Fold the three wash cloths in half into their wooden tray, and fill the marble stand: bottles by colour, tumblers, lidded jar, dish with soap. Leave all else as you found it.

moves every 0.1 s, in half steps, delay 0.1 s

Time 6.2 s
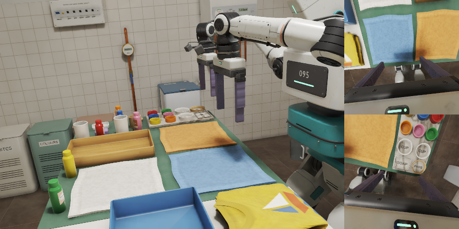C518 R533579564500600500476500597128e589513614 L538572462500600500476500597128e585517404

hold
R488494496500500502500 L492496498500500502500
R472486492498500504500 L482492498498500504500
R450476486498500508500 L468486496498500508500
R428468480498500512500 L456480494498500512500
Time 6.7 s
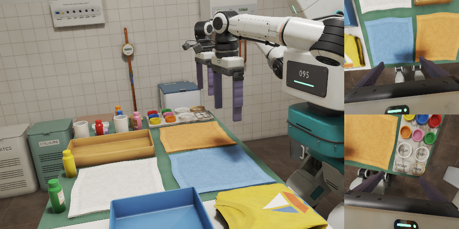C518 R529577562498600499476500597128e588512612 L536571461498600499476500597128e585517405

R418460476496500514500 L450474492496500514500
R416460476496500516500 L448474492496500516500
R416460476496500516500 L446476492496500516500
R414460476496500516500 L446476492496500514500
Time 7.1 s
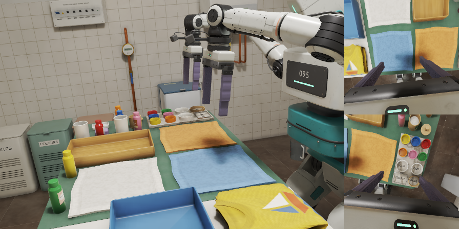C518 R511569557488599497476500597128e582506604 L525565460487599497476500597128e584515408

R414458476496500516500e460496462 L448474492496500514500
R416460476496500516500e458504466 L448474492496500516500
R420462478498500514500e458508466 L450476492498500514500
R426464480498500514500e460510468 L454478494498500512500
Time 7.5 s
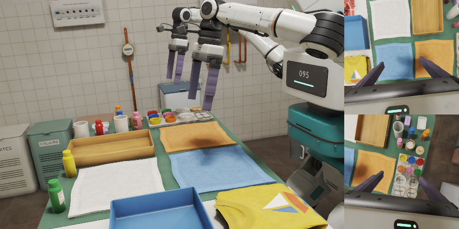C518 R493560552477597494476500597128e573505595 L513560458477597494476500597128e583514413

R440472484498500512500e468512476 L462482496498500512500
R456478488498500510500e476512482 L474486498498500510500
R474486492e484510492 L484490496
Re494504498
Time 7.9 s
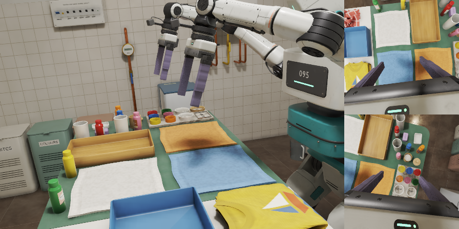C518 R481554549471595493476500597128e565507589 L506556457470595493476500597128e582513416

R498500500
hold
hold
R500494500 L500496500
R500482500e500484502 L500484500e502480502
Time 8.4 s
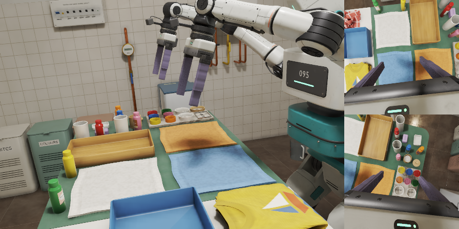C518 R481554548470595493476500597128e565508588 L506556457470595493476500597128e582513416

R500468500e500466502 L500468502e502462502
R502456500e500456500 L500454500e500454502
R500448500e500454496 L500448500e500454504
R500448500e500454496 L500450500e500456504
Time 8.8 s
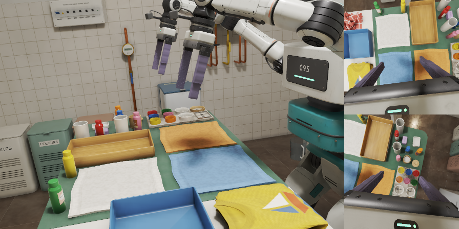C518 R481547549470595493476500597128e565502588 L506550457470595493476500597128e582507417

R500458500e500458500 L500458500e500458500
R500460500e500458502 L500458500e500458500
R500458500e500458500 L500456500e500458500
R500460500e500460502 L500460500e500460500
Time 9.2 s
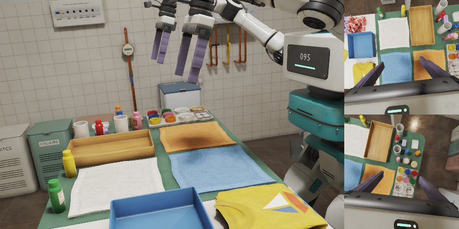C518 R480537549470595493476500597128e565492588 L506539457470595493476500597128e582497417

R500464500e500460502 L500466500e500460498
R500476500e500464506 L500476500e500464494
R500488500 L500488500
hold
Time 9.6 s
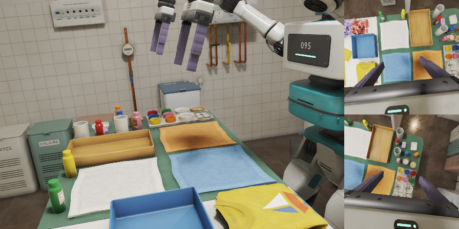C518 R481529548470595493476500597128e565483588 L506531457470595493476500597128e582488417

hold
L500498500
hold
B501500499
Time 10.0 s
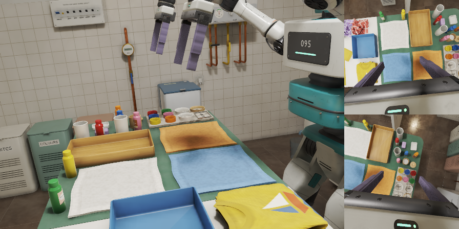C518 R480529549470595493476500597128e565483589 L506531457470595493476500597128e582488417

B509500495
B524500487
B540499479
B549499475
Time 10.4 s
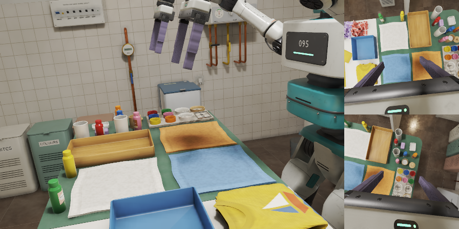C518 R478528550469595493478500597128e562483589 L502531458469595493478500598128e577488417

R496504502 B549499475
R502500502 B541499478
B527499485
hold
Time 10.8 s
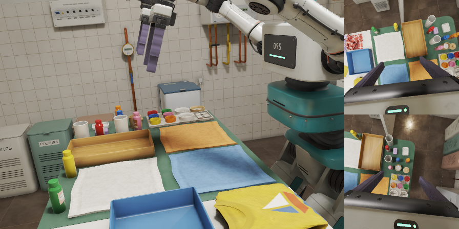C518 R461529558470595496485500599128e549483591 L478532465470595496485500599128e551488418

R504496498
hold
hold
hold
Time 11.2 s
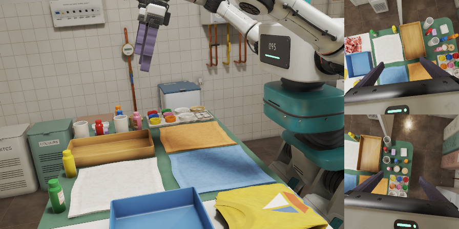C518 R460528560469595496486500599128e547483591 L476531466469595496486500599128e548488418

hold
hold
hold
R500500502
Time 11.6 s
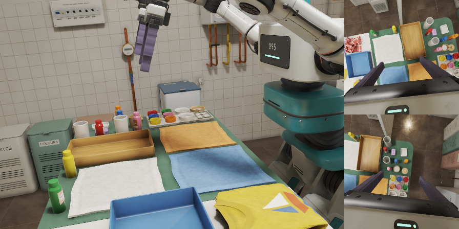C518 R460529560469595496486500599128e547483591 L476531466469595496486500599128e548488418

R500496510500500502500
R502492520
R504488528500502504500e518494514
R504486538500502506500e524492518
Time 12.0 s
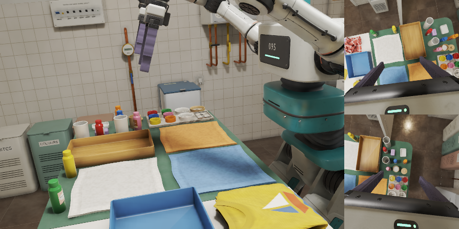C518 R460528562469595496486500599128e548483592 L475531466469595496486500599128e548488418

R506482546500502508500e528496522
R510482552500502508500e534498528
R512482558498504508500e538498530
R516482566498504510500e542500534
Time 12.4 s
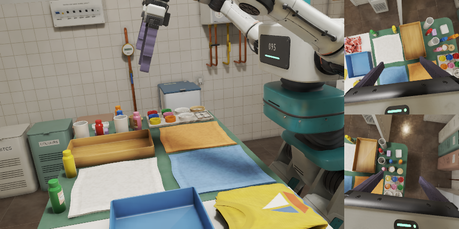C518 R461524571463593496488499599128e555482597 L475531466470595496486500599128e548488418

R518486570498502510500e546506538
R520490570496500510500e548510540
R524496570494500510500e552514540
R526500568494500510500e554522542
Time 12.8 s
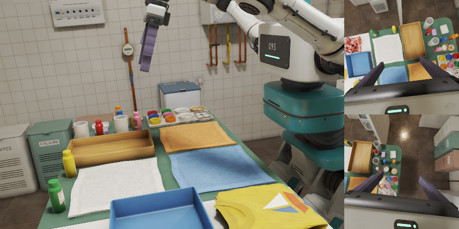C518 R465521586456590495489501599128e565483605 L475531466469595496486500599128e548488418

R528508564492500512500e552530544
R526518556490496512500e552536542
R524526544488494512500e546542540
R520532530488492512500e542550538
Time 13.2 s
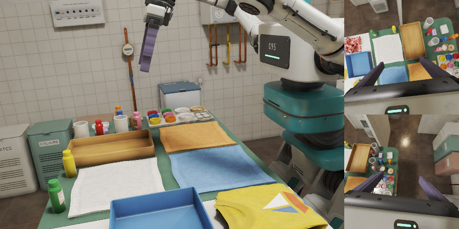C518 R471523600448585488487506599128e577490615 L475531466470595496486500599128e548488418

R520540518488484510500e534562536
R524548500492468510500e524576536
R528558482496458508500e514584532
R528568472498462504500e506574522
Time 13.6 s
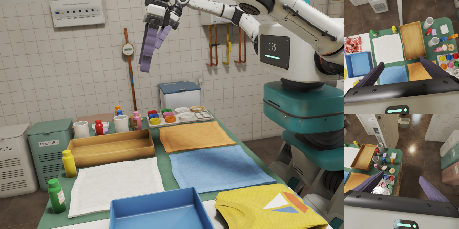C518 R476531604444578473472513595128e584504624 L475531466470595496486500599128e548488418

R526576466498470498500e502560514
R524576456498474494500e494548508
R524574444500474494500e490546506
R522570432500472494500e484548504
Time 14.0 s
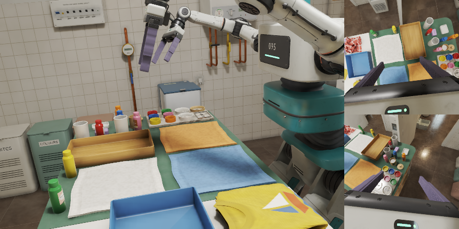C518 R481547596452577458449515585128e585518627 L475531466469595496486500599128e548488418

R520560422500468496500e474542502
R520556416502464496500e470540496
R520548412502462498500e466536494
R524542410504462500500e464528492 Le500496496
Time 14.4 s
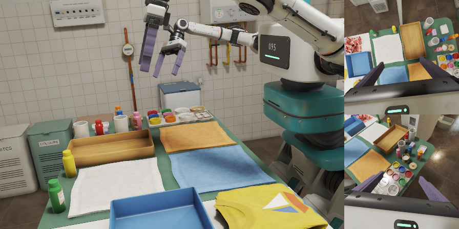C518 R486561580466579449431516570128e580527627 L475531466469595496486500599128e548488418

R526536410506462502500e462520490 Le502500498
R526528414506462504500e460514490
R528524420506462502500e460508488 Le502500502
R530522426508462502500e458502488
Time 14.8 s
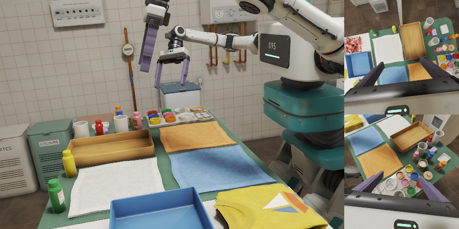C518 R491569560480581444413512548128e572532625 L475531466469595496486500599128e548487418

R532518434510464504500e462494488
R532516442512466504500e466492488
R530514450512468504500e464490486
R530514460512470504500e470488488
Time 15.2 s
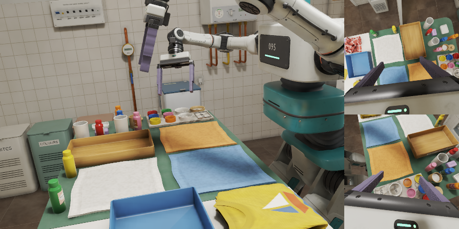C518 R498573545493585447403507523128e563532622 L475531466470595496486500599128e548487418

R528512466510472504500e476486488 Le502498498
R524510472510476504500e478484488 Le502500500
R522510478510478504500e480486488
R520508486510480504500e484486490
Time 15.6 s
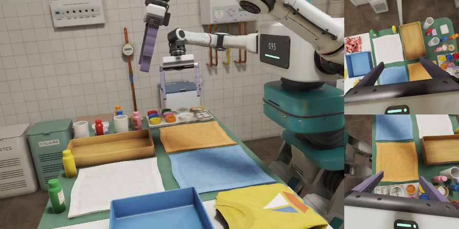C518 R504576537501589454400503502128e557529619 L475531466469595496486500599128e548487418

R518508490508484502500e488484492
R514506492508488502500e490486494
R510504494506490502500e492488494
R508502496504492502500
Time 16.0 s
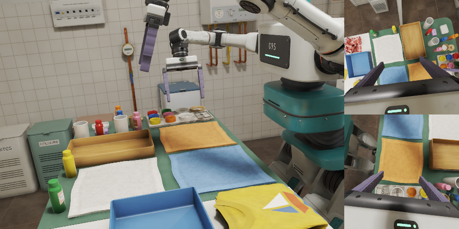C518 R508578535505592461401501490128e554525617 L475531466469595496486500599128e548487418

R504502498
R502502500502498500500
hold
hold
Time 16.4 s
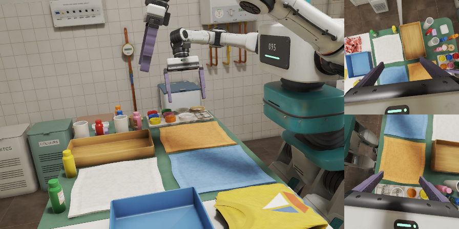C518 R509578534505593463401500486128e553525617 L475531466469595496486500599128e548487418

R500500500500500500497 L500502500500498500497
R500502500 L506508502500494500500
R500506500500500500492 L512518506500488500491
R500510500 L518528510498478500500
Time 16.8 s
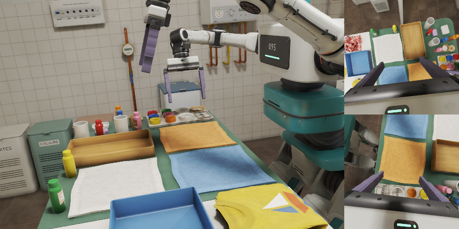C518 R509579534505593463401500486128e553525616 L476532466470595495483500599128e548487418

R500512500498500500490 L524534512498470502485
R500514500 L526538514498470502500
R500514500500500500495 L526538512500470500494
R500514500 L526538514500468500500
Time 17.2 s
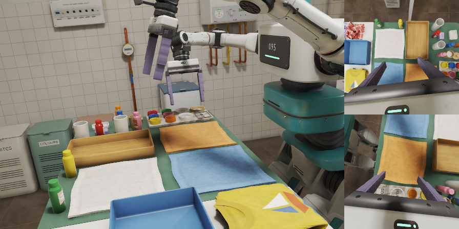C518 R509581534505593463401500486110e553525617 L481540469470595487462501593107e548487419

R500514500500500500494 L528538514498468500494
R500514502 L528538514498470500500
R500512500500500500495 L528538514500470500494
R500512500 L528540514500468500500
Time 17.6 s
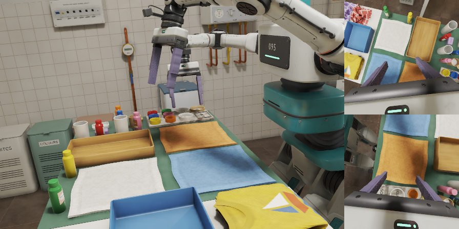C518 R509585534506593463401500486099e554526617 L487548472474594480442501581095e547488423

R500514500500500500495 L528540514498468500495
R500514500 L528538516498470502500
R500514500500500500495 L528538514500470502494
R500514500 L528538514500468500500
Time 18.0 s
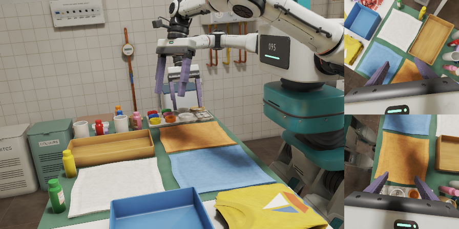C518 R509587534506593463401500486089e554527617 L494557475478594473424501565084e546489428

R500514500500500500494 L526538514500468500494
R500514500 L528538516498470500500
R500514500500500500495 L528538516498470500494
R500514500 L528538516498470502500
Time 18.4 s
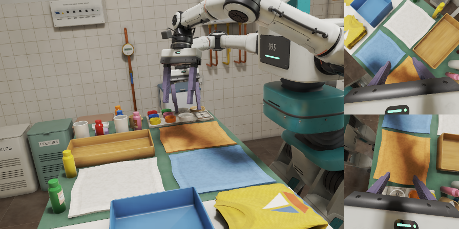C518 R509591534506593463401500485078e553528617 L500565478485594468411502545072e544492433

R500514500500500500495 L528538514500468502494
R500512500 L528538514500468500500
R500512500500500500494 L528538516500470500494
R500514500 L530540516498470500500
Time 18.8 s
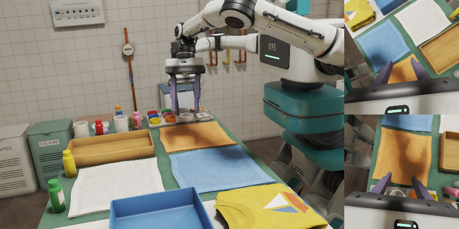C518 R509593534506593463401500485067e553529617 L506574482493593464402501522060e543495439

R500514500500500500495 L530540516498470502494
R500514500 L530540516500468502500
R500514500500500500495 L528542516500470500496
R500514500 L524548514500474500500
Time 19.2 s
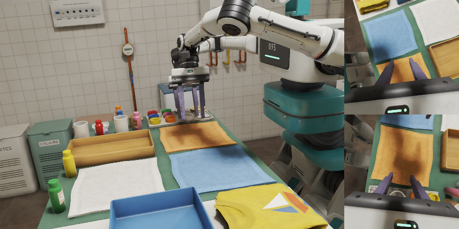C518 R509597534506593463401500485057e553530617 L512583485500593463400500499050e541499443

R500514502500500500496e500498502 L518554512500478500500
R500512500e500496500 L510556508500488500500
R498510500 L504556502
R500508500 L500546500
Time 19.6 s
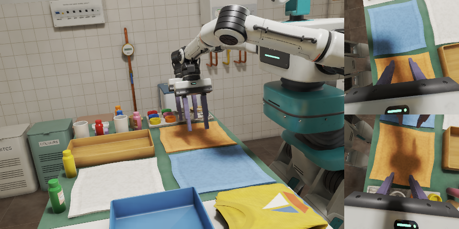C518 R509599534506593463401500485053e553530617 L516595487506593463401500486050e539506447

R500506500 L500534500500500500500
L500518500
R500502500500502500497 L500506500
hold
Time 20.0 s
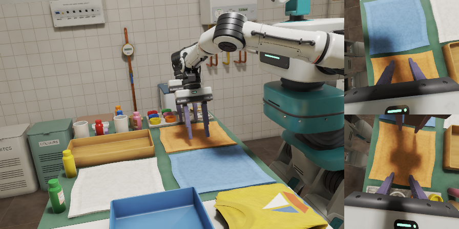C518 R509601534506593463401500485053e553530617 L516601487506593462401500486050e538510448

L500500500
hold
hold
hold
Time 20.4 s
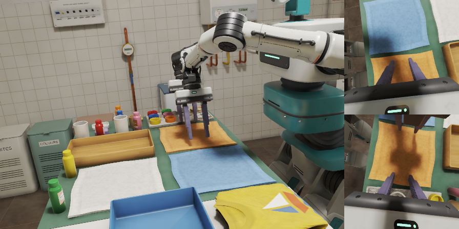C518 R509601534506593463401500486050e553530617 L516601487505593463401500486050e538510448

hold
R500502500 L500504500
R500508500 L500508500
R500514500 L500514500
R500516500 L500516500e496516498
R500516500 L500518500e494522494
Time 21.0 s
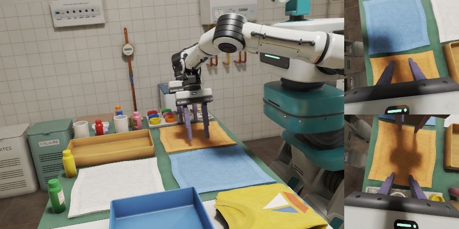C518 R509602534506593463401500486050e553531617 L516603487505593463401500486050e538511448

R500516500 L500516500e494522492
R500512500 L500512500e496516496
R500508500 L500508500e498510496
R500504500 Le498508496
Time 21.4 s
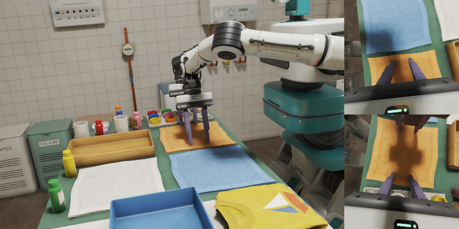C518 R509605534506593463401500486050e553532617 L516606487506593463401500485050e537515447

hold
hold
R500502500500500500494 L500502500500500500493
L500504500
hold
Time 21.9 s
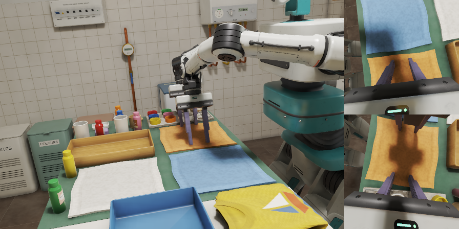C518 R509606534505593463401500486050e553532616 L516606487505593463401500486050e537516447

hold
hold
hold
R500502500500500500492 L500504500500500500493
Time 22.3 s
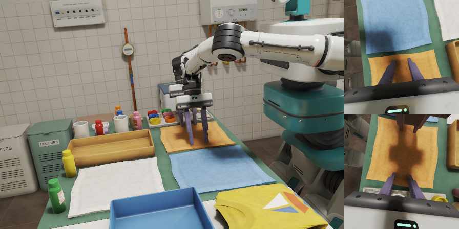C518 R509606534505593463401500486044e553532616 L516606487505593463401500486043e537516447

hold
R500502500500500500493 L500504500500500500493
hold
R500500500500500500493 L500504500500500500492
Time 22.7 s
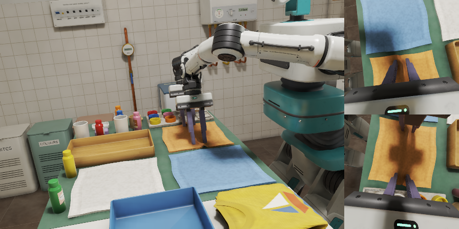C518 R509606534505593463401500486029e553532617 L516606487505593463401500485030e537516447

hold
R498502500
R498502500500500500493 L500504500500500500493
hold
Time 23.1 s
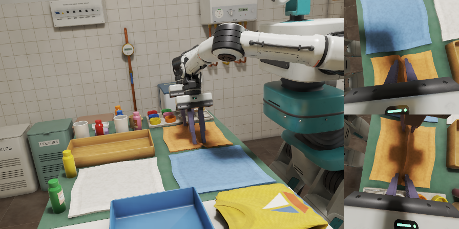C518 R509606534505593463401500486022e553532617 L516606487505593462401500485022e537516447

R500502500500500500493 L500504500500500500492
hold
L502504500
R500502500500500500495
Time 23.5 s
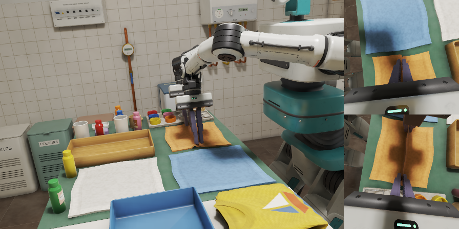C518 R509606534505593462401500486008e553532617 L515606487505593462401499485007e537516447

hold
hold
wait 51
R500490502 L502492500
R500478502 L502480500
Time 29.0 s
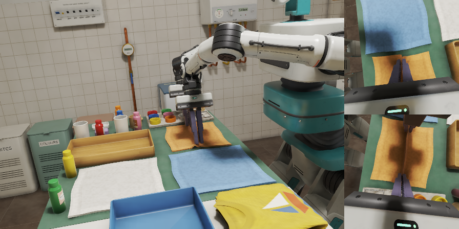C518 R509606534505593462401500486004e553532617 L515606487505593462401499485007e537516447

R500464500 L500466500500500500495
R500452500 L500454500
R500448500 L500448498
R500450500 L500448498
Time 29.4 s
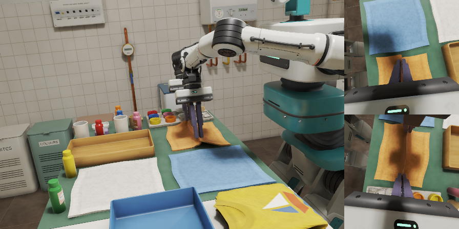C518 R509599534505593462401500486004e554530617 L516599487505593463401499486004e537512446

R500450500 L500450500500500498500
R500448500 L500450500
R500448500 L500450500
R500450500e496482496 L500448498
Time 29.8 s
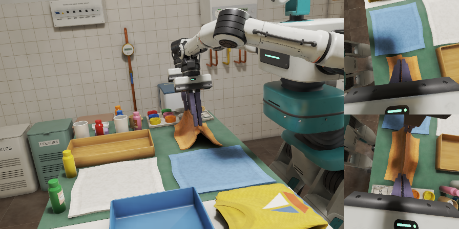C518 R509587534505593462401500486004e554528617 L516588487505593463401500486004e539507445

R498450500e496480496 L500450500
R500450500e496484496 L500450500
R500454500e496488496 L500454500
R500460500e496488496 L500458500
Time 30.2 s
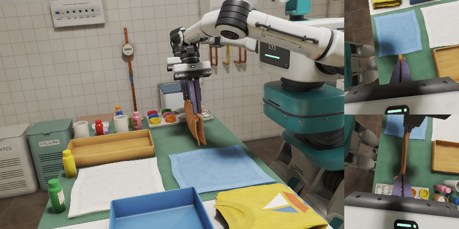C518 R509576534505593462401500486004e553524617 L516577487506593463401500486004e540501444

R500470500e496490496 L502470500
R500478500 L500478500
R500488500
hold
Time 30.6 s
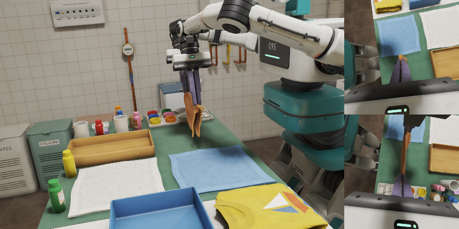C518 R509569534505593462401500486004e553522616 L516569487506593463401500485004e542498444

L500500500
hold
hold
hold
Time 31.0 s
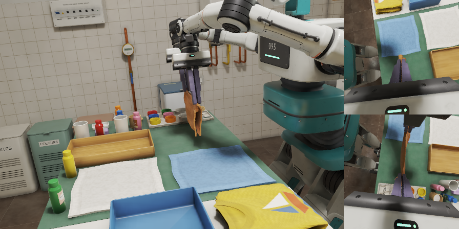C518 R509568534505593462401500486004e553522616 L516569487506593463401500485004e542498444

hold
hold
hold
B501500500
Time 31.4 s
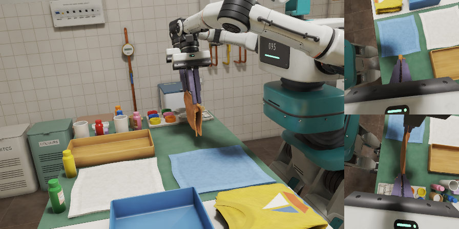C518 R509569534505593462401500486004e553522616 L516569487506593463401500485004e542498444

B504500500
B507500500
B508500500
B507500500
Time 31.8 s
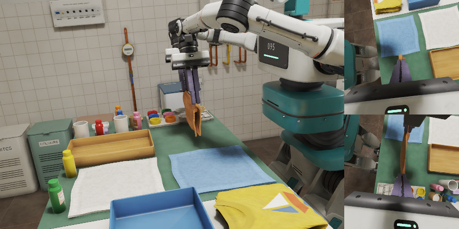C518 R507568534505593462401500486004e551522616 L514569487506593463401500486004e540498444

B505500500
hold
hold
hold
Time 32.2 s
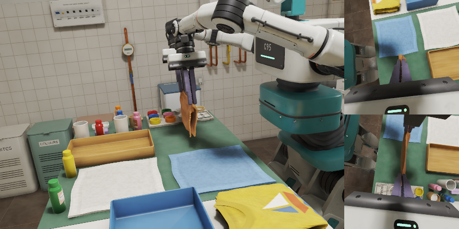C518 R505569534505593462401500486004e549522615 L512569487506593463401500485004e538498444

hold
hold
hold
hold
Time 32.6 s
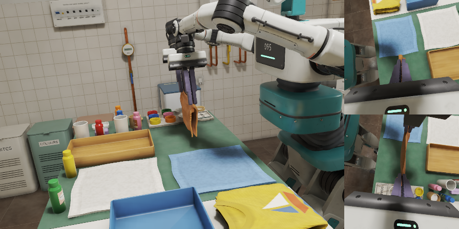C518 R505569534505593462401500486004e549522615 L512569487506593463401500486004e538498444

hold
hold
hold
hold
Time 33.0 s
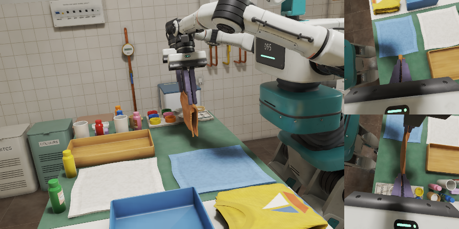C518 R505569534505593462401500486004e549522615 L512569487506593463401500486004e538498444

hold
hold
hold
hold
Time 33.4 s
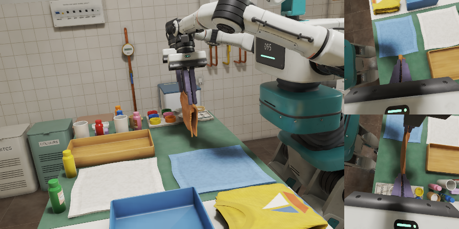C518 R505569534505593462401500486004e549522615 L512569487506593463401500485004e538498444

hold
hold
hold
hold
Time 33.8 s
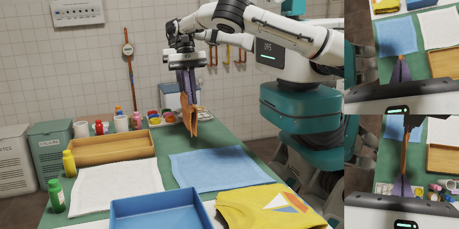C518 R505569534505593462401500486004e549522615 L512569487506593463401500486004e538498444

hold
hold
hold
B500500497
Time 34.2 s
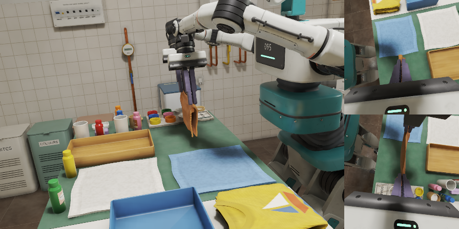C518 R505569534505593462401500486004e549522615 L512569487506593463401500486004e538498444

B500500485
B500500467
L500500504 B500500451
R502500504 B500500444
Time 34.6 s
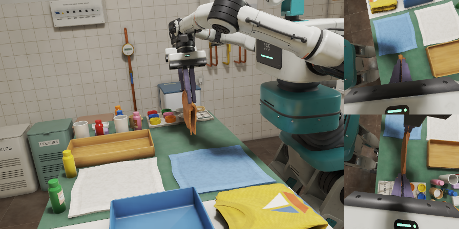C518 R508569541503593462400500493004e555522618 L512569494503593463400500492004e536498447

B500500445
B500500455
B500500471
R498500498 L500500498
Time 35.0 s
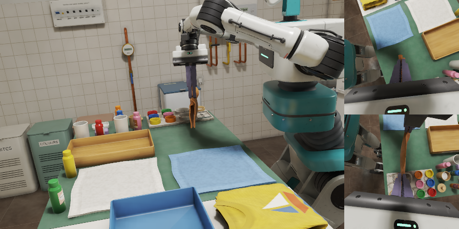C518 R517569556497592462400500508004e576522626 L513569509497593462400500507004e530498460

L500500496
R498500498
hold
hold
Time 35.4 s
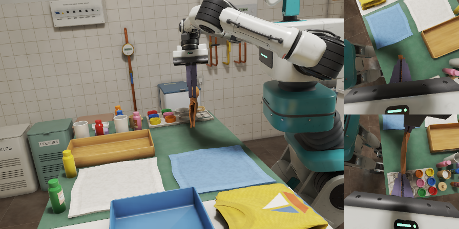C518 R517569557497593462400500508004e578522626 L513569509497593463400500508004e529498461

L500500500
hold
hold
hold
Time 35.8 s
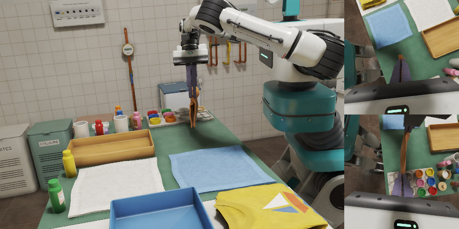C518 R517569557497593462400500508004e578522626 L513569509497593463400500508004e529498461

hold
hold
hold
hold
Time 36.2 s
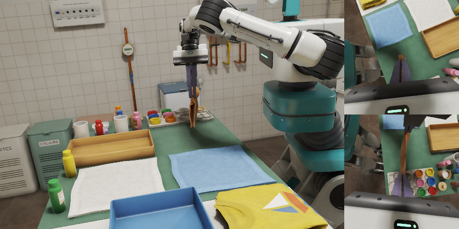C518 R517569557497593462400500508004e578522626 L513569510497593463400500508004e529498461

hold
hold
hold
hold
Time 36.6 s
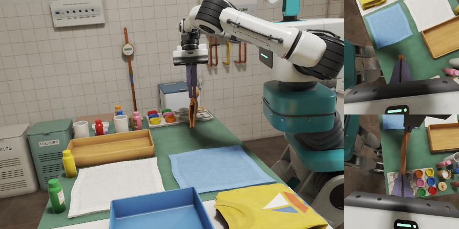C518 R517569557497593462400500508004e578522626 L513569510497593463400500508004e529498461

hold
hold
hold
R494498490500506502500 L484496492500508502500
R488496480500514504500 L466494482500514506500
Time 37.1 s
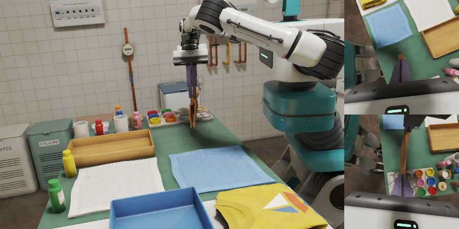C518 R517569557497593462400500508004e578522626 L513569510497593463400500508004e529498461

R482494470500520506500 L448492474500520510500
R476492464500524508500 L434490470498526512500
R474492460500528508500 L430492470498528512500
R474492458500528508500 L430492470500528512500
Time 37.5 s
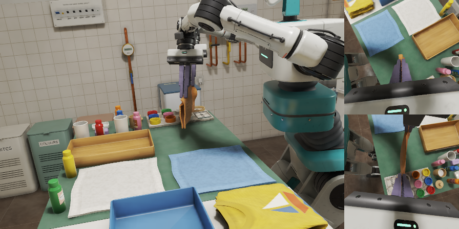C518 R513567551488592463403496522004e576521625 L503567505486592463403494522004e528496456

R472492458500526508500 L430492472502526514500
R470494460500526508500 L430494476502526514500
R470496460500526508500 L432496478500526512500
R470496460500526510500e468478478 L432496480502526512500
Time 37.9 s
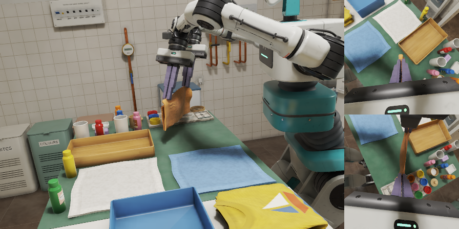C518 R507566542475591467409490541004e569518622 L487566499471590468410485541004e526495448

R468496462502526510500 L432496482504526512500
R468496462502526508500 L432496484504526512500
R464498464502526506500 L430498488504524510500
R462498468502526508500 L430498492504524510500
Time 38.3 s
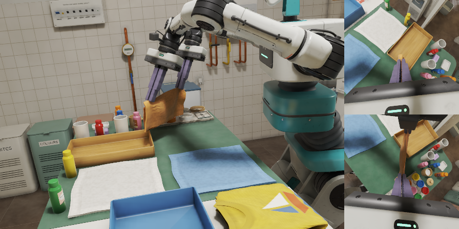C518 R500565533464590474420484557004e561513616 L473565495458588477421477557004e525495439

R462500468502524508500 L432500494504524512500
R462500468504524508500 L432500496506524512500
R460500468504524506500 L432500496506524510500
R458500466504524506500 L432500496506524510500e496512472
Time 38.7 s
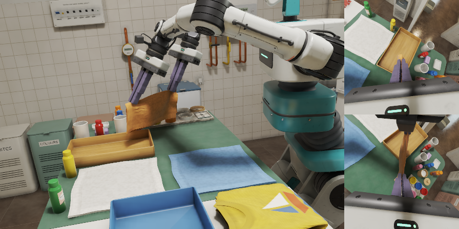C518 R492565526455588484433479571004e551510606 L458565493448585488434470569004e523498433

R458502466504524506500 L434502498508524510500
R458502466504524508500 L434502498508522508500
R456504468504522506500e466486434 L436504498508522508500
R456504468504522506500 L436504498508522510500
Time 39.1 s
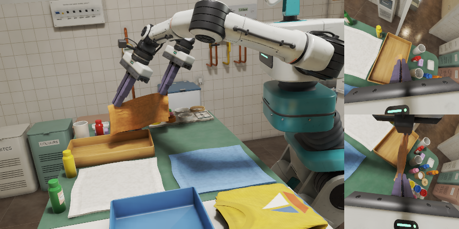C518 R483565518449586495447474581004e541507592 L443565492443582502449462577004e522502428

R454504466506522506500 L436504500508522508500
R454506466506522506500 L436504500508522508500
R452506468506522506500 L436506502508522508500
R452506468504522504500 L438506502508522508500
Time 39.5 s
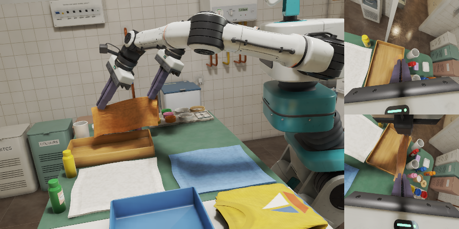C518 R472566511446584508463468587004e534505576 L429566492440578516464456582004e520509425

R450508468504522504500 L438506504508522506500
R450510468506520504500 L440506504508520506500
R460508476506516504500 L450506502506516506500
R472504482502512504500 L464504500506512506500
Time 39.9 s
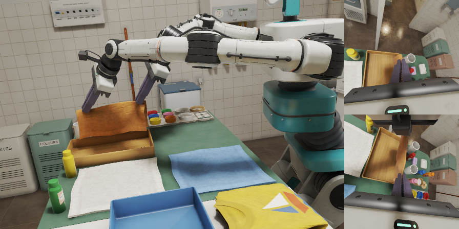C518 R461568504447582520478464591004e530508558 L415568493441575531479449584004e517519430

R486502492 L482502500
hold
R500500502
hold
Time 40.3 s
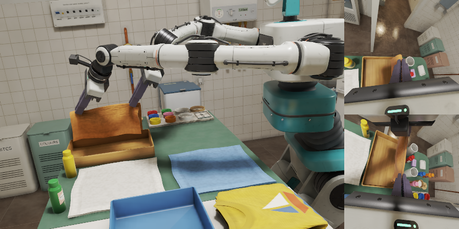C518 R457569501446581523484463591004e530510551 L411569493441573536485447583004e517523433

hold
hold
hold
hold
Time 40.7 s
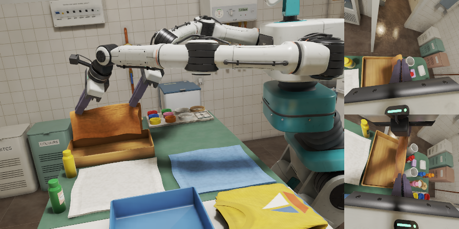C518 R457569501446581523483463591004e530510552 L411569493441573535485447583004e517522433

hold
hold
hold
hold
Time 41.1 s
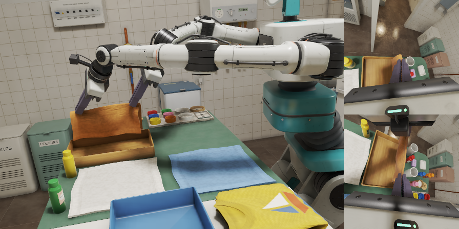C518 R457569501446581523483463591004e530510552 L411569493441573535485447583004e517522433

hold
hold
hold
R500508504 L498508506
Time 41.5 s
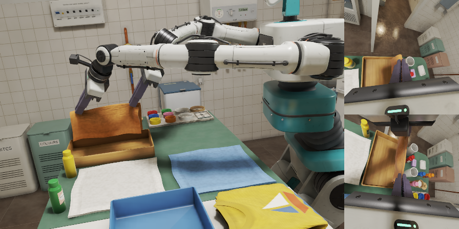C518 R457569501446581523483463591004e530510552 L411569493441573535485447583004e517522433

R498516508 L498516510
R496524512e498504506 L496524512
R498526512 L496526512
R500526510 L498526510
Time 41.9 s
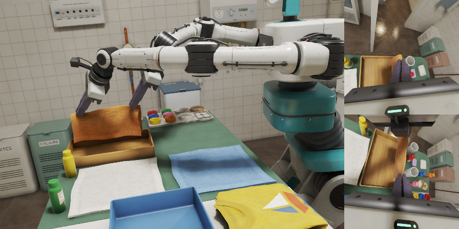C518 R457572503446581523484463591004e529510553 L410572494441573535485447583004e517524435

R500526506 L498526506
R498524502 L498522502
R500520500 L498520500
R502518496 L500520496
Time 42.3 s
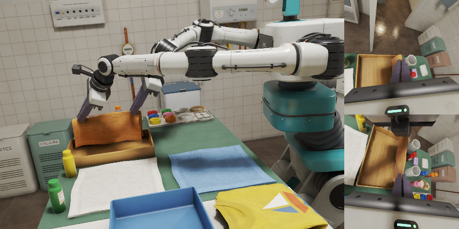C518 R457578504446581523483463591004e529513554 L410577496441573535485447583004e517527437

R502518492 L502518494
R502514490 L502514488
R502512488 L502512486
R504510484 L502510484
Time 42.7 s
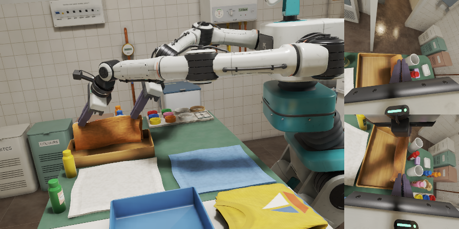C518 R457581503446581523483463591004e528515553 L410581494441572535485447583004e517529435

R504512482 L502512482
R504514478 L504514480
R504516476 L504516478
R504516476 L504518474498502500500
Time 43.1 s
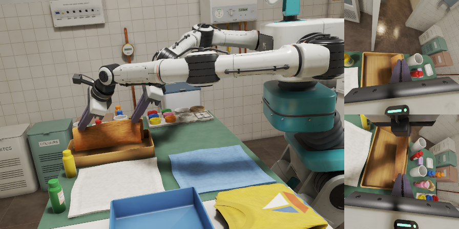C518 R458584499446581523483463591004e528517549 L411584490441573535485447583004e517530431

R506518474498500500500 L504520474
R506520474 L504520474498500500500
R506522474e502510474 L504520474498500500500
R506522476498500500500e502506476 L504520476
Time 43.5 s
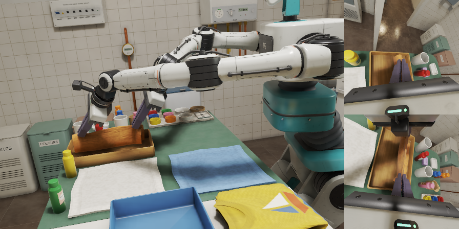C518 R459588493446581522483464592004e528520544 L412588485441573534485448584004e517531425

R506522474 L504522474498500500500
R504522476498502498500 L504524476
R504524476498502498500 L504524476498500500500
R504522478498500500500 L504522478
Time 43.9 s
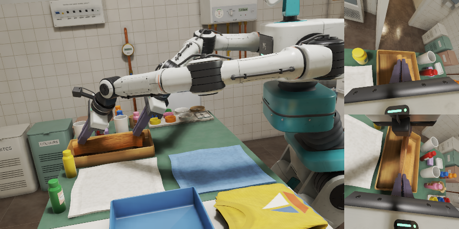C518 R460593488447582522483465592004e529523539 L413593479441574533484449585004e518533421

R504520482 L504520482
R504518484 L502520486
R504518486 L502518486
R502518488 L502516486
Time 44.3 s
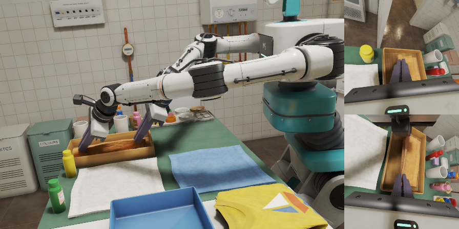C518 R460598483447582521483465592004e529526535 L414598475441574533484450585004e518535418

R502516488 L502516488
R502510492 L500512494
R502508496 L500508496
hold
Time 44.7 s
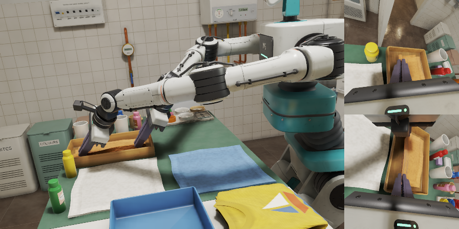C518 R461601481447582521483465592004e530528532 L414601473441574533484450585004e519537416

hold
hold
R500500498500500500513 L500500498498500500513
R500498496
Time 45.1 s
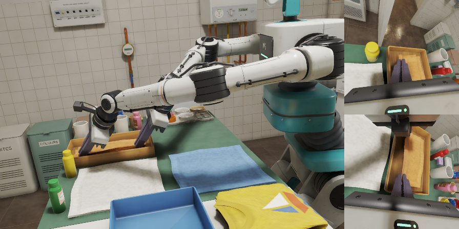C518 R461601481447582521483465592004e530529532 L414601472441574533484450585004e519537416

hold
L500500500
R500500500
L500498498
R502498498e498508502 L500496496
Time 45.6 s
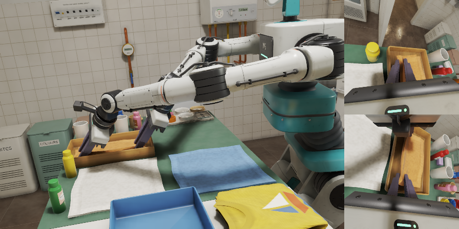C518 R461601480447582521483465592017e530529531 L414601472441574532484450585017e519537416

R502496494498500500500e502512502 L502494494
R504488492e498502502 L506490492
R506480492498500500500 L508482490
R508476494496500498500 L508476492498500498500
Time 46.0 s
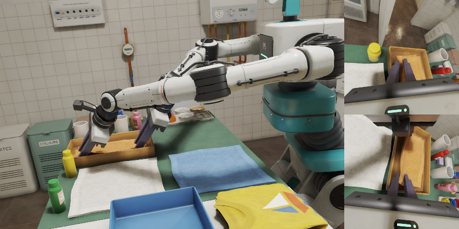C518 R462600479447582520483466593017e530530532 L415600471441574533484450585017e519536414

R510472496494500498500 L508472496
R512468502494500498500 L512468500494500498500
R514462504494498498505 L514462502492500498505
R518454508490498498500 L520454504488498496500
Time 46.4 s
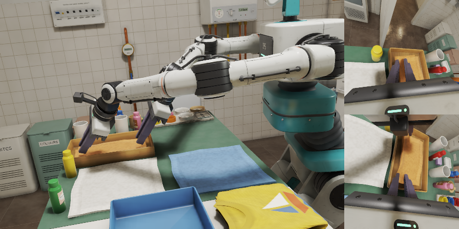C518 R464594479448584517483470594017e529526535 L417594470442575531484452586017e520531411

R524448512488498496510 L526446504484496494510e502446506
R530438514486496496500 L532438506480496494500e502436514
R532434514486494494505 L534434506478496492503
R528444514488494494500 L530444506482496492500
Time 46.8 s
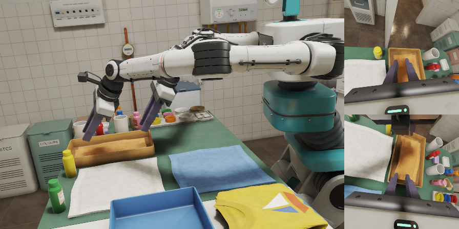C518 R469582481449586508480479596027e528520546 L422582471444580521481463591027e520520412

R520460510492496496500e502478534 L522458506486496494500
R510480504496498498500e502486516 L512480500492498496500
Re502492504 L504494500
hold
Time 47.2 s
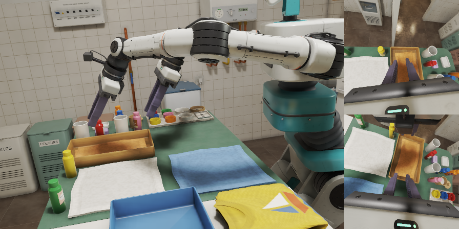C518 R473573483451587501476486596030e528515554 L427573472447584510477474594030e521512416

hold
R510500502500494500500 L514500490498494500500
R522500502498486498505 L530500476498484498505
R534500500498476498500 L544500464498476498500
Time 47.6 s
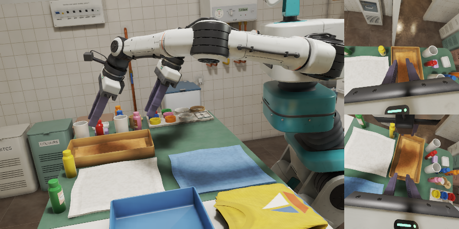C518 R474573483451587500474486596030e528515555 L428573471447585509475475593030e521512416

R540502500498470498507 L554500456496472496507
R540504500498470498500 L562502454494470496500
R538504500498470498510 L562504454496470496510
R538502498498470496500 L562504454496470494500
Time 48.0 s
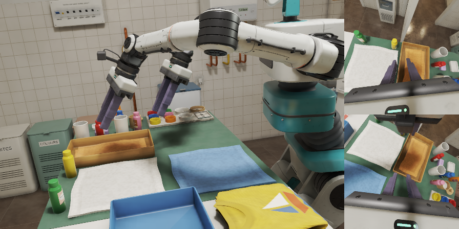C518 R482573483453588489455488589037e529516564 L440573462448586496456478587037e524507409

R536502496498470496500 L564504456496470494500
R534506496498470496500 L566504458496470494500
R534506496498470496504 L564504458496470494504
R532504496500472498500 L564506460496470494500
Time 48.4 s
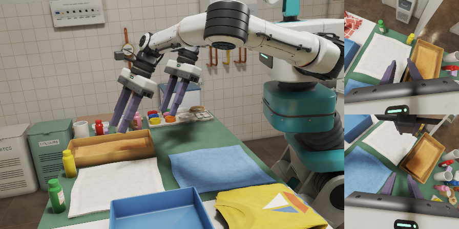C518 R490574482459588477436490576040e530518572 L454574452453587483437481576040e528503403

R530504496500472498500e506502520 L566506462498470494500e514484484
R530506494500472496500 L566506464498472494500
R528506492498472496500 L566506464498472494500
R528508490498470496500 L568508464498470494500
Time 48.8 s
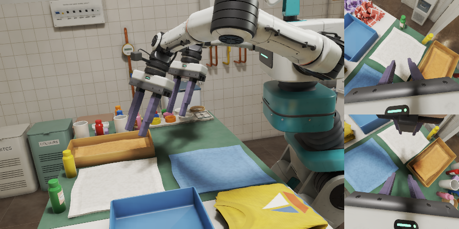C518 R497575481467589469421492561044e531520577 L468575444461588472422485560044e531501399

R528508490500470496503 L570508464498470494503
R528510488500468496500 L576510464498468492500
R530514486500468496504 L580514464498466492504
R530516484500466498500 L582516466498466492500e514498480
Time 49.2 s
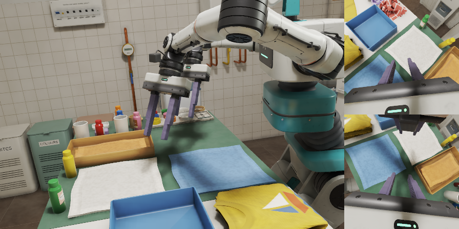C518 R503577479478590462409495540047e531523579 L484577436473589463409489541047e534500394

R530516482500466498500 L584518466500466492500e516498478
R528518480500466496500 L584518468500466492500
R528522478500466496500 L582520470500466492500
R526524478502468496500 L578524472500468494500
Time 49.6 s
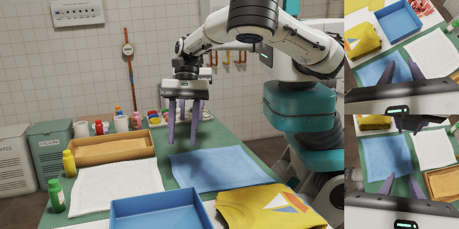C518 R510581475490590458401497516048e531527577 L502580429487590458402494516048e537500389

R524524478502472498500 L574526476502470494500
R522524480500474498500 L566526480502472494500
R520526482500478498503 L558526484502476494503
R514528484500482498500 L546528488500482496500e508508488
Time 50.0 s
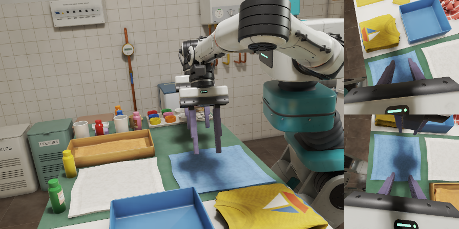C518 R515586471502590457400499493048e529532573 L518586423501591458400498493048e541504383

R512530488502486498500 L534530492500486496500
R506532494502492500500e498508488 L520530496500492498500
R504532496500496500500 L510532498500496500500
R500536498 L504536500500498500500
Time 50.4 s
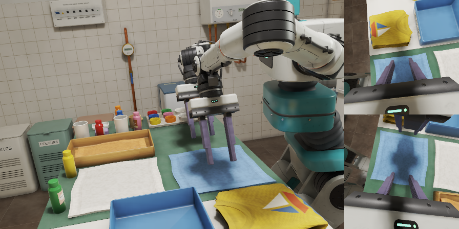C518 R518593468508591459402500482051e529535569 L526592421507591458402500482051e542507381

R500542500 L500540500
R500536500 L498536500
R500526502 L500528500
R500514502
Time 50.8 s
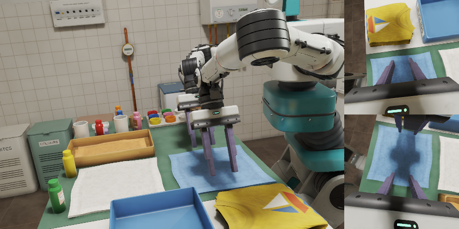C518 R518601468508591459402500482051e529540569 L527600421508590458402500482051e539510382

L500504500
hold
R500500500
L500500500
R500504500 L500504500
R498510500 L498510500
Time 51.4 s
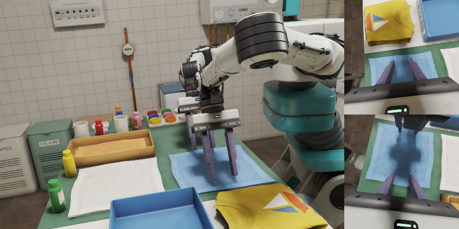C518 R518602468508591459402500482051e529541569 L527602421508591458402500482051e539511383

R498512500 L498512502
R500512500 L500512502
R500512500 L500512500
R500510500 L498510500
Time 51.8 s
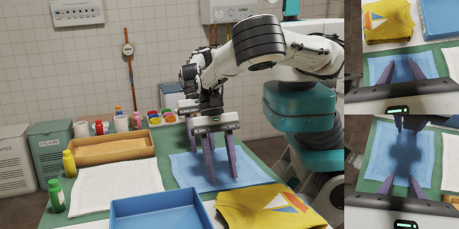C518 R518605468508591459402500482051e529542569 L526605421508590458402500482051e538512383

R500506500 L498506500
R500504502500500500497 L500502500500500500497
R500502500500500500504 L500502500502500500494
R498502500
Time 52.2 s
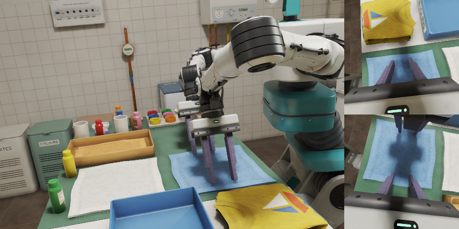C518 R518606468508591458402500482051e530543569 L526606421508590458402500482051e537513383

L498502500500500500494
hold
hold
R500502500500500500494 L500502500500500500494
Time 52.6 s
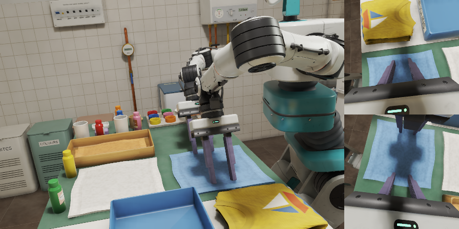C518 R518606468508591458402500482045e530543569 L526606421508591458402500482045e537513383

hold
hold
R500502500500500500495 L500502500502500500495
hold
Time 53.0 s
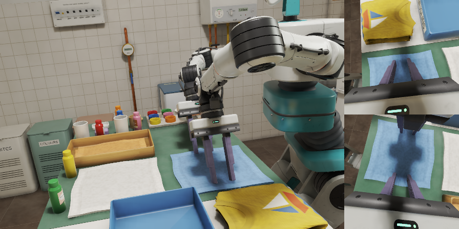C518 R518606468508591458402500482039e530543569 L526606421508590458402500482039e537513383

L500502500500500500500
hold
R500502500500500500495 L500502500500500500495
hold
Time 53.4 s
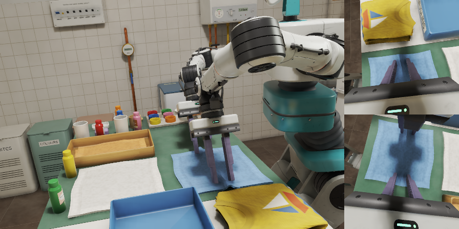C518 R518606468508590458402500482035e530543569 L526606421508591458402500482034e538513383

hold
hold
R500504500502500500495 L500502500500500500495
hold
hold
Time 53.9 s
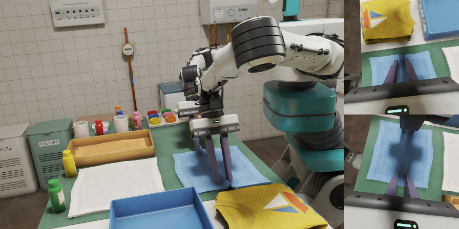C518 R518606468508591458402500482025e530543569 L526606421507591458402500482025e537513383

hold
R500502500500500500495 L500502500500500500495
hold
hold
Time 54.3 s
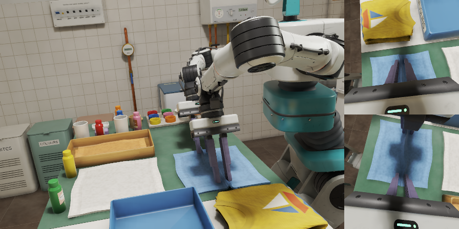C518 R518606468507591459402500482020e530543569 L526606421507591458402500482020e537513383

hold
R500504500500500500494 L500502498500500500494
hold
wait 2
R500504500500500500493 L500502500500500498493
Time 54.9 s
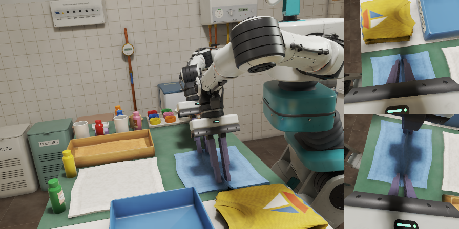C518 R518606468507591458402500482015e530543569 L526606421507591458402499482014e537513383

R500504500500500500493 L500502498500500498493
L500502498
hold
hold
hold
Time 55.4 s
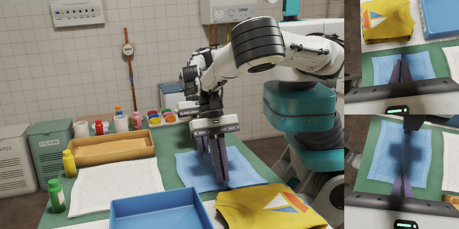C518 R518606468507591458402499482006e530543569 L526606421508591458402500482006e537513383

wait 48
R502492500 L500492498
R502480502 L500478498
R500464500500500500495 L500464500500500500495
R500454500 L500456500e514476492
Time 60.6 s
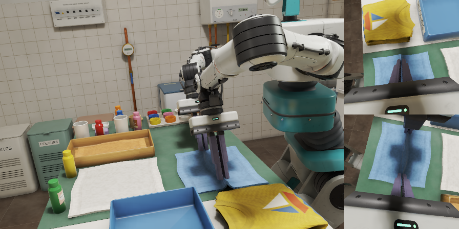C518 R518603468507591458402500482006e529542569 L526603421508591458402500482006e538512383

R500452500e496468498 L500454500e514474494
R498454500 L502454500500500500500e514478494
R500456500 L502456500e514480494
R502456500 L500456500
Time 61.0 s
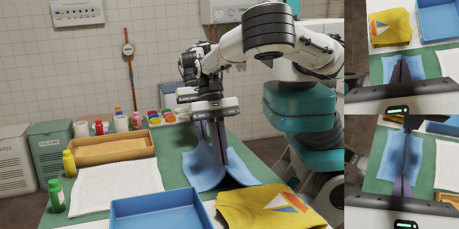C518 R518593468507591458402499482004e529536569 L526593421507591459402500482004e541507381

R500456500 L496456500
R498454500500502500500 L494454500498502500500
R494452504500506500500 L488452502498506502500
R494450508500508500500 L480450506498508502500
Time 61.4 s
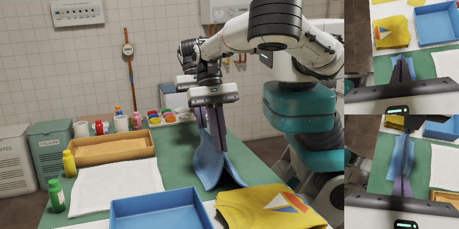C518 R517583468507591458401499483004e528531569 L525583421507591458401499483004e544504381

R490452512500512502500 L470452508498512504500
R488452512498514504500 L464454508498514504500
R488456514498516504500e506466516 L460456510498516506500
R486460516498520502500 L456460514498518506500
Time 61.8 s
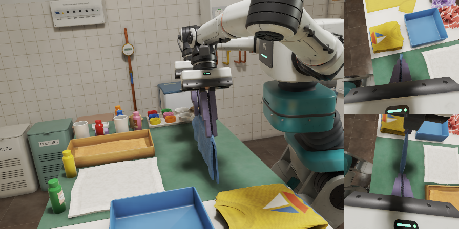C518 R515572470501590457400497492004e529525571 L519572423500590457400496492004e545499382

R484470516498520502500 L452468516498520506500e494480518
R482478516500520504500 L450478516498522508500e494484518
R480484516500522506500 L446486520500522508500e490490518
R478490520500522506500 L440492524500522508500
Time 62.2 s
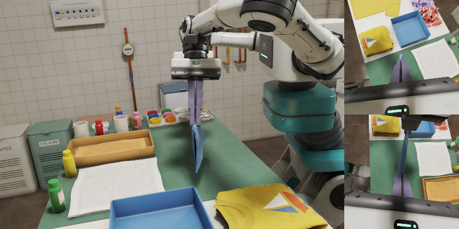C518 R512566474492590457400495507004e531520575 L508566427489589457401491507004e543495386

R472494526500526506500 L432494530500526510500
R466496528500528508500 L422494538500530512500
R462494530500530508500 L414494544502530512500
R460494532502532508500 L410496550502532514500
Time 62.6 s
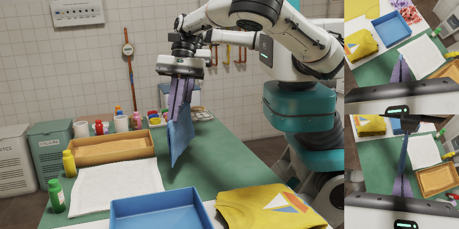C518 R505564479479589459404490527004e532517579 L492564434475588460405485526004e539495391

R458496534504534508500 L406496554502534514500e480500530
R456496532504534510500 L406496556504536514500e482502528
R456498530502534510500 L408496556506534514500e482508524
R456498528504534508500 L410498556506534512500
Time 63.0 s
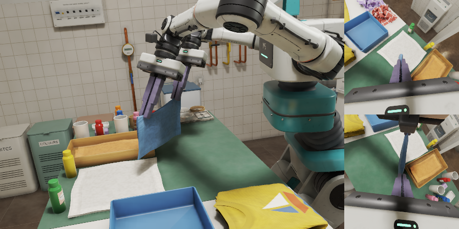C518 R496563487464588468415483549004e534514581 L472563446459586470416476548004e534495398

R458498526504530506500 L416498556506532512500
R460500522504528506500 L422500552506530512500
R462500520504528506500 L428500550506528510500
R464500516504526506500 L432500548506526510500
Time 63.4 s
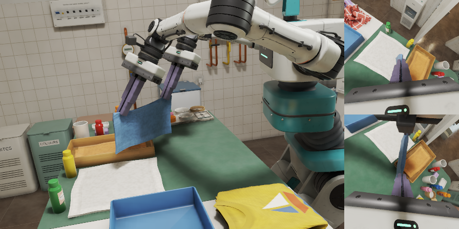C518 R487563492454587480429478567004e533512579 L454563457447583484431469565004e530499404

R464500516504526506500 L436502546508524510500
R464500514504526506500e496486474 L438502548508526508500
R464502514506524506500 L438502546508526508500
R464502514506524506500 L440502546508524508500
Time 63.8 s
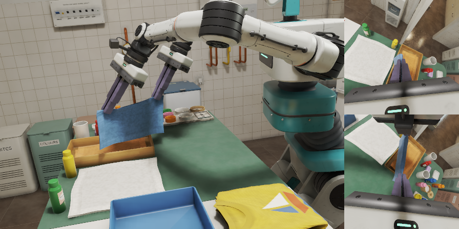C518 R479563495448585492444473578004e532509574 L440563468441581499446462575004e526503408

R462502514504524504500 L442502546506522508500
R464504512504522504500 L444502546506522506500
R464506510504522504500 L448502544508522506500
R464504510506522504500 L450504542508522506500
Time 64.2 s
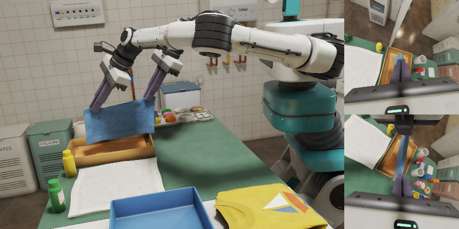C518 R471564498445584504459469586004e531509568 L428564478439578512460456581004e522509415

R464504510506522504500 L450506542508522506500
R464504510504522504500 L452506544508522506500
R464506510504520502500 L454506542506520506500
R466506508504518502500 L456504538506518504500
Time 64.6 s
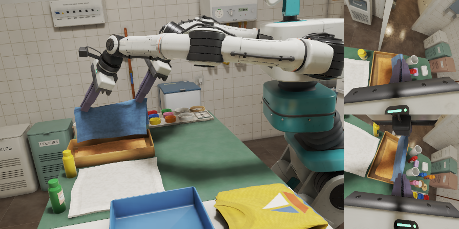C518 R463565500445582516474465590004e530510559 L417565487440575527475450583004e519516423

R474506506504514504500 L466504532506514504500
R482504506504510502500 L476504522504510504500
R490502504502506502500
L496500502500502502500
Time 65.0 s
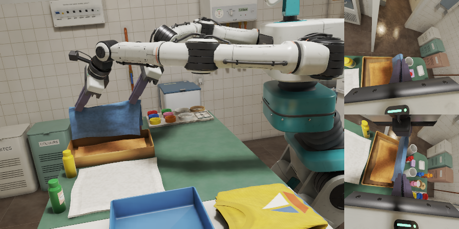C518 R457566502447581524483462591004e529511552 L411566493441573535484447583004e517522434

hold
hold
hold
hold
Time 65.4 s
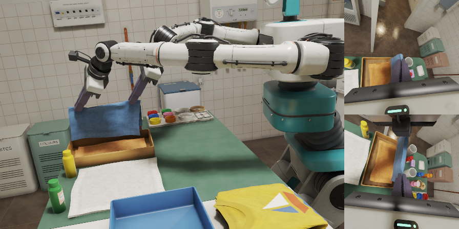C518 R457566502446581524483462591004e529512552 L410566493441573535484447583004e517522435

hold
hold
hold
hold
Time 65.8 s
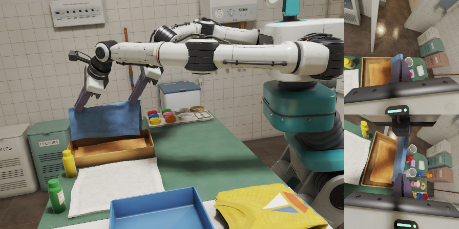C518 R457566502446581524483462591004e529512552 L410566493441573535484447583004e517522435

hold
hold
hold
hold
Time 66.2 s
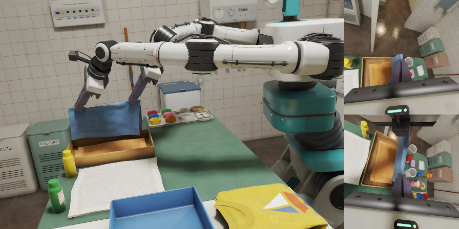C518 R457566502446581524483462591004e529512552 L410566493441573535484447583004e517522435

hold
hold
hold
hold
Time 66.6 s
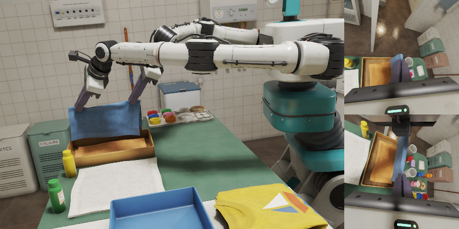C518 R457566502446581524483462591004e529512552 L410566493441573535484447583004e517522435

hold
hold
hold
R502506504e500498502 L500506504
R502512508e500498508 L500512510
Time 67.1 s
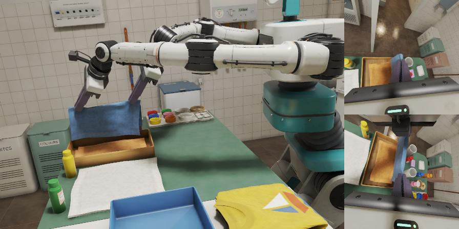C518 R457567502446581524483462591004e529512552 L410566493441573535484447583004e517522435

R500518512e498506510 L500520514
R502524514500502498500e498512512 L502522514
R502526512e498510510 L502524510
R500522508 L500522506
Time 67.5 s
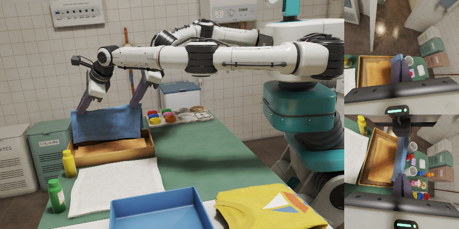C518 R458571504447581524483462591004e529513554 L411571496441573535484447583004e517524437

R500522502 L500522502
R502522498 L500520498
R502518496 L500518496
R502516494 L502516494
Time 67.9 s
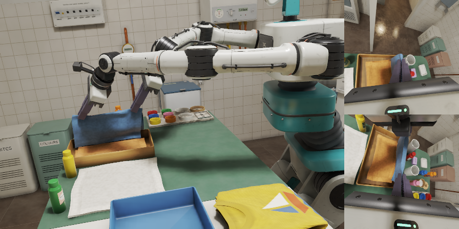C518 R458576505447581524483462591004e528515555 L411575496441573535484447583004e517526437

R502514490 L502516490
R502512488 L502514486500502500500
R502512484 L502512484
R504512482 L504510482
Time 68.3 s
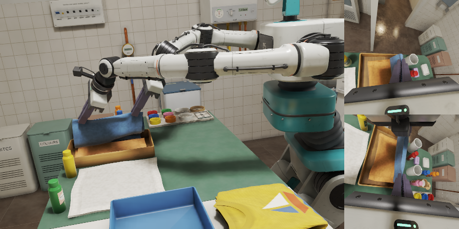C518 R458579502447581524483462591004e528517553 L411579494441573535485447583004e517528434

R504512480 L504512480
R504516478 L504516478
R506520474498500500500 L504520476
R506522474 L504522474498500500500
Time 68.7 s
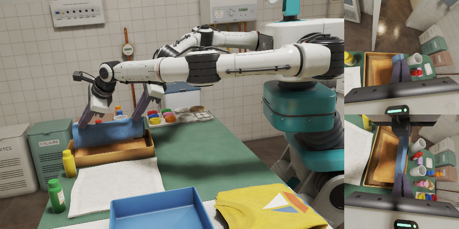C518 R459582498447581524483462591004e528519549 L412582489441573535485447584004e517529428

R504522472498500500500 L504524474
R504524472498500500500 L506524474498500500500
R506524472 L506524470498500500500
R506524472498500502500e502508474 L506524470498502500500
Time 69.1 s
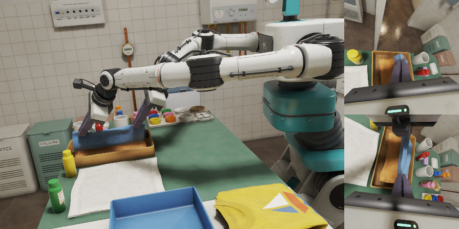C518 R460587491447582522483464592004e528522544 L413587483441573534484448584004e517530423

R506526470496500500500 L506526468
R506524470 L506526470498500500500
R506524474 L504524474
R504522478 L502522480
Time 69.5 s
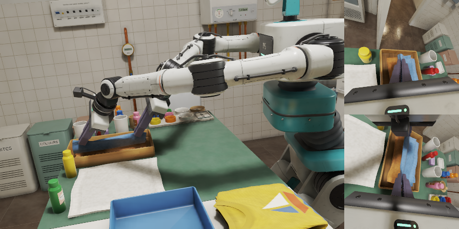C518 R461593485447582521483465592004e529525539 L415593477442574533485450585004e518532417

R504522482 L502520482
R502520484 L504518486
R502518486 L502518486
R502516490 L502518488
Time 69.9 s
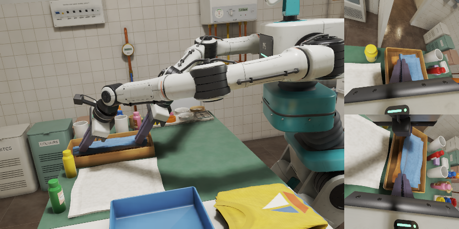C518 R462597481447582521483465592004e530528534 L415597473441574533484450585004e519535414

R502512494 L500514492
R500508496498502500500 L500508496
L500504500
hold
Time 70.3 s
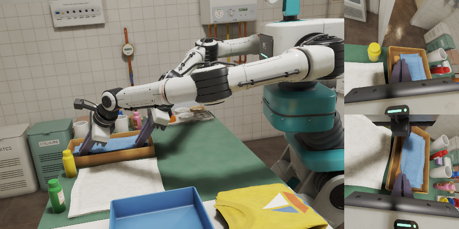C518 R462600480447582521483466592004e530530532 L415600471441574533485450585004e520536413

R502502500
hold
R500498502 L500498502
R498490508 L498490508
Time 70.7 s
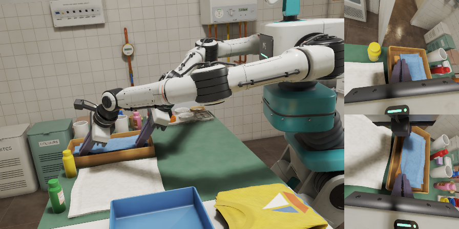C518 R462600480447582521483466592004e530530532 L415600471441574533484450585004e520536413

R496480516 L496480518
R494468528502500500500 L494466528
R494458534 L494458534502500500500
R494454536502502500500 L492454536
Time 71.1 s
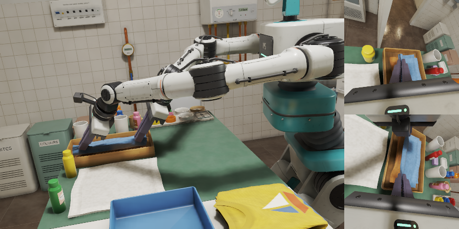C518 R461594484447582521483465592004e529528536 L414594476442574533484450585004e519534416

R492452538e496466528 L492454536
R492452538502500500500e498464532 L492450538502502502500
R492448540504500500500 L492446540
R492444540 L490444540502500502500
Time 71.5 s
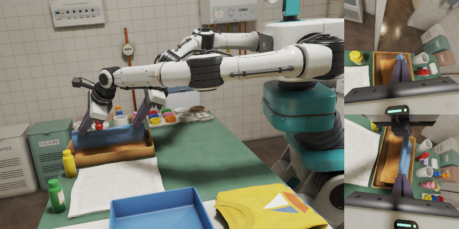C518 R460584492447582522483464592004e528521544 L413584484442573535485448584004e517530422

R492446540 L492446540
R492456536502502502500 L492454536502500500500
R494466532 L492466532
R494476528 L494476528502500502500
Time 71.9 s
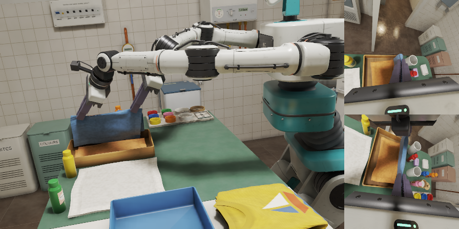C518 R458573501446581523484463591004e528515551 L411573492442573535484447584004e517525432

R496482526 L494482524
R498490518 L496490518
R498496512 L498496512
hold
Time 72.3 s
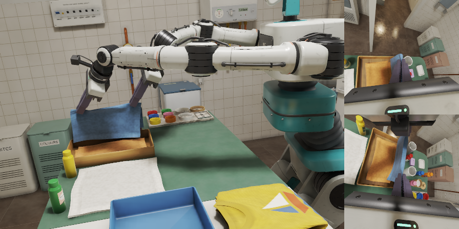C518 R457570506446581524484463591004e529513556 L410570497441573535485447583004e517524438

hold
R500500500
hold
hold
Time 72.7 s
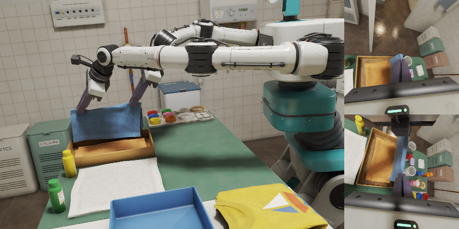C518 R457570506446581524484462591004e529513556 L410570497441573535485447583004e517524439

hold
hold
hold
hold
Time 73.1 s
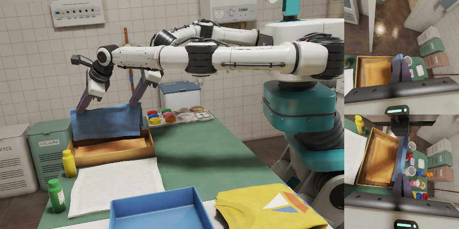C518 R457570506446581524484463591004e529513556 L410570497441573535485447583004e517524439

hold
hold
hold
hold
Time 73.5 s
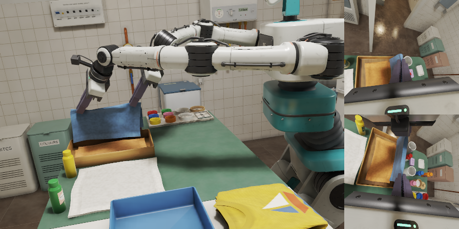C518 R457570506446581524484463591004e529513556 L410570497441573535485447583004e517524439

hold
hold
hold
hold
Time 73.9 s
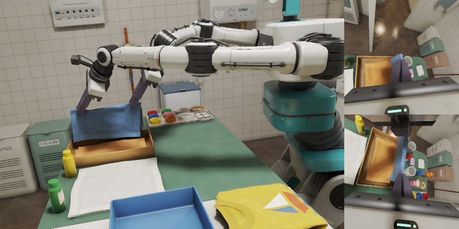C518 R457570506446581524484463591004e529513556 L410570497441573535485447583004e517524439

hold
hold
hold
hold
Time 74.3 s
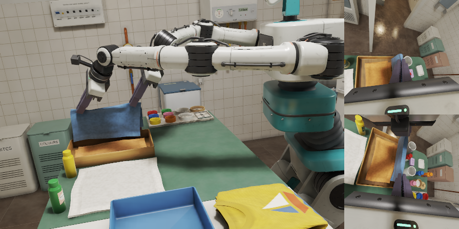C518 R457570506446581524484463591004e529513556 L410570497441573535485447583004e517524439

hold
hold
hold
hold
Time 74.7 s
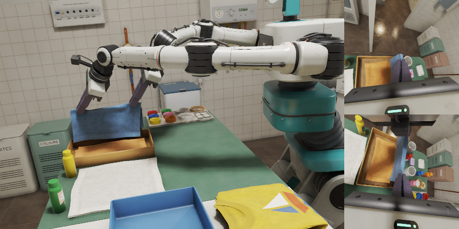C518 R457570506446581524484463591004e529513556 L410570497441573535485447583004e517524439

hold
hold
hold
R500508500 L500508502
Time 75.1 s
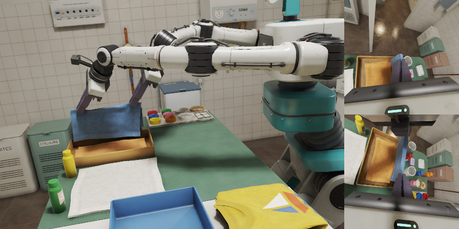C518 R457570506446581524484463591004e529513556 L410570497441573535485447583004e517524439

R502518502 L500518502
R502526502e500504502 L500526502
R500526500500500500500 L500526500
R502518494 L502520496
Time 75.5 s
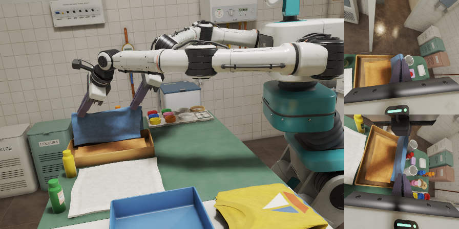C518 R457574506446581524484462591004e529514556 L410574498441573535485447583004e517526439

R502514490 L502514490
R504510482 L502510482
R504508476 L504510476
R504508474 L504510474
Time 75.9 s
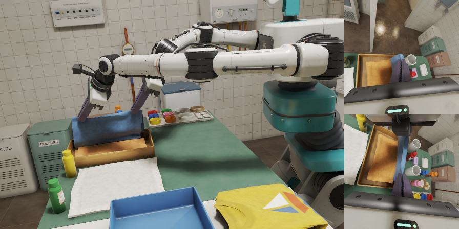C518 R458577503446581524483463591004e528516554 L411577495441573535485447583004e517527436

R506510474 L504510474
R506510474 L506510474e500494468
R504510472 L506508472
R504508476 L504506474
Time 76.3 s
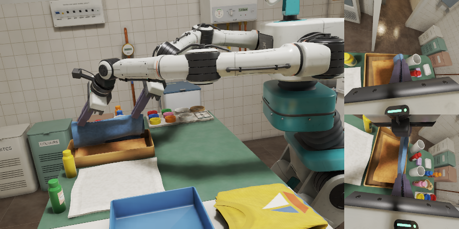C518 R459579497446581524484462591004e528517549 L412579489441572535485447583004e517527428

R504508482 L504508482
R502502492 L502504492
hold
hold
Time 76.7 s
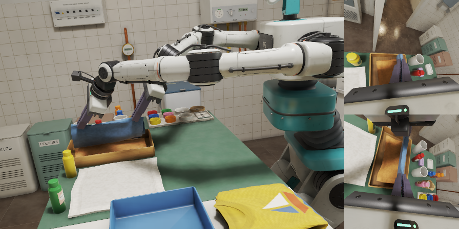C518 R459580494446581524484463591004e528518545 L413580486441572535485447583004e517527424

R500500500
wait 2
R502504492 L500502492
R504506484498500500500 L502506484
R504510476496500500500 L504510476498502500500
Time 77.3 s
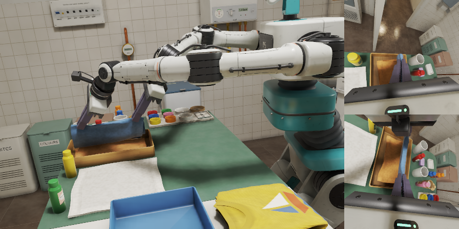C518 R460581493446581523483463591004e528518545 L413581485441573535485447583004e517527423

R504512472494500500500 L504514472
R506516472 L506516472498500500500
R506516474496500498500 L506516472
R504518476496502498500 L504518476498500500500
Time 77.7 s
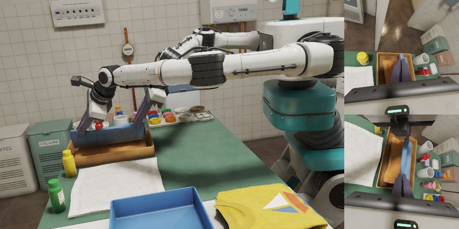C518 R461584487447582520483466592004e528520541 L414584479441573534485448584004e518528418

R504518476496502500500 L504520476
R504520480496500500500 L504522480498502500500
R504522480496500500500 L502522480
R502524482496500500500 L502522482498500500500
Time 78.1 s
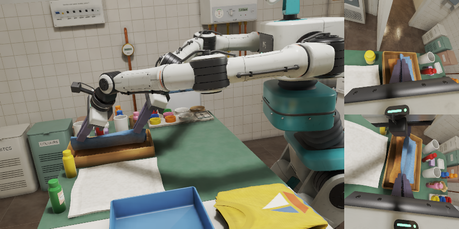C518 R462588482448583518483469593004e529523538 L415588474441574534485449585004e519530414

R504524484496500500500 L504524484
R504526484496500500500 L504526484
R502528484496500500500 L502528486
R502528490 L500528490
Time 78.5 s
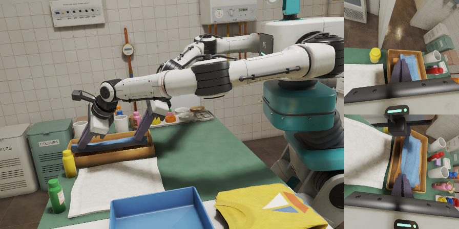C518 R462594478448584516483471594004e529527535 L415594470441574533485450585004e520532412

R502524496 L500524496
R500518500498500500500 L500518502
R500514504 L500512504
L500506504
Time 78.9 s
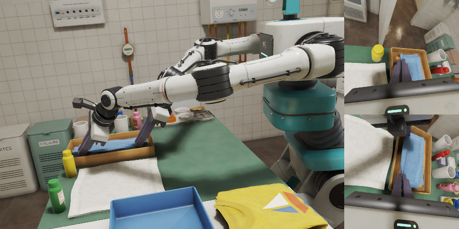C518 R462598478447584515483472594004e529530534 L415598469441574533485450585004e520535412

hold
hold
R500500504500502498513 L498500502500500500513
R498498504
R498498502500500500500 L500500502
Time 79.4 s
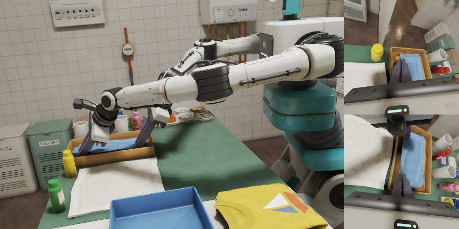C518 R462599478448584515483472595004e529530535 L415599470441574533484450585004e520535412

R500500500
hold
R500500500 L500498500
R500496498e500492500 L500496498
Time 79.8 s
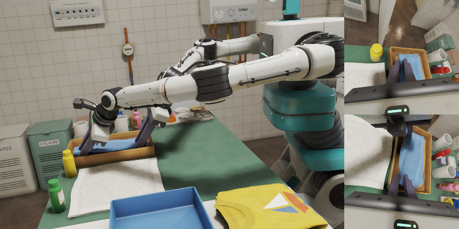C518 R462599479448584515483472595017e529530535 L415599470441574533485450585017e520535412

R502492496e500490498 L502492496
R504486494498500500500e500490500 L504486494498500498500e502496494
R506482494496500498500e500488504 L506482494496500498500e500480496
R506478496496500498500 L508480496496500500500
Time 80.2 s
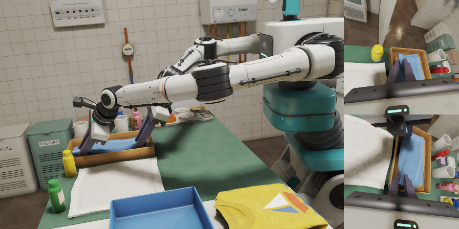C518 R463597478448584515483473595017e529529535 L416597469442574533484450585017e520535411

R508474498496500500503 L508474498496500500503
R510470500494500500500 L510470500494500498500
R512468502492500498507 L510466502490500498507
R514464504492500498500 L514462504486500496500
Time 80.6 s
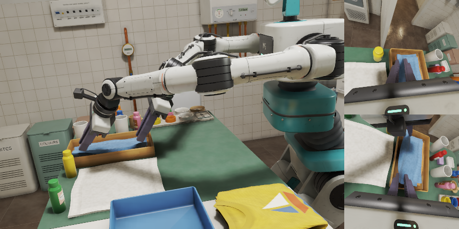C518 R464592477448585511483476596017e529525538 L418591469442576530484454587017e520529410

R518458506492500498513 L518458506484500496506
R522452508490500498500 L522454508480502494500
R524452508488500498504 L524452510478502494504
R520458508490500498500 L520456510482500494500
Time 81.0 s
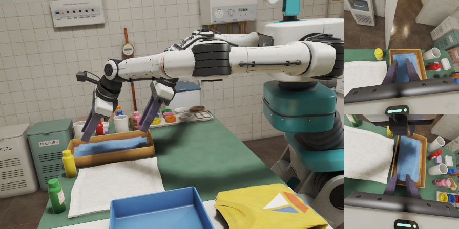C518 R468582478449586505482483597030e528521545 L421582470445581520483465592030e520521413

R514470506492500498500e502478526 L516468506486500496500
R508484502496500498500e502486514 L508484502492500498500
hold
hold
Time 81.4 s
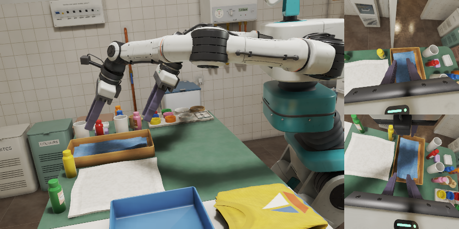C518 R472575480450587500482490598034e528517551 L425575471447584512483476595034e520516417

hold
R494508506500500500497
R490518514498500498489
R484528522496500498500
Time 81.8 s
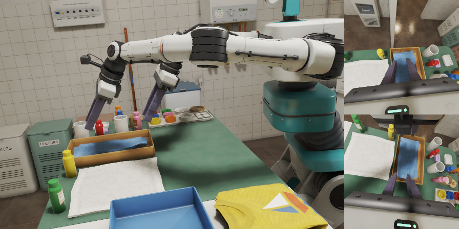C518 R471576480451587500482489598034e528518551 L425575471447584512483476595034e520516417

R480536528494500498493
R478538528494500496500
R478538530494500496494
R478538530496500498500
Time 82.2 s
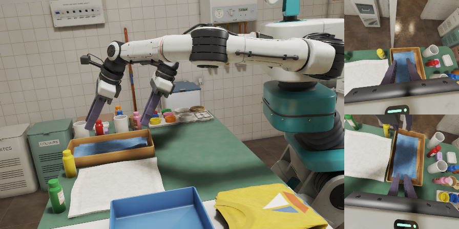C518 R467583485453588497482494598016e527522557 L425575471447584512483476595034e520516417

R478538528496500498491
R478538528494500498500
R480538526494500498500
R486540520496500498500e502516516
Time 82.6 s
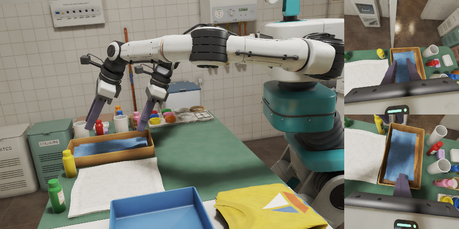C518 R462592492454589493482498598000e528528563 L425575471447584512483476595034e520516417

R492538512
R496530504
R498522500
R498512502
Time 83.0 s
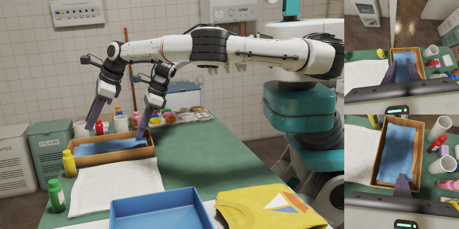C518 R460600495455589492482500598000e528532565 L425575471447584512483476595034e520516417

R496506508
R494502510
R494500510
R494500508
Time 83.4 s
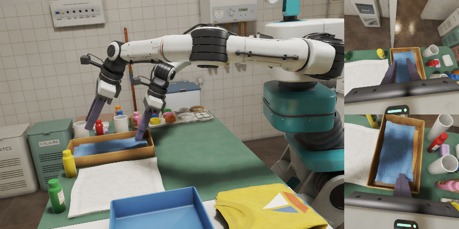C518 R459601496455589492482500598000e528533566 L425575471447584512483476595034e520516417

R496500508
hold
hold
hold
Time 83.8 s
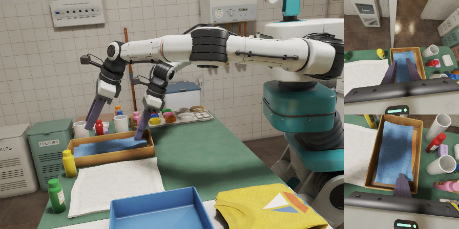C518 R459601497455589492482500598000e528533567 L425575471447584512483476595034e520516417

R502486500500502500510
R506472500500500500515
R512458494
R518452482500496502525
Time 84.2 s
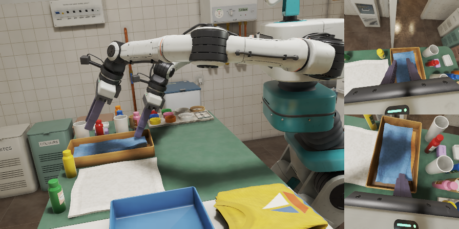C518 R459598498455589492482500598001e528532567 L425575471447584512483476595034e520516417

R522454468498494504500
R526462458498494506509e500476492
R526464458498494506500
R524470462500494506505
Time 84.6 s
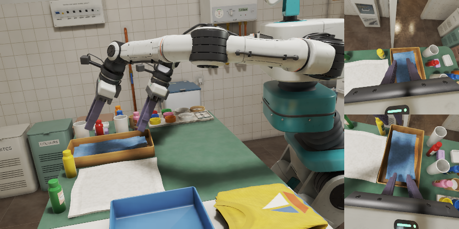C518 R464589491453587489478500598035e528527566 L425575471447584512483476595034e520516417

R518476470500494504500 L500500500
R514484478
R506492490500498502500
R502498496
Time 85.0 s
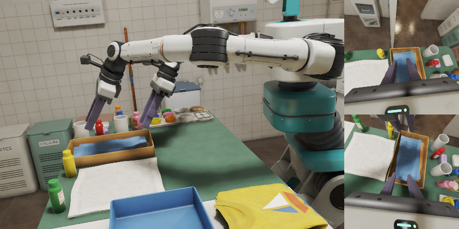C518 R468583485451586487475500597040e528524564 L425575471447584512483476595034e520516417

hold
hold
B500500505
B500500519
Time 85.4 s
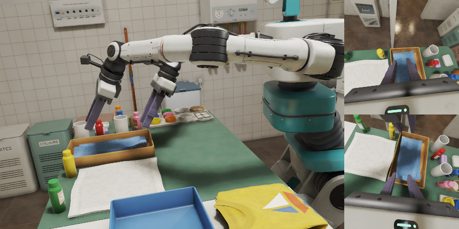C518 R468583484450586487474499597040e528524563 L425575471447584512483476595034e520516417

R500500498 L500500498 B500500536
L500500494 B500500550
R500500496 B500500556
B500500554
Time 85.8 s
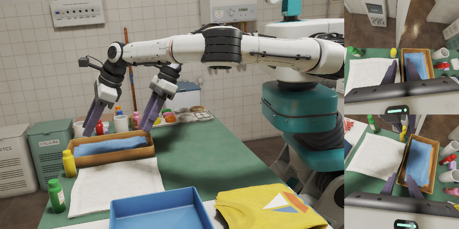C518 R470583470451586482465500594040e521524555 L428575453446584506473476593034e528516408

B500500542
B500500525
R498500504 L500500504
L498500506
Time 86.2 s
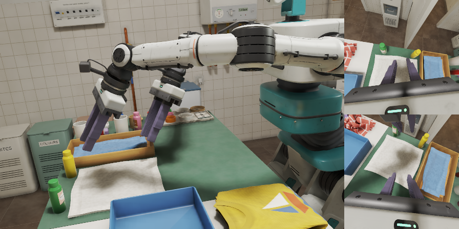C518 R474583452454586477453499588040e514524542 L435575429446584500462475589034e539516398

hold
hold
hold
hold
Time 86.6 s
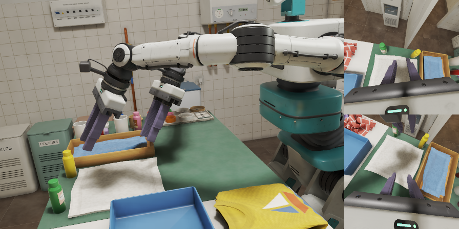C518 R474583452454586476453499588040e514524543 L434575430446584500462476589034e539516399

R500500502
hold
hold
R500506492500502500500 L498508500498504500500
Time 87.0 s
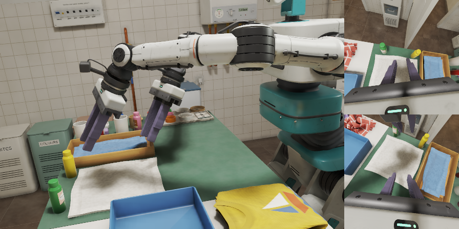C518 R474583452454586476453499588040e514524543 L434575430446584500462476589034e539516398

R502512484500506500504 L496518498494510500505
R504518474500510502500 L492528498492514498500
R504522466498512502506 L490534496490518498509
R504524464498512502500 L490538498490522498500
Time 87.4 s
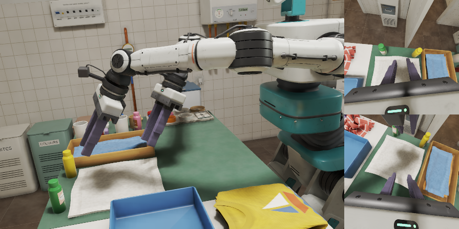C518 R474586448452585479458499591041e515525538 L433580430447584500469480593034e538518399

R504524464498512502500 L490538496488522498509
R504524464498512502500 L488538496488520500500
R506526466498512502504 L490538498490520500504
R504528470500510502500 L490540498490520498500
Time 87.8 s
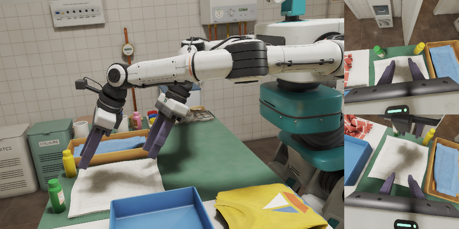C518 R475591440450584482467500594050e517528528 L431588429447585501484489598050e536523402

R502532478500508502500 L492544498488518498500
R500534488 L494544498488512500500
R500534496e504514492 L496540498490504500500
R502528500e500508498 L498534498494500500500
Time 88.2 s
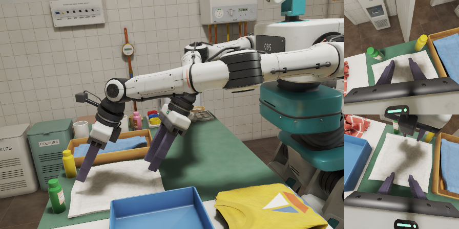C518 R476598436448584485471500596050e520533521 L429598428449586500496497600050e535528405

R500520500 L500526502496500500500
R500510500 L502516500
hold
hold
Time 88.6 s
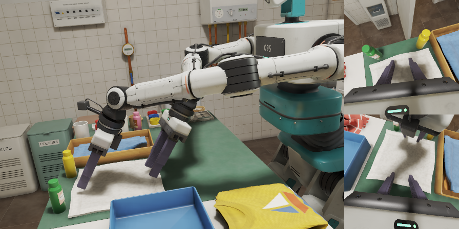C518 R476602436448584485471500596050e520534520 L429602428449586498496500600050e534531407

hold
R498506500500502500500 L498506500
R498510498 L496512500
R496512498 L496514500
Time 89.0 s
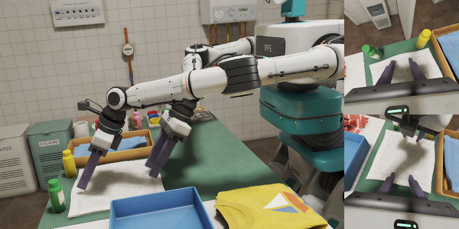C518 R476603436448584485472500596050e520534520 L429603428449586498496500600050e534531407

R496512498 L496512500
R498512498 L496510500
R498512500 L496510500
R498508500
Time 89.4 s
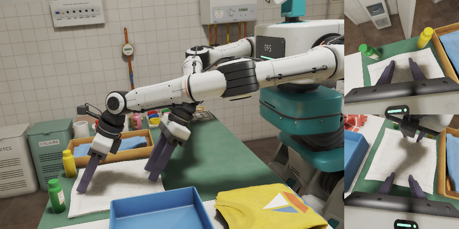C518 R475605436448584485472500596050e520536519 L428605428449586498496499600050e534533409

hold
R498502500500502500494 L498504500498500500494
R498502500
R498504500500500500500 L500502500500500500500
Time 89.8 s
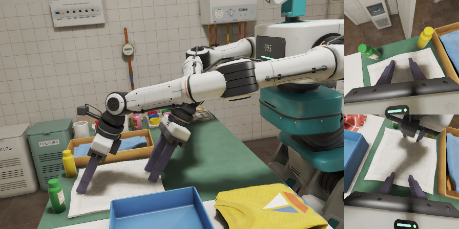C518 R475605436447584485473500596050e520536519 L428606428449586497496500600050e533534410

hold
hold
hold
hold
hold
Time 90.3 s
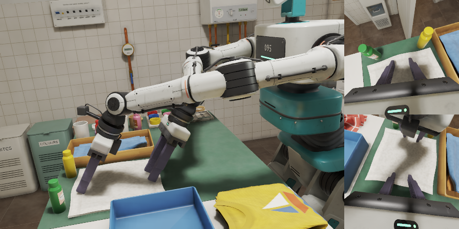C518 R475606436447584485473500596045e520537519 L428606428448586498496500600050e533534409

R500502500500500500495 L500504500500500500495
hold
hold
hold
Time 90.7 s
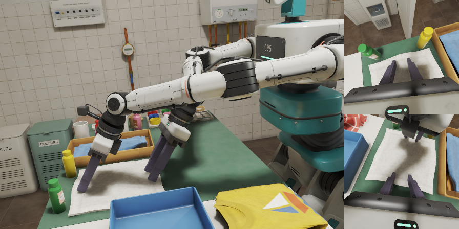C518 R475606436447584485473500596043e520537519 L428606428448586498496500600040e533534409

R500504500500500498495 L500502498500500500495
hold
hold
R500504500500500500495 L498504500500500498495
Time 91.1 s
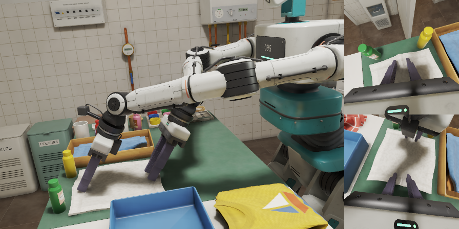C518 R475606436448584485473500596035e520537519 L428606428448585498496500600035e534534409

hold
L500502500500500500500
hold
hold
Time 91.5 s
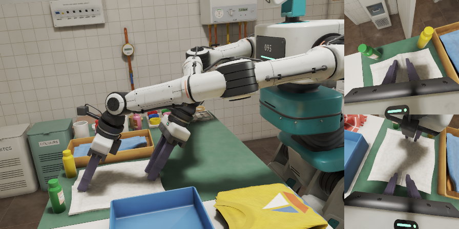C518 R475606436447584485473500596030e520537519 L428606428449586498496500600030e533534409

hold
R500504500500500500494 L498504500500500500495
hold
L500504500500500500495
hold
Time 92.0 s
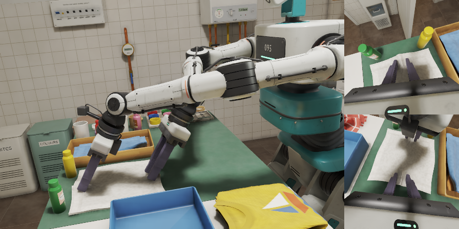C518 R475606436447583485472500596030e520537519 L428606428448586498496500600030e533534409

hold
hold
R500504500500500498495 L498504500500500500494
hold
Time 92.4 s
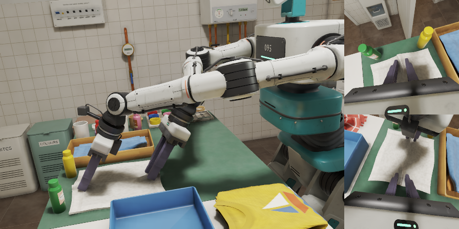C518 R475606436447583485472500596020e520537519 L428606428448585498496500600025e534534409

hold
hold
hold
hold
R500504500502500500495 L500504500500500500495
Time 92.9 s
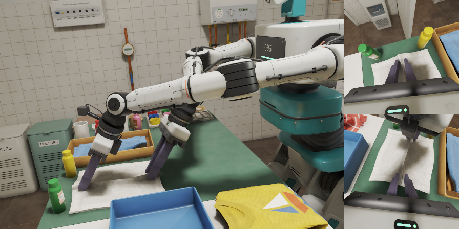C518 R475606436447584485472500596020e520537519 L428606428448585498496500600019e534534409

hold
hold
hold
hold
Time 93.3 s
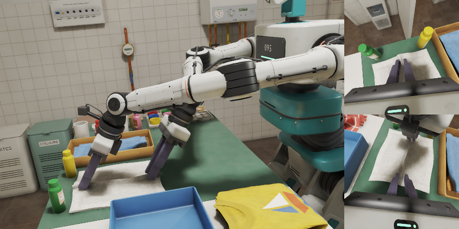C518 R475606436447584485472500596020e520537519 L428606428448585498496500600015e534534409

hold
R500504500500500498492 L500504500500500498493
R500504500500500498492 L500504500500500498493
L500504500500500500493
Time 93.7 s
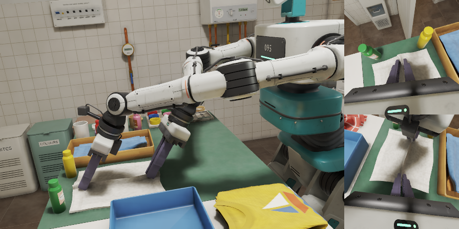C518 R475606436447584485472500596006e520537519 L428606428448586498496500600015e534534409

hold
hold
L498504498500500498495
hold
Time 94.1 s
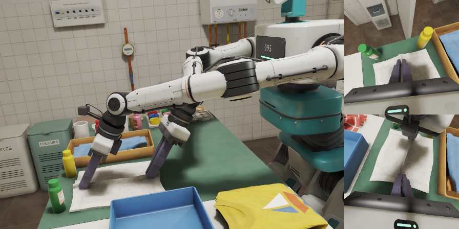C518 R475606436448584485472500596006e520537519 L428606428448585498496500600007e534534409

hold
L500504498
hold
hold
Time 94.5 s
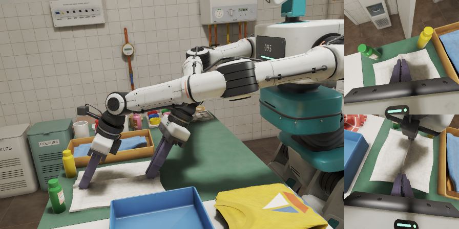C518 R475606436448584485472500596006e520537519 L428606428449586498496500600004e533534409

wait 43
R502496500 L500496498502500500500
R502484502 L502484500
R504470502 L504470500506500500500
R506460502 L504458504508500500500
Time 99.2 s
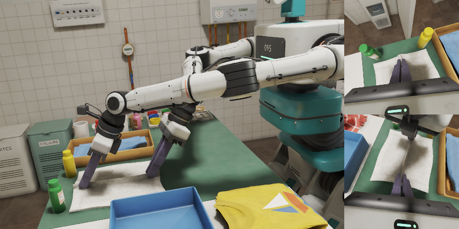C518 R475604436448584485472500596006e520536519 L428605428449586498495499600004e534533408

R508454502 L506452502510500500500
R508450502e496468506 L508450504512500500500
R508448502 L506448504514500502500
R508446502 L506446504514498502500
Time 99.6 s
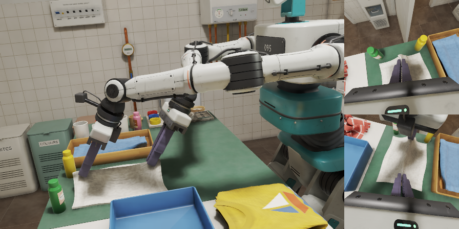C518 R476594436448584485472500596006e519531521 L430595429449586504495492600004e535528403

R508446506502500500500 L508446504516498500500
R508442508 L510440506518496500500
R508438514506500500500 L510438508522494502500
R510436518508502500500e506454500 L510434512524492502500
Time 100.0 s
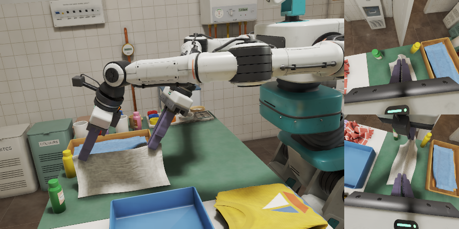C518 R478582437448584486472499596006e519524522 L431582430448584513493481598004e538523398

R510432520510502500500 L510432514526490502500
R508432522510500498500 L510432514526490504500
R508442518510500498500 L508444512522490504500
R504458514508502500500 L504458510516492502500
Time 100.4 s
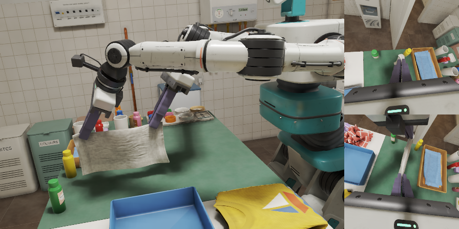C518 R480567442448585491472493596006e520515522 L434568432444580524487463592004e542519392

R502478506 L502478506
R500494502 L500494502504500500500e502492498
hold
hold
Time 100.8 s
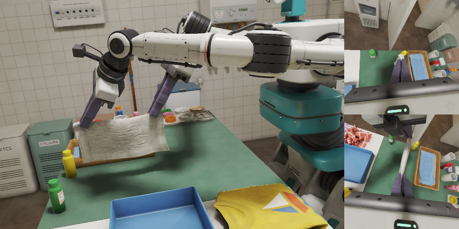C518 R481562444448585495473490596005e521512522 L434562434443577528485456589004e543517390

hold
hold
hold
B500500492
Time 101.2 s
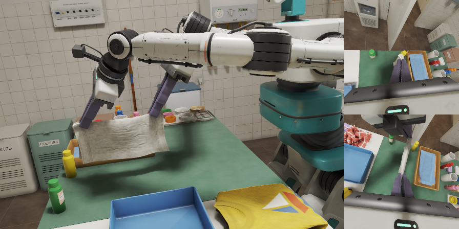C518 R481562444448585495473490596005e521512522 L434562434443577528485456589004e543517390

B500500476
R500500502 B500500458
R498500504 L498500506 B500500446
R500500504 B500500443
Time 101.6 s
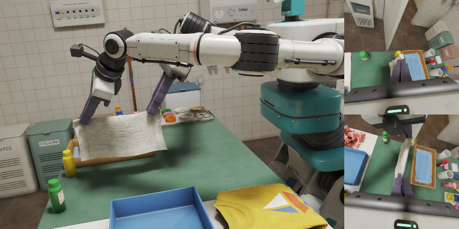C518 R478562452448585498480489597005e524512528 L431562446445577532491456589004e537517395

B500500449
B500500463
B500500481
R500500496500500500495 L500500496
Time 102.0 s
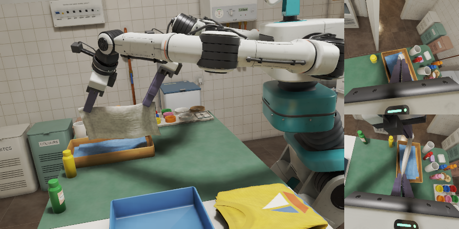C518 R473562474448585506495490599005e530512541 L426562474451577540504456590004e522517408

L500500494
hold
hold
hold
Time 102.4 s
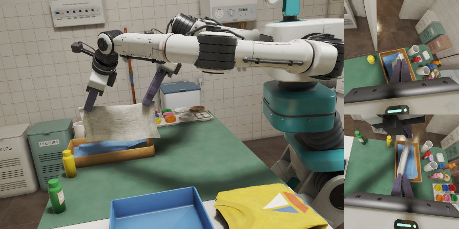C518 R473562474448585506495490599005e530512542 L426562475451577540505456590004e522517408

hold
hold
hold
hold
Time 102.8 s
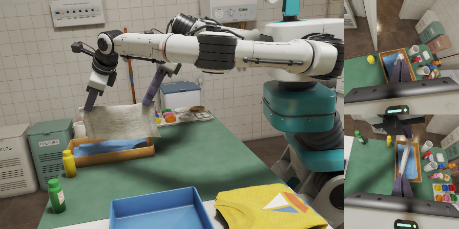C518 R473562474448585506495490599004e530512542 L426562475451577540505456590004e522517408

R494502512504498500500 L494502508502498500500
R486504526508498500500 L486504518502494500500
R478506540510496500500 L478506530504492502500
R474508550514494500500 L474508536504490502500
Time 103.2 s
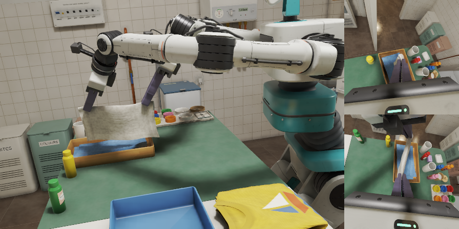C518 R472562477448585508494487599004e530512543 L424562477450577540503455589004e521517410

R472510554516494500500 L472510538506488502500
R472510554516494500500 L472510536506486500500
R472508554514494500500 L472508536506486500500
R472508554516494502500 L472508536506488502500
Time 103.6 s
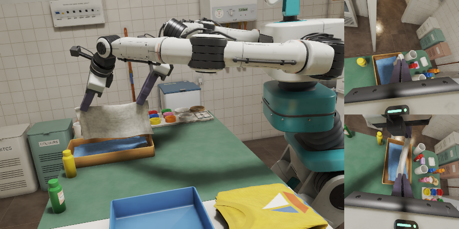C518 R466564488447584514489477597004e529512548 L418564485447575538495452588004e518519420

R470510554516494502500 L472508536506488502500
R472510550514494500500e500498520 L474508534506488502500
R476506542512496500500e502494516 L478506530506490502500
R484502530510496502500 L484506520504492502500
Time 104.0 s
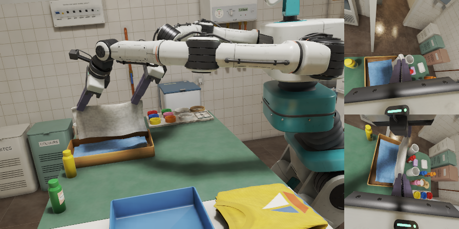C518 R459566500446582521485466593004e529513553 L412566493443573536488448585004e517521432

R492502516 L492502510
hold
hold
hold
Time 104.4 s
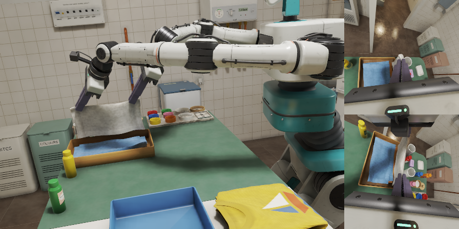C518 R457567504445580523484462591004e529513555 L410567496441572536486447584004e517522437

L498500500500498498500
hold
L500500500
hold
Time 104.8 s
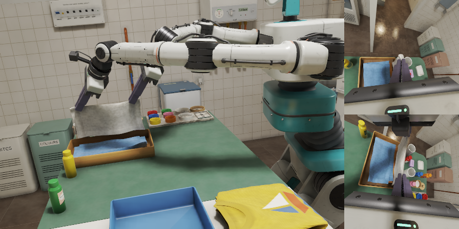C518 R457567504445580523484462591004e529513555 L410567496441573535485447584004e517522439

hold
hold
hold
hold
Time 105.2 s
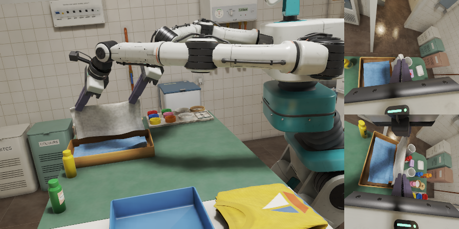C518 R457567504445580523484462591004e529513555 L410567495441573535485447584004e517522438

hold
hold
hold
hold
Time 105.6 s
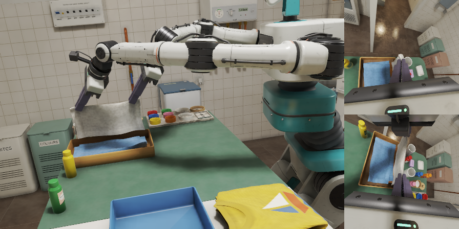C518 R457567504445580523484462591004e529513555 L410567495441573535485447584004e517522438

hold
hold
hold
hold
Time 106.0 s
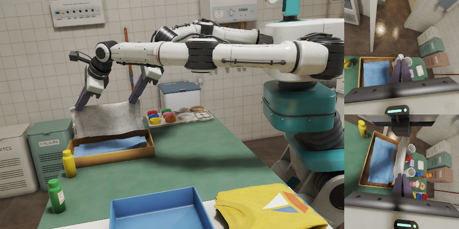C518 R457567504445580523484462591004e529513555 L410567495441573535485447584004e517522438

hold
hold
hold
hold
R496506504 L496506504
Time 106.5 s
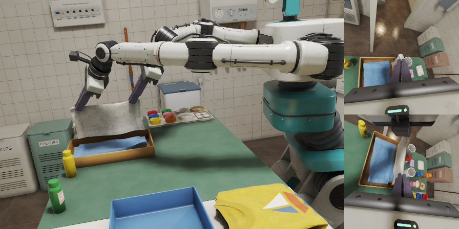C518 R457567504445580523484462591004e529513555 L410567495441573535485447584004e517522438

R492514506 L492514508
R490522508 L490524508
R492526504 L490526504
R496526498 L494526498
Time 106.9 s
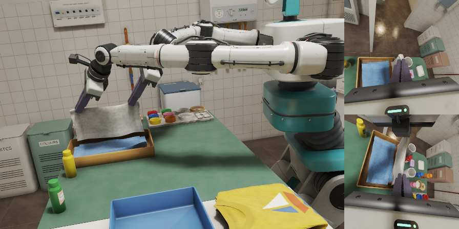C518 R455570505445580523484463591004e529514555 L409570497441573535485447584004e517524442

R498526492 L498526492
R502520486 L500520486
R504514484 L502514482
R504512482 L504510480
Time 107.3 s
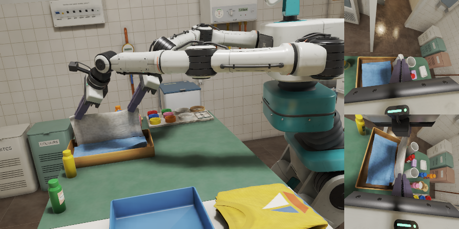C518 R455575504445580523484462591004e528517554 L408575495441573535485447584004e517527442

R504510480 L504510480
R504510478 L504512480
R504512478 L504514478
R504516476500498500500 L504516476
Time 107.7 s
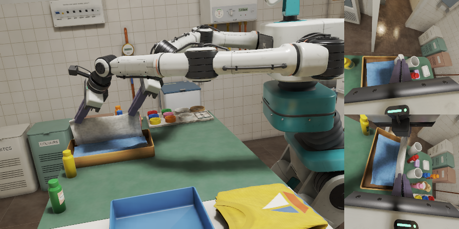C518 R456577499445580523484463591004e528519550 L409577491441573535485447584004e517527435

R504516476498498500500 L504516474
R506518476498500500500 L504518474
R506518476498500500500 L504518476
R504520474498500498500 L504520476
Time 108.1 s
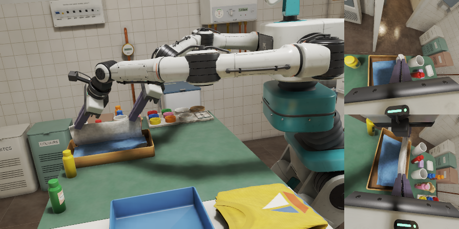C518 R457581494445581522483464592004e528521546 L410581485441573535485447584004e517529428

R504522474498500498500e504504478 L504522474
R506524474498500500500e504506482 L506524474
R506522474496500500500 L506524474498500500500
R504524474 L504524474
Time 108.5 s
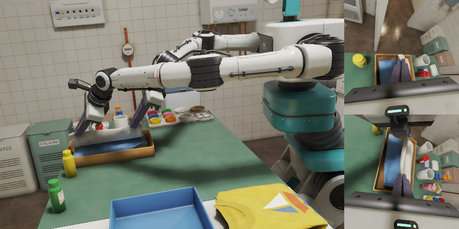C518 R458586488445581521483465592004e528523541 L411586480441573535485447584004e517531422

R504526474496498500500 L504524474498500498500
R506528474496498500500 L504526472498500498500
R506528474494500498500 L504528474
R504524478 L504526480498500500500
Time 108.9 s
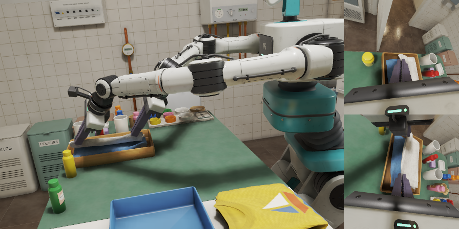C518 R459591483446582518483468593004e529527537 L412591474442574534485449585004e518533418

R502520484 L502520484
R502516490 L502516490
R502512494498500500500 L502514494
R502508496 L500508496500498500500
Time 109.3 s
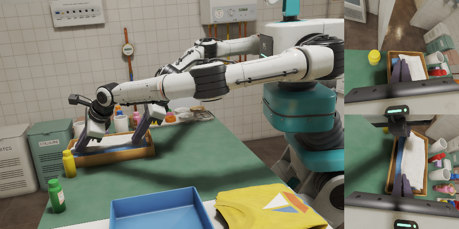C518 R459596479446583517483470594004e530530534 L413596471442574533485450585004e519535415

R500504498 L500504498
R500502498
hold
hold
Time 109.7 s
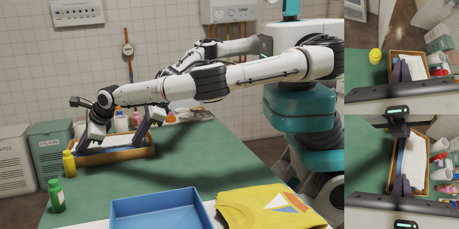C518 R460597479446583516483471594004e530531534 L413597470441574533485450585004e519535415

hold
R502502496 L500500496
R504502494498500500500 L504502494
R506502492496500498500 L504502492
R504500494 L504502492
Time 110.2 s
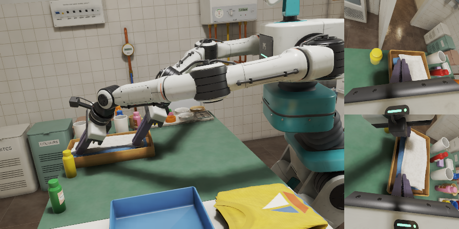C518 R460597478446583516483471594004e530531534 L413597470441574533485450585004e519535414

R502500496
hold
hold
hold
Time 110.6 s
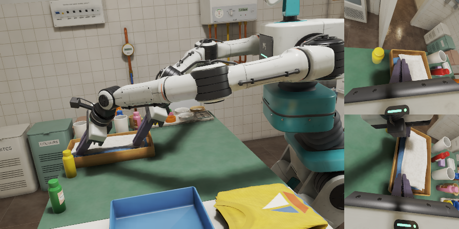C518 R461597477447583515483472595004e530531533 L414598469441574533485450585004e520535413

R500500500500500500513 L500500500500500500513
R500500502 L500498500
hold
hold
R500498500
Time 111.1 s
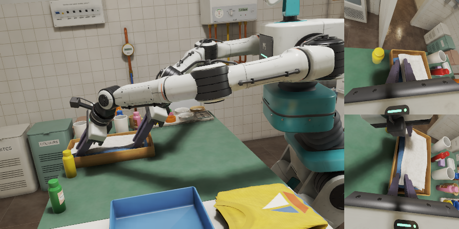C518 R461597477447583515483472595017e530531534 L414597469441574533485450585017e520535413

hold
R500496498498500500500 L500498500
R502494496 L502494496
R504488494498500498500 L504486494498500500500
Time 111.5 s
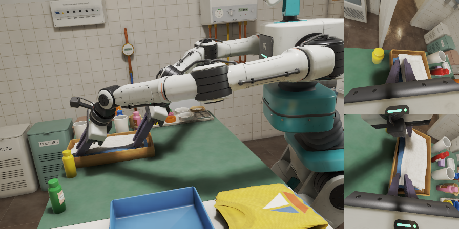C518 R461597477447583514483473595017e530531534 L414597469441574533485450585017e520535413

R506482492496500496500 L506482494496500498500
R508478496494500498500 L508478496496500498500
R508474500494500498503 L508474498494500498503
R508470502492500498500 L510470502492500498500
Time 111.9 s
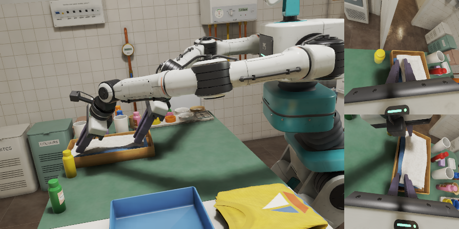C518 R462593476448585511482476596017e529529535 L415593467442575531484452586017e520532411

R510466504492500498509e496474528 L512466504490500498509
R516462506490500498500 L516460508488502498500
R520454508490500498518 L518454510484502496510
R522450512488502498500 L522450512480500494500
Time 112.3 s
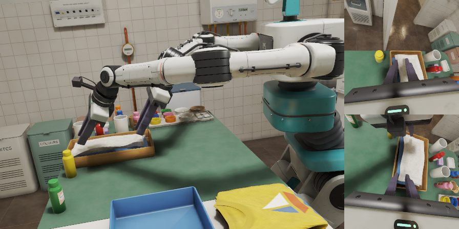C518 R465585477449586505482483597034e528524541 L418585468443579525484460590035e520526411

R522448514488500496505 L524448514480500494505
R520456512490500496500 L520454512482500496500
R516466508492500498500 L516466508486500496500
R508484506 L508484504492500498500
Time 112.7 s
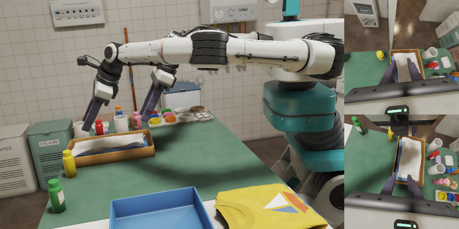C518 R470574479451587498482492598040e528520550 L423574471446583513483474595040e519517416

R502496502 L502496500
hold
hold
R506502520500498500500 L502500492498500500500e504494494
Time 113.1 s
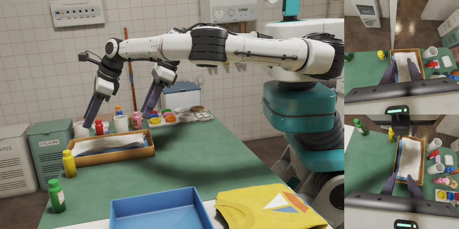C518 R470573479451587497482493598040e528519552 L424573471447584511482476595040e519515418

R512502540500494498500 L502502480498500502503e504490486
R518502562500490498500 L502504468496500504500
R524502576500488496503e512498592 L504506458494500504500
R526502584500488496500 L506504454494500506500
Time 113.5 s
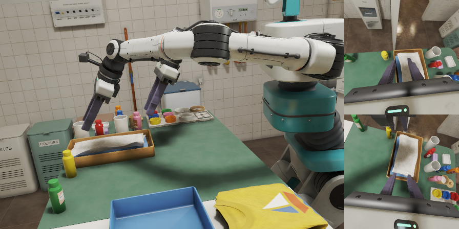C518 R473573490452588495477493597040e528520562 L424574466445583509483478596043e520514415

R526502586500488496500 L506502454494500506500
R526504584500488496500 L504504452492500504500
R526504584502488494500 L504506454492500504503
R526502586502488494500 L504506454494500506500
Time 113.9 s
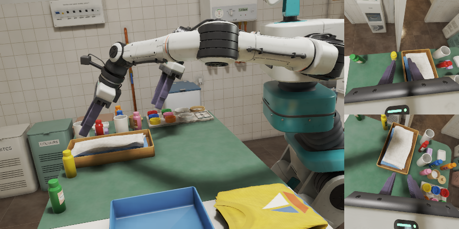C518 R479574508455589490467494594043e533521583 L425574456442581505484483597046e523513407

R526502586502488496500e548502582 L504504454494500506500
R526504586502488496500 L506504454494500504500
R526502584500488496503 L506504456494500504503
R526502584500488496500 L504504454492500506500
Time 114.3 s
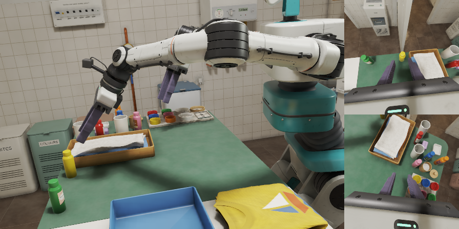C518 R485574527458590487458494591043e544522601 L426575445439579501485486598049e526513400

R526504584502488496500 L504504454492498506500
R526504584502488496500 L504504454494498504500
R526502586500488496500 L504504454494500504503
R526502586500488496500 L506504452492500506500
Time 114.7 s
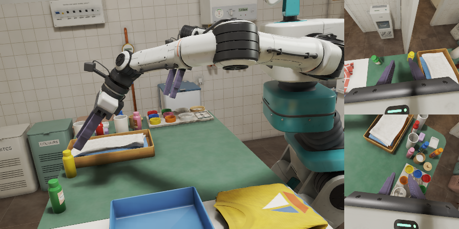C518 R491575546462591483450495586046e558525616 L427576435435576497484491598052e530513394

R526502584502486496500e570502540 L506504454492500506500
R526502584502486496500e566498532 L504504454494500506500
R526502586502488496503 L504504454494500506503
R528504586502488496500 L506506454494500504500
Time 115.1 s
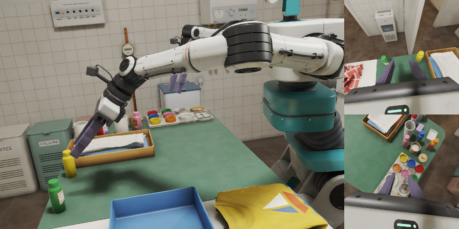C518 R496575565466592479441496581046e574527625 L428577425432573493485495599055e534514387

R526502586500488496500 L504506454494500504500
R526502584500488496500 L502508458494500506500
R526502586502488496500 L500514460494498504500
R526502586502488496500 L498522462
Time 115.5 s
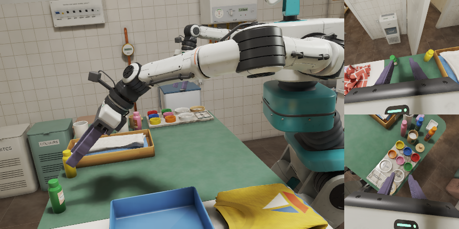C518 R502576583471593477434498575049e588528630 L429579416429570490485499599055e538516382

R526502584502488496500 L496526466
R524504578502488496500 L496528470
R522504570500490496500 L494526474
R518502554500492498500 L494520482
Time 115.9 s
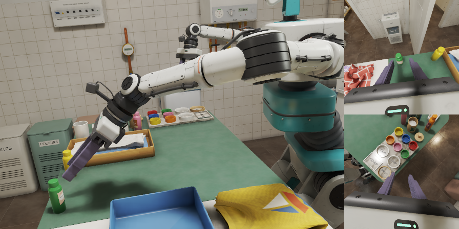C518 R508576601476594475427500568049e596528631 L428584408429570489484500599055e539518380

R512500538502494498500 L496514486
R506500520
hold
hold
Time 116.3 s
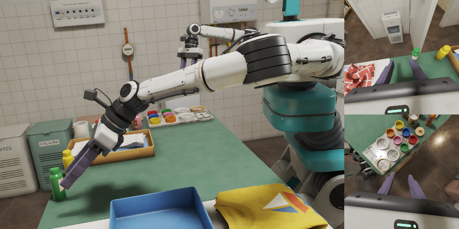C518 R510576608478594474425500566049e598529631 L428587406429570489484500599055e539520380

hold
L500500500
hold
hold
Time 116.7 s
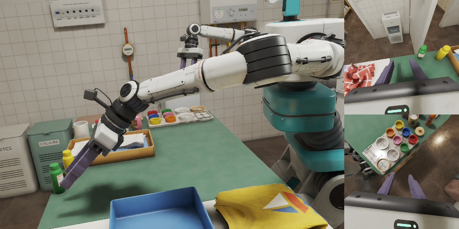C518 R510576608478594474425500566049e598529631 L428587406429570489484500599055e539520380

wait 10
L500500502
L496500512500502500500e494494508
L490502524500504500500e488494514
L482500538500506500500e484494520
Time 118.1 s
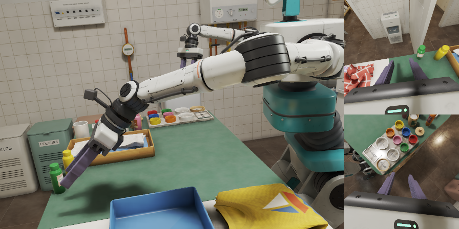C518 R510576608478594474425500566049e598529631 L427587408429570489485500599055e539520380

L478502546500508500500
L478502552500510500500
L478502552500510500500
L478502548500508500500
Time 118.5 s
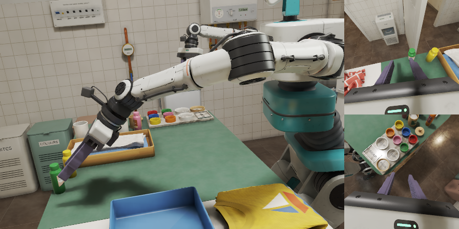C518 R510576608478594474425500566049e598529631 L422587418429570494492500600055e534519386

L480502542500506502500
L486500532500504502500
L490500522500504500500
L494500512
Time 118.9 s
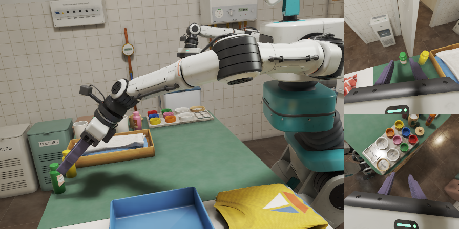C518 R510576608478594474425500566049e598529631 L419588426428569497496500600055e530520391

hold
L500500500
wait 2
L494506500
L488514500500500500497
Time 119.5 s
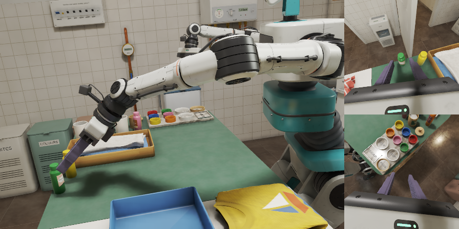C518 R510576608478594474425500566049e598529631 L418588427428569498497500600055e529520392

L480522500
L474524500
L474526500
L476522500
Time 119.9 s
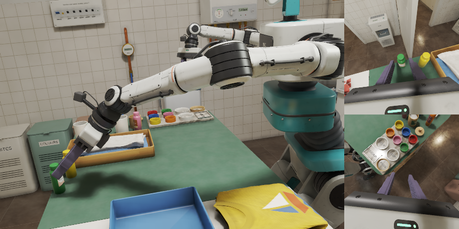C518 R510576608478594474425500566049e598529631 L413592427428570498497500600052e527523396

L482518500
L488512500
L494506500
L498502500500500500497
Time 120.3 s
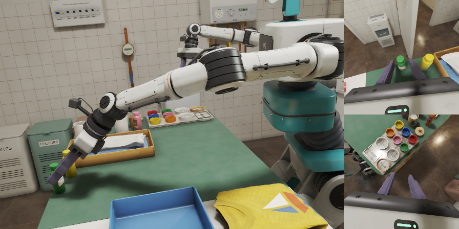C518 R510576608478594474425500566049e598529631 L410596427428570498497500600052e524526400

L500500500500500500497
L500500500500500500497
L500500500500500500496
hold
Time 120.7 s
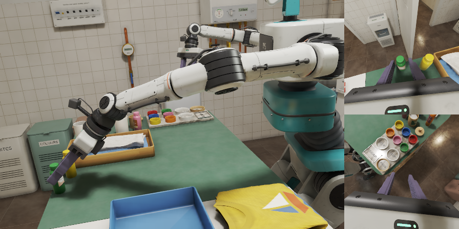C518 R510576608478594474425500566049e598529631 L410596427428570498497500600045e524527401

L500500500500500500496
hold
L500500500500500500496
hold
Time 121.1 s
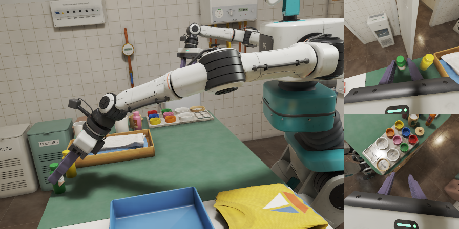C518 R510576608478594474425500566049e598529631 L410596427428570498497500600037e524527401

L500500500500500500496
hold
L500500500500500500496
hold
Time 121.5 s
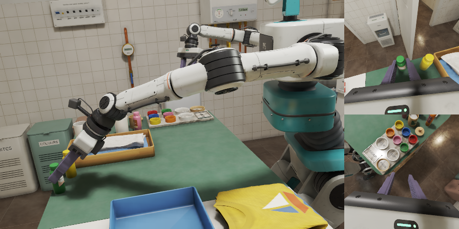C518 R510576608478594474425500566049e598529631 L410596427428570498497500600031e524527401

L500500500500500500496
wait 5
L504480500
L510460502
L524446512500502500500
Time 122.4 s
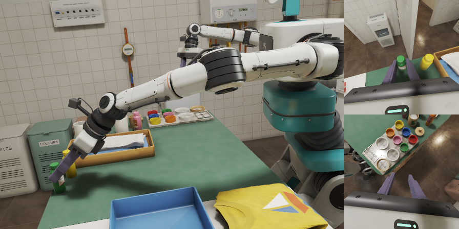C518 R510576608478594474425500566049e598529631 L410595427428570498497500600030e524526400

L538446524500506500500
L556460536500510500500
L570478548500512500500
L574488554500514500500
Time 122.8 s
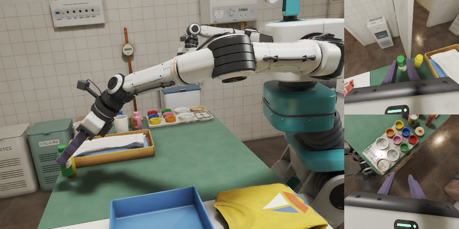C518 R510576608478594474425500566049e598529631 L418584432428569501501500600030e529519393

L576488556500516498500e524480472
L576488556500516498500e522482476
L576488556500514500500e520484480
L574490558502514500500
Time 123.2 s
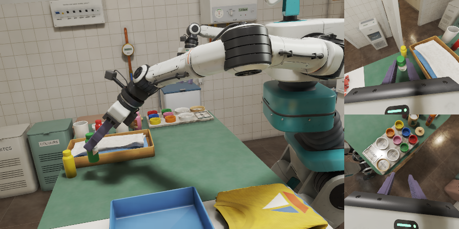C518 R510576608478594474425500566049e598529631 L435581444428569508512500599030e534515387

L570490560500514498500
L564490566500516498500
L558492570500516500500
L552496574500516500500
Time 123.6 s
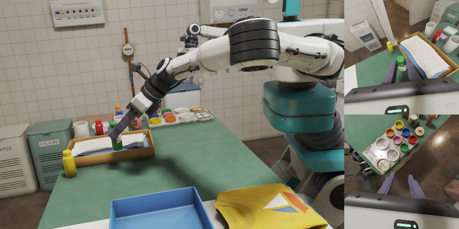C518 R510576608478594474425500566049e598529631 L450579457430569516523500597030e536513385

L546498580500516500500
L540498586500518500500e476490536
L536500588500518498500e474488542
L534500590502518498500e472492550
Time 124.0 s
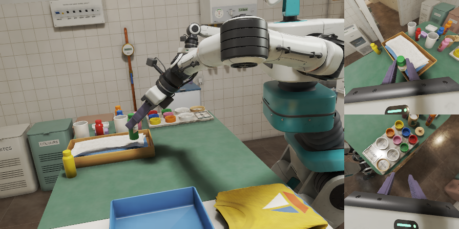C518 R510576608478594474425500566049e598529631 L460578475432569524534501594030e532511391

L534500590502516500500
L534500590500518500500
L534502590500518500500
L534500590500518500500
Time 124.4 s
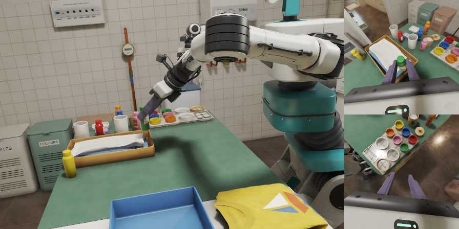C518 R510576608478594474425500566049e598529631 L468578495436570533546500589030e526510402

L534500590500518500500
L534500590502518500500e482498564
L534500590502516500500e486494564
L532500588500516500500e488498564
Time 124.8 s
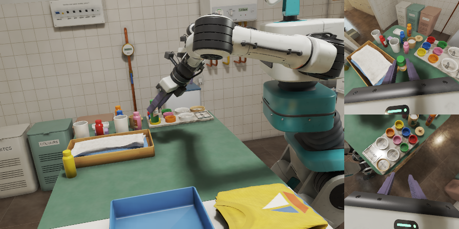C518 R510576608478594474425500566049e598529631 L475578515441570541558500582030e521510415

L530500590500518500500
L526502592502518500500
L520504590502516500500
L514504590500514502500
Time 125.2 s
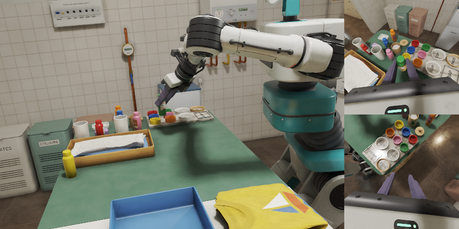C518 R510576608478594474425500566049e598529631 L482579534447570548568500574030e519510430

L510502592500512502500
L504504594502512500500
L500506594502512500500
L496506592500512500500
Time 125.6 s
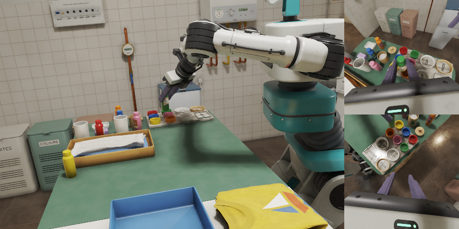C518 R510576608478594474425500566049e598529631 L484580555452570553574500567030e519513446

L496506590500510502500
L496506582502510502500
L498510570502508500500
L498518542502506500500
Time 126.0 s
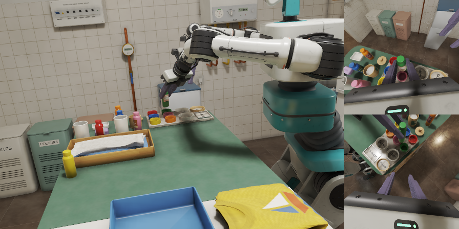C518 R510576608478594474425500566049e598529631 L484582574457570557580500560030e523519463

L498526516
L496518502e498522502
Le498512500
hold
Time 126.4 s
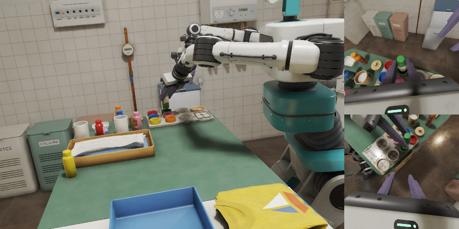C518 R510576608478594474425500566049e598529631 L483586580458569559581500558030e525524468

L500500498
hold
hold
L500502498
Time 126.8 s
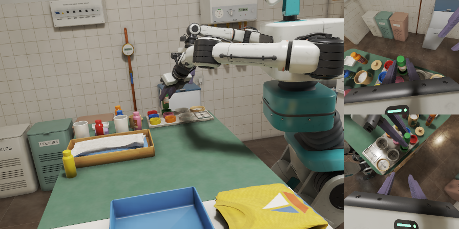C518 R510576608478594474425500566049e598529631 L483586580458569559581500558030e525524468

L500506496
L500512496
L502516496
L502518498
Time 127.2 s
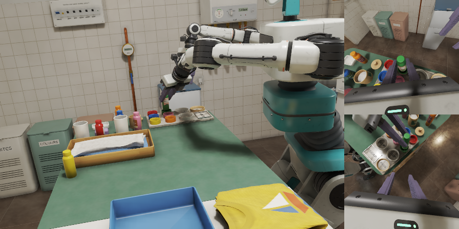C518 R510576608478594474425500566049e598529631 L483588580458569559581500558030e524525468

L500518498
L500516500
L500514500
L500512500
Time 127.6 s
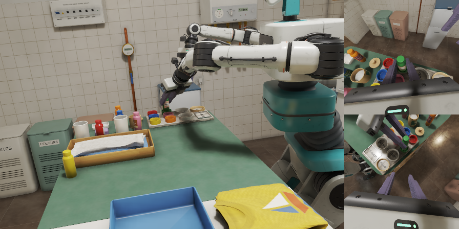C518 R510576608478594474425500566049e598529631 L483591579458569559581500558030e524527468

L500508500
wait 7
L500502500
L500504500500500500516
hold
hold
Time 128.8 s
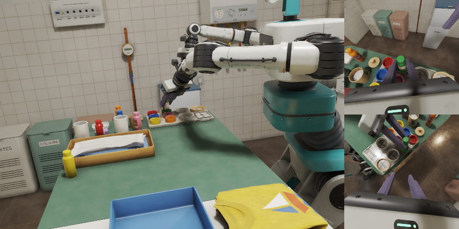C518 R510576608478594474425500566049e598529631 L483593579458569559581500558030e524528468

hold
hold
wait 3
L506484492
L512464480
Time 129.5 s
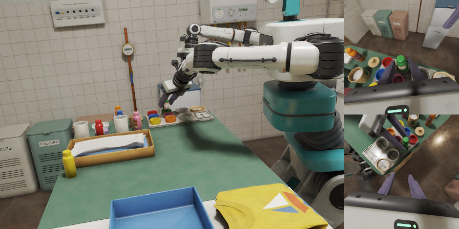C518 R510576608478594474425500566049e598529631 L483593579458569559581500558046e524528468

L516448466
L516444454498498500500
L500452438498492500500
L482468424500486500503
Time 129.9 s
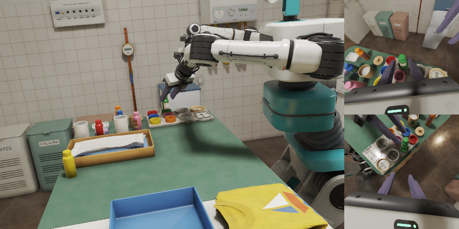C518 R510576608478594474425500566049e598529631 L486583572458569558581500559046e522520460

L470480414500482500500
L468484412500482498505
L468484412500482498500
L466484412498482500500
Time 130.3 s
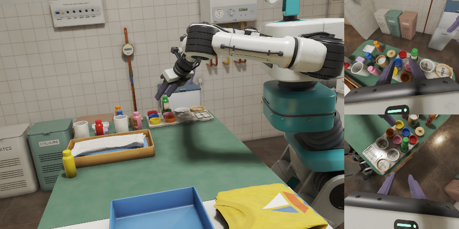C518 R510576608478594474425500566049e598529631 L481578555451569553573500568051e519514446

L466488412498482500500
L466488412500482500503
L464490412500482500500
L464494414498482500500
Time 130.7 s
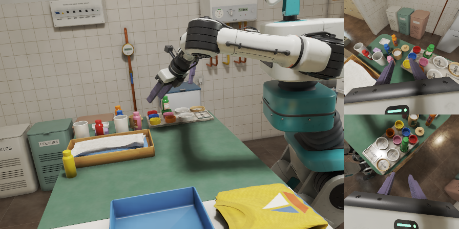C518 R510576608478594474425500566049e598529631 L474574535444569546563500577054e519511431

L462498414498484500500
L460502414500484500500
L458504414500484500500
L460506416500484500500
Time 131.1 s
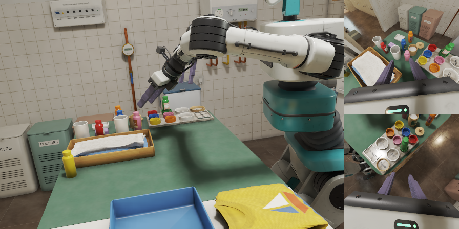C518 R510576608478594474425500566049e598529631 L466574516439569538553500585054e520510418

L460506416500484500500
L458506414500484500500e516498456
L458506414498484500500
L458504414498484500500
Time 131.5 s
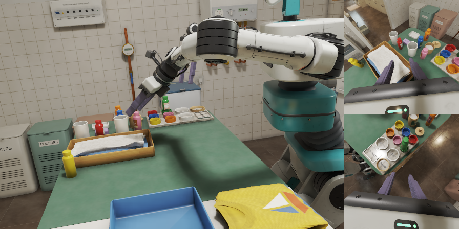C518 R510576608478594474425500566049e598529631 L457575497435569531543500590054e524511407

L460506414500484498500
L460506414500484500500
L458506416500484500500
L456508418500484500500
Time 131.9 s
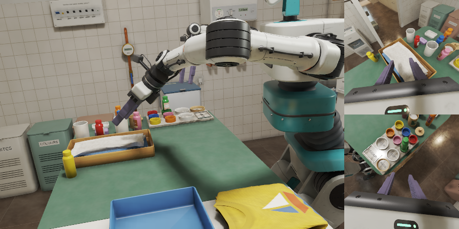C518 R510576608478594474425500566049e598529631 L448576478432569523531500595054e527513398

L452514422500484500500
L448520430498484500500
L440526438500486500500
L436530446500486500500
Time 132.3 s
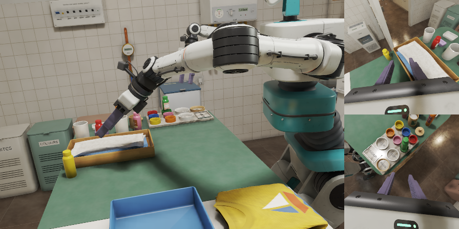C518 R510576608478594474425500566049e598529631 L437579461430570514520500598054e529515393

L438530454500486502500
L444528462500488502500
L456524470500492500500
L468516478500494500500
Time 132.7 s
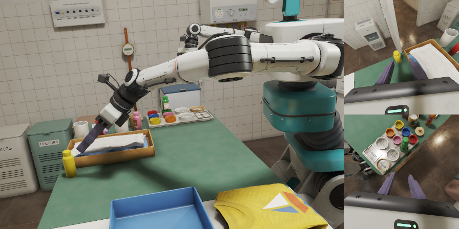C518 R510576608478594474425500566049e598529631 L424586451428569508510500599054e526520397

L484508490
hold
hold
hold
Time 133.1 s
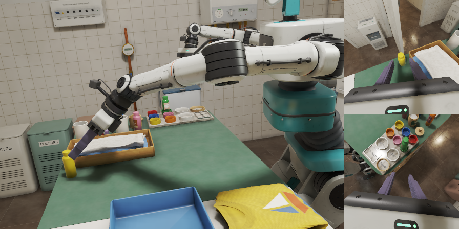C518 R510576608478594474425500566049e598529631 L420588448428570506508500600054e525522399

hold
L492504500
L486512502500500500497
L480522504
L474524502
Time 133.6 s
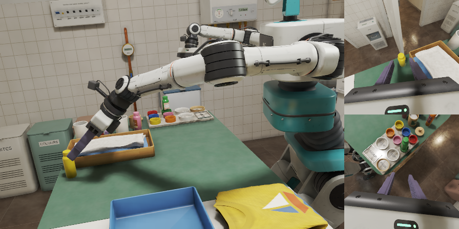C518 R510576608478594474425500566049e598529631 L418589448428570506508500600054e524523400

L472524502
L476522504500500500496
L480516502
L486512500
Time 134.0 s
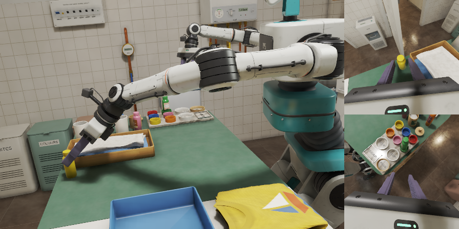C518 R510576608478594474425500566049e598529631 L412594448429570506508500600047e522527406

hold
hold
L500500500500500502496
hold
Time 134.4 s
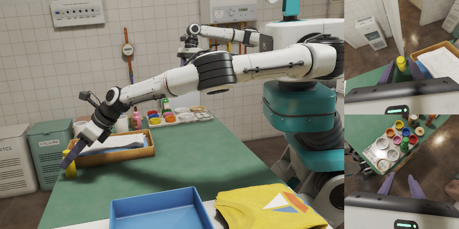C518 R510576608478594474425500566049e598529631 L411596449428570506508500600047e521528408

L500502500500500500496
hold
L500500500500500500496
hold
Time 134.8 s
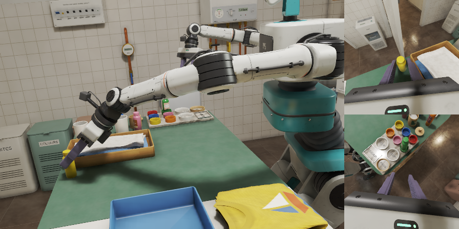C518 R510576608478594474425500566049e598529631 L411596449428569506508500600039e521529407

L500500500500500500496
hold
L500500500500500500496
hold
hold
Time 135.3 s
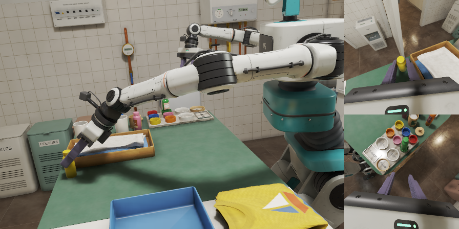C518 R510576608478594474425500566049e598529631 L411596448428569506508500600030e521529407

L500500500500500500506
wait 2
L504480500
L508458500e506466490
L518436502e508454484
L528432510e514460476
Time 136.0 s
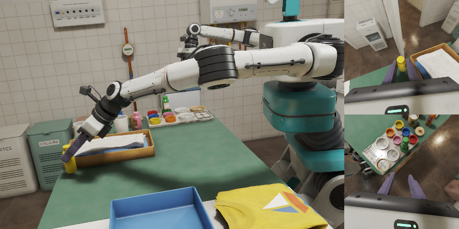C518 R510576608478594474425500566049e598529631 L412590448428569506508500600030e522525406

L544448526500508498500
L562472544500514498500
L572484554500516500500
L574490558500518500500
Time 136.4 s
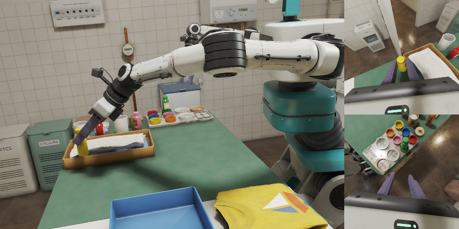C518 R510576608478594474425500566049e598529631 L423580455429569510514500599030e525518400

L576492560500518500500
L576492560500518500500
L576490558500516500500
L576492560500516498500
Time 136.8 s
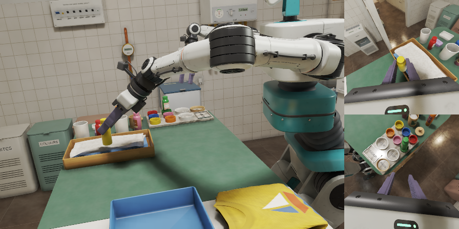C518 R510576608478594474425500566049e598529631 L440578468430569519527500596030e528515395

L574494562500518498500e502484504
L570494564500518500500
L564496570500520500500
L554498576500520500500
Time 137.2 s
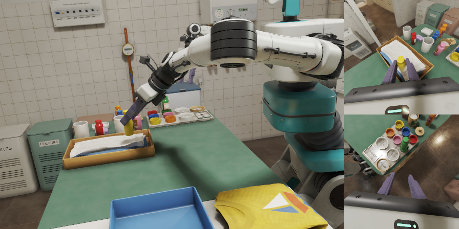C518 R510576608478594474425500566049e598529631 L456577482433569528539500592030e529512395

L544502584500522498500
L538504590500524498500
L534504592500524500500
L534504594502524500500
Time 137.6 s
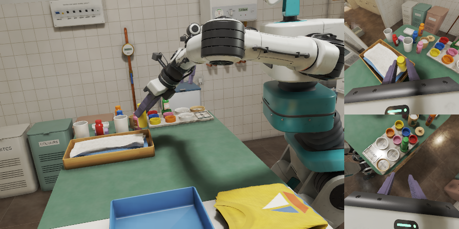C518 R510576608478594474425500566049e598529631 L465577501440570539554500584030e525512403

L534502594502524500500e482496556
L530502592500522500500
L524504592500522500500
L518506594502522500500
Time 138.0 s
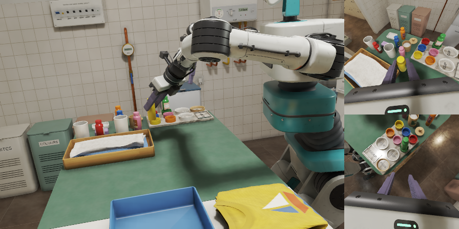C518 R510576608478594474425500566049e598529631 L472578522448570549568500573030e521512415

L506508592502520502500
L496510592500518502500
L492512584500516500500
L492516570500514500500
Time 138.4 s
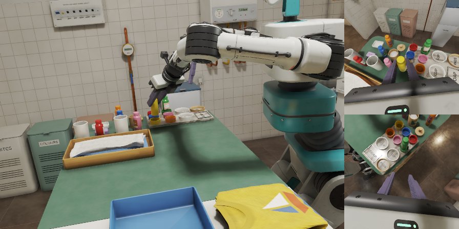C518 R510576608478594474425500566049e598529631 L473580542455570556578500562030e518514431

L494522540
L498528512
L498518500502500500500
hold
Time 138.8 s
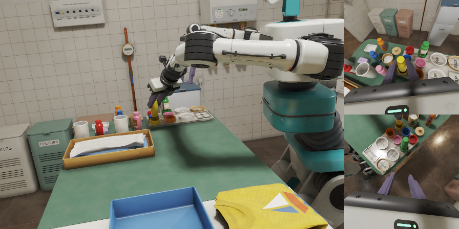C518 R510576608478594474425500566049e598529631 L472585549458570558581500558030e517519439

hold
hold
hold
L500504498
L498508498
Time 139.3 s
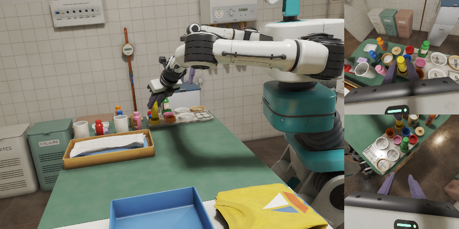C518 R510576608478594474425500566049e598529631 L472585549458569558581500558030e517519439

L498512500
L498516500
L500518500
L500518500
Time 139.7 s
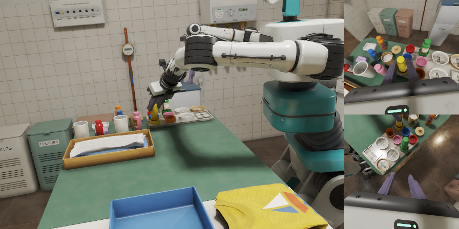C518 R510576608478594474425500566049e598529631 L471589549458570558581500558030e517521439

L502516500
L502514500
L500510500
L500508500
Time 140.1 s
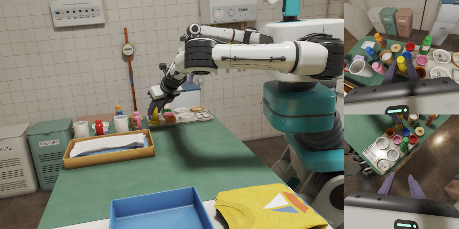C518 R510576608478594474425500566049e598529631 L472592549458569558581500558030e517523440

hold
hold
L500502500
hold
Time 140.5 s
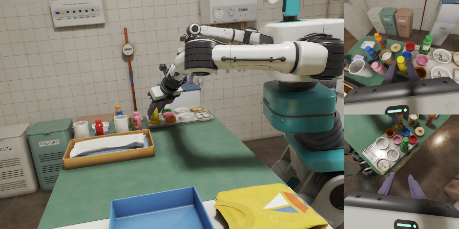C518 R510576608478594474425500566049e598529631 L471592549458569559581500558030e517524440

hold
L500502500500500500516
hold
hold
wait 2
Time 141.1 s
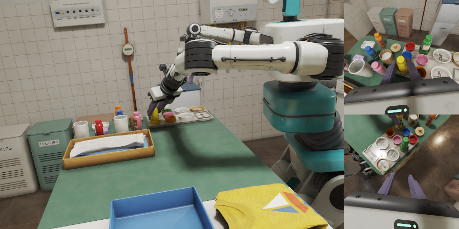C518 R510576608478594474425500566049e598529631 L472593549458569559581500558046e517524440

hold
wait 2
L504492496
L510476488
L516460476
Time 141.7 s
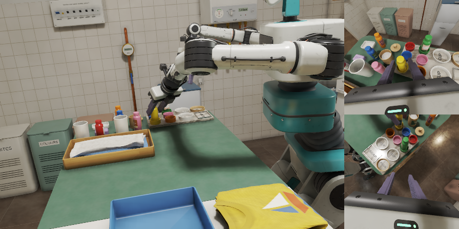C518 R510576608478594474425500566049e598529631 L472592548458569559581500558046e517523439

L522446466
L530446454496496498503
L536458442494492494500e512448454
L538470434492488490506
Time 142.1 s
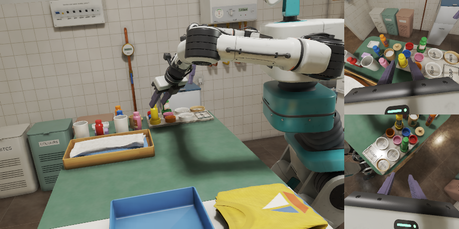C518 R510576608478594474425500566049e598529631 L478581540457570557580500560046e518516431

L540480428490486490500
L542482426490486490510
L542484424490486488500
L542484424490484488503
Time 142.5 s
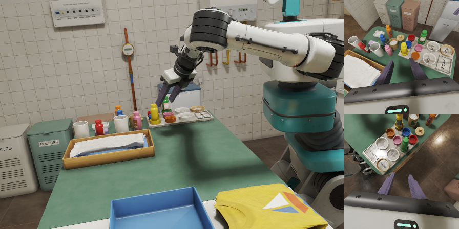C518 R510576608478594474425500566049e598529631 L487576524457577548573499568056e521507421

L542484424490484488500
L542482424490486488503
L542482424488486490500
L544482424488484490504
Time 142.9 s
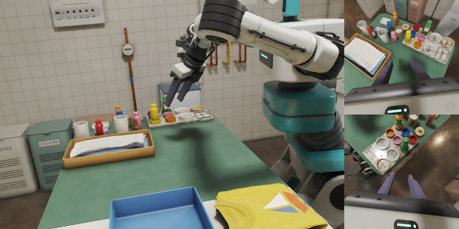C518 R510576608478594474425500566049e598529631 L496572508459583538565498576062e526501410

L544482424490484488500e532474458
L542484428490486488500e532476458
L538486434490488490500e528484462
L532488444492490492504e524490468
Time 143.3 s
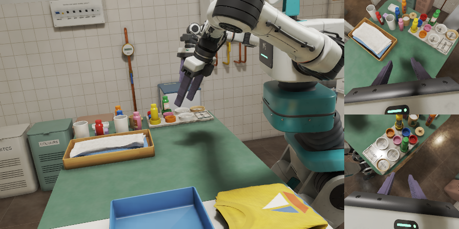C518 R510576608478594474425500566049e598529631 L505568492461588527556499583066e533496400

L524492458494492492500e520492476
L514496474496494494500
L506498490
hold
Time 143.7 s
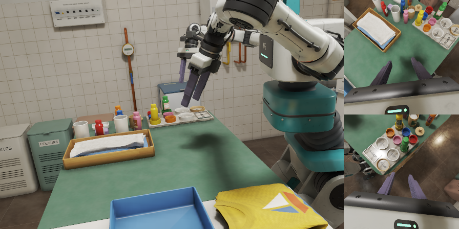C518 R510576608478594474425500566049e598529631 L510566484464591522552500585070e537494395

L500500500
hold
B500500504
B500500516
B500500533
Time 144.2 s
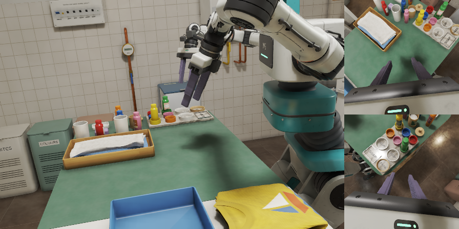C518 R509576607478594474424500565049e598529631 L510566483464591522551500586070e538494394

R498500498 B500500548
R498500496 L500500498 B500500559
R498500498 L500500498 B500500565
L500500498 B500500566
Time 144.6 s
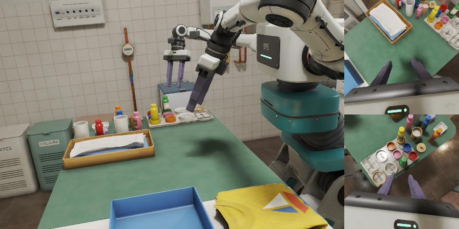C518 R492576590482594471415500553049e579529628 L512566467461591516537500593070e552494385

B500500562
B500500554
B500500541
B500500525
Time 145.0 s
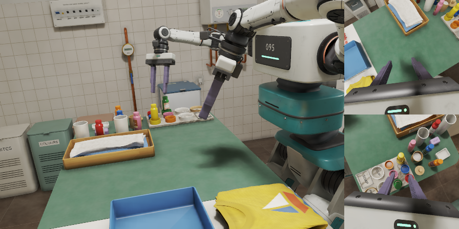C518 R477576567488594468407500537049e554529619 L519566450459591509520500598070e573494376

R502500502 L500500502
R502500504
L498500502
hold
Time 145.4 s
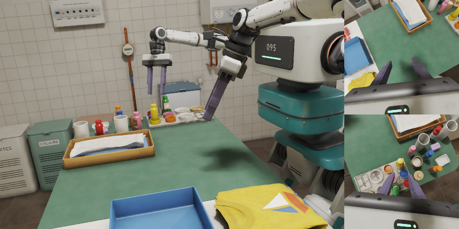C518 R475576564489594468406500534049e549529617 L520566447458591507517500598070e578494374

L500500500
hold
hold
R492500488502500500500
R482502474506500498500
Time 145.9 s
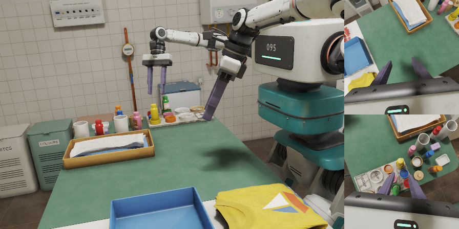C518 R475576563488594468406500534049e549529617 L520566447459591507517500598070e578494374

R470504458510502496500
R464504446512502496500
R462504442512500496500
R460504444512502496497
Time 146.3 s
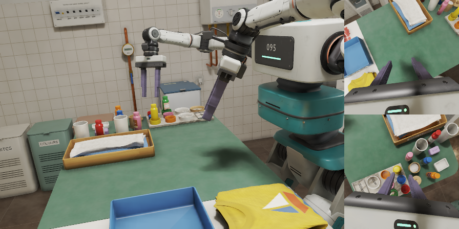C518 R468577553491596475406500535049e538529611 L520566447459591507517500598070e578494374

R460506444512502496500
R462510446510500498500
R466520454506500498500
R470530466
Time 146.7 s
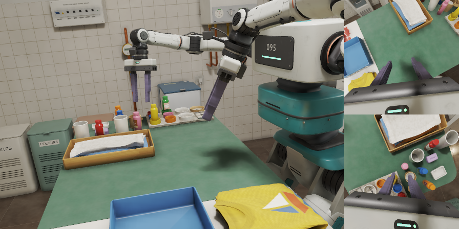C518 R460579541494598483407500536046e524528598 L520566447458591507517500598070e578494374

R478530476
R484522484500500502500
R490512492
hold
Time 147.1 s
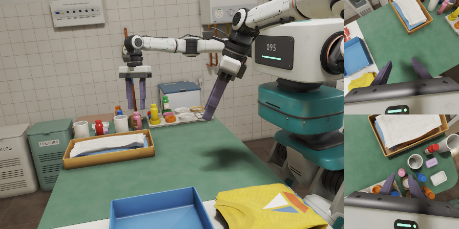C518 R455584536494598484407500536046e519530592 L520566447458591507517500598070e578494374

hold
hold
hold
R500508498
R500518498e500498502
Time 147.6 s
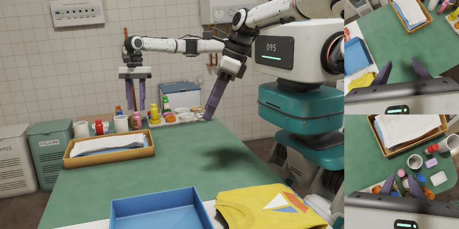C518 R455585537494598484407500536046e519530591 L520566447459591507517500598070e578494374

R498528496
R496534494
R496538494
R496532496
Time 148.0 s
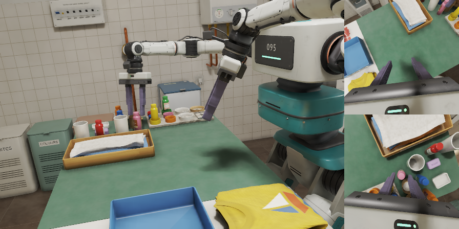C518 R455591535494598484407500536046e519531591 L520566447459591507517500598070e578494374

R498524496
R500518496
R500510498
hold
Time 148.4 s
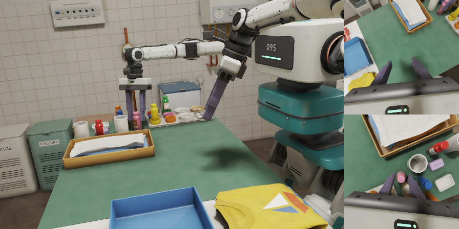C518 R454596535494598484407500536046e519533590 L520566447459591507517500598070e578494374

hold
R500500500500500500496
hold
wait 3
R500500500500500500496
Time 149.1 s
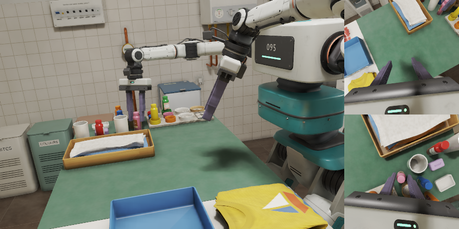C518 R454596535494598484407500536042e519534590 L520566447459591507517500598070e578494374

hold
R500500500500500500496
hold
R500500500500500500496
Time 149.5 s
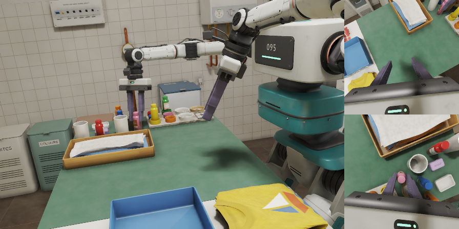C518 R454596535494598484407500536034e519534590 L520566447459591507517500598070e578494374

hold
R500500500500500500496
hold
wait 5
R500480500
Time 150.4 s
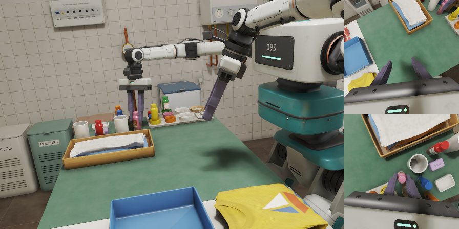C518 R454596535494598484407500536030e519534590 L520566447459591507517500598070e578494374

R500460500
R500436500
R500420500
R500412500
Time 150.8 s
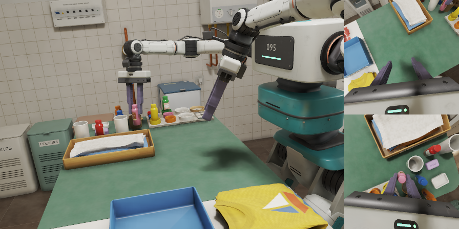C518 R454586535494598483407500536030e518531590 L520566447459591507517500598070e578494374

R504416502e496464492
R512430510e504468504
R524446522500498500500
R540468538500496500500
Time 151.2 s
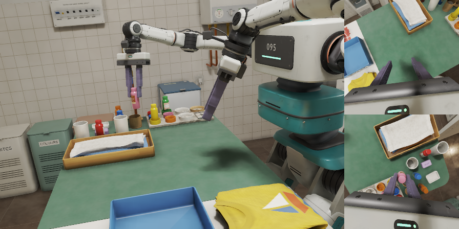C518 R456569536494598484407500535030e518524589 L520566447458591507517500598070e578494374

R554486548500494500500
R562496554500492498500
R564500558500492498500
R564500560500494498500
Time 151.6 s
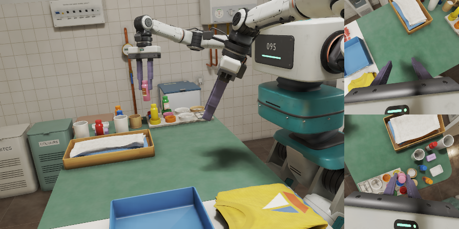C518 R468566547494598483405500531030e526524600 L520566447459591508518500598070e578493374

R564500558500494498500
R562506554500492498500
R556514548500492498500
R542530538
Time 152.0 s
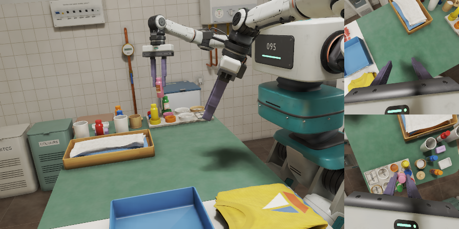C518 R482567559495598483403500526030e540526612 L520566447459591508517500598070e578493374

R526548524500498500500
R514562512
R504564504
R500554500
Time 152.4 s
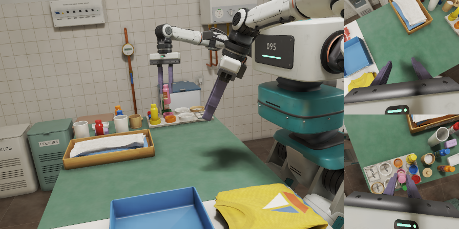C518 R487578564496598483403500525030e550528617 L520566447459591507517500598070e578493374

R500538500
R500520500
hold
hold
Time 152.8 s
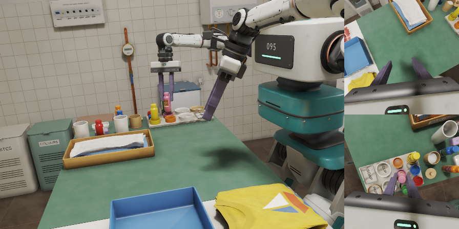C518 R487585564496598483403500525030e551529618 L520566447459591507517500598070e578493374

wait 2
R500502500
R500508500
R500514500
R500516500
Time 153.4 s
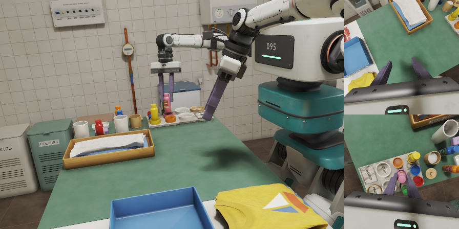C518 R487587564496598483403500525030e551529618 L520566447459591507517500598070e578493374

R500518500
R500518500
R500518500
R500516500
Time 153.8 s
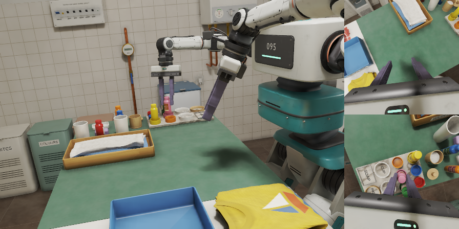C518 R487591564496598483403500525030e551529618 L520566447459591507517500598070e578493374

R500512500
R500506500
R500502500
hold
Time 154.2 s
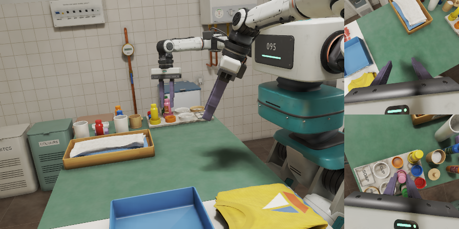C518 R487593564496598483403500525030e551530618 L520566447459591507517500598070e578493374

R500500500
hold
hold
R500500500500500500514
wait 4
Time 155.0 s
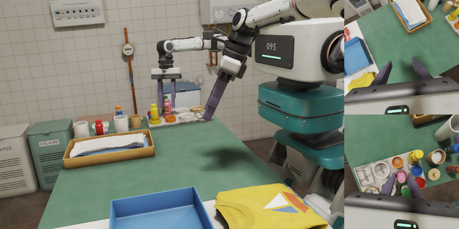C518 R487593564496598483403500525044e552530618 L520566447459591507517500598070e578493374

hold
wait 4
R500482504
R502460506
R500440508
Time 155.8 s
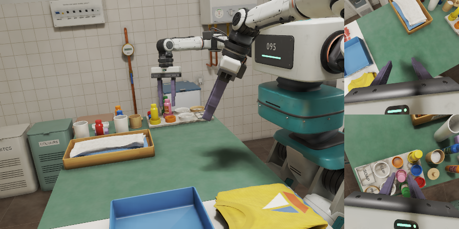C518 R487590565495598483403500525044e552530618 L520566447459591507517500598070e578493374

R492432508
R470446498500504498500
R448466484500510498500
R428486474502514500500e438494464 Le502500500
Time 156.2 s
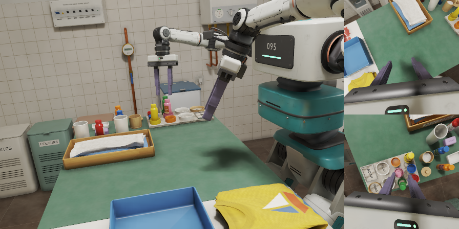C518 R482578565496598483404500527044e549529617 L520566447458591507517500598070e578493374

R418496470502516502500e434488456
R414498470500516502500
R414500468500514500500
R414502468500514500500
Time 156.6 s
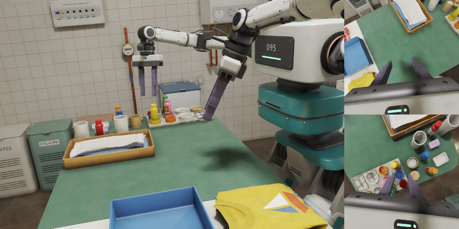C518 R465576558494598484407501538044e534527607 L520566447458591507517500598070e578494374

R416502468500516502500
R416502468500516502500
R418504470500516502500
R432518474502512502500
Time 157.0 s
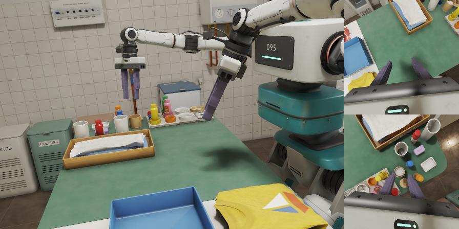C518 R446577551493598484412501548044e520526593 L520566447458591507517500598070e578494374

R450532478
R468538484500502504500
R480534488
R490520494
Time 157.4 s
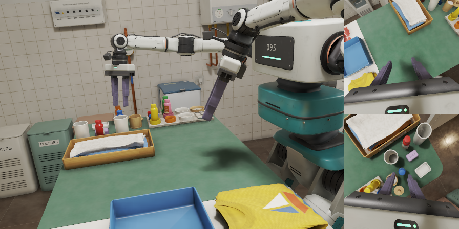C518 R437583547491598485414500552044e513527581 L520566447459591507517500598070e578494374

R498506498500500500500
hold
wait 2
R498508498
R498518498
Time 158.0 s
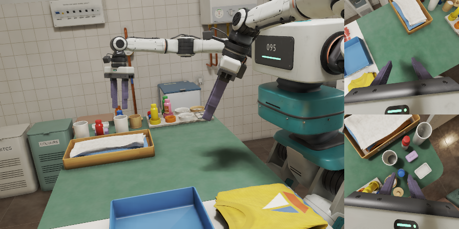C518 R436585546491598485414500552044e513529580 L520566447459591507517500598070e578494374

R498530496
R498536494
R498536492e496508496
R496532494
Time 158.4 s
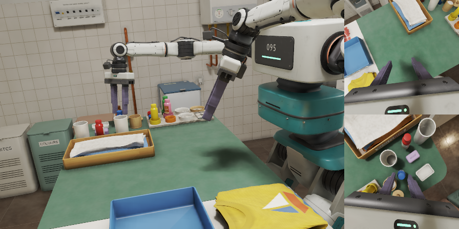C518 R436591545491598485414500552044e512531579 L520566447459591507517500598070e578494374

R496524496
R500518498
R500508498
hold
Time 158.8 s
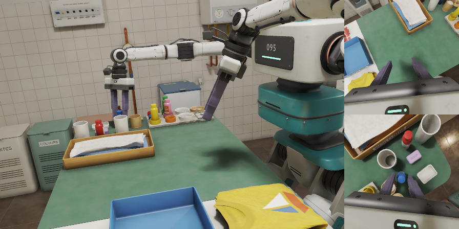C518 R435596544491598485414500552044e512533579 L520566447459591507517500598070e578494374

hold
R500500500500500500496
hold
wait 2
R500500500500500500496
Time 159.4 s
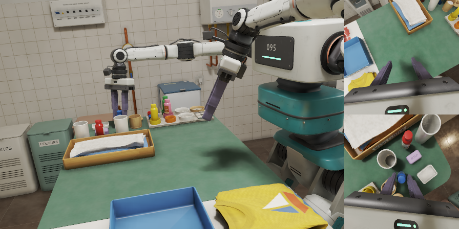C518 R435596544491598485414500552040e512533579 L520566447459591507517500598070e578494374

hold
R500500500500500500496
hold
R500500500500500500496
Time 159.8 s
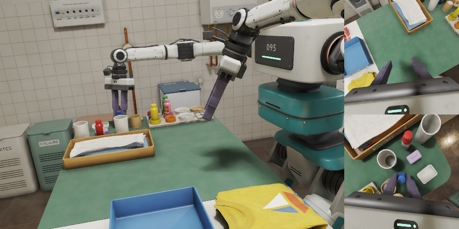C518 R435596544491598485414500552031e512533579 L520566447459591507517500598070e578494374

hold
R500500500500500500496
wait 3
R500482500
R500460500
R500434500
R504422500
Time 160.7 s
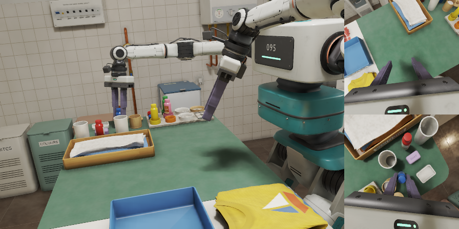C518 R435592544491598485414500552030e512531579 L520566447459591507517500598070e578494374

R520432508500494500500
R538454518500488500500
R560478530500482500500e536494566
R574492536500478498500e546500574
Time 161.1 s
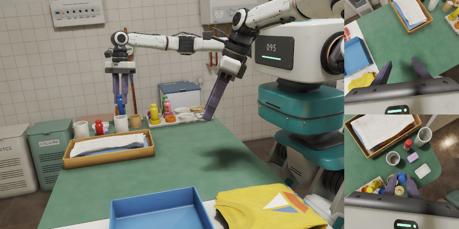C518 R439578546491598485412499548030e514526583 L520566447459591507517500598070e578494374

R580498538500476498500e550506572
R582500538500474498500e552506566
R582502540500474498500
R578504538498476498500
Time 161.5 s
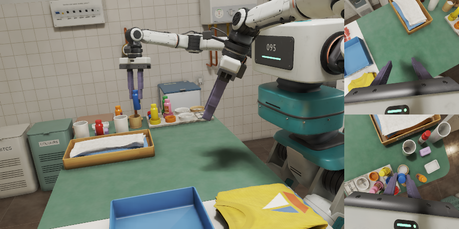C518 R456577554494599484405499532030e525527599 L520566447459591508517500598070e578494374

R562516528498482498500
R540530520500488498500
R518536510
R506534502
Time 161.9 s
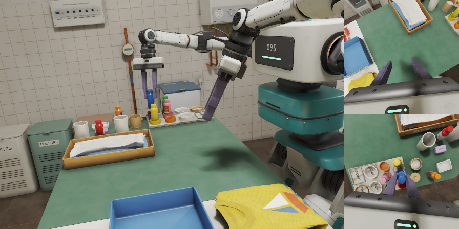C518 R469581561496598483402499518030e536529609 L520566447459591508517500598070e578494374

R502520500
R500506500
hold
hold
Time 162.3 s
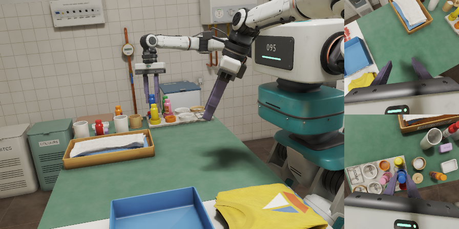C518 R470585561497598483402500518030e537530610 L520566447459591507517500598070e578494374

hold
R500502500
R500508500
R500514500
R500518500
R500518500
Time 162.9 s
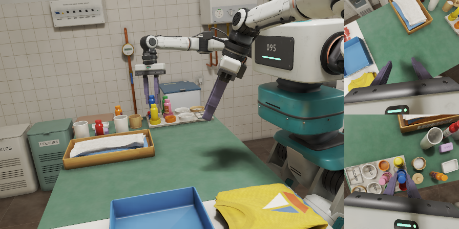C518 R470587561497598483402500518030e537530610 L520566447459591507517500598070e578494374

R500518500
R500516500
R500514500
R500512500
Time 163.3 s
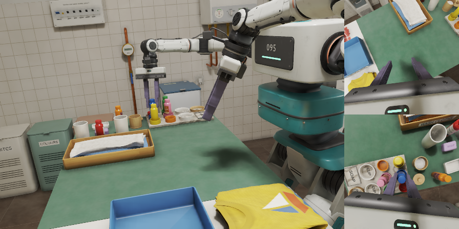C518 R470591561497598483402500518030e537531610 L520566447459591507517500598070e578494374

R500508500
R500504500
hold
hold
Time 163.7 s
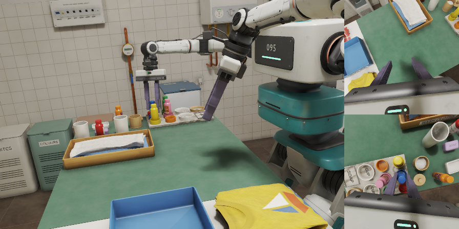C518 R470593561497598483402500518030e537532610 L520566447459591507517500598070e578494374

R500500500500500500514
hold
hold
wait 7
R500484502
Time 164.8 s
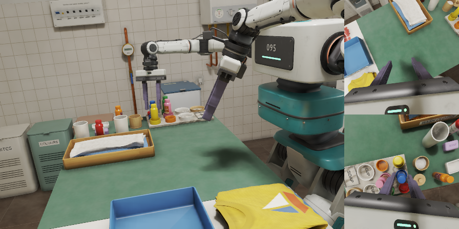C518 R470593561497598483402500518044e537532610 L520566447459591507517500598070e578494374

R500464506
R498446510
R494438510
R478450508500508500500
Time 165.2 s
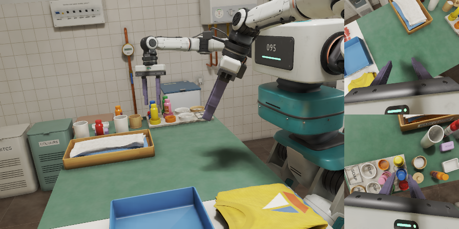C518 R470586562497598483402500518044e537530610 L520566447459591507517500598070e578494374

R460468506498518500503e478486482
R442488504498526500500e470490474
R428500502498530502505e464496468
R424506500498530502500e460500462
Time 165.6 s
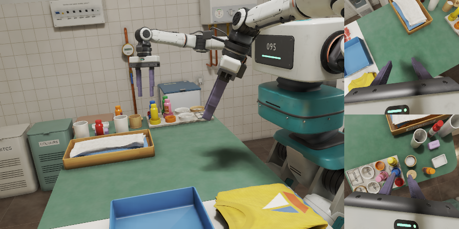C518 R462578564495598482404500529044e532528606 L520566447458591507517500598070e578493374

R424504500496530502500e462498460
R424504502496530504500e462496458
R426508504498530504500
R434516506498526504500
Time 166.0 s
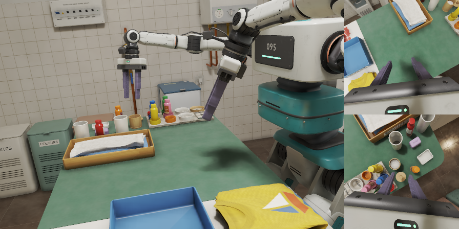C518 R445579564490598481414501550049e523527597 L520566447458591507517500598070e578493374

R446524510498522502503
R460524512498516502500
R472520510500510504500
R484512506
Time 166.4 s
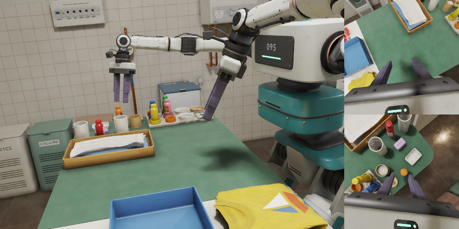C518 R434583566486597481423501564049e517528588 L520566447458591507517500598070e578493374

R496504502500502502500
R500500500
hold
hold
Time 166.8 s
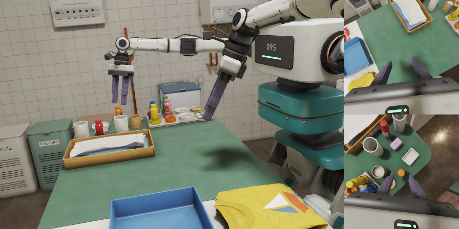C518 R432585566484597482425500566052e517529587 L520566447458591507517500598070e578493374

R498508498
R496518496
R496528494
R496536492500500500497
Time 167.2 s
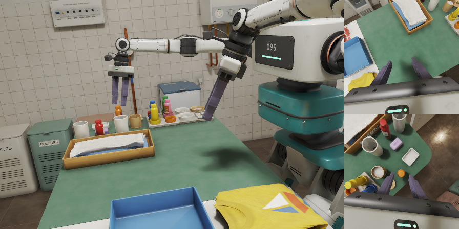C518 R431587566484597482425500566052e516530587 L520566447459591507517500598070e578493374

R494536492
R494532492
R496524494
R498516496
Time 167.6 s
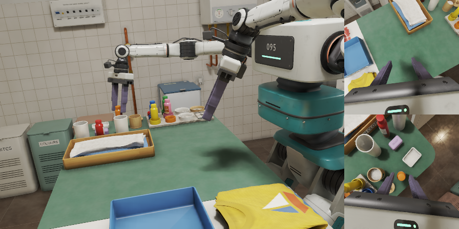C518 R430594564484597482425500566049e515533585 L520566447459591507517500598070e578493374

R498510498
hold
R500500500
R500498500500500500496
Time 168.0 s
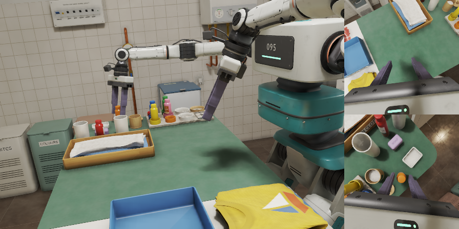C518 R430597564484597482425500566049e515534585 L520566447459591507517500598070e578493374

hold
R500500500
hold
R500500500500500500496
hold
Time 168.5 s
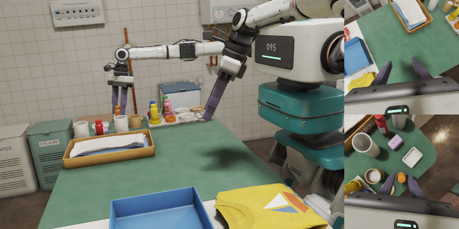C518 R430597564484597482425500566045e515534585 L520566447459591507517500598070e578493374

R500500500500500500496
hold
R500500500500500500496
hold
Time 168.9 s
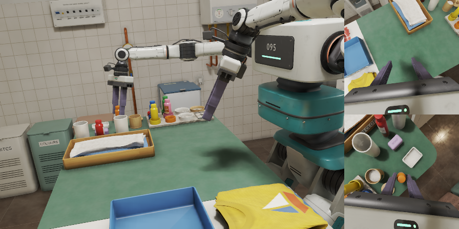C518 R430597564484597482425500566037e515534585 L520566447459591507517500598070e578493374

R500500500500500500496
hold
R500500500500500500496
hold
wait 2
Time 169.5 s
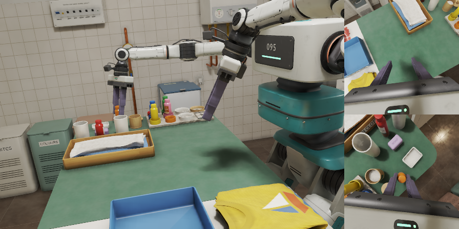C518 R430597564484597482425500566031e515534585 L520566447459591507517500598070e578493374

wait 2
R500482500
R500462500
R500438500
R500422498
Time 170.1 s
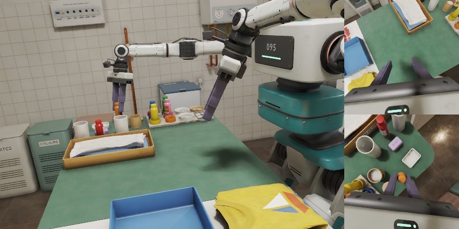C518 R430591564484597482425500566031e515532585 L520566447459591507517500598070e578493374

R502416498e494454490
R504418500
R514430498500498500500
R528446492500494500500
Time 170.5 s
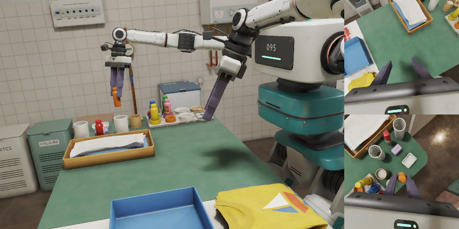C518 R430573563484597481425500566031e514524583 L520566447459591507517500598070e578494374

R548466488500488500500
R568484486500484498500
R580496484500482498500
R584500480498480498500
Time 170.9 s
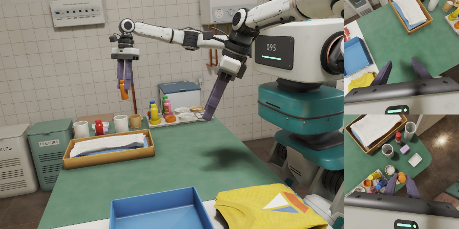C518 R442567561485597481419499558031e520523592 L520566447459591507517500598070e578494374

R584502480498480498500
R584502480498480498500
R584500480500480498500
R586500480500480498500
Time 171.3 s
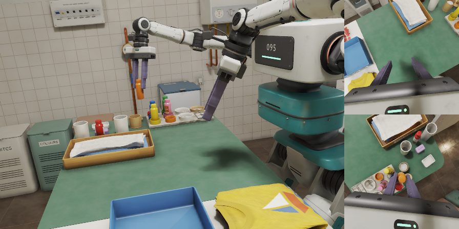C518 R460567557488597479411499546031e530525604 L520566447459591508517500598070e578494374

R586500480498480498500e540502532
R584502480498480498500e542496530
R580506482498480498500e538500526
R572514482500482498500
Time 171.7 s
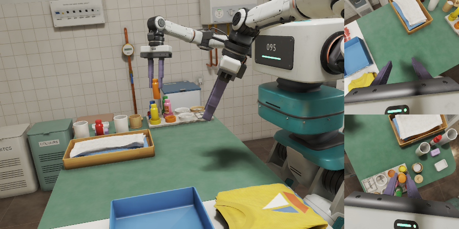C518 R479567553491597477405499532031e539526611 L520566447459591507517500598070e578494374

R552530486500486498500
R534548492
R518560498
R506564500
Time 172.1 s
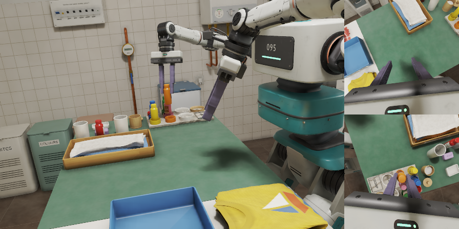C518 R489575550494597477403500525031e546528615 L520566447459591507517500598070e578494374

R500554500
R498536500
R500518500
hold
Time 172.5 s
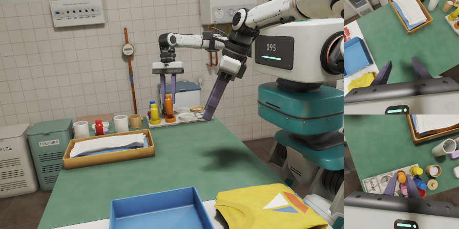C518 R489585550494597477403500525031e548529616 L520566447459591507517500598070e578494374

hold
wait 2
R500504498
R500508498
R500514500
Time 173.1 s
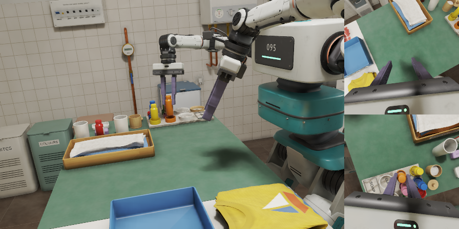C518 R489586550494597477403500525031e548530616 L520566447459591507517500598070e578494374

R500516500
R500518500
R500518500
R500516500
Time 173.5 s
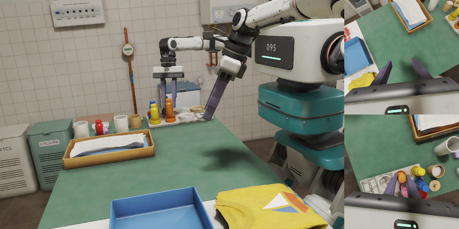C518 R489590550494597477403500525031e548530617 L520566447459591507517500598070e578494374

R500514500
R500512500
R500508500
R500504500
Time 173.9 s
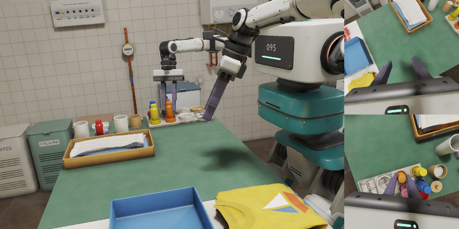C518 R489593550494597477403500525031e548530617 L520566447459591507517500598070e578494374

hold
hold
R500500500500498500514
hold
hold
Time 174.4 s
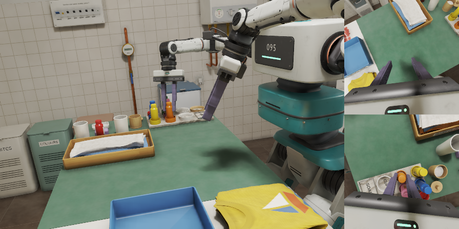C518 R489593550494597477403500524032e548531617 L520566447459591507517500598070e578494374

hold
hold
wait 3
R502482506
R502460510
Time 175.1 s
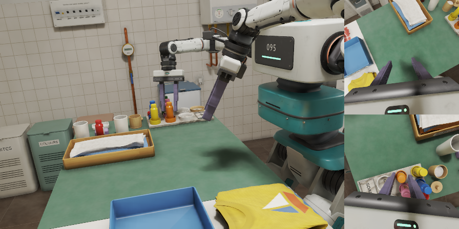C518 R489593550494597477403500524045e548531617 L520566447459591507517500598070e578494374

R502440512
R496432512500502500500
R478444502498510500500
R456464486498518500500
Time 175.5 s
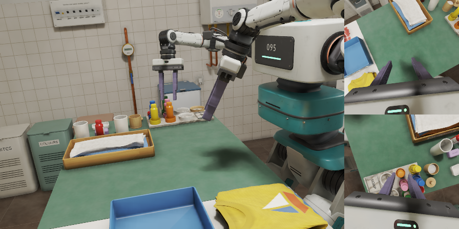C518 R488580553493597476403499526045e549529617 L520566447458591507517500598070e578494374

R436484472498524500500
R424496462498528502500e444494464
R420502458498530502500e444490458
R420504458498530504503
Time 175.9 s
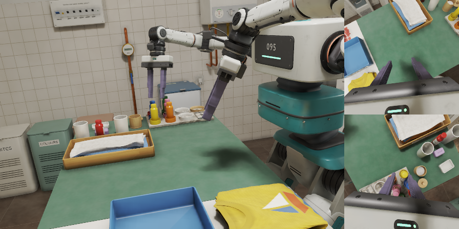C518 R474576546489597476410500543045e539528611 L520566447458591507517500598070e578493374

R418504458498530504500
R418502458496530504500
R418504458496530504500
R418504460498530504500
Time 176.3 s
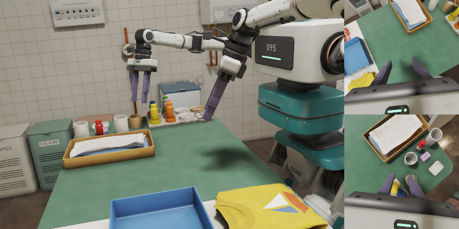C518 R456577537482596478422500562048e527528600 L520566447458591507517500598070e578494374

R418504460498530504500
R420504460498530504500
R420506460498530504500e458492428
R422508460498530504500e464492426
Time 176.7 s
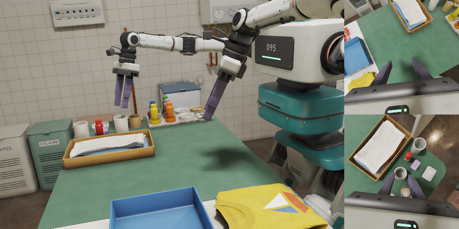C518 R439578528476595481438500578048e516528586 L520566447458591507517500598070e578494374

R432518466498528504500e474500434
R444530472498526504500
R458530480498520504500
R472524486500514504500
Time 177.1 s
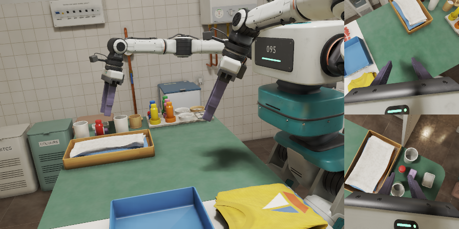C518 R425583520471595485455501589048e509527571 L520566447459591507517500598070e578495374

R484514494500508504500
hold
R500500500
hold
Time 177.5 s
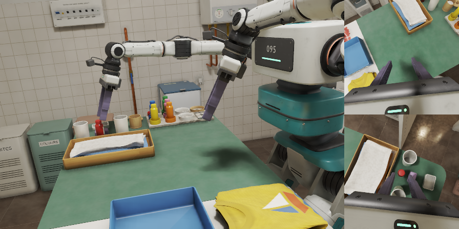C518 R422585519469594486460500592048e508529566 L520566447459591507517500598070e578494374

hold
hold
R498508498
R494518496
R490528496
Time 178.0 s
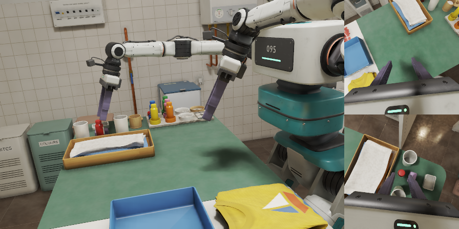C518 R422586519468594486460500591048e508529567 L520566447459591507517500598070e578494374

R488534494
R488534494
R488530494
R492524496
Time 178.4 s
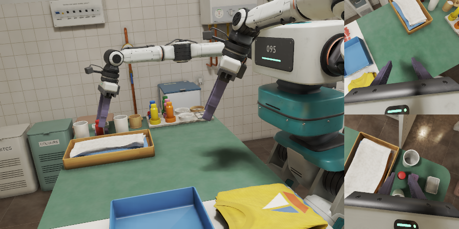C518 R420593518469594486459500591048e507532563 L520566447459591507517500598070e578494374

R494518498
hold
hold
R500500500500500500496
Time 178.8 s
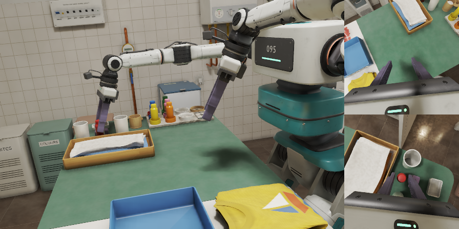C518 R418597517469594486459500591048e507534561 L520566447459591507517500598070e578494374

hold
hold
hold
R500500500500500500496
hold
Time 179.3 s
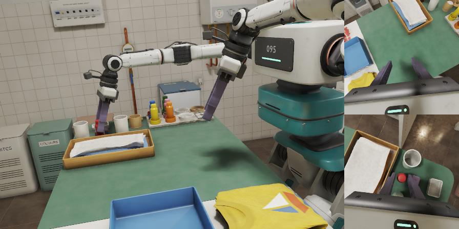C518 R418597517469594486459500591044e507534561 L520566447459591507517500598070e578494374

R500500500500500500496
hold
R500500500500500500496
hold
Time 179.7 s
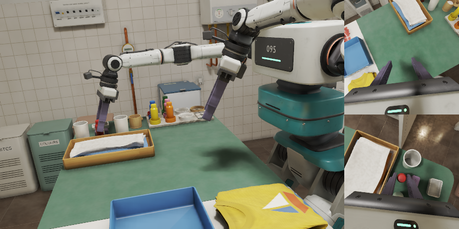C518 R418597517469594486459500591036e507534561 L520566447459591507517500598070e578494374

R500500500500500500496
hold
hold
R500500500500500500506
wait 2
R500480502
R502460502
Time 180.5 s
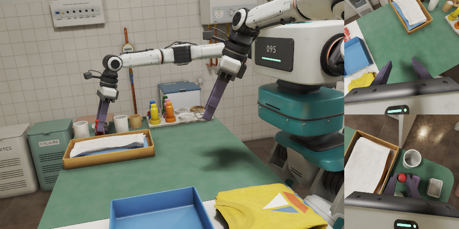C518 R418597517469594486459500591030e507534561 L520566447459591507517500598070e578494374

R502436506
R504426510
R510434524500492500500
R518454540500482500500
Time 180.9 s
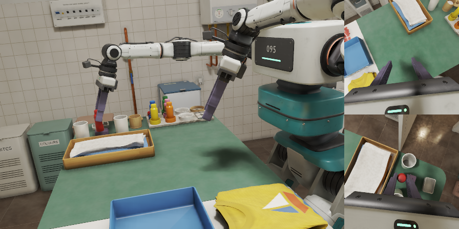C518 R419584519468594486459500591030e507529562 L520566447459591507517500598070e578494374

R524476560500474498500e518490560
R528490572500470498500e524496568
R530496578500468500500e528502572
R534496578500466500500
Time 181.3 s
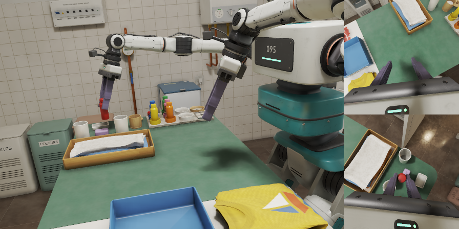C518 R424578531472594481444500583030e510526574 L520566447459591508518500598070e579495374

R538498576500466498500
R544500572500468498500
R554500562500468500500
R564500556500468500500
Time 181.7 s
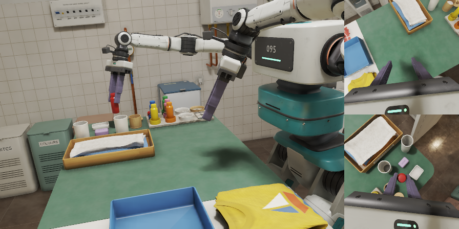C518 R432577547477594474425500566030e517528588 L520566447459591508517500598070e578494374

R568502554500468498500
R570502552500466498500
R574502550500466498500
R574502550500468500500
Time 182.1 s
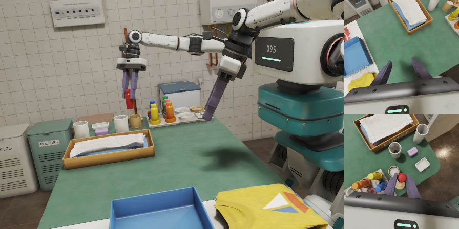C518 R447578559484594470411500545030e527530601 L520566447459591508517500598070e578494374

R572502550500468500500
R570506550500468498500
R556516540500474498500
R540526526500482498500
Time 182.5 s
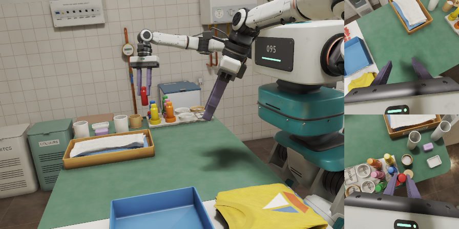C518 R462578570492594467403499522030e539531611 L520566447459591508517500598070e578494374

R518532514
R506532504
R500520500500500500500
hold
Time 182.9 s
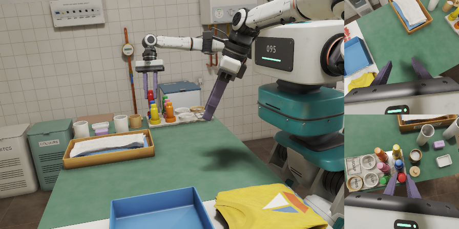C518 R468585574495594466401500514030e543532614 L520566447459591507517500598070e578494374

hold
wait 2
R500504500
R500508500
R500514500
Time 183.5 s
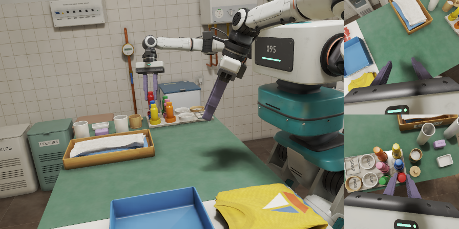C518 R468586574495594466401500514030e543532614 L520566447459591507517500598070e578494374

R500518500
R500518500
R502518500
R500516500
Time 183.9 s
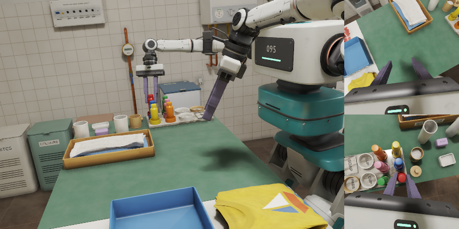C518 R468589574495594466401500514030e544533614 L520566447459591507517500598070e578494374

R500514500
R500512500
R500508500
hold
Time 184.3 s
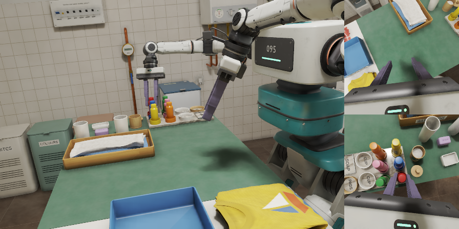C518 R468593574495594466401500514030e544533614 L520566447459591507517500598070e578494374

R500500500
hold
hold
R500500500500500500514
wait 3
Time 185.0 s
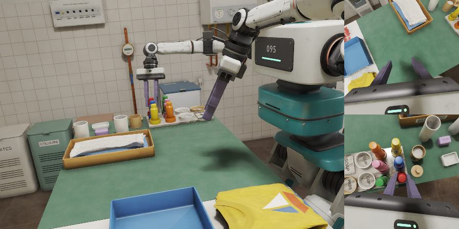C518 R468593574495594466401500514032e544533614 L520566447459591507517500598070e578494374

hold
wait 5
R500482506
R502462512
R500444516e498484502
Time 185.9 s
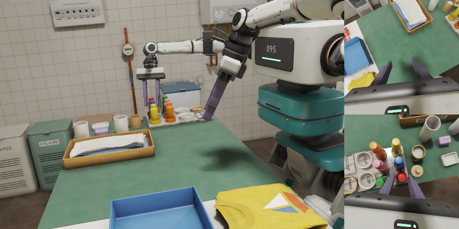C518 R468592574495594466401500514044e544533614 L520566447459591507517500598070e578494374

R498438510500502500506
R486452484504508498500
R474474456506514498512
R464488434508518498500
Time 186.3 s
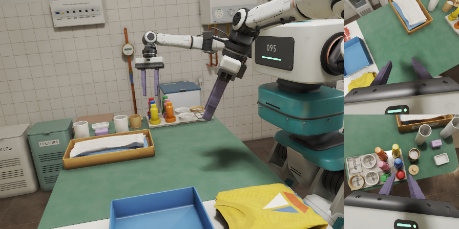C518 R467580575495594467401500517044e542531613 L520566447458591507517500598070e578494374

R460496426508522496519
R458498422508522496500e446490456 Le502500500
R460500422508522498506
R460498422508520498500
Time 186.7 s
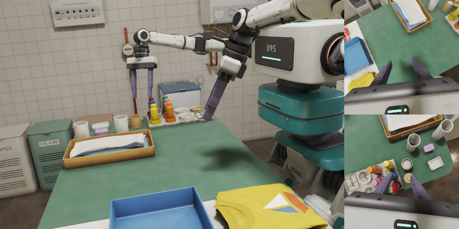C518 R458578560493596474405502532063e531530605 L520566447459591507517500598070e578494375

R460500422508520498506
R458500422508522498500
R460502424506520498500
R462512432504518500500
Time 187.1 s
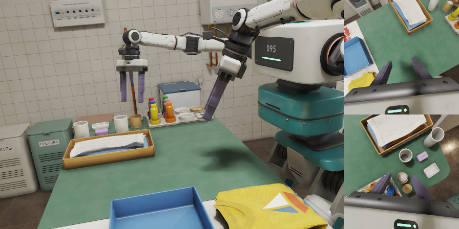C518 R449578543491598481412501547075e519528591 L520566447458591507517500598070e578494375

R466520444504516500500
R472522458502512500500
R480516470502510500500
R490508486
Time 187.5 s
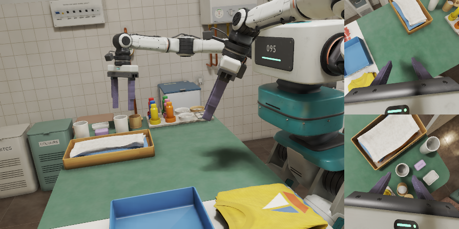C518 R442582530490598485418500557075e512528578 L520566447459591507517500598070e578494375

R496502496
hold
hold
hold
R500508498
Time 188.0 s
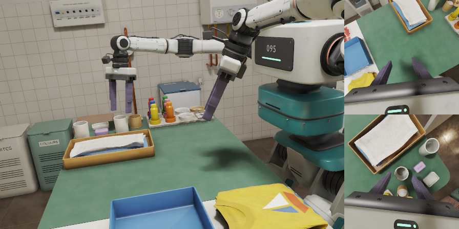C518 R441583528490599486419500559075e511528576 L520566447459591507517500598070e578494375

R498518496
R496528496
R496536496e498508496 Le502500500
R496538496
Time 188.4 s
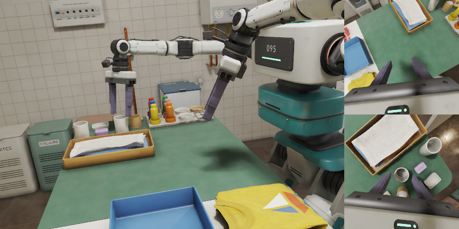C518 R440587527490599486419500559075e511530575 L520566447459591507517500598070e578494374

R496530496
R496524496
R496518498
R498510500
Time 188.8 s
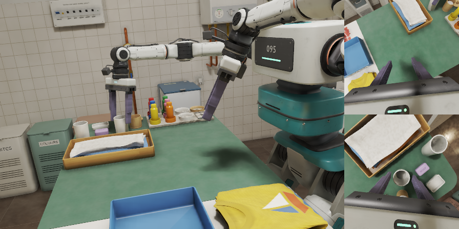C518 R439594526490599486419500559075e510532574 L520566447458591507517500598070e579494375

hold
hold
R500500500500500500496
hold
hold
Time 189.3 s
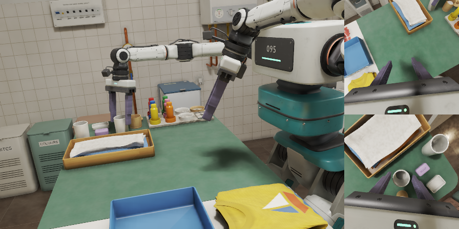C518 R439594526490599486419500559074e510533574 L520566447459591507517500598070e579494375

R500500500500500500496
hold
R500500500500500500496
hold
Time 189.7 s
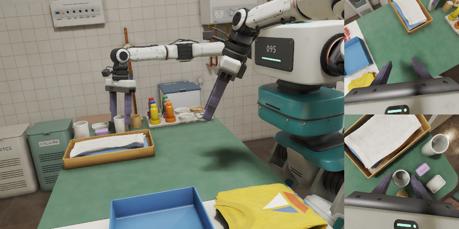C518 R439594526490599486419500559063e510533574 L520566447459591507517500598070e579494375

R500500500500500500496
hold
R500500500500500500496
hold
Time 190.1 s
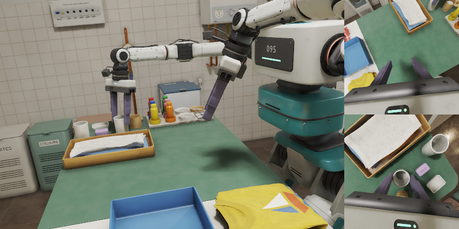C518 R439594526490599486419500559055e510533574 L520566447459591507517500598070e579494375

R500500500500500500496
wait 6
R500480500
R500458500
R500434498
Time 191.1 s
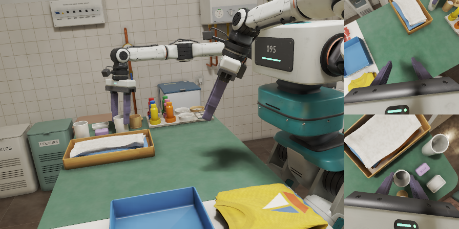C518 R439593526490599486419500559055e510532574 L520566447459591507517500598070e579494375

R500420498
R502414500
R508418502e502458496
R520432508
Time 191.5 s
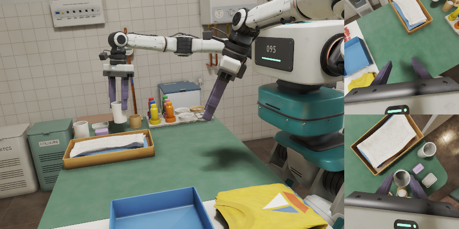C518 R439577526490599486419500559055e510526573 L520566447459591507517500598070e579494375

R534448516
R554470526
R568486532
R578496534
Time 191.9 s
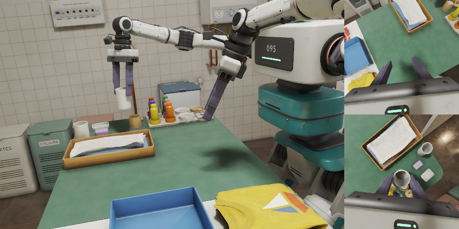C518 R447565530489598486419499559055e513521580 L520566447459591507517500598070e578494375

R582500536
R582500536e550504568
R582502536
R582500536
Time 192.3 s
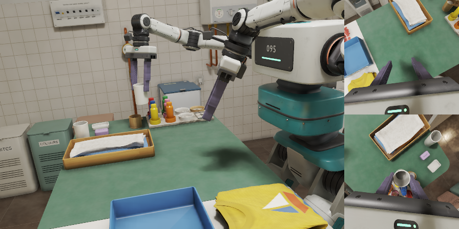C518 R464565537489598486419499559055e523523596 L520566447459591508518500598070e579494375

R580500536
R582500536
R582500536
R582500536
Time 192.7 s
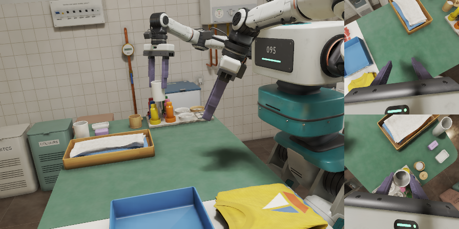C518 R481565545489598486419499559055e535525608 L520566447459591508517500598070e579495375

R580502536
R574508534
R566516530
R548536522
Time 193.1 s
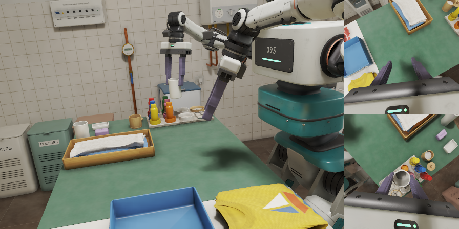C518 R499565553489598486419499559055e549528617 L520566447459591508517500598070e579495375

R530554512
R514566506
R504568502
R500556500
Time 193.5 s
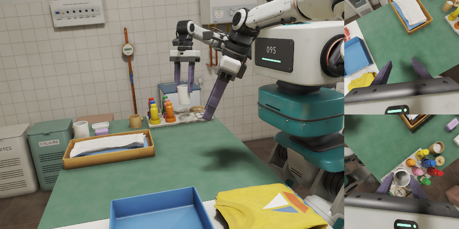C518 R506576556490599486419500559055e559530621 L520566447459591507517500598070e579495375

R500538500
R500518500
hold
hold
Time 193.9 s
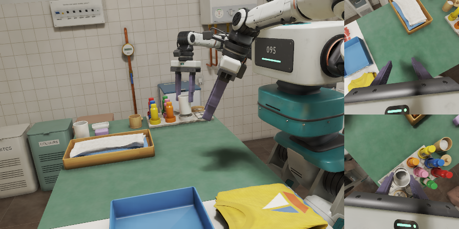C518 R506585557490599486419500559055e562531622 L520566447459591507517500598070e579494375

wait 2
R500504500
R502510500
R502514500
R500518500
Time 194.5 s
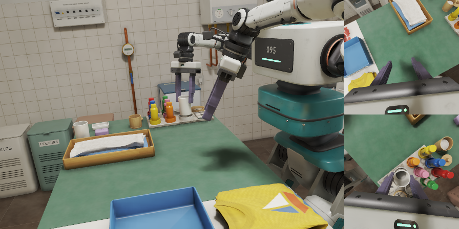C518 R506587556490599486419500559055e562531622 L520566447459591507517500598070e579494375

R500518500
R500516500
R500512500
R500508500
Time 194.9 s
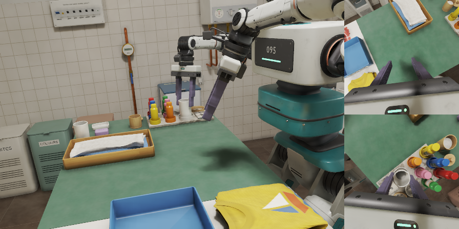C518 R506591556490599486419500559055e562531622 L520566447459591507517500598070e579494375

hold
hold
hold
R500502500500500500515
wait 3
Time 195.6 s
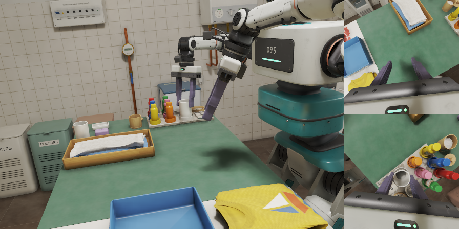C518 R506591556489598486419499559055e563531622 L520566447458591507517500598070e579494375

hold
hold
R500500500
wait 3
R502482504e504484502 Le496490500
R504460506
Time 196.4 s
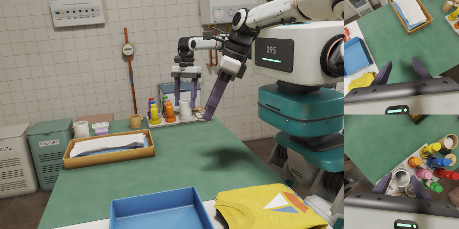C518 R506591556490599486419500559070e563531622 L520566447459591507517500598070e579494375

R502442506
R496434504
R474444494498506502500
R452466482496512504500
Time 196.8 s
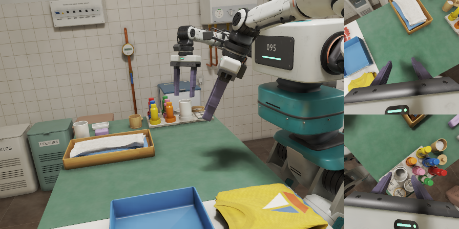C518 R506578557489598486420499559070e562529622 L520566447459591507517500598070e578493375

R432486472494516506500
R420496468494520508503
R416500464494520510500
R416498464494518510500
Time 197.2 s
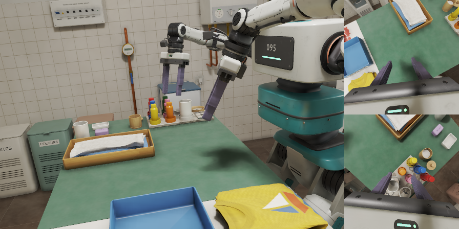C518 R490575551483597484428499570070e551528618 L520566447458591507517500598070e578493375

R416498464494518510500e450496470
R416500464494520510500e452494468
R414500464494520510500e450498466
R414500466494518510500e452502464
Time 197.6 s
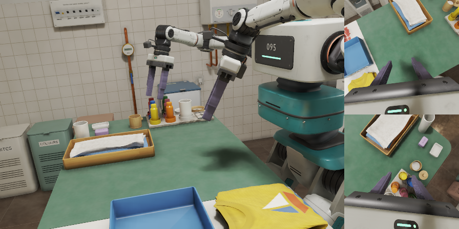C518 R472575543474595483439498579073e539528611 L520566447459591507517500598070e578493375

R414498466494518512500e454502462
R416498466494520512503e456502460
R416498464494520510500e456502456
R414500466494518510500e458502454
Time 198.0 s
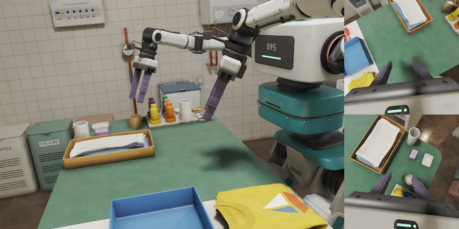C518 R453575536465592483451498587073e528528602 L520566447458591507517500598070e578493375

R414500466494518510500e460498450
R416500466494520510500
R416500466494520512500
R416506468494518512500
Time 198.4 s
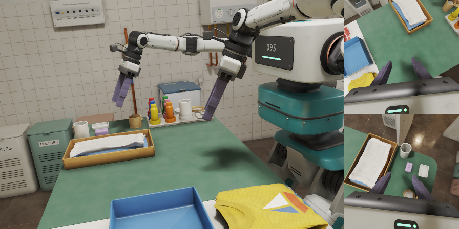C518 R435575528457589484464499593076e519528591 L520566447459591507517500598070e578493375

R416514470496516510500
R420522472496514510500
R426526476498512510500
R436526480498510510500
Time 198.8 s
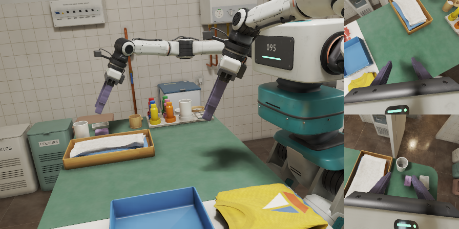C518 R417578521450585487476501597076e511530577 L520566447458591507517500598070e578493375

R450522484500508508500
R464516490500506506500
R480508496
hold
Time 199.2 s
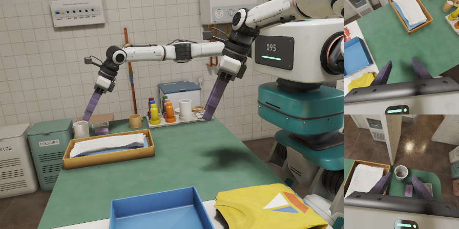C518 R407583518446583489481500598076e508533566 L520566447458591507517500598070e578493375

hold
hold
hold
R496506500
R492514498
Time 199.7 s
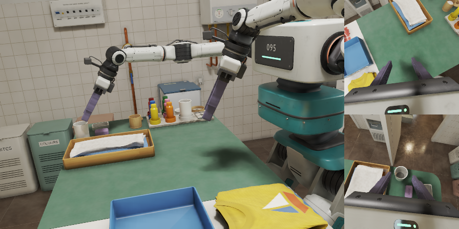C518 R407583518445583489481500598076e508533565 L520566447459591507517500598070e578493375

R486522496
R482526494
R482526494
R482526496
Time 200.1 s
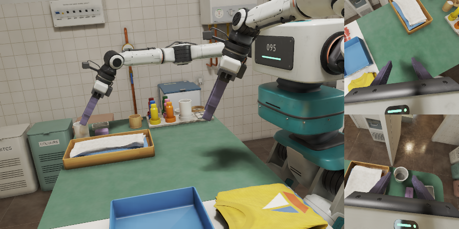C518 R404587518445583489481500598076e507535561 L520566447459591507517500598070e578493375

R482526496
R484524496
R488516496
R492510498
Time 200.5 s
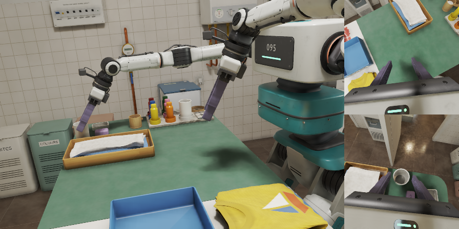C518 R400593517445583489481500598076e506537554 L520566447459591507517500598070e578493375

R496506500
hold
hold
R500500500
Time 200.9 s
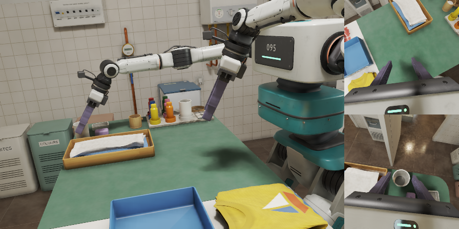C518 R399594516445583489481500598076e506537552 L520566447459591507517500598070e578493375

R500500500500500500496
hold
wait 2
R500500500500502500496
hold
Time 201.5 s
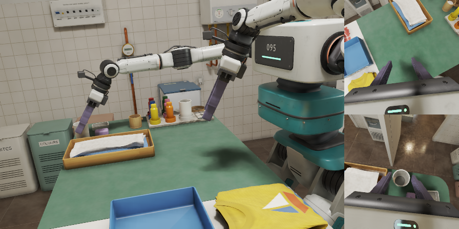C518 R399594516445583489481500598072e506537552 L520566447459591507517500598070e578493375

R500500498500500500496
hold
R500500500500500500496
hold
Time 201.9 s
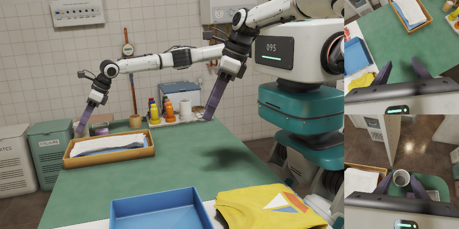C518 R399594516445583490481500598064e506537552 L520566447459591507517500598070e578493375

R500500500500500500496
hold
R500500500500500500496
hold
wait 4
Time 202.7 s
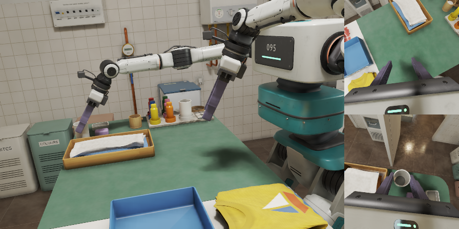C518 R399594516445583490481500598056e506537552 L520566447459591507517500598070e578493375

R502482502
R506460502e500474518
R512432504
R516418506
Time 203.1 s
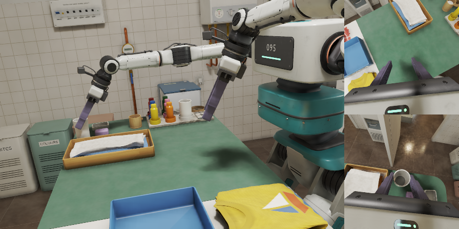C518 R400588517445583490481500598056e506535554 L520566447459591507517500598070e578493375

R518412506
R520418508
R528432518500496500500
R538448526500494500500
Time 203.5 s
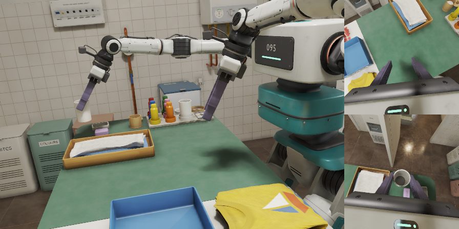C518 R405570518445583489481500598056e507527560 L520566447459591507517500598070e578493375

R550468540500490500500
R560484548500488498500
R568496554498486498500e538504594
R570500556498486498500e546504592
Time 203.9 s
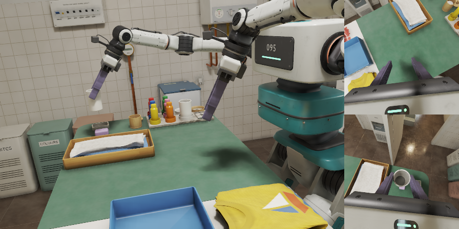C518 R416564527446583486474500596056e511526577 L520566447459591508517500598070e578493375

R570500556500486498500e552506584
R570502556500486498500e554508576
R568500556500486500500e558510572
R568498556500486500500e562504566
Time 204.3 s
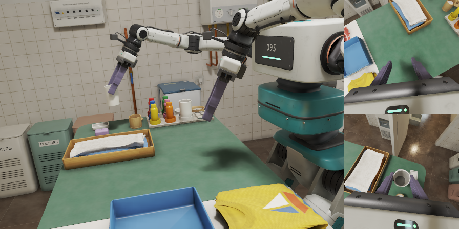C518 R431564540447583480464500593056e523527596 L520566447459591508517500598070e578493375

R570500556500486498500
R570500554500486498500
R572500552500484498500
R574500548500482498500
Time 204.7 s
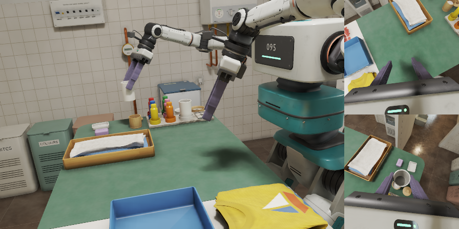C518 R447563552450583475455500589056e537528610 L520566447459591508517500598070e578493375

R578500542500478500500
R580502538500476500500
R582502536500474498500
R584502534500474498500
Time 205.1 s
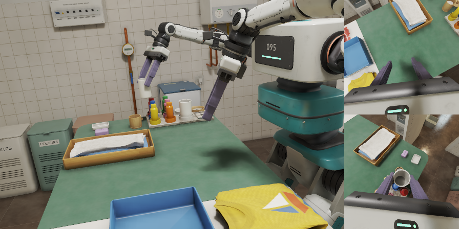C518 R464564561455583467441499580056e555528619 L520566447459591508517500598070e578493375

R584502534500474498500e580502522
R584502536500474498500e576508516
R584500536500476500500
R584502534500476500500
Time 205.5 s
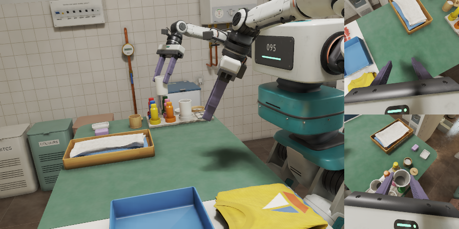C518 R482564569462583459426500567056e573528624 L520566447459591508517500598070e578493375

R578508532500474498500
R568518528500476498500
R550536522500484498500
R532556514500492500500
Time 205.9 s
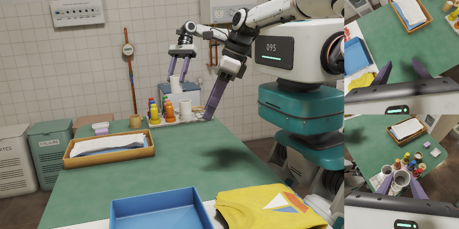C518 R499567575470583453416500554056e588529625 L520566447459591507517500598070e578493375

R514566506e524508496 Le500500500
R504568502
R500556500
R500540502
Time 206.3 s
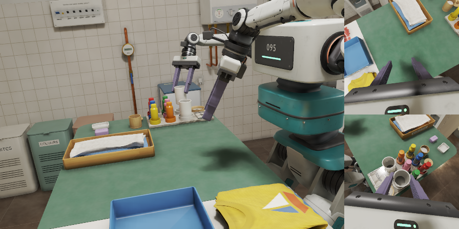C518 R502581577471583452414500552056e595531624 L520566447459591507517500598070e578493375

R500518500
R500504500
R500500500
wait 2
R500504500
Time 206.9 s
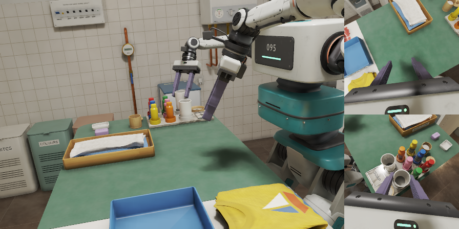C518 R502585577471583452414500552056e595530624 L520566447459591507517500598070e578493375

R502508498
R502512498
R502516500
R500518500
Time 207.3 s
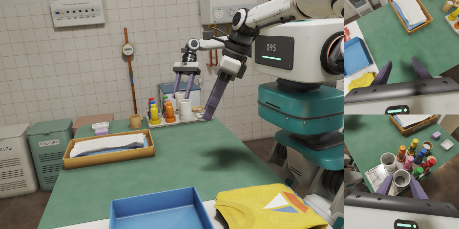C518 R502587576471583452414500552056e595530624 L520566447459591507517500598070e578493375

R500516500
R500512500
R500508500
hold
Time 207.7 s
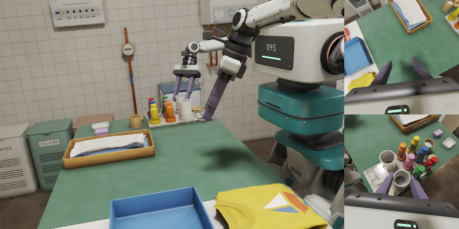C518 R502590576471583452414500552056e595530624 L520566447459591507517500598070e578493375

hold
hold
R500502500500500498515
hold
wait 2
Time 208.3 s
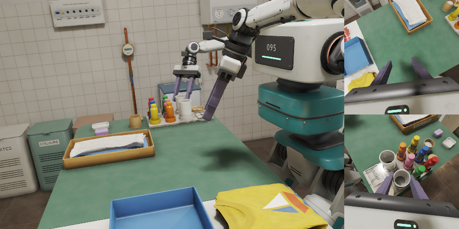C518 R502591576471583452414500552056e595530624 L520566447459591507517500598070e578493375

hold
hold
hold
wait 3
R504482508
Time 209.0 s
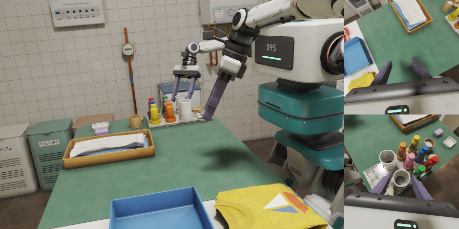C518 R502591576471583452414500552071e595530624 L520566447459591507517500598070e578493375

R510462516
R514442522
R512432524e512506498
R498440516502502498500
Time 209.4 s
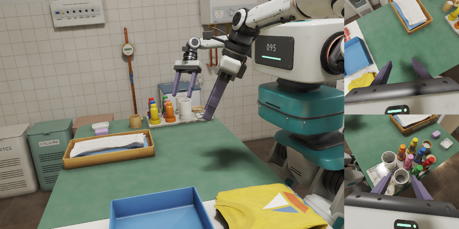C518 R504583579471583452414500552071e597530623 L520566447459591507517500598070e578493375

R480454502506504494500
R458474482510506490500
R440488468514508488500
R432496460516510488500
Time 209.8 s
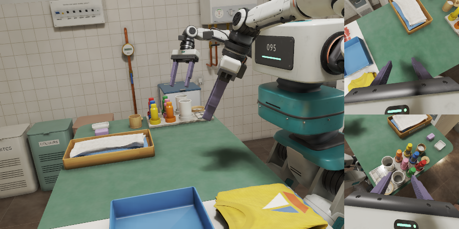C518 R500573580473586457416501554071e590529624 L520566447458591507517500598070e578493375

R428500458516510488500
R426500458516510488500
R428500458518510486500
R428498458518512488500
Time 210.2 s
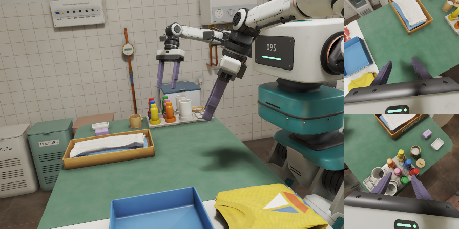C518 R484572571480593469420503560071e564528622 L520566447458591507517500598070e578493375

R428498456516512488500
R428498456516510488500e392496437 Le500500500
R428498456516510488500e396488425
R428498458518510488500e406486416
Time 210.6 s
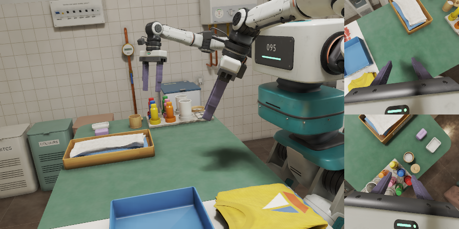C518 R468572562488598483426503567071e538529610 L520566447458591507517500598070e578493375

R432504460518508488500
R442518464514508492500
R458536472510508494500
R474554484508504496500
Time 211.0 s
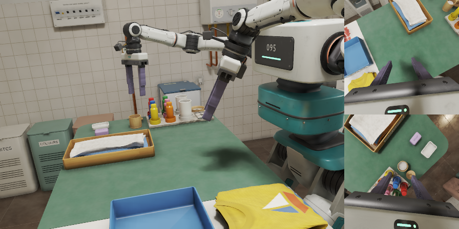C518 R454573553497600495431501572071e519526591 L520566447458591507517500598070e578493375

R488562490504502496500
R494554494502502498500
R496540496
R500520500
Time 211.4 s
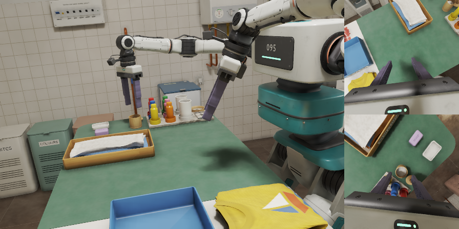C518 R450585550500600499433501574071e515530585 L520566447459591507517500598070e578493375

hold
R500500500500500500500
hold
hold
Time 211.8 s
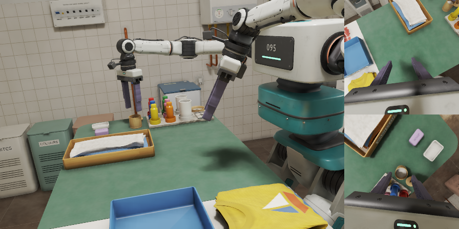C518 R450588550500600500433500574071e516531586 L520566447459591507517500598070e578493375

hold
R500506500
R500514500
R500524500
R500532500
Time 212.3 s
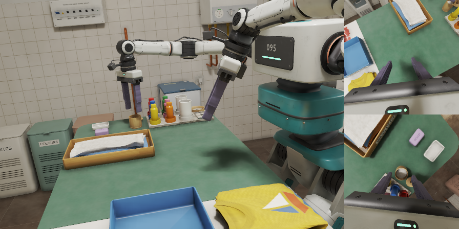C518 R450589550500600500433500574071e516532586 L520566447459591507517500598070e578493375

R500534500
R500534500
R500532500
R500526500
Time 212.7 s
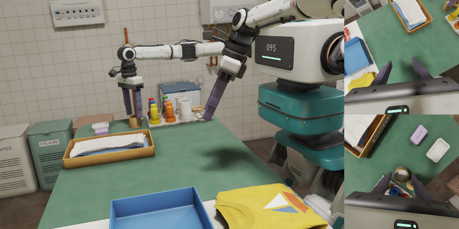C518 R450597550500600500433500574071e516535586 L520566447459591507517500598070e578493375

R500520500
R500514500e498496500
R500508500e502496502
hold
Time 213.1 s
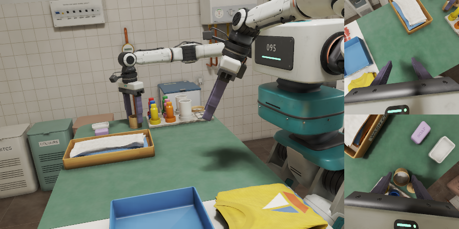C518 R450601550500600500433500574071e516536586 L520566447459591507517500598070e578493375

hold
hold
R500500500500500500496
hold
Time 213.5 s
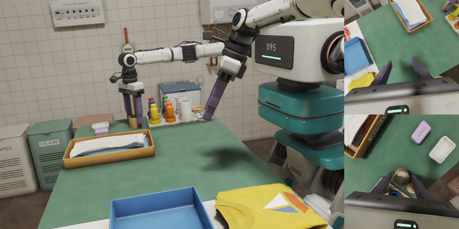C518 R450602550500600500433500574071e516536586 L520566447459591507517500598070e578493375

hold
R500500500500500500496
hold
R500500500500500500496
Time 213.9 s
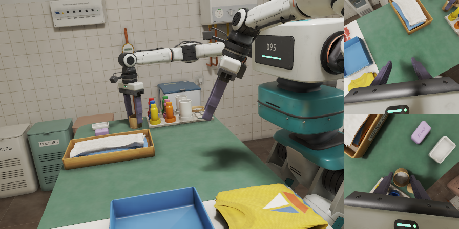C518 R450602550500600500433500574063e516536586 L520566447459591507517500598070e578493375

hold
R500500500500500500496
hold
R500500500500500500496
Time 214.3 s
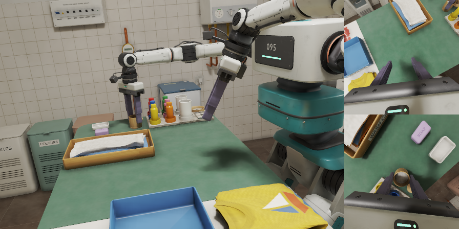C518 R450602550500600500433500574053e516536586 L520566447459591507517500598070e578493375

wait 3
R500500500500500500496
hold
hold
R500482500
R500460500
R500436498
R500422498
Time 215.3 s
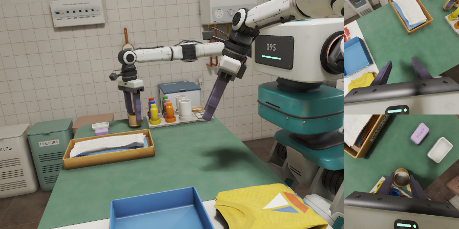C518 R450598550500600500433500574053e516535586 L520566447459591507517500598070e578493375

R500416500
R504420502
R516432506
R530448514
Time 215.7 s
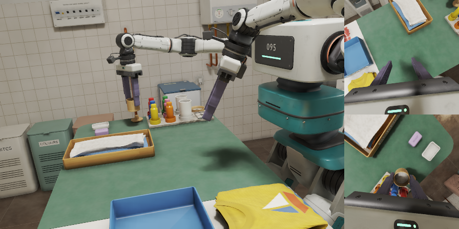C518 R451580550500600499433500574053e515528585 L520566447459591507517500598070e578493375

R548468524500502500500e528486544
R564484528500504498500
R574494532500504498500
R576498534500504498500
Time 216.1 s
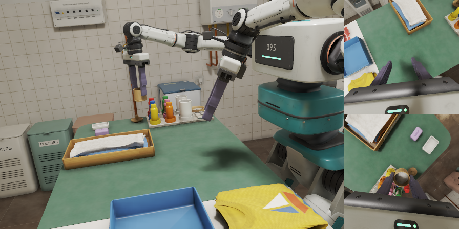C518 R460572554499600500434500575053e521526594 L520566447459591507517500598070e578493375

R578502536
R580502536500502498500
R580502536500504498500
R578500536
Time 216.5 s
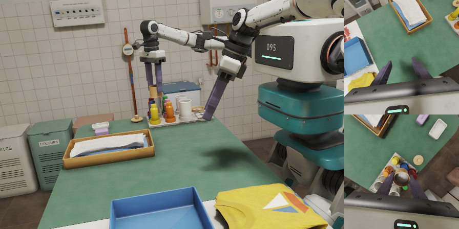C518 R477572562499600500436499577053e533528607 L520566447459591508517500598070e578493375

R578500536500504498500
R580500536
R580500536498504498500
R578502536
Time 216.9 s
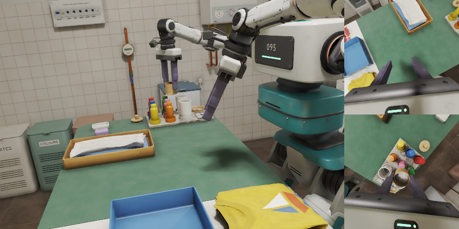C518 R494572570499600500438499579053e549528617 L520566447459591508517500598070e578493375

R578500536500502498500
R576500534500504498500e578504524
R570508530500504498500e576508516
R560520526500502498500e572508512
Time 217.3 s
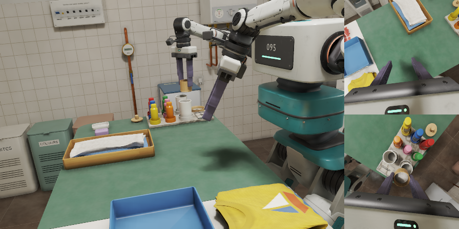C518 R511572578499600500440500580053e567528623 L520566447459591508517500598070e578493375

R542538520
R524556512
R512566506
R504564502
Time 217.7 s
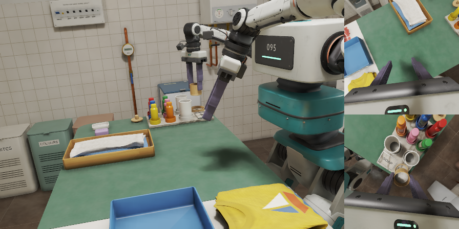C518 R521580582500600500441500581053e581529625 L520566447459591507517500598070e578493375

R500552500
R500538500
R500520500
hold
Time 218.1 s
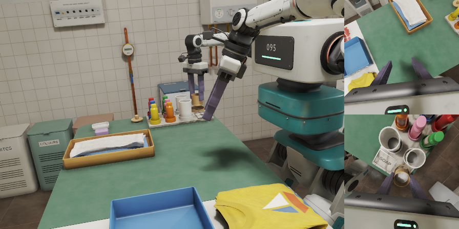C518 R522592582500600500441500581053e584528625 L520566447459591507517500598070e578493375

hold
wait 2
R500504500
R498508502
R500514502
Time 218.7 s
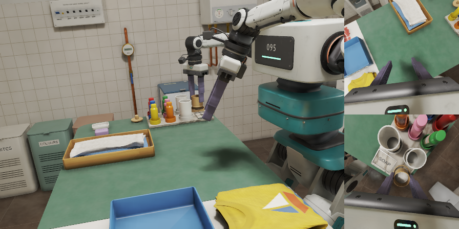C518 R522593582500600500441500581053e584528625 L520566447459591507517500598070e578493375

R500518500
R500518500
R500516500e498506500
R500512500
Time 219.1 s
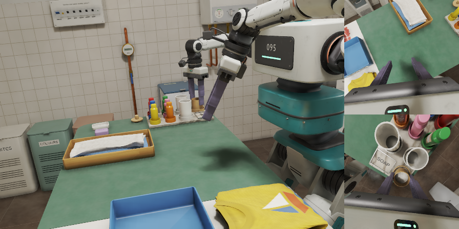C518 R522597583500600500441500581053e584527625 L520566447459591507517500598070e578493375

R498508500
hold
hold
hold
R500502500500502500515
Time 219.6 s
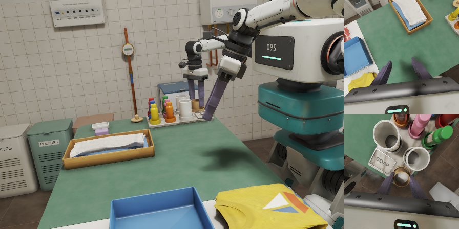C518 R522598583500600500441500581053e584528625 L520566447458591507517500598070e578493375

hold
hold
hold
hold
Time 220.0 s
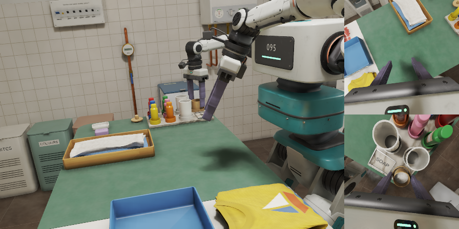C518 R522598583500600500442500581068e584528625 L520566447459591507517500598070e578493375

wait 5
R500480500
R500460500
R500438500
R498424500
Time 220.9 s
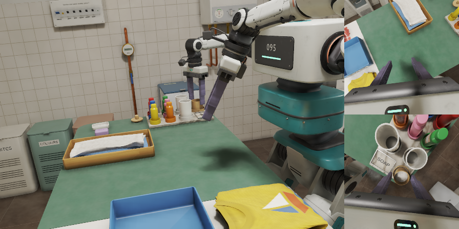C518 R522594583500600500442500581068e584528625 L520566447459591507517500598070e578493375

R486428496
R470442494500498498495
R450462490
R434480488500500500500
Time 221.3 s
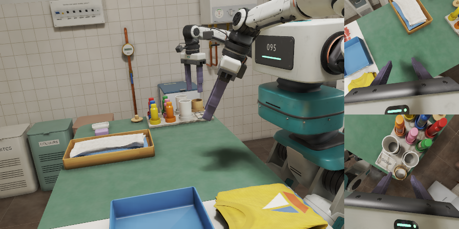C518 R519579582500600500441500581068e578528625 L520566447458591507517500598070e578493375

R422492484
R414498484500500502496
R412502484
R414502484502500502496
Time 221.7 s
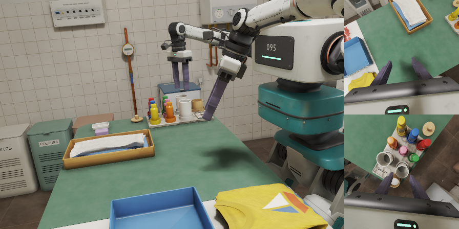C518 R502576579501600499441501581059e561528622 L520566447458591507517500598070e578493375

R414500482
R412500482500500502496e430496464 Le500500500
R412502484
R412500484500500502496
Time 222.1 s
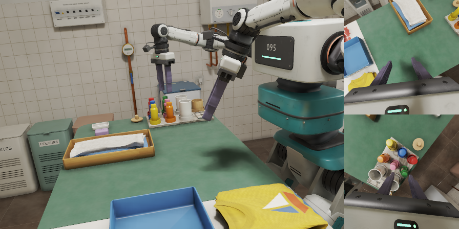C518 R483577575501600500441501581051e544529614 L520566447458591507517500598070e578493375

R414502484
R414500484502500502496
R416502484
R420508486500500504496
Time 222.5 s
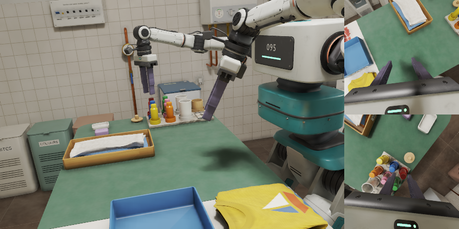C518 R465577571501600500441501581043e529528603 L520566447458591507517500598070e578493375

R436526490
R454544494
R474560498
R490564500e500516502
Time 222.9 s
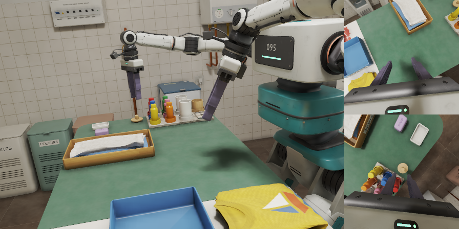C518 R451582568501600499441501581039e520529593 L520566447458591507517500598070e578493375

R496554502
R498538502500500500497
R500520500
hold
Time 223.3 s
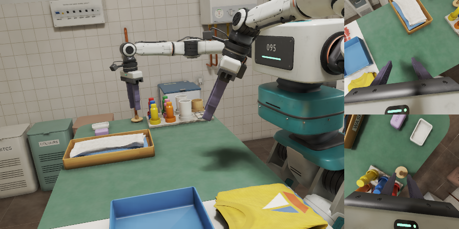C518 R449594568501600500441501581039e520532592 L520566447459591507517500598070e578493375

R500500500
hold
hold
hold
R500506500
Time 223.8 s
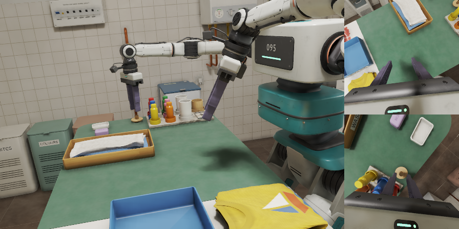C518 R449594568500600500441501581036e520533592 L520566447459591507517500598070e578493375

R500514500
R502524500
R502530500
R500530500
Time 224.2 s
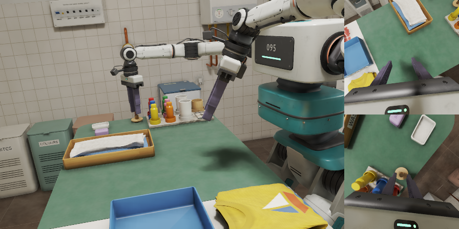C518 R449598568501600500441501581036e520534592 L520566447459591507517500598070e578493375

R500528500
R500522500
R500514500
R500508500
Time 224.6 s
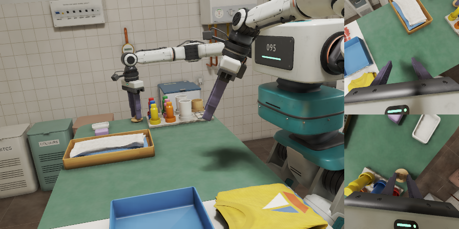C518 R449604568501600500441501581036e520536593 L520566447459591507517500598070e578493375

hold
hold
R500498500500500502496
hold
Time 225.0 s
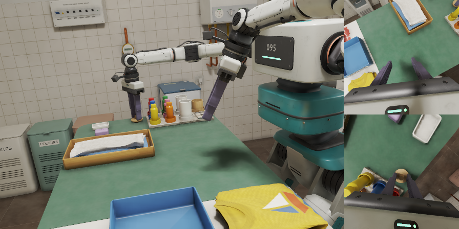C518 R449604568500600500441500581036e520537592 L520566447459591507517500598070e578493375

hold
hold
R500500500500500498496
hold
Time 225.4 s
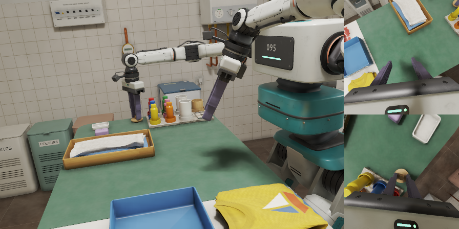C518 R449604568500600500441500581028e521537593 L520566447459591507517500598070e578493375

R500500500500500500496
hold
R500500500500500500496
hold
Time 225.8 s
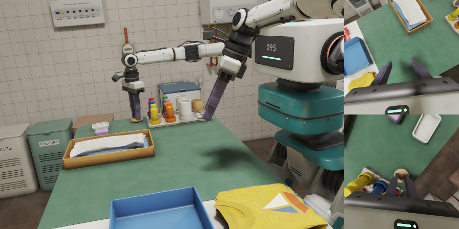C518 R449604568500600500441500581020e521537593 L520566447459591507517500598070e578493375

R500500500500500500496
hold
R500500500500500500496
hold
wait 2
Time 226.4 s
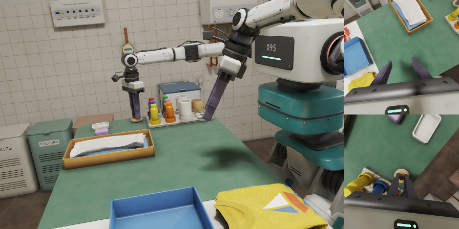C518 R449604568500600500441500581017e520537593 L520566447459591507517500598070e578493375

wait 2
R500482500
R500460500
R500436500
R500420500
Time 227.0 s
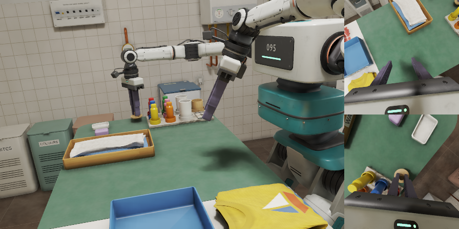C518 R449598568500600500441500581017e520535593 L520566447459591507517500598070e578493375

R500414500
R504418500e496464494
R518432502e510470510
R536448506
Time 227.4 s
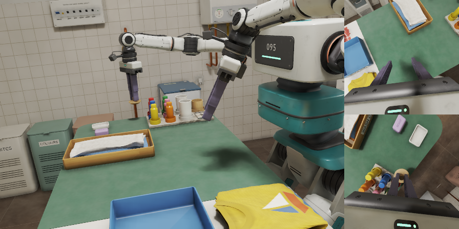C518 R450580568500600500441500581017e520529592 L520566447458591507517500598070e578493375

R558470512
R572486514
R582498514
R586500516
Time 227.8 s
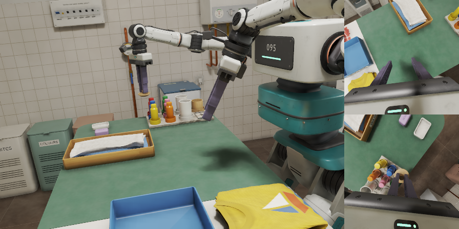C518 R463574571499600500441500581017e527527601 L520566447459591507517500598070e578493375

R588502516
R588500516
R588502516
R588502516
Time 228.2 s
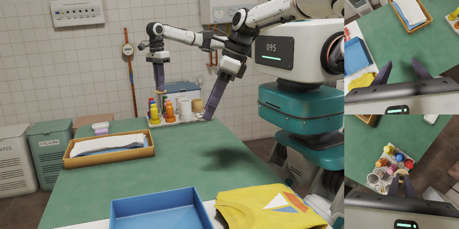C518 R482574574499600500441499581017e541528613 L520566447459591508517500598070e578493375

R586500516
R586500516
R588502516
R588502516
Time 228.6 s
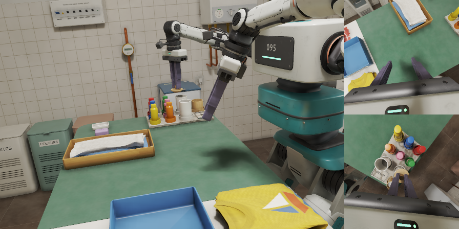C518 R501574578499600500441500581017e557528620 L520566447459591508517500598070e578493375

R586502516e578504518
R580504514e576508514
R558520510e560508508
R534538506
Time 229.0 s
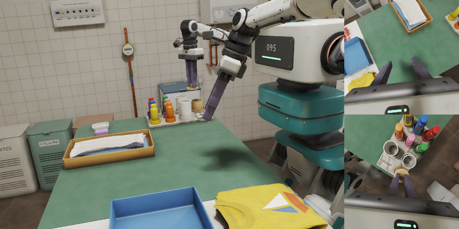C518 R519575581500600500441500581017e575529624 L520566447458591507517500598070e578493375

R514542502
R504536502
R500520502
R500506500
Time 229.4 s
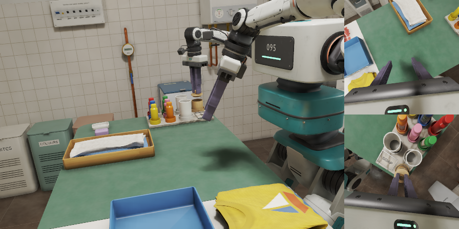C518 R522584582501600500441501581017e582529625 L520566447459591507517500598070e578493375

hold
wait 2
R498502500
R498506500
R500510502
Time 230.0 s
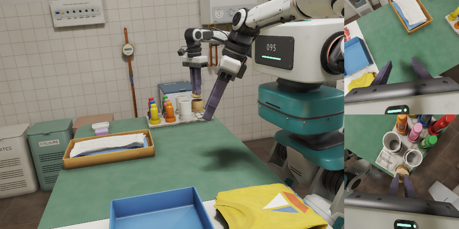C518 R522584582500600500441500581017e582529625 L520566447459591507517500598070e578493375

R502512502
R502512502
R500512500
R498512500
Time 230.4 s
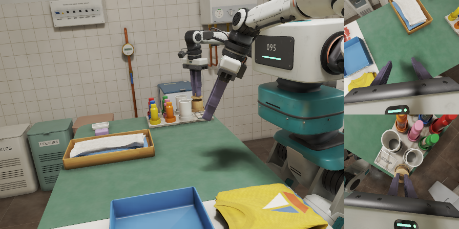C518 R522587582500600500441501581017e583529625 L520566447459591507517500598070e578493375

R500512500
R500512500
R500510500
R500508500
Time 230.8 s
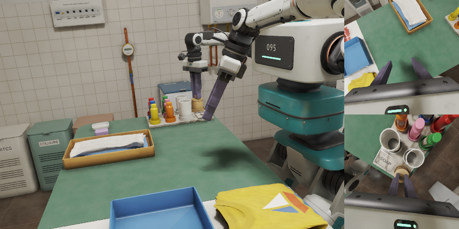C518 R522589582500600500441500581017e583529625 L520566447459591507517500598070e578493375

R500506500
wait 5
R500506500
R500508500
R500510500
R500512500
hold
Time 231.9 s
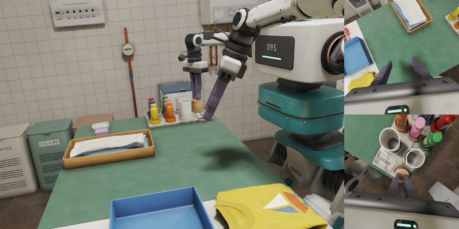C518 R522590582500600500441500581017e583528625 L520566447458591507517500598070e578493375

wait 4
R500504500
R500500500500500500521
R500498500
hold
hold
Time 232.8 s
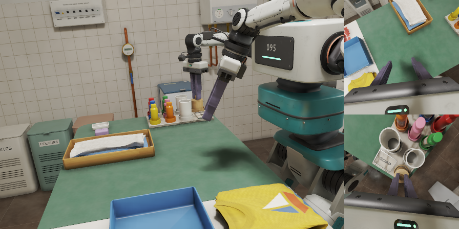C518 R522590582500600500441500581017e583528625 L520566447459591507517500598070e578493375

hold
hold
hold
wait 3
R500482500500500500503
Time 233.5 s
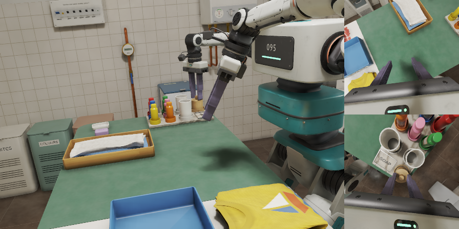C518 R522590582500600500441500581038e583528625 L520566447459591507517500598070e578493375

R498460500500500500508
R490446498500502500500
R476444494498502502512
R450462488496506506500
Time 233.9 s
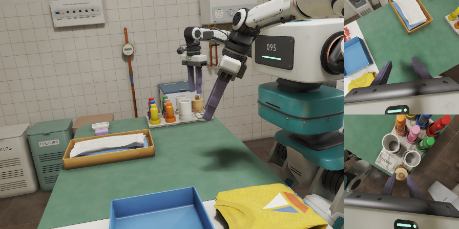C518 R520581582499600500442500581049e581528625 L520566447458591507517500598070e578493375

R426484480496508508503
R412494478496508508500
R408496478494508510504
R410498478494508512500
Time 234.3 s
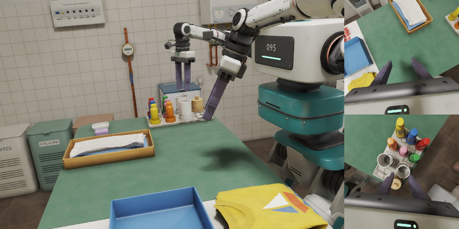C518 R504577578494600496446500584057e569528623 L520566447459591507517500598070e578493375

R410498476496508512503
R410498476496508512500
R410498478494508512504
R410496478494508512500
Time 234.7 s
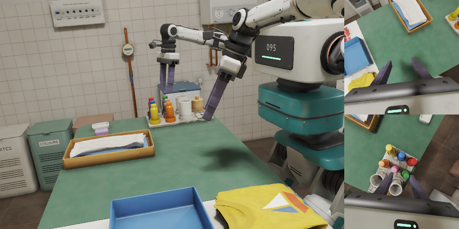C518 R484576573486599493452499587064e555529619 L520566447458591507517500598070e578493375

R408496478494508512503e448496474 Le500500500
R408496478494508512500
R410496480496510512504
R412500478496510512500
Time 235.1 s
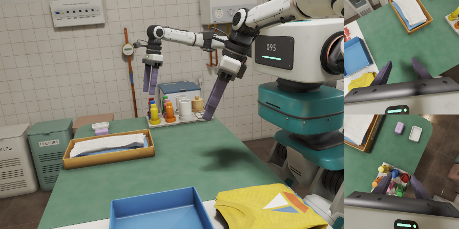C518 R464576568478597489457500590071e543528613 L520566447458591507517500598070e578493375

R412504478496508512500
R412512480496508512500
R416520480496508512500
R420532482496508512500e464506468
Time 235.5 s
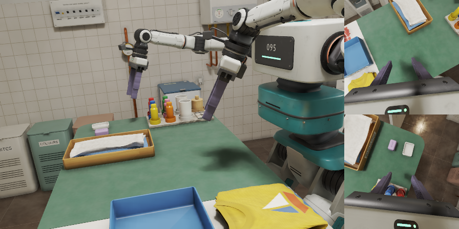C518 R445577563470595488463500593071e532529605 L520566447458591507517500598070e578493375

R422542484496506510503
R422544484498506510500
R424546484498508512500
R430544484498508512500
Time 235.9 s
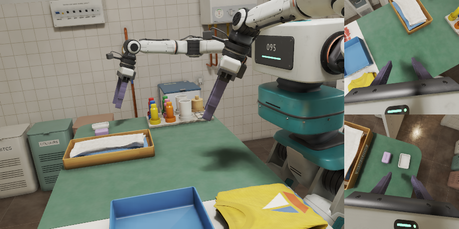C518 R428586559463592487468500595074e523532596 L520566447458591507517500598070e578493375

R438538488498506510500
R450530490498504508500
R464522494498504506500
R482510498
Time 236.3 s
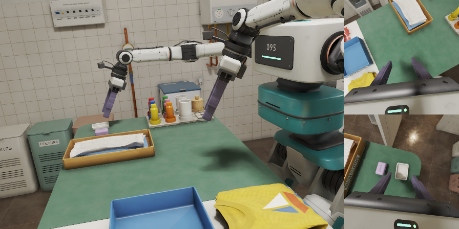C518 R415594556457590487472500596074e517536587 L520566447459591507517500598070e578493375

hold
hold
hold
hold
R492516498
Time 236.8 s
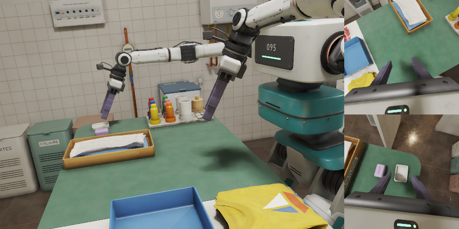C518 R414595556456589487473500596074e516536585 L520566447459591507517500598070e578493375

R484530496
R482538494
R484534496
R486528496
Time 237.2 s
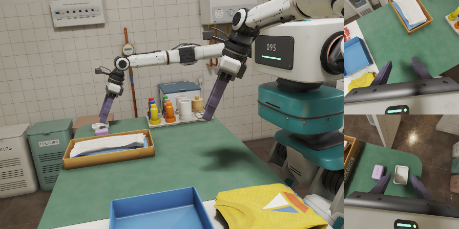C518 R411600555457589487473501596074e514539581 L520566447459591507517500598070e578493375

R490522498
R494512500
hold
hold
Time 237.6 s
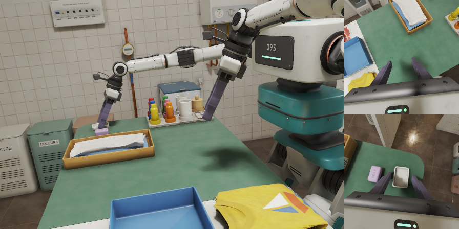C518 R409605555456589487473501596074e512541577 L520566447459591507517500598070e578493375

R500500500500500500496
hold
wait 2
R500500500500500500496
hold
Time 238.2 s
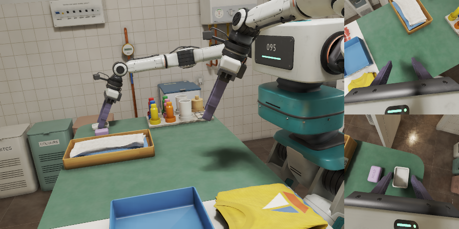C518 R409605555456589487473501596070e512541577 L520566447459591507517500598070e578493375

R500500500500500500496
hold
R500500500500500500496
hold
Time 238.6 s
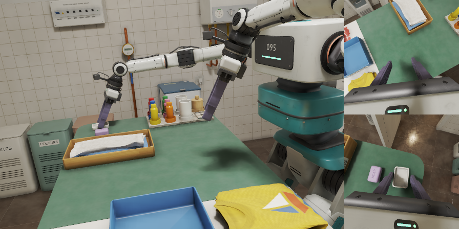C518 R409605555456589487473501596063e512541577 L520566447459591507517500598070e578493375

R500500500500500500496
hold
R500500500500500500496
hold
hold
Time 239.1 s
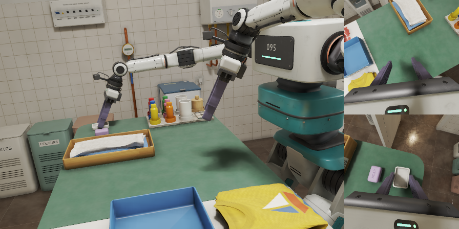C518 R409605555456589487473501596053e512541577 L520566447459591507517500598070e578493375

hold
R500500500500500500496
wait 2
R504482500
R508462500e504476518
R516438500
R524428498500498500500
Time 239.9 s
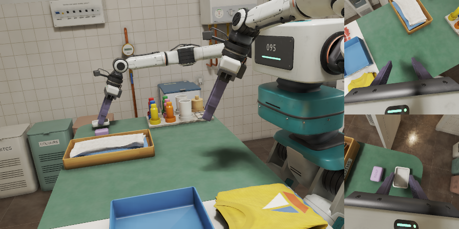C518 R410599554456589487473500596053e513538579 L520566447459591507517500598070e578493375

R540430498500492500500
R554440500500488498500
R564448502500484498500
R570454500500482498500
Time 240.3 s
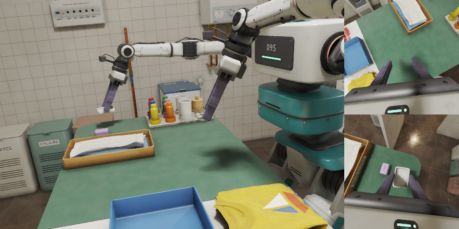C518 R420585554457589485467500594053e518533589 L520566447459591507517500598070e578493375

R574456500500480500500
R576460500498480500500
R576468500498478498500
R578478502500472498500
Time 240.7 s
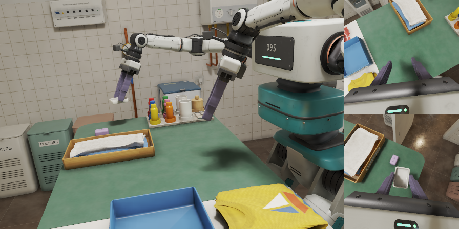C518 R436576555459589479454500589053e528531602 L520566447459591508517500598070e578493375

R580488502500468498500
R582496502500466498500
R584498502498466498500
R584500504498466498500
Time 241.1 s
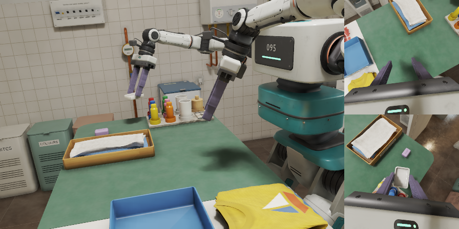C518 R454573555465589470434499575053e539530611 L520566447459591508517500598070e578493375

R582500504500464498500
R582500504500464500500
R584500504500466500500
R584500504500466498500
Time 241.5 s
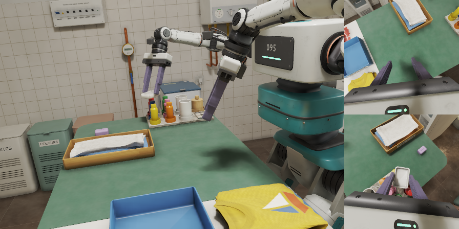C518 R472573556474589462417499556053e551530618 L520566447459591508517500598070e578493375

R582500504500464498500
R582500504500464498500
R584500506500466498500
R584500506498466498500e552500512 Le500500498
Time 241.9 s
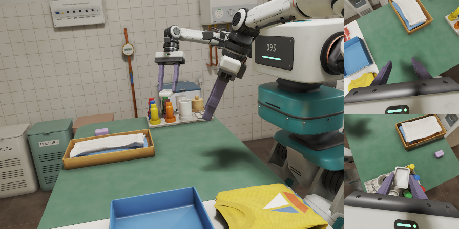C518 R490573557485589457405500532053e563528622 L520566447459591507517500598070e578493375

R584500506498466500500e550504510
R582500506500466500500
R584500508502466498500
R582500506500466498500
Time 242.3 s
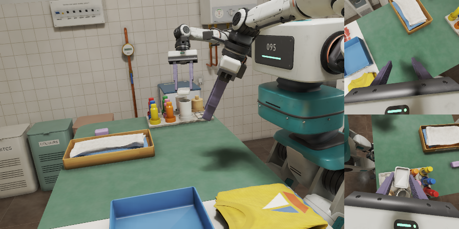C518 R509573558496589455400500507053e574528624 L520566447459591507517500598070e578493375

R574510506500466500500
R564522508500468500500
R544540506500480498500
R524554504
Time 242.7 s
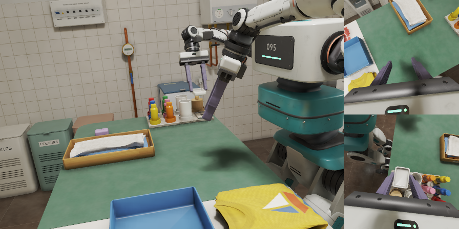C518 R524576560507589455401500483053e584527625 L520566447459591507517500598070e578493375

R508564504
R500564504
R498554504e498506500
R498538502e498508500
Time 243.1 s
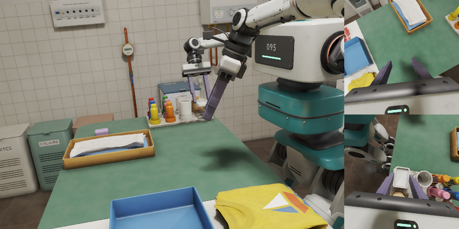C518 R526590561509589455402501482053e587526625 L520566447459591507517500598070e578493375

R498518502
hold
R500500500
hold
hold
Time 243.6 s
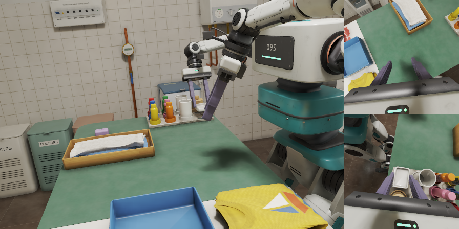C518 R526594561508589455402500482053e587527625 L520566447459591507517500598070e578493375

hold
R500504500
R500510500
R500518500
R500522500
R500522500
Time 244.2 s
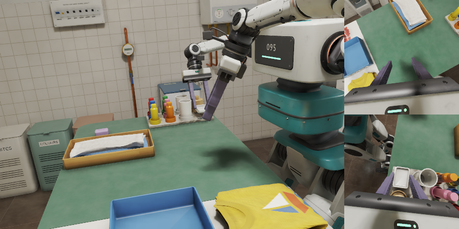C518 R526596561508589455402500482053e587527625 L520566447459591507517500598070e578493375

R500520500
R502516500
R500512500
hold
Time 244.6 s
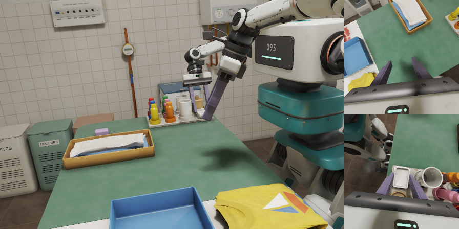C518 R526601561508589455402500482053e586527625 L520566447459591507517500598070e578493375

hold
hold
R500500500500500500510
R500500500500500500507
hold
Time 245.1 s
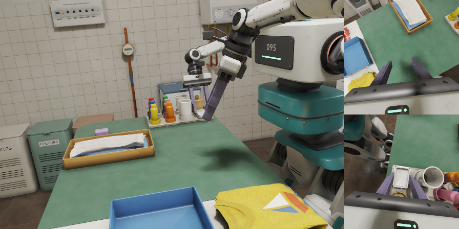C518 R526601561508589455402500482054e586527625 L520566447459591507517500598070e578493375

hold
hold
hold
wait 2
R500480500
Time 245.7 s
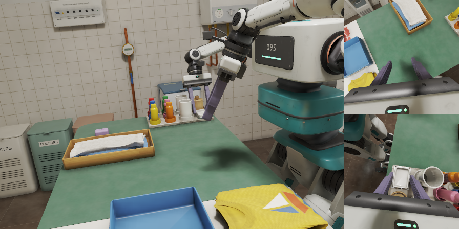C518 R526601561508589455402500482060e586527625 L520566447459591507517500598070e578493375

R500458502
R502434500
R502420500
R498418500
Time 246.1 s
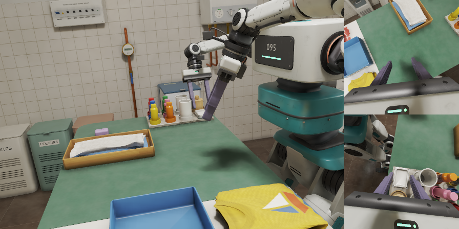C518 R526593561508589455402500482060e587527625 L520566447459591507517500598070e578493375

R492426498500502500500
R480442492500510500500
R464460488500520498500
R446478484500526498500
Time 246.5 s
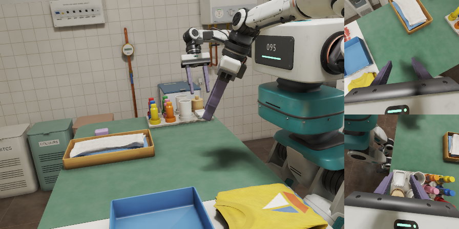C518 R524577560506589456401500486060e586527625 L520566447459591507517500598070e578493375

R436492482500530498500
R434498482502532498500
R432500482502534500500
R432502482502534500500
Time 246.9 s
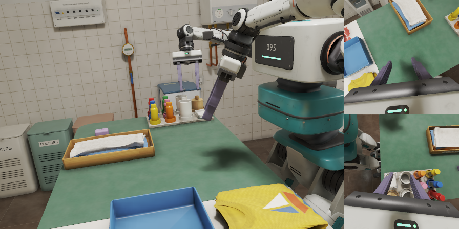C518 R511574557498590456400502507060e576527624 L520566447458591507517500598070e578493375

R434502482502532500500
R434502482500532500500
R434500482500532500500
R434500484502534500500
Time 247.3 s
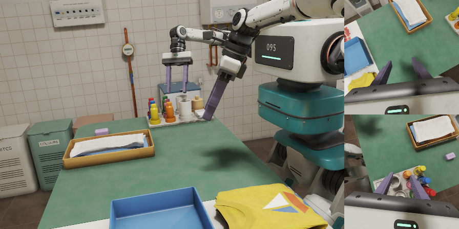C518 R496574553488590459405502532060e565527623 L520566447458591507517500598070e578493375

R434500484502534500500
R434502484502532500500
R434502484502532500500
R434500484502532500500
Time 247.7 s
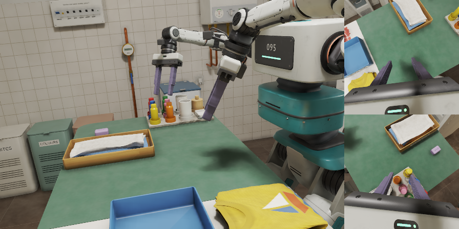C518 R482574549479591464416502554060e553529619 L520566447458591507517500598070e578493375

R436500484502532500500e448500474
R436500484502534500500e448498472
R434500484502534500500e448500468
R434500484502532500500e446502464
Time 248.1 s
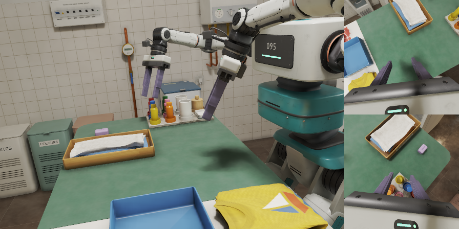C518 R467575546472592471432502574060e542530613 L520566447458591507517500598070e578493375

R436500484502532500500e448498464
R436502486502532500500
R436500486502532500500
R434502484502532500500
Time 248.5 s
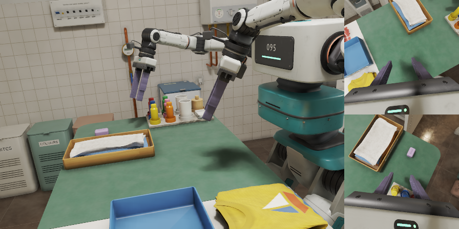C518 R453575542467592480452502588060e530530604 L520566447458591507517500598070e578493375

R434506484502532500500
R436518484502528500500
R438528484502520502500
R440542484502510502500
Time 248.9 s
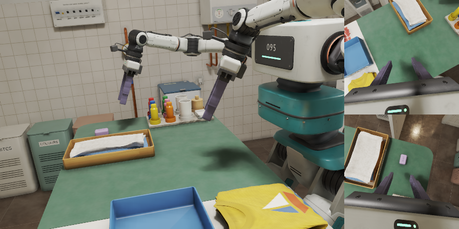C518 R439576539465593490474501597060e520530592 L520566447458591507517500598070e578493375

R444552484
R446556484
R452554486
R462542488e484508464
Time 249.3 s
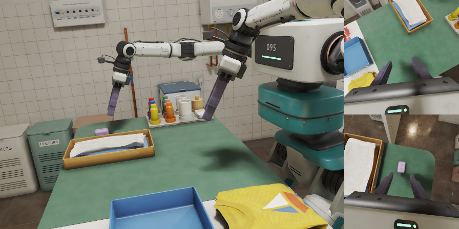C518 R426587535464593492479500598060e513533581 L520566447458591507517500598070e578493375

R474530492
R486514496
R496506498
hold
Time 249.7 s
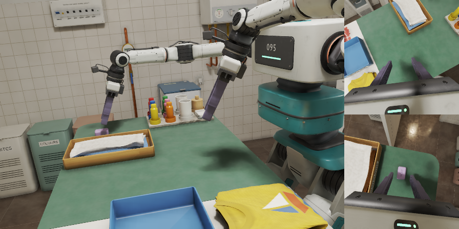C518 R420594533464593492478500598060e511535574 L520566447459591507517500598070e578493375

hold
R494514500
R488530500500500500497
R484538498
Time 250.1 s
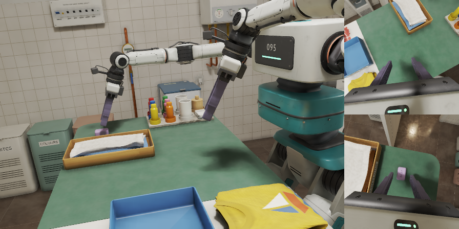C518 R419596533464593492479500598060e510535574 L520566447458591507517500598070e578493375

R486536496
R488530498
R490522498
R494514500
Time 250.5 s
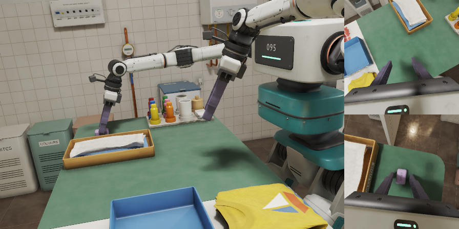C518 R416603533464593492478500598057e509539570 L520566447459591507517500598070e578493375

hold
hold
R500498500500500500497
hold
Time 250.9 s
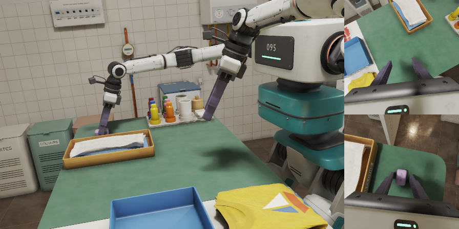C518 R416604532464593492478500598054e509540568 L520566447459591507517500598070e578493375

R500500500500500500497
hold
R500500500500500500497
hold
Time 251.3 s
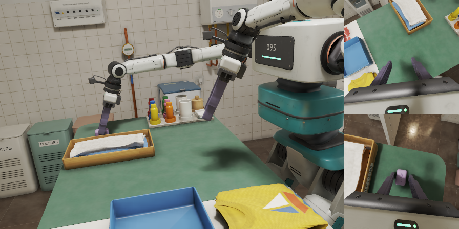C518 R416604532464593492478500598048e509540568 L520566447459591507517500598070e578493375

R500500500500500500497
hold
R500500500500500500497
hold
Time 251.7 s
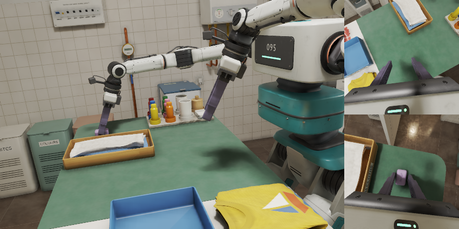C518 R416604532464593492478500598042e509540568 L520566447459591507517500598070e578493375

R502500500500500500497
hold
R500500500500500500497
hold
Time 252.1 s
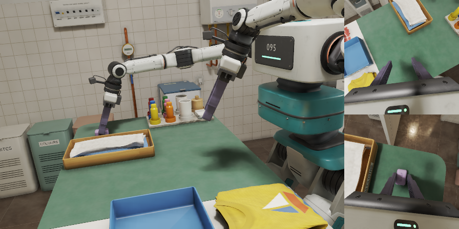C518 R416604532464593492478500598036e509540569 L520566447459591507517500598070e578493375

R500500500500500500497
R500500500
R500500500500500500497
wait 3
R502482500
R506462502
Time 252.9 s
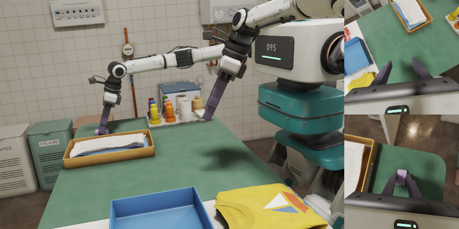C518 R416604532464593492478500598036e509540569 L520566447459591507517500598070e578493375

R512442504
R520432506
R532432506500494500500
R546440510500488500500e518474552
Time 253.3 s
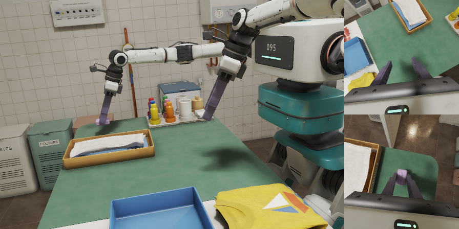C518 R419591533463593492478500598036e510535573 L520566447459591507517500598070e578493375

R558448514500484498500e528476562
R564454514500482498500
R566460514500480498500
R566462514498480500500
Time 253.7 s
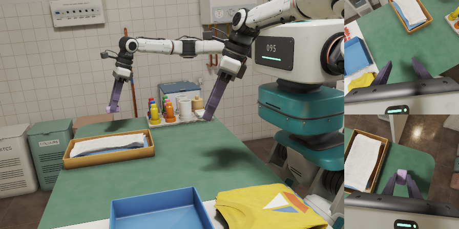C518 R432580536464593488466500594036e516531586 L520566447459591508517500598070e578494375

R568468516498478498500
R570476516500474498500
R572486516500470498500
R572494516500468498500
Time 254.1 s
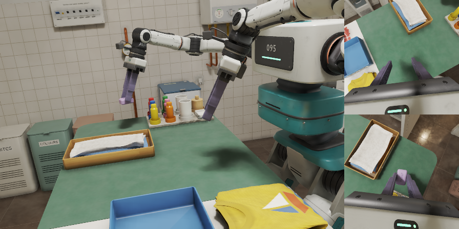C518 R447573540467593481450500587036e524530597 L520566447459591508517500598070e578494375

R572500516500466498500
R572500516500466498500
R572500518500468500500
R572500518500468500500
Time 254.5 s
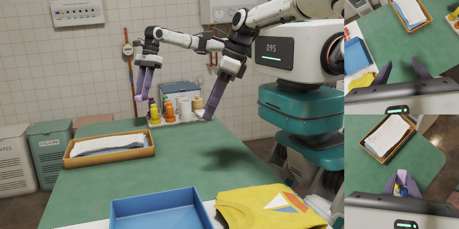C518 R463573543473593474430500571036e534530608 L520566447459591508517500598070e578494375

R572500518500468498500
R572500518500466498500
R572502518498466498500
R572500518500468498500
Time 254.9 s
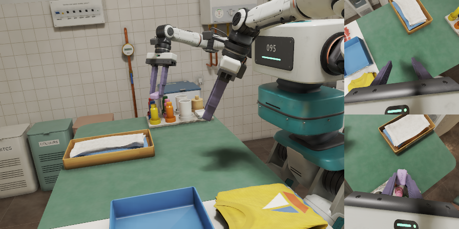C518 R479573547480593468415499552036e546530615 L520566447459591508517500598070e578494375

R572500518500468498500
R572500518500468498500
R572500520500468500500
R572500520500468500500
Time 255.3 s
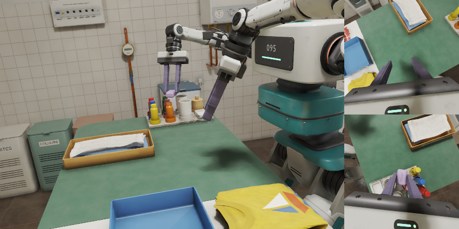C518 R495573551488593464405500530036e558529621 L520566447459591507517500598070e578494375

R572500520500468498500
R572500520500468498500
R572500520500466498500e550500510
R572502520500466498500e546502506
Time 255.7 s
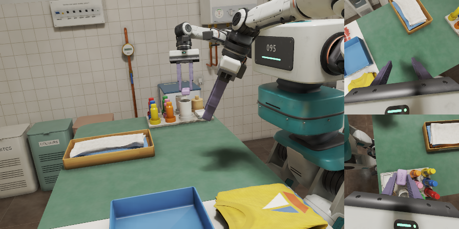C518 R511573556498593462400500506036e570527624 L520566447459591507517500598070e578494375

R564510518500468500500e544504504
R556522516500472500500
R538538512500482498500
R522552508
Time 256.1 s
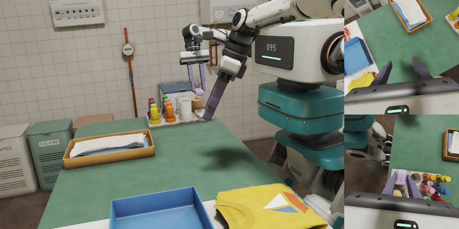C518 R524577560506593463401500483036e581528625 L520566447459591507517500598070e578493375

R510562504
R502562502
R500550502
R498536502
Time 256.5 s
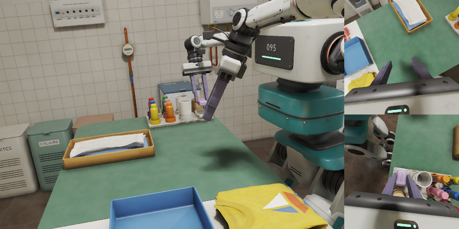C518 R526590560507592463402501482036e585526625 L520566447459591507517500598070e578493375

R498518500
R500506500
R500500500
hold
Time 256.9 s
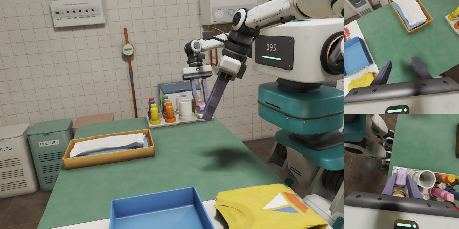C518 R526593561507593463402501482036e585526625 L520566447459591507517500598070e578493375

hold
R500504500
R500508500
R500514500
R500518502
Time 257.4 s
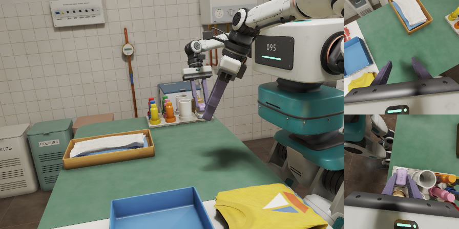C518 R526594561507593463402500482036e585526625 L520566447459591507517500598070e578493375

R500518502
R500516500500500502500
R500512500
R500508500
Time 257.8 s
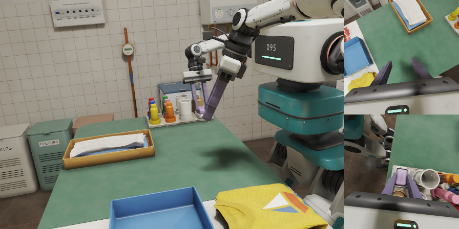C518 R526598561507593463402500482036e585525625 L520566447459591507517500598070e578493375

hold
R500502500
hold
hold
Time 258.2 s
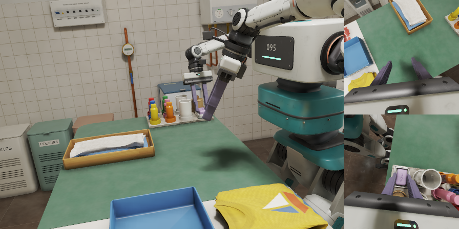C518 R526599561507593463402500482036e585525625 L520566447459591507517500598070e578493375

hold
R500500500500500500511
hold
hold
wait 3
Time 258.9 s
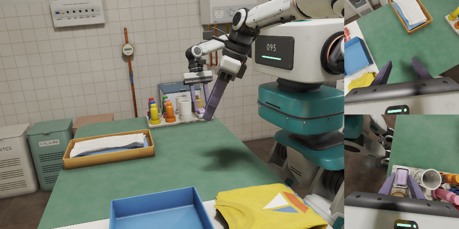C518 R526599561507593463402500482047e584525625 L520566447459591507517500598070e578493375

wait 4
R500484500
R500464500e506506500
R502444500e508508500
R502432500e504510500
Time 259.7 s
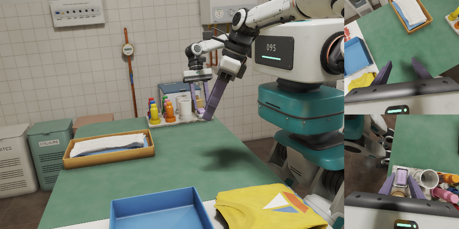C518 R526595561506593463402500482047e585526625 L520566447459591507517500598070e578493375

R500432498
R500438498500502498510
R498446494502512498500
R496452488502524500521
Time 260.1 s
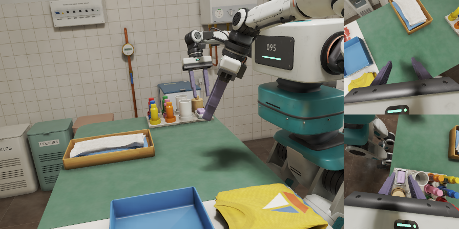C518 R526581561506593463401500483047e585527625 L520566447459591507517500598070e578493375

R496458484502530500500
R494462484502530500526
R494466484502528498500
R496472486502524498504
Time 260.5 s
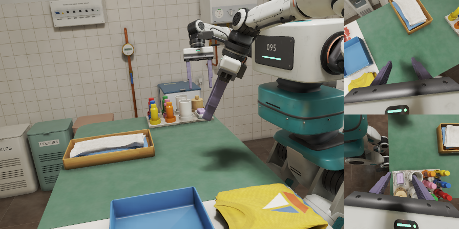C518 R525571558499593465400500503076e584527625 L520566447459591507517500598070e578493375

R498480490502518500500
R498486492500514500500
R498492496
R498498500500502500500
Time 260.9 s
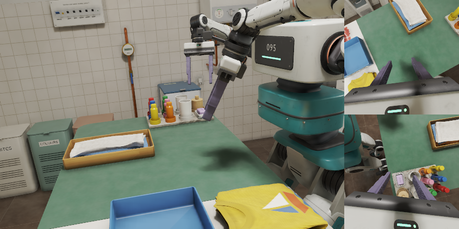C518 R524566555494594466402500518080e582527625 L520566447459591507517500598070e578493375

hold
R500500500
hold
hold
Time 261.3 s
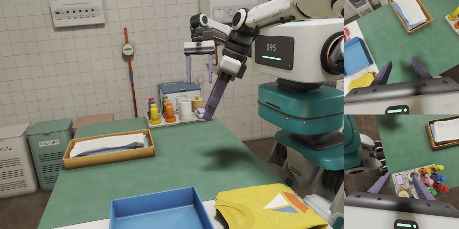C518 R524566555493594466402500519080e582527625 L520566447459591507517500598070e578493375

hold
hold
hold
hold
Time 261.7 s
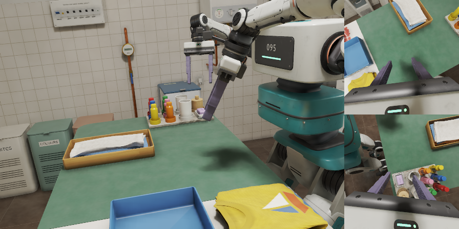C518 R524566555494594466402500519080e582527625 L520566447459591507517500598070e578493375

done
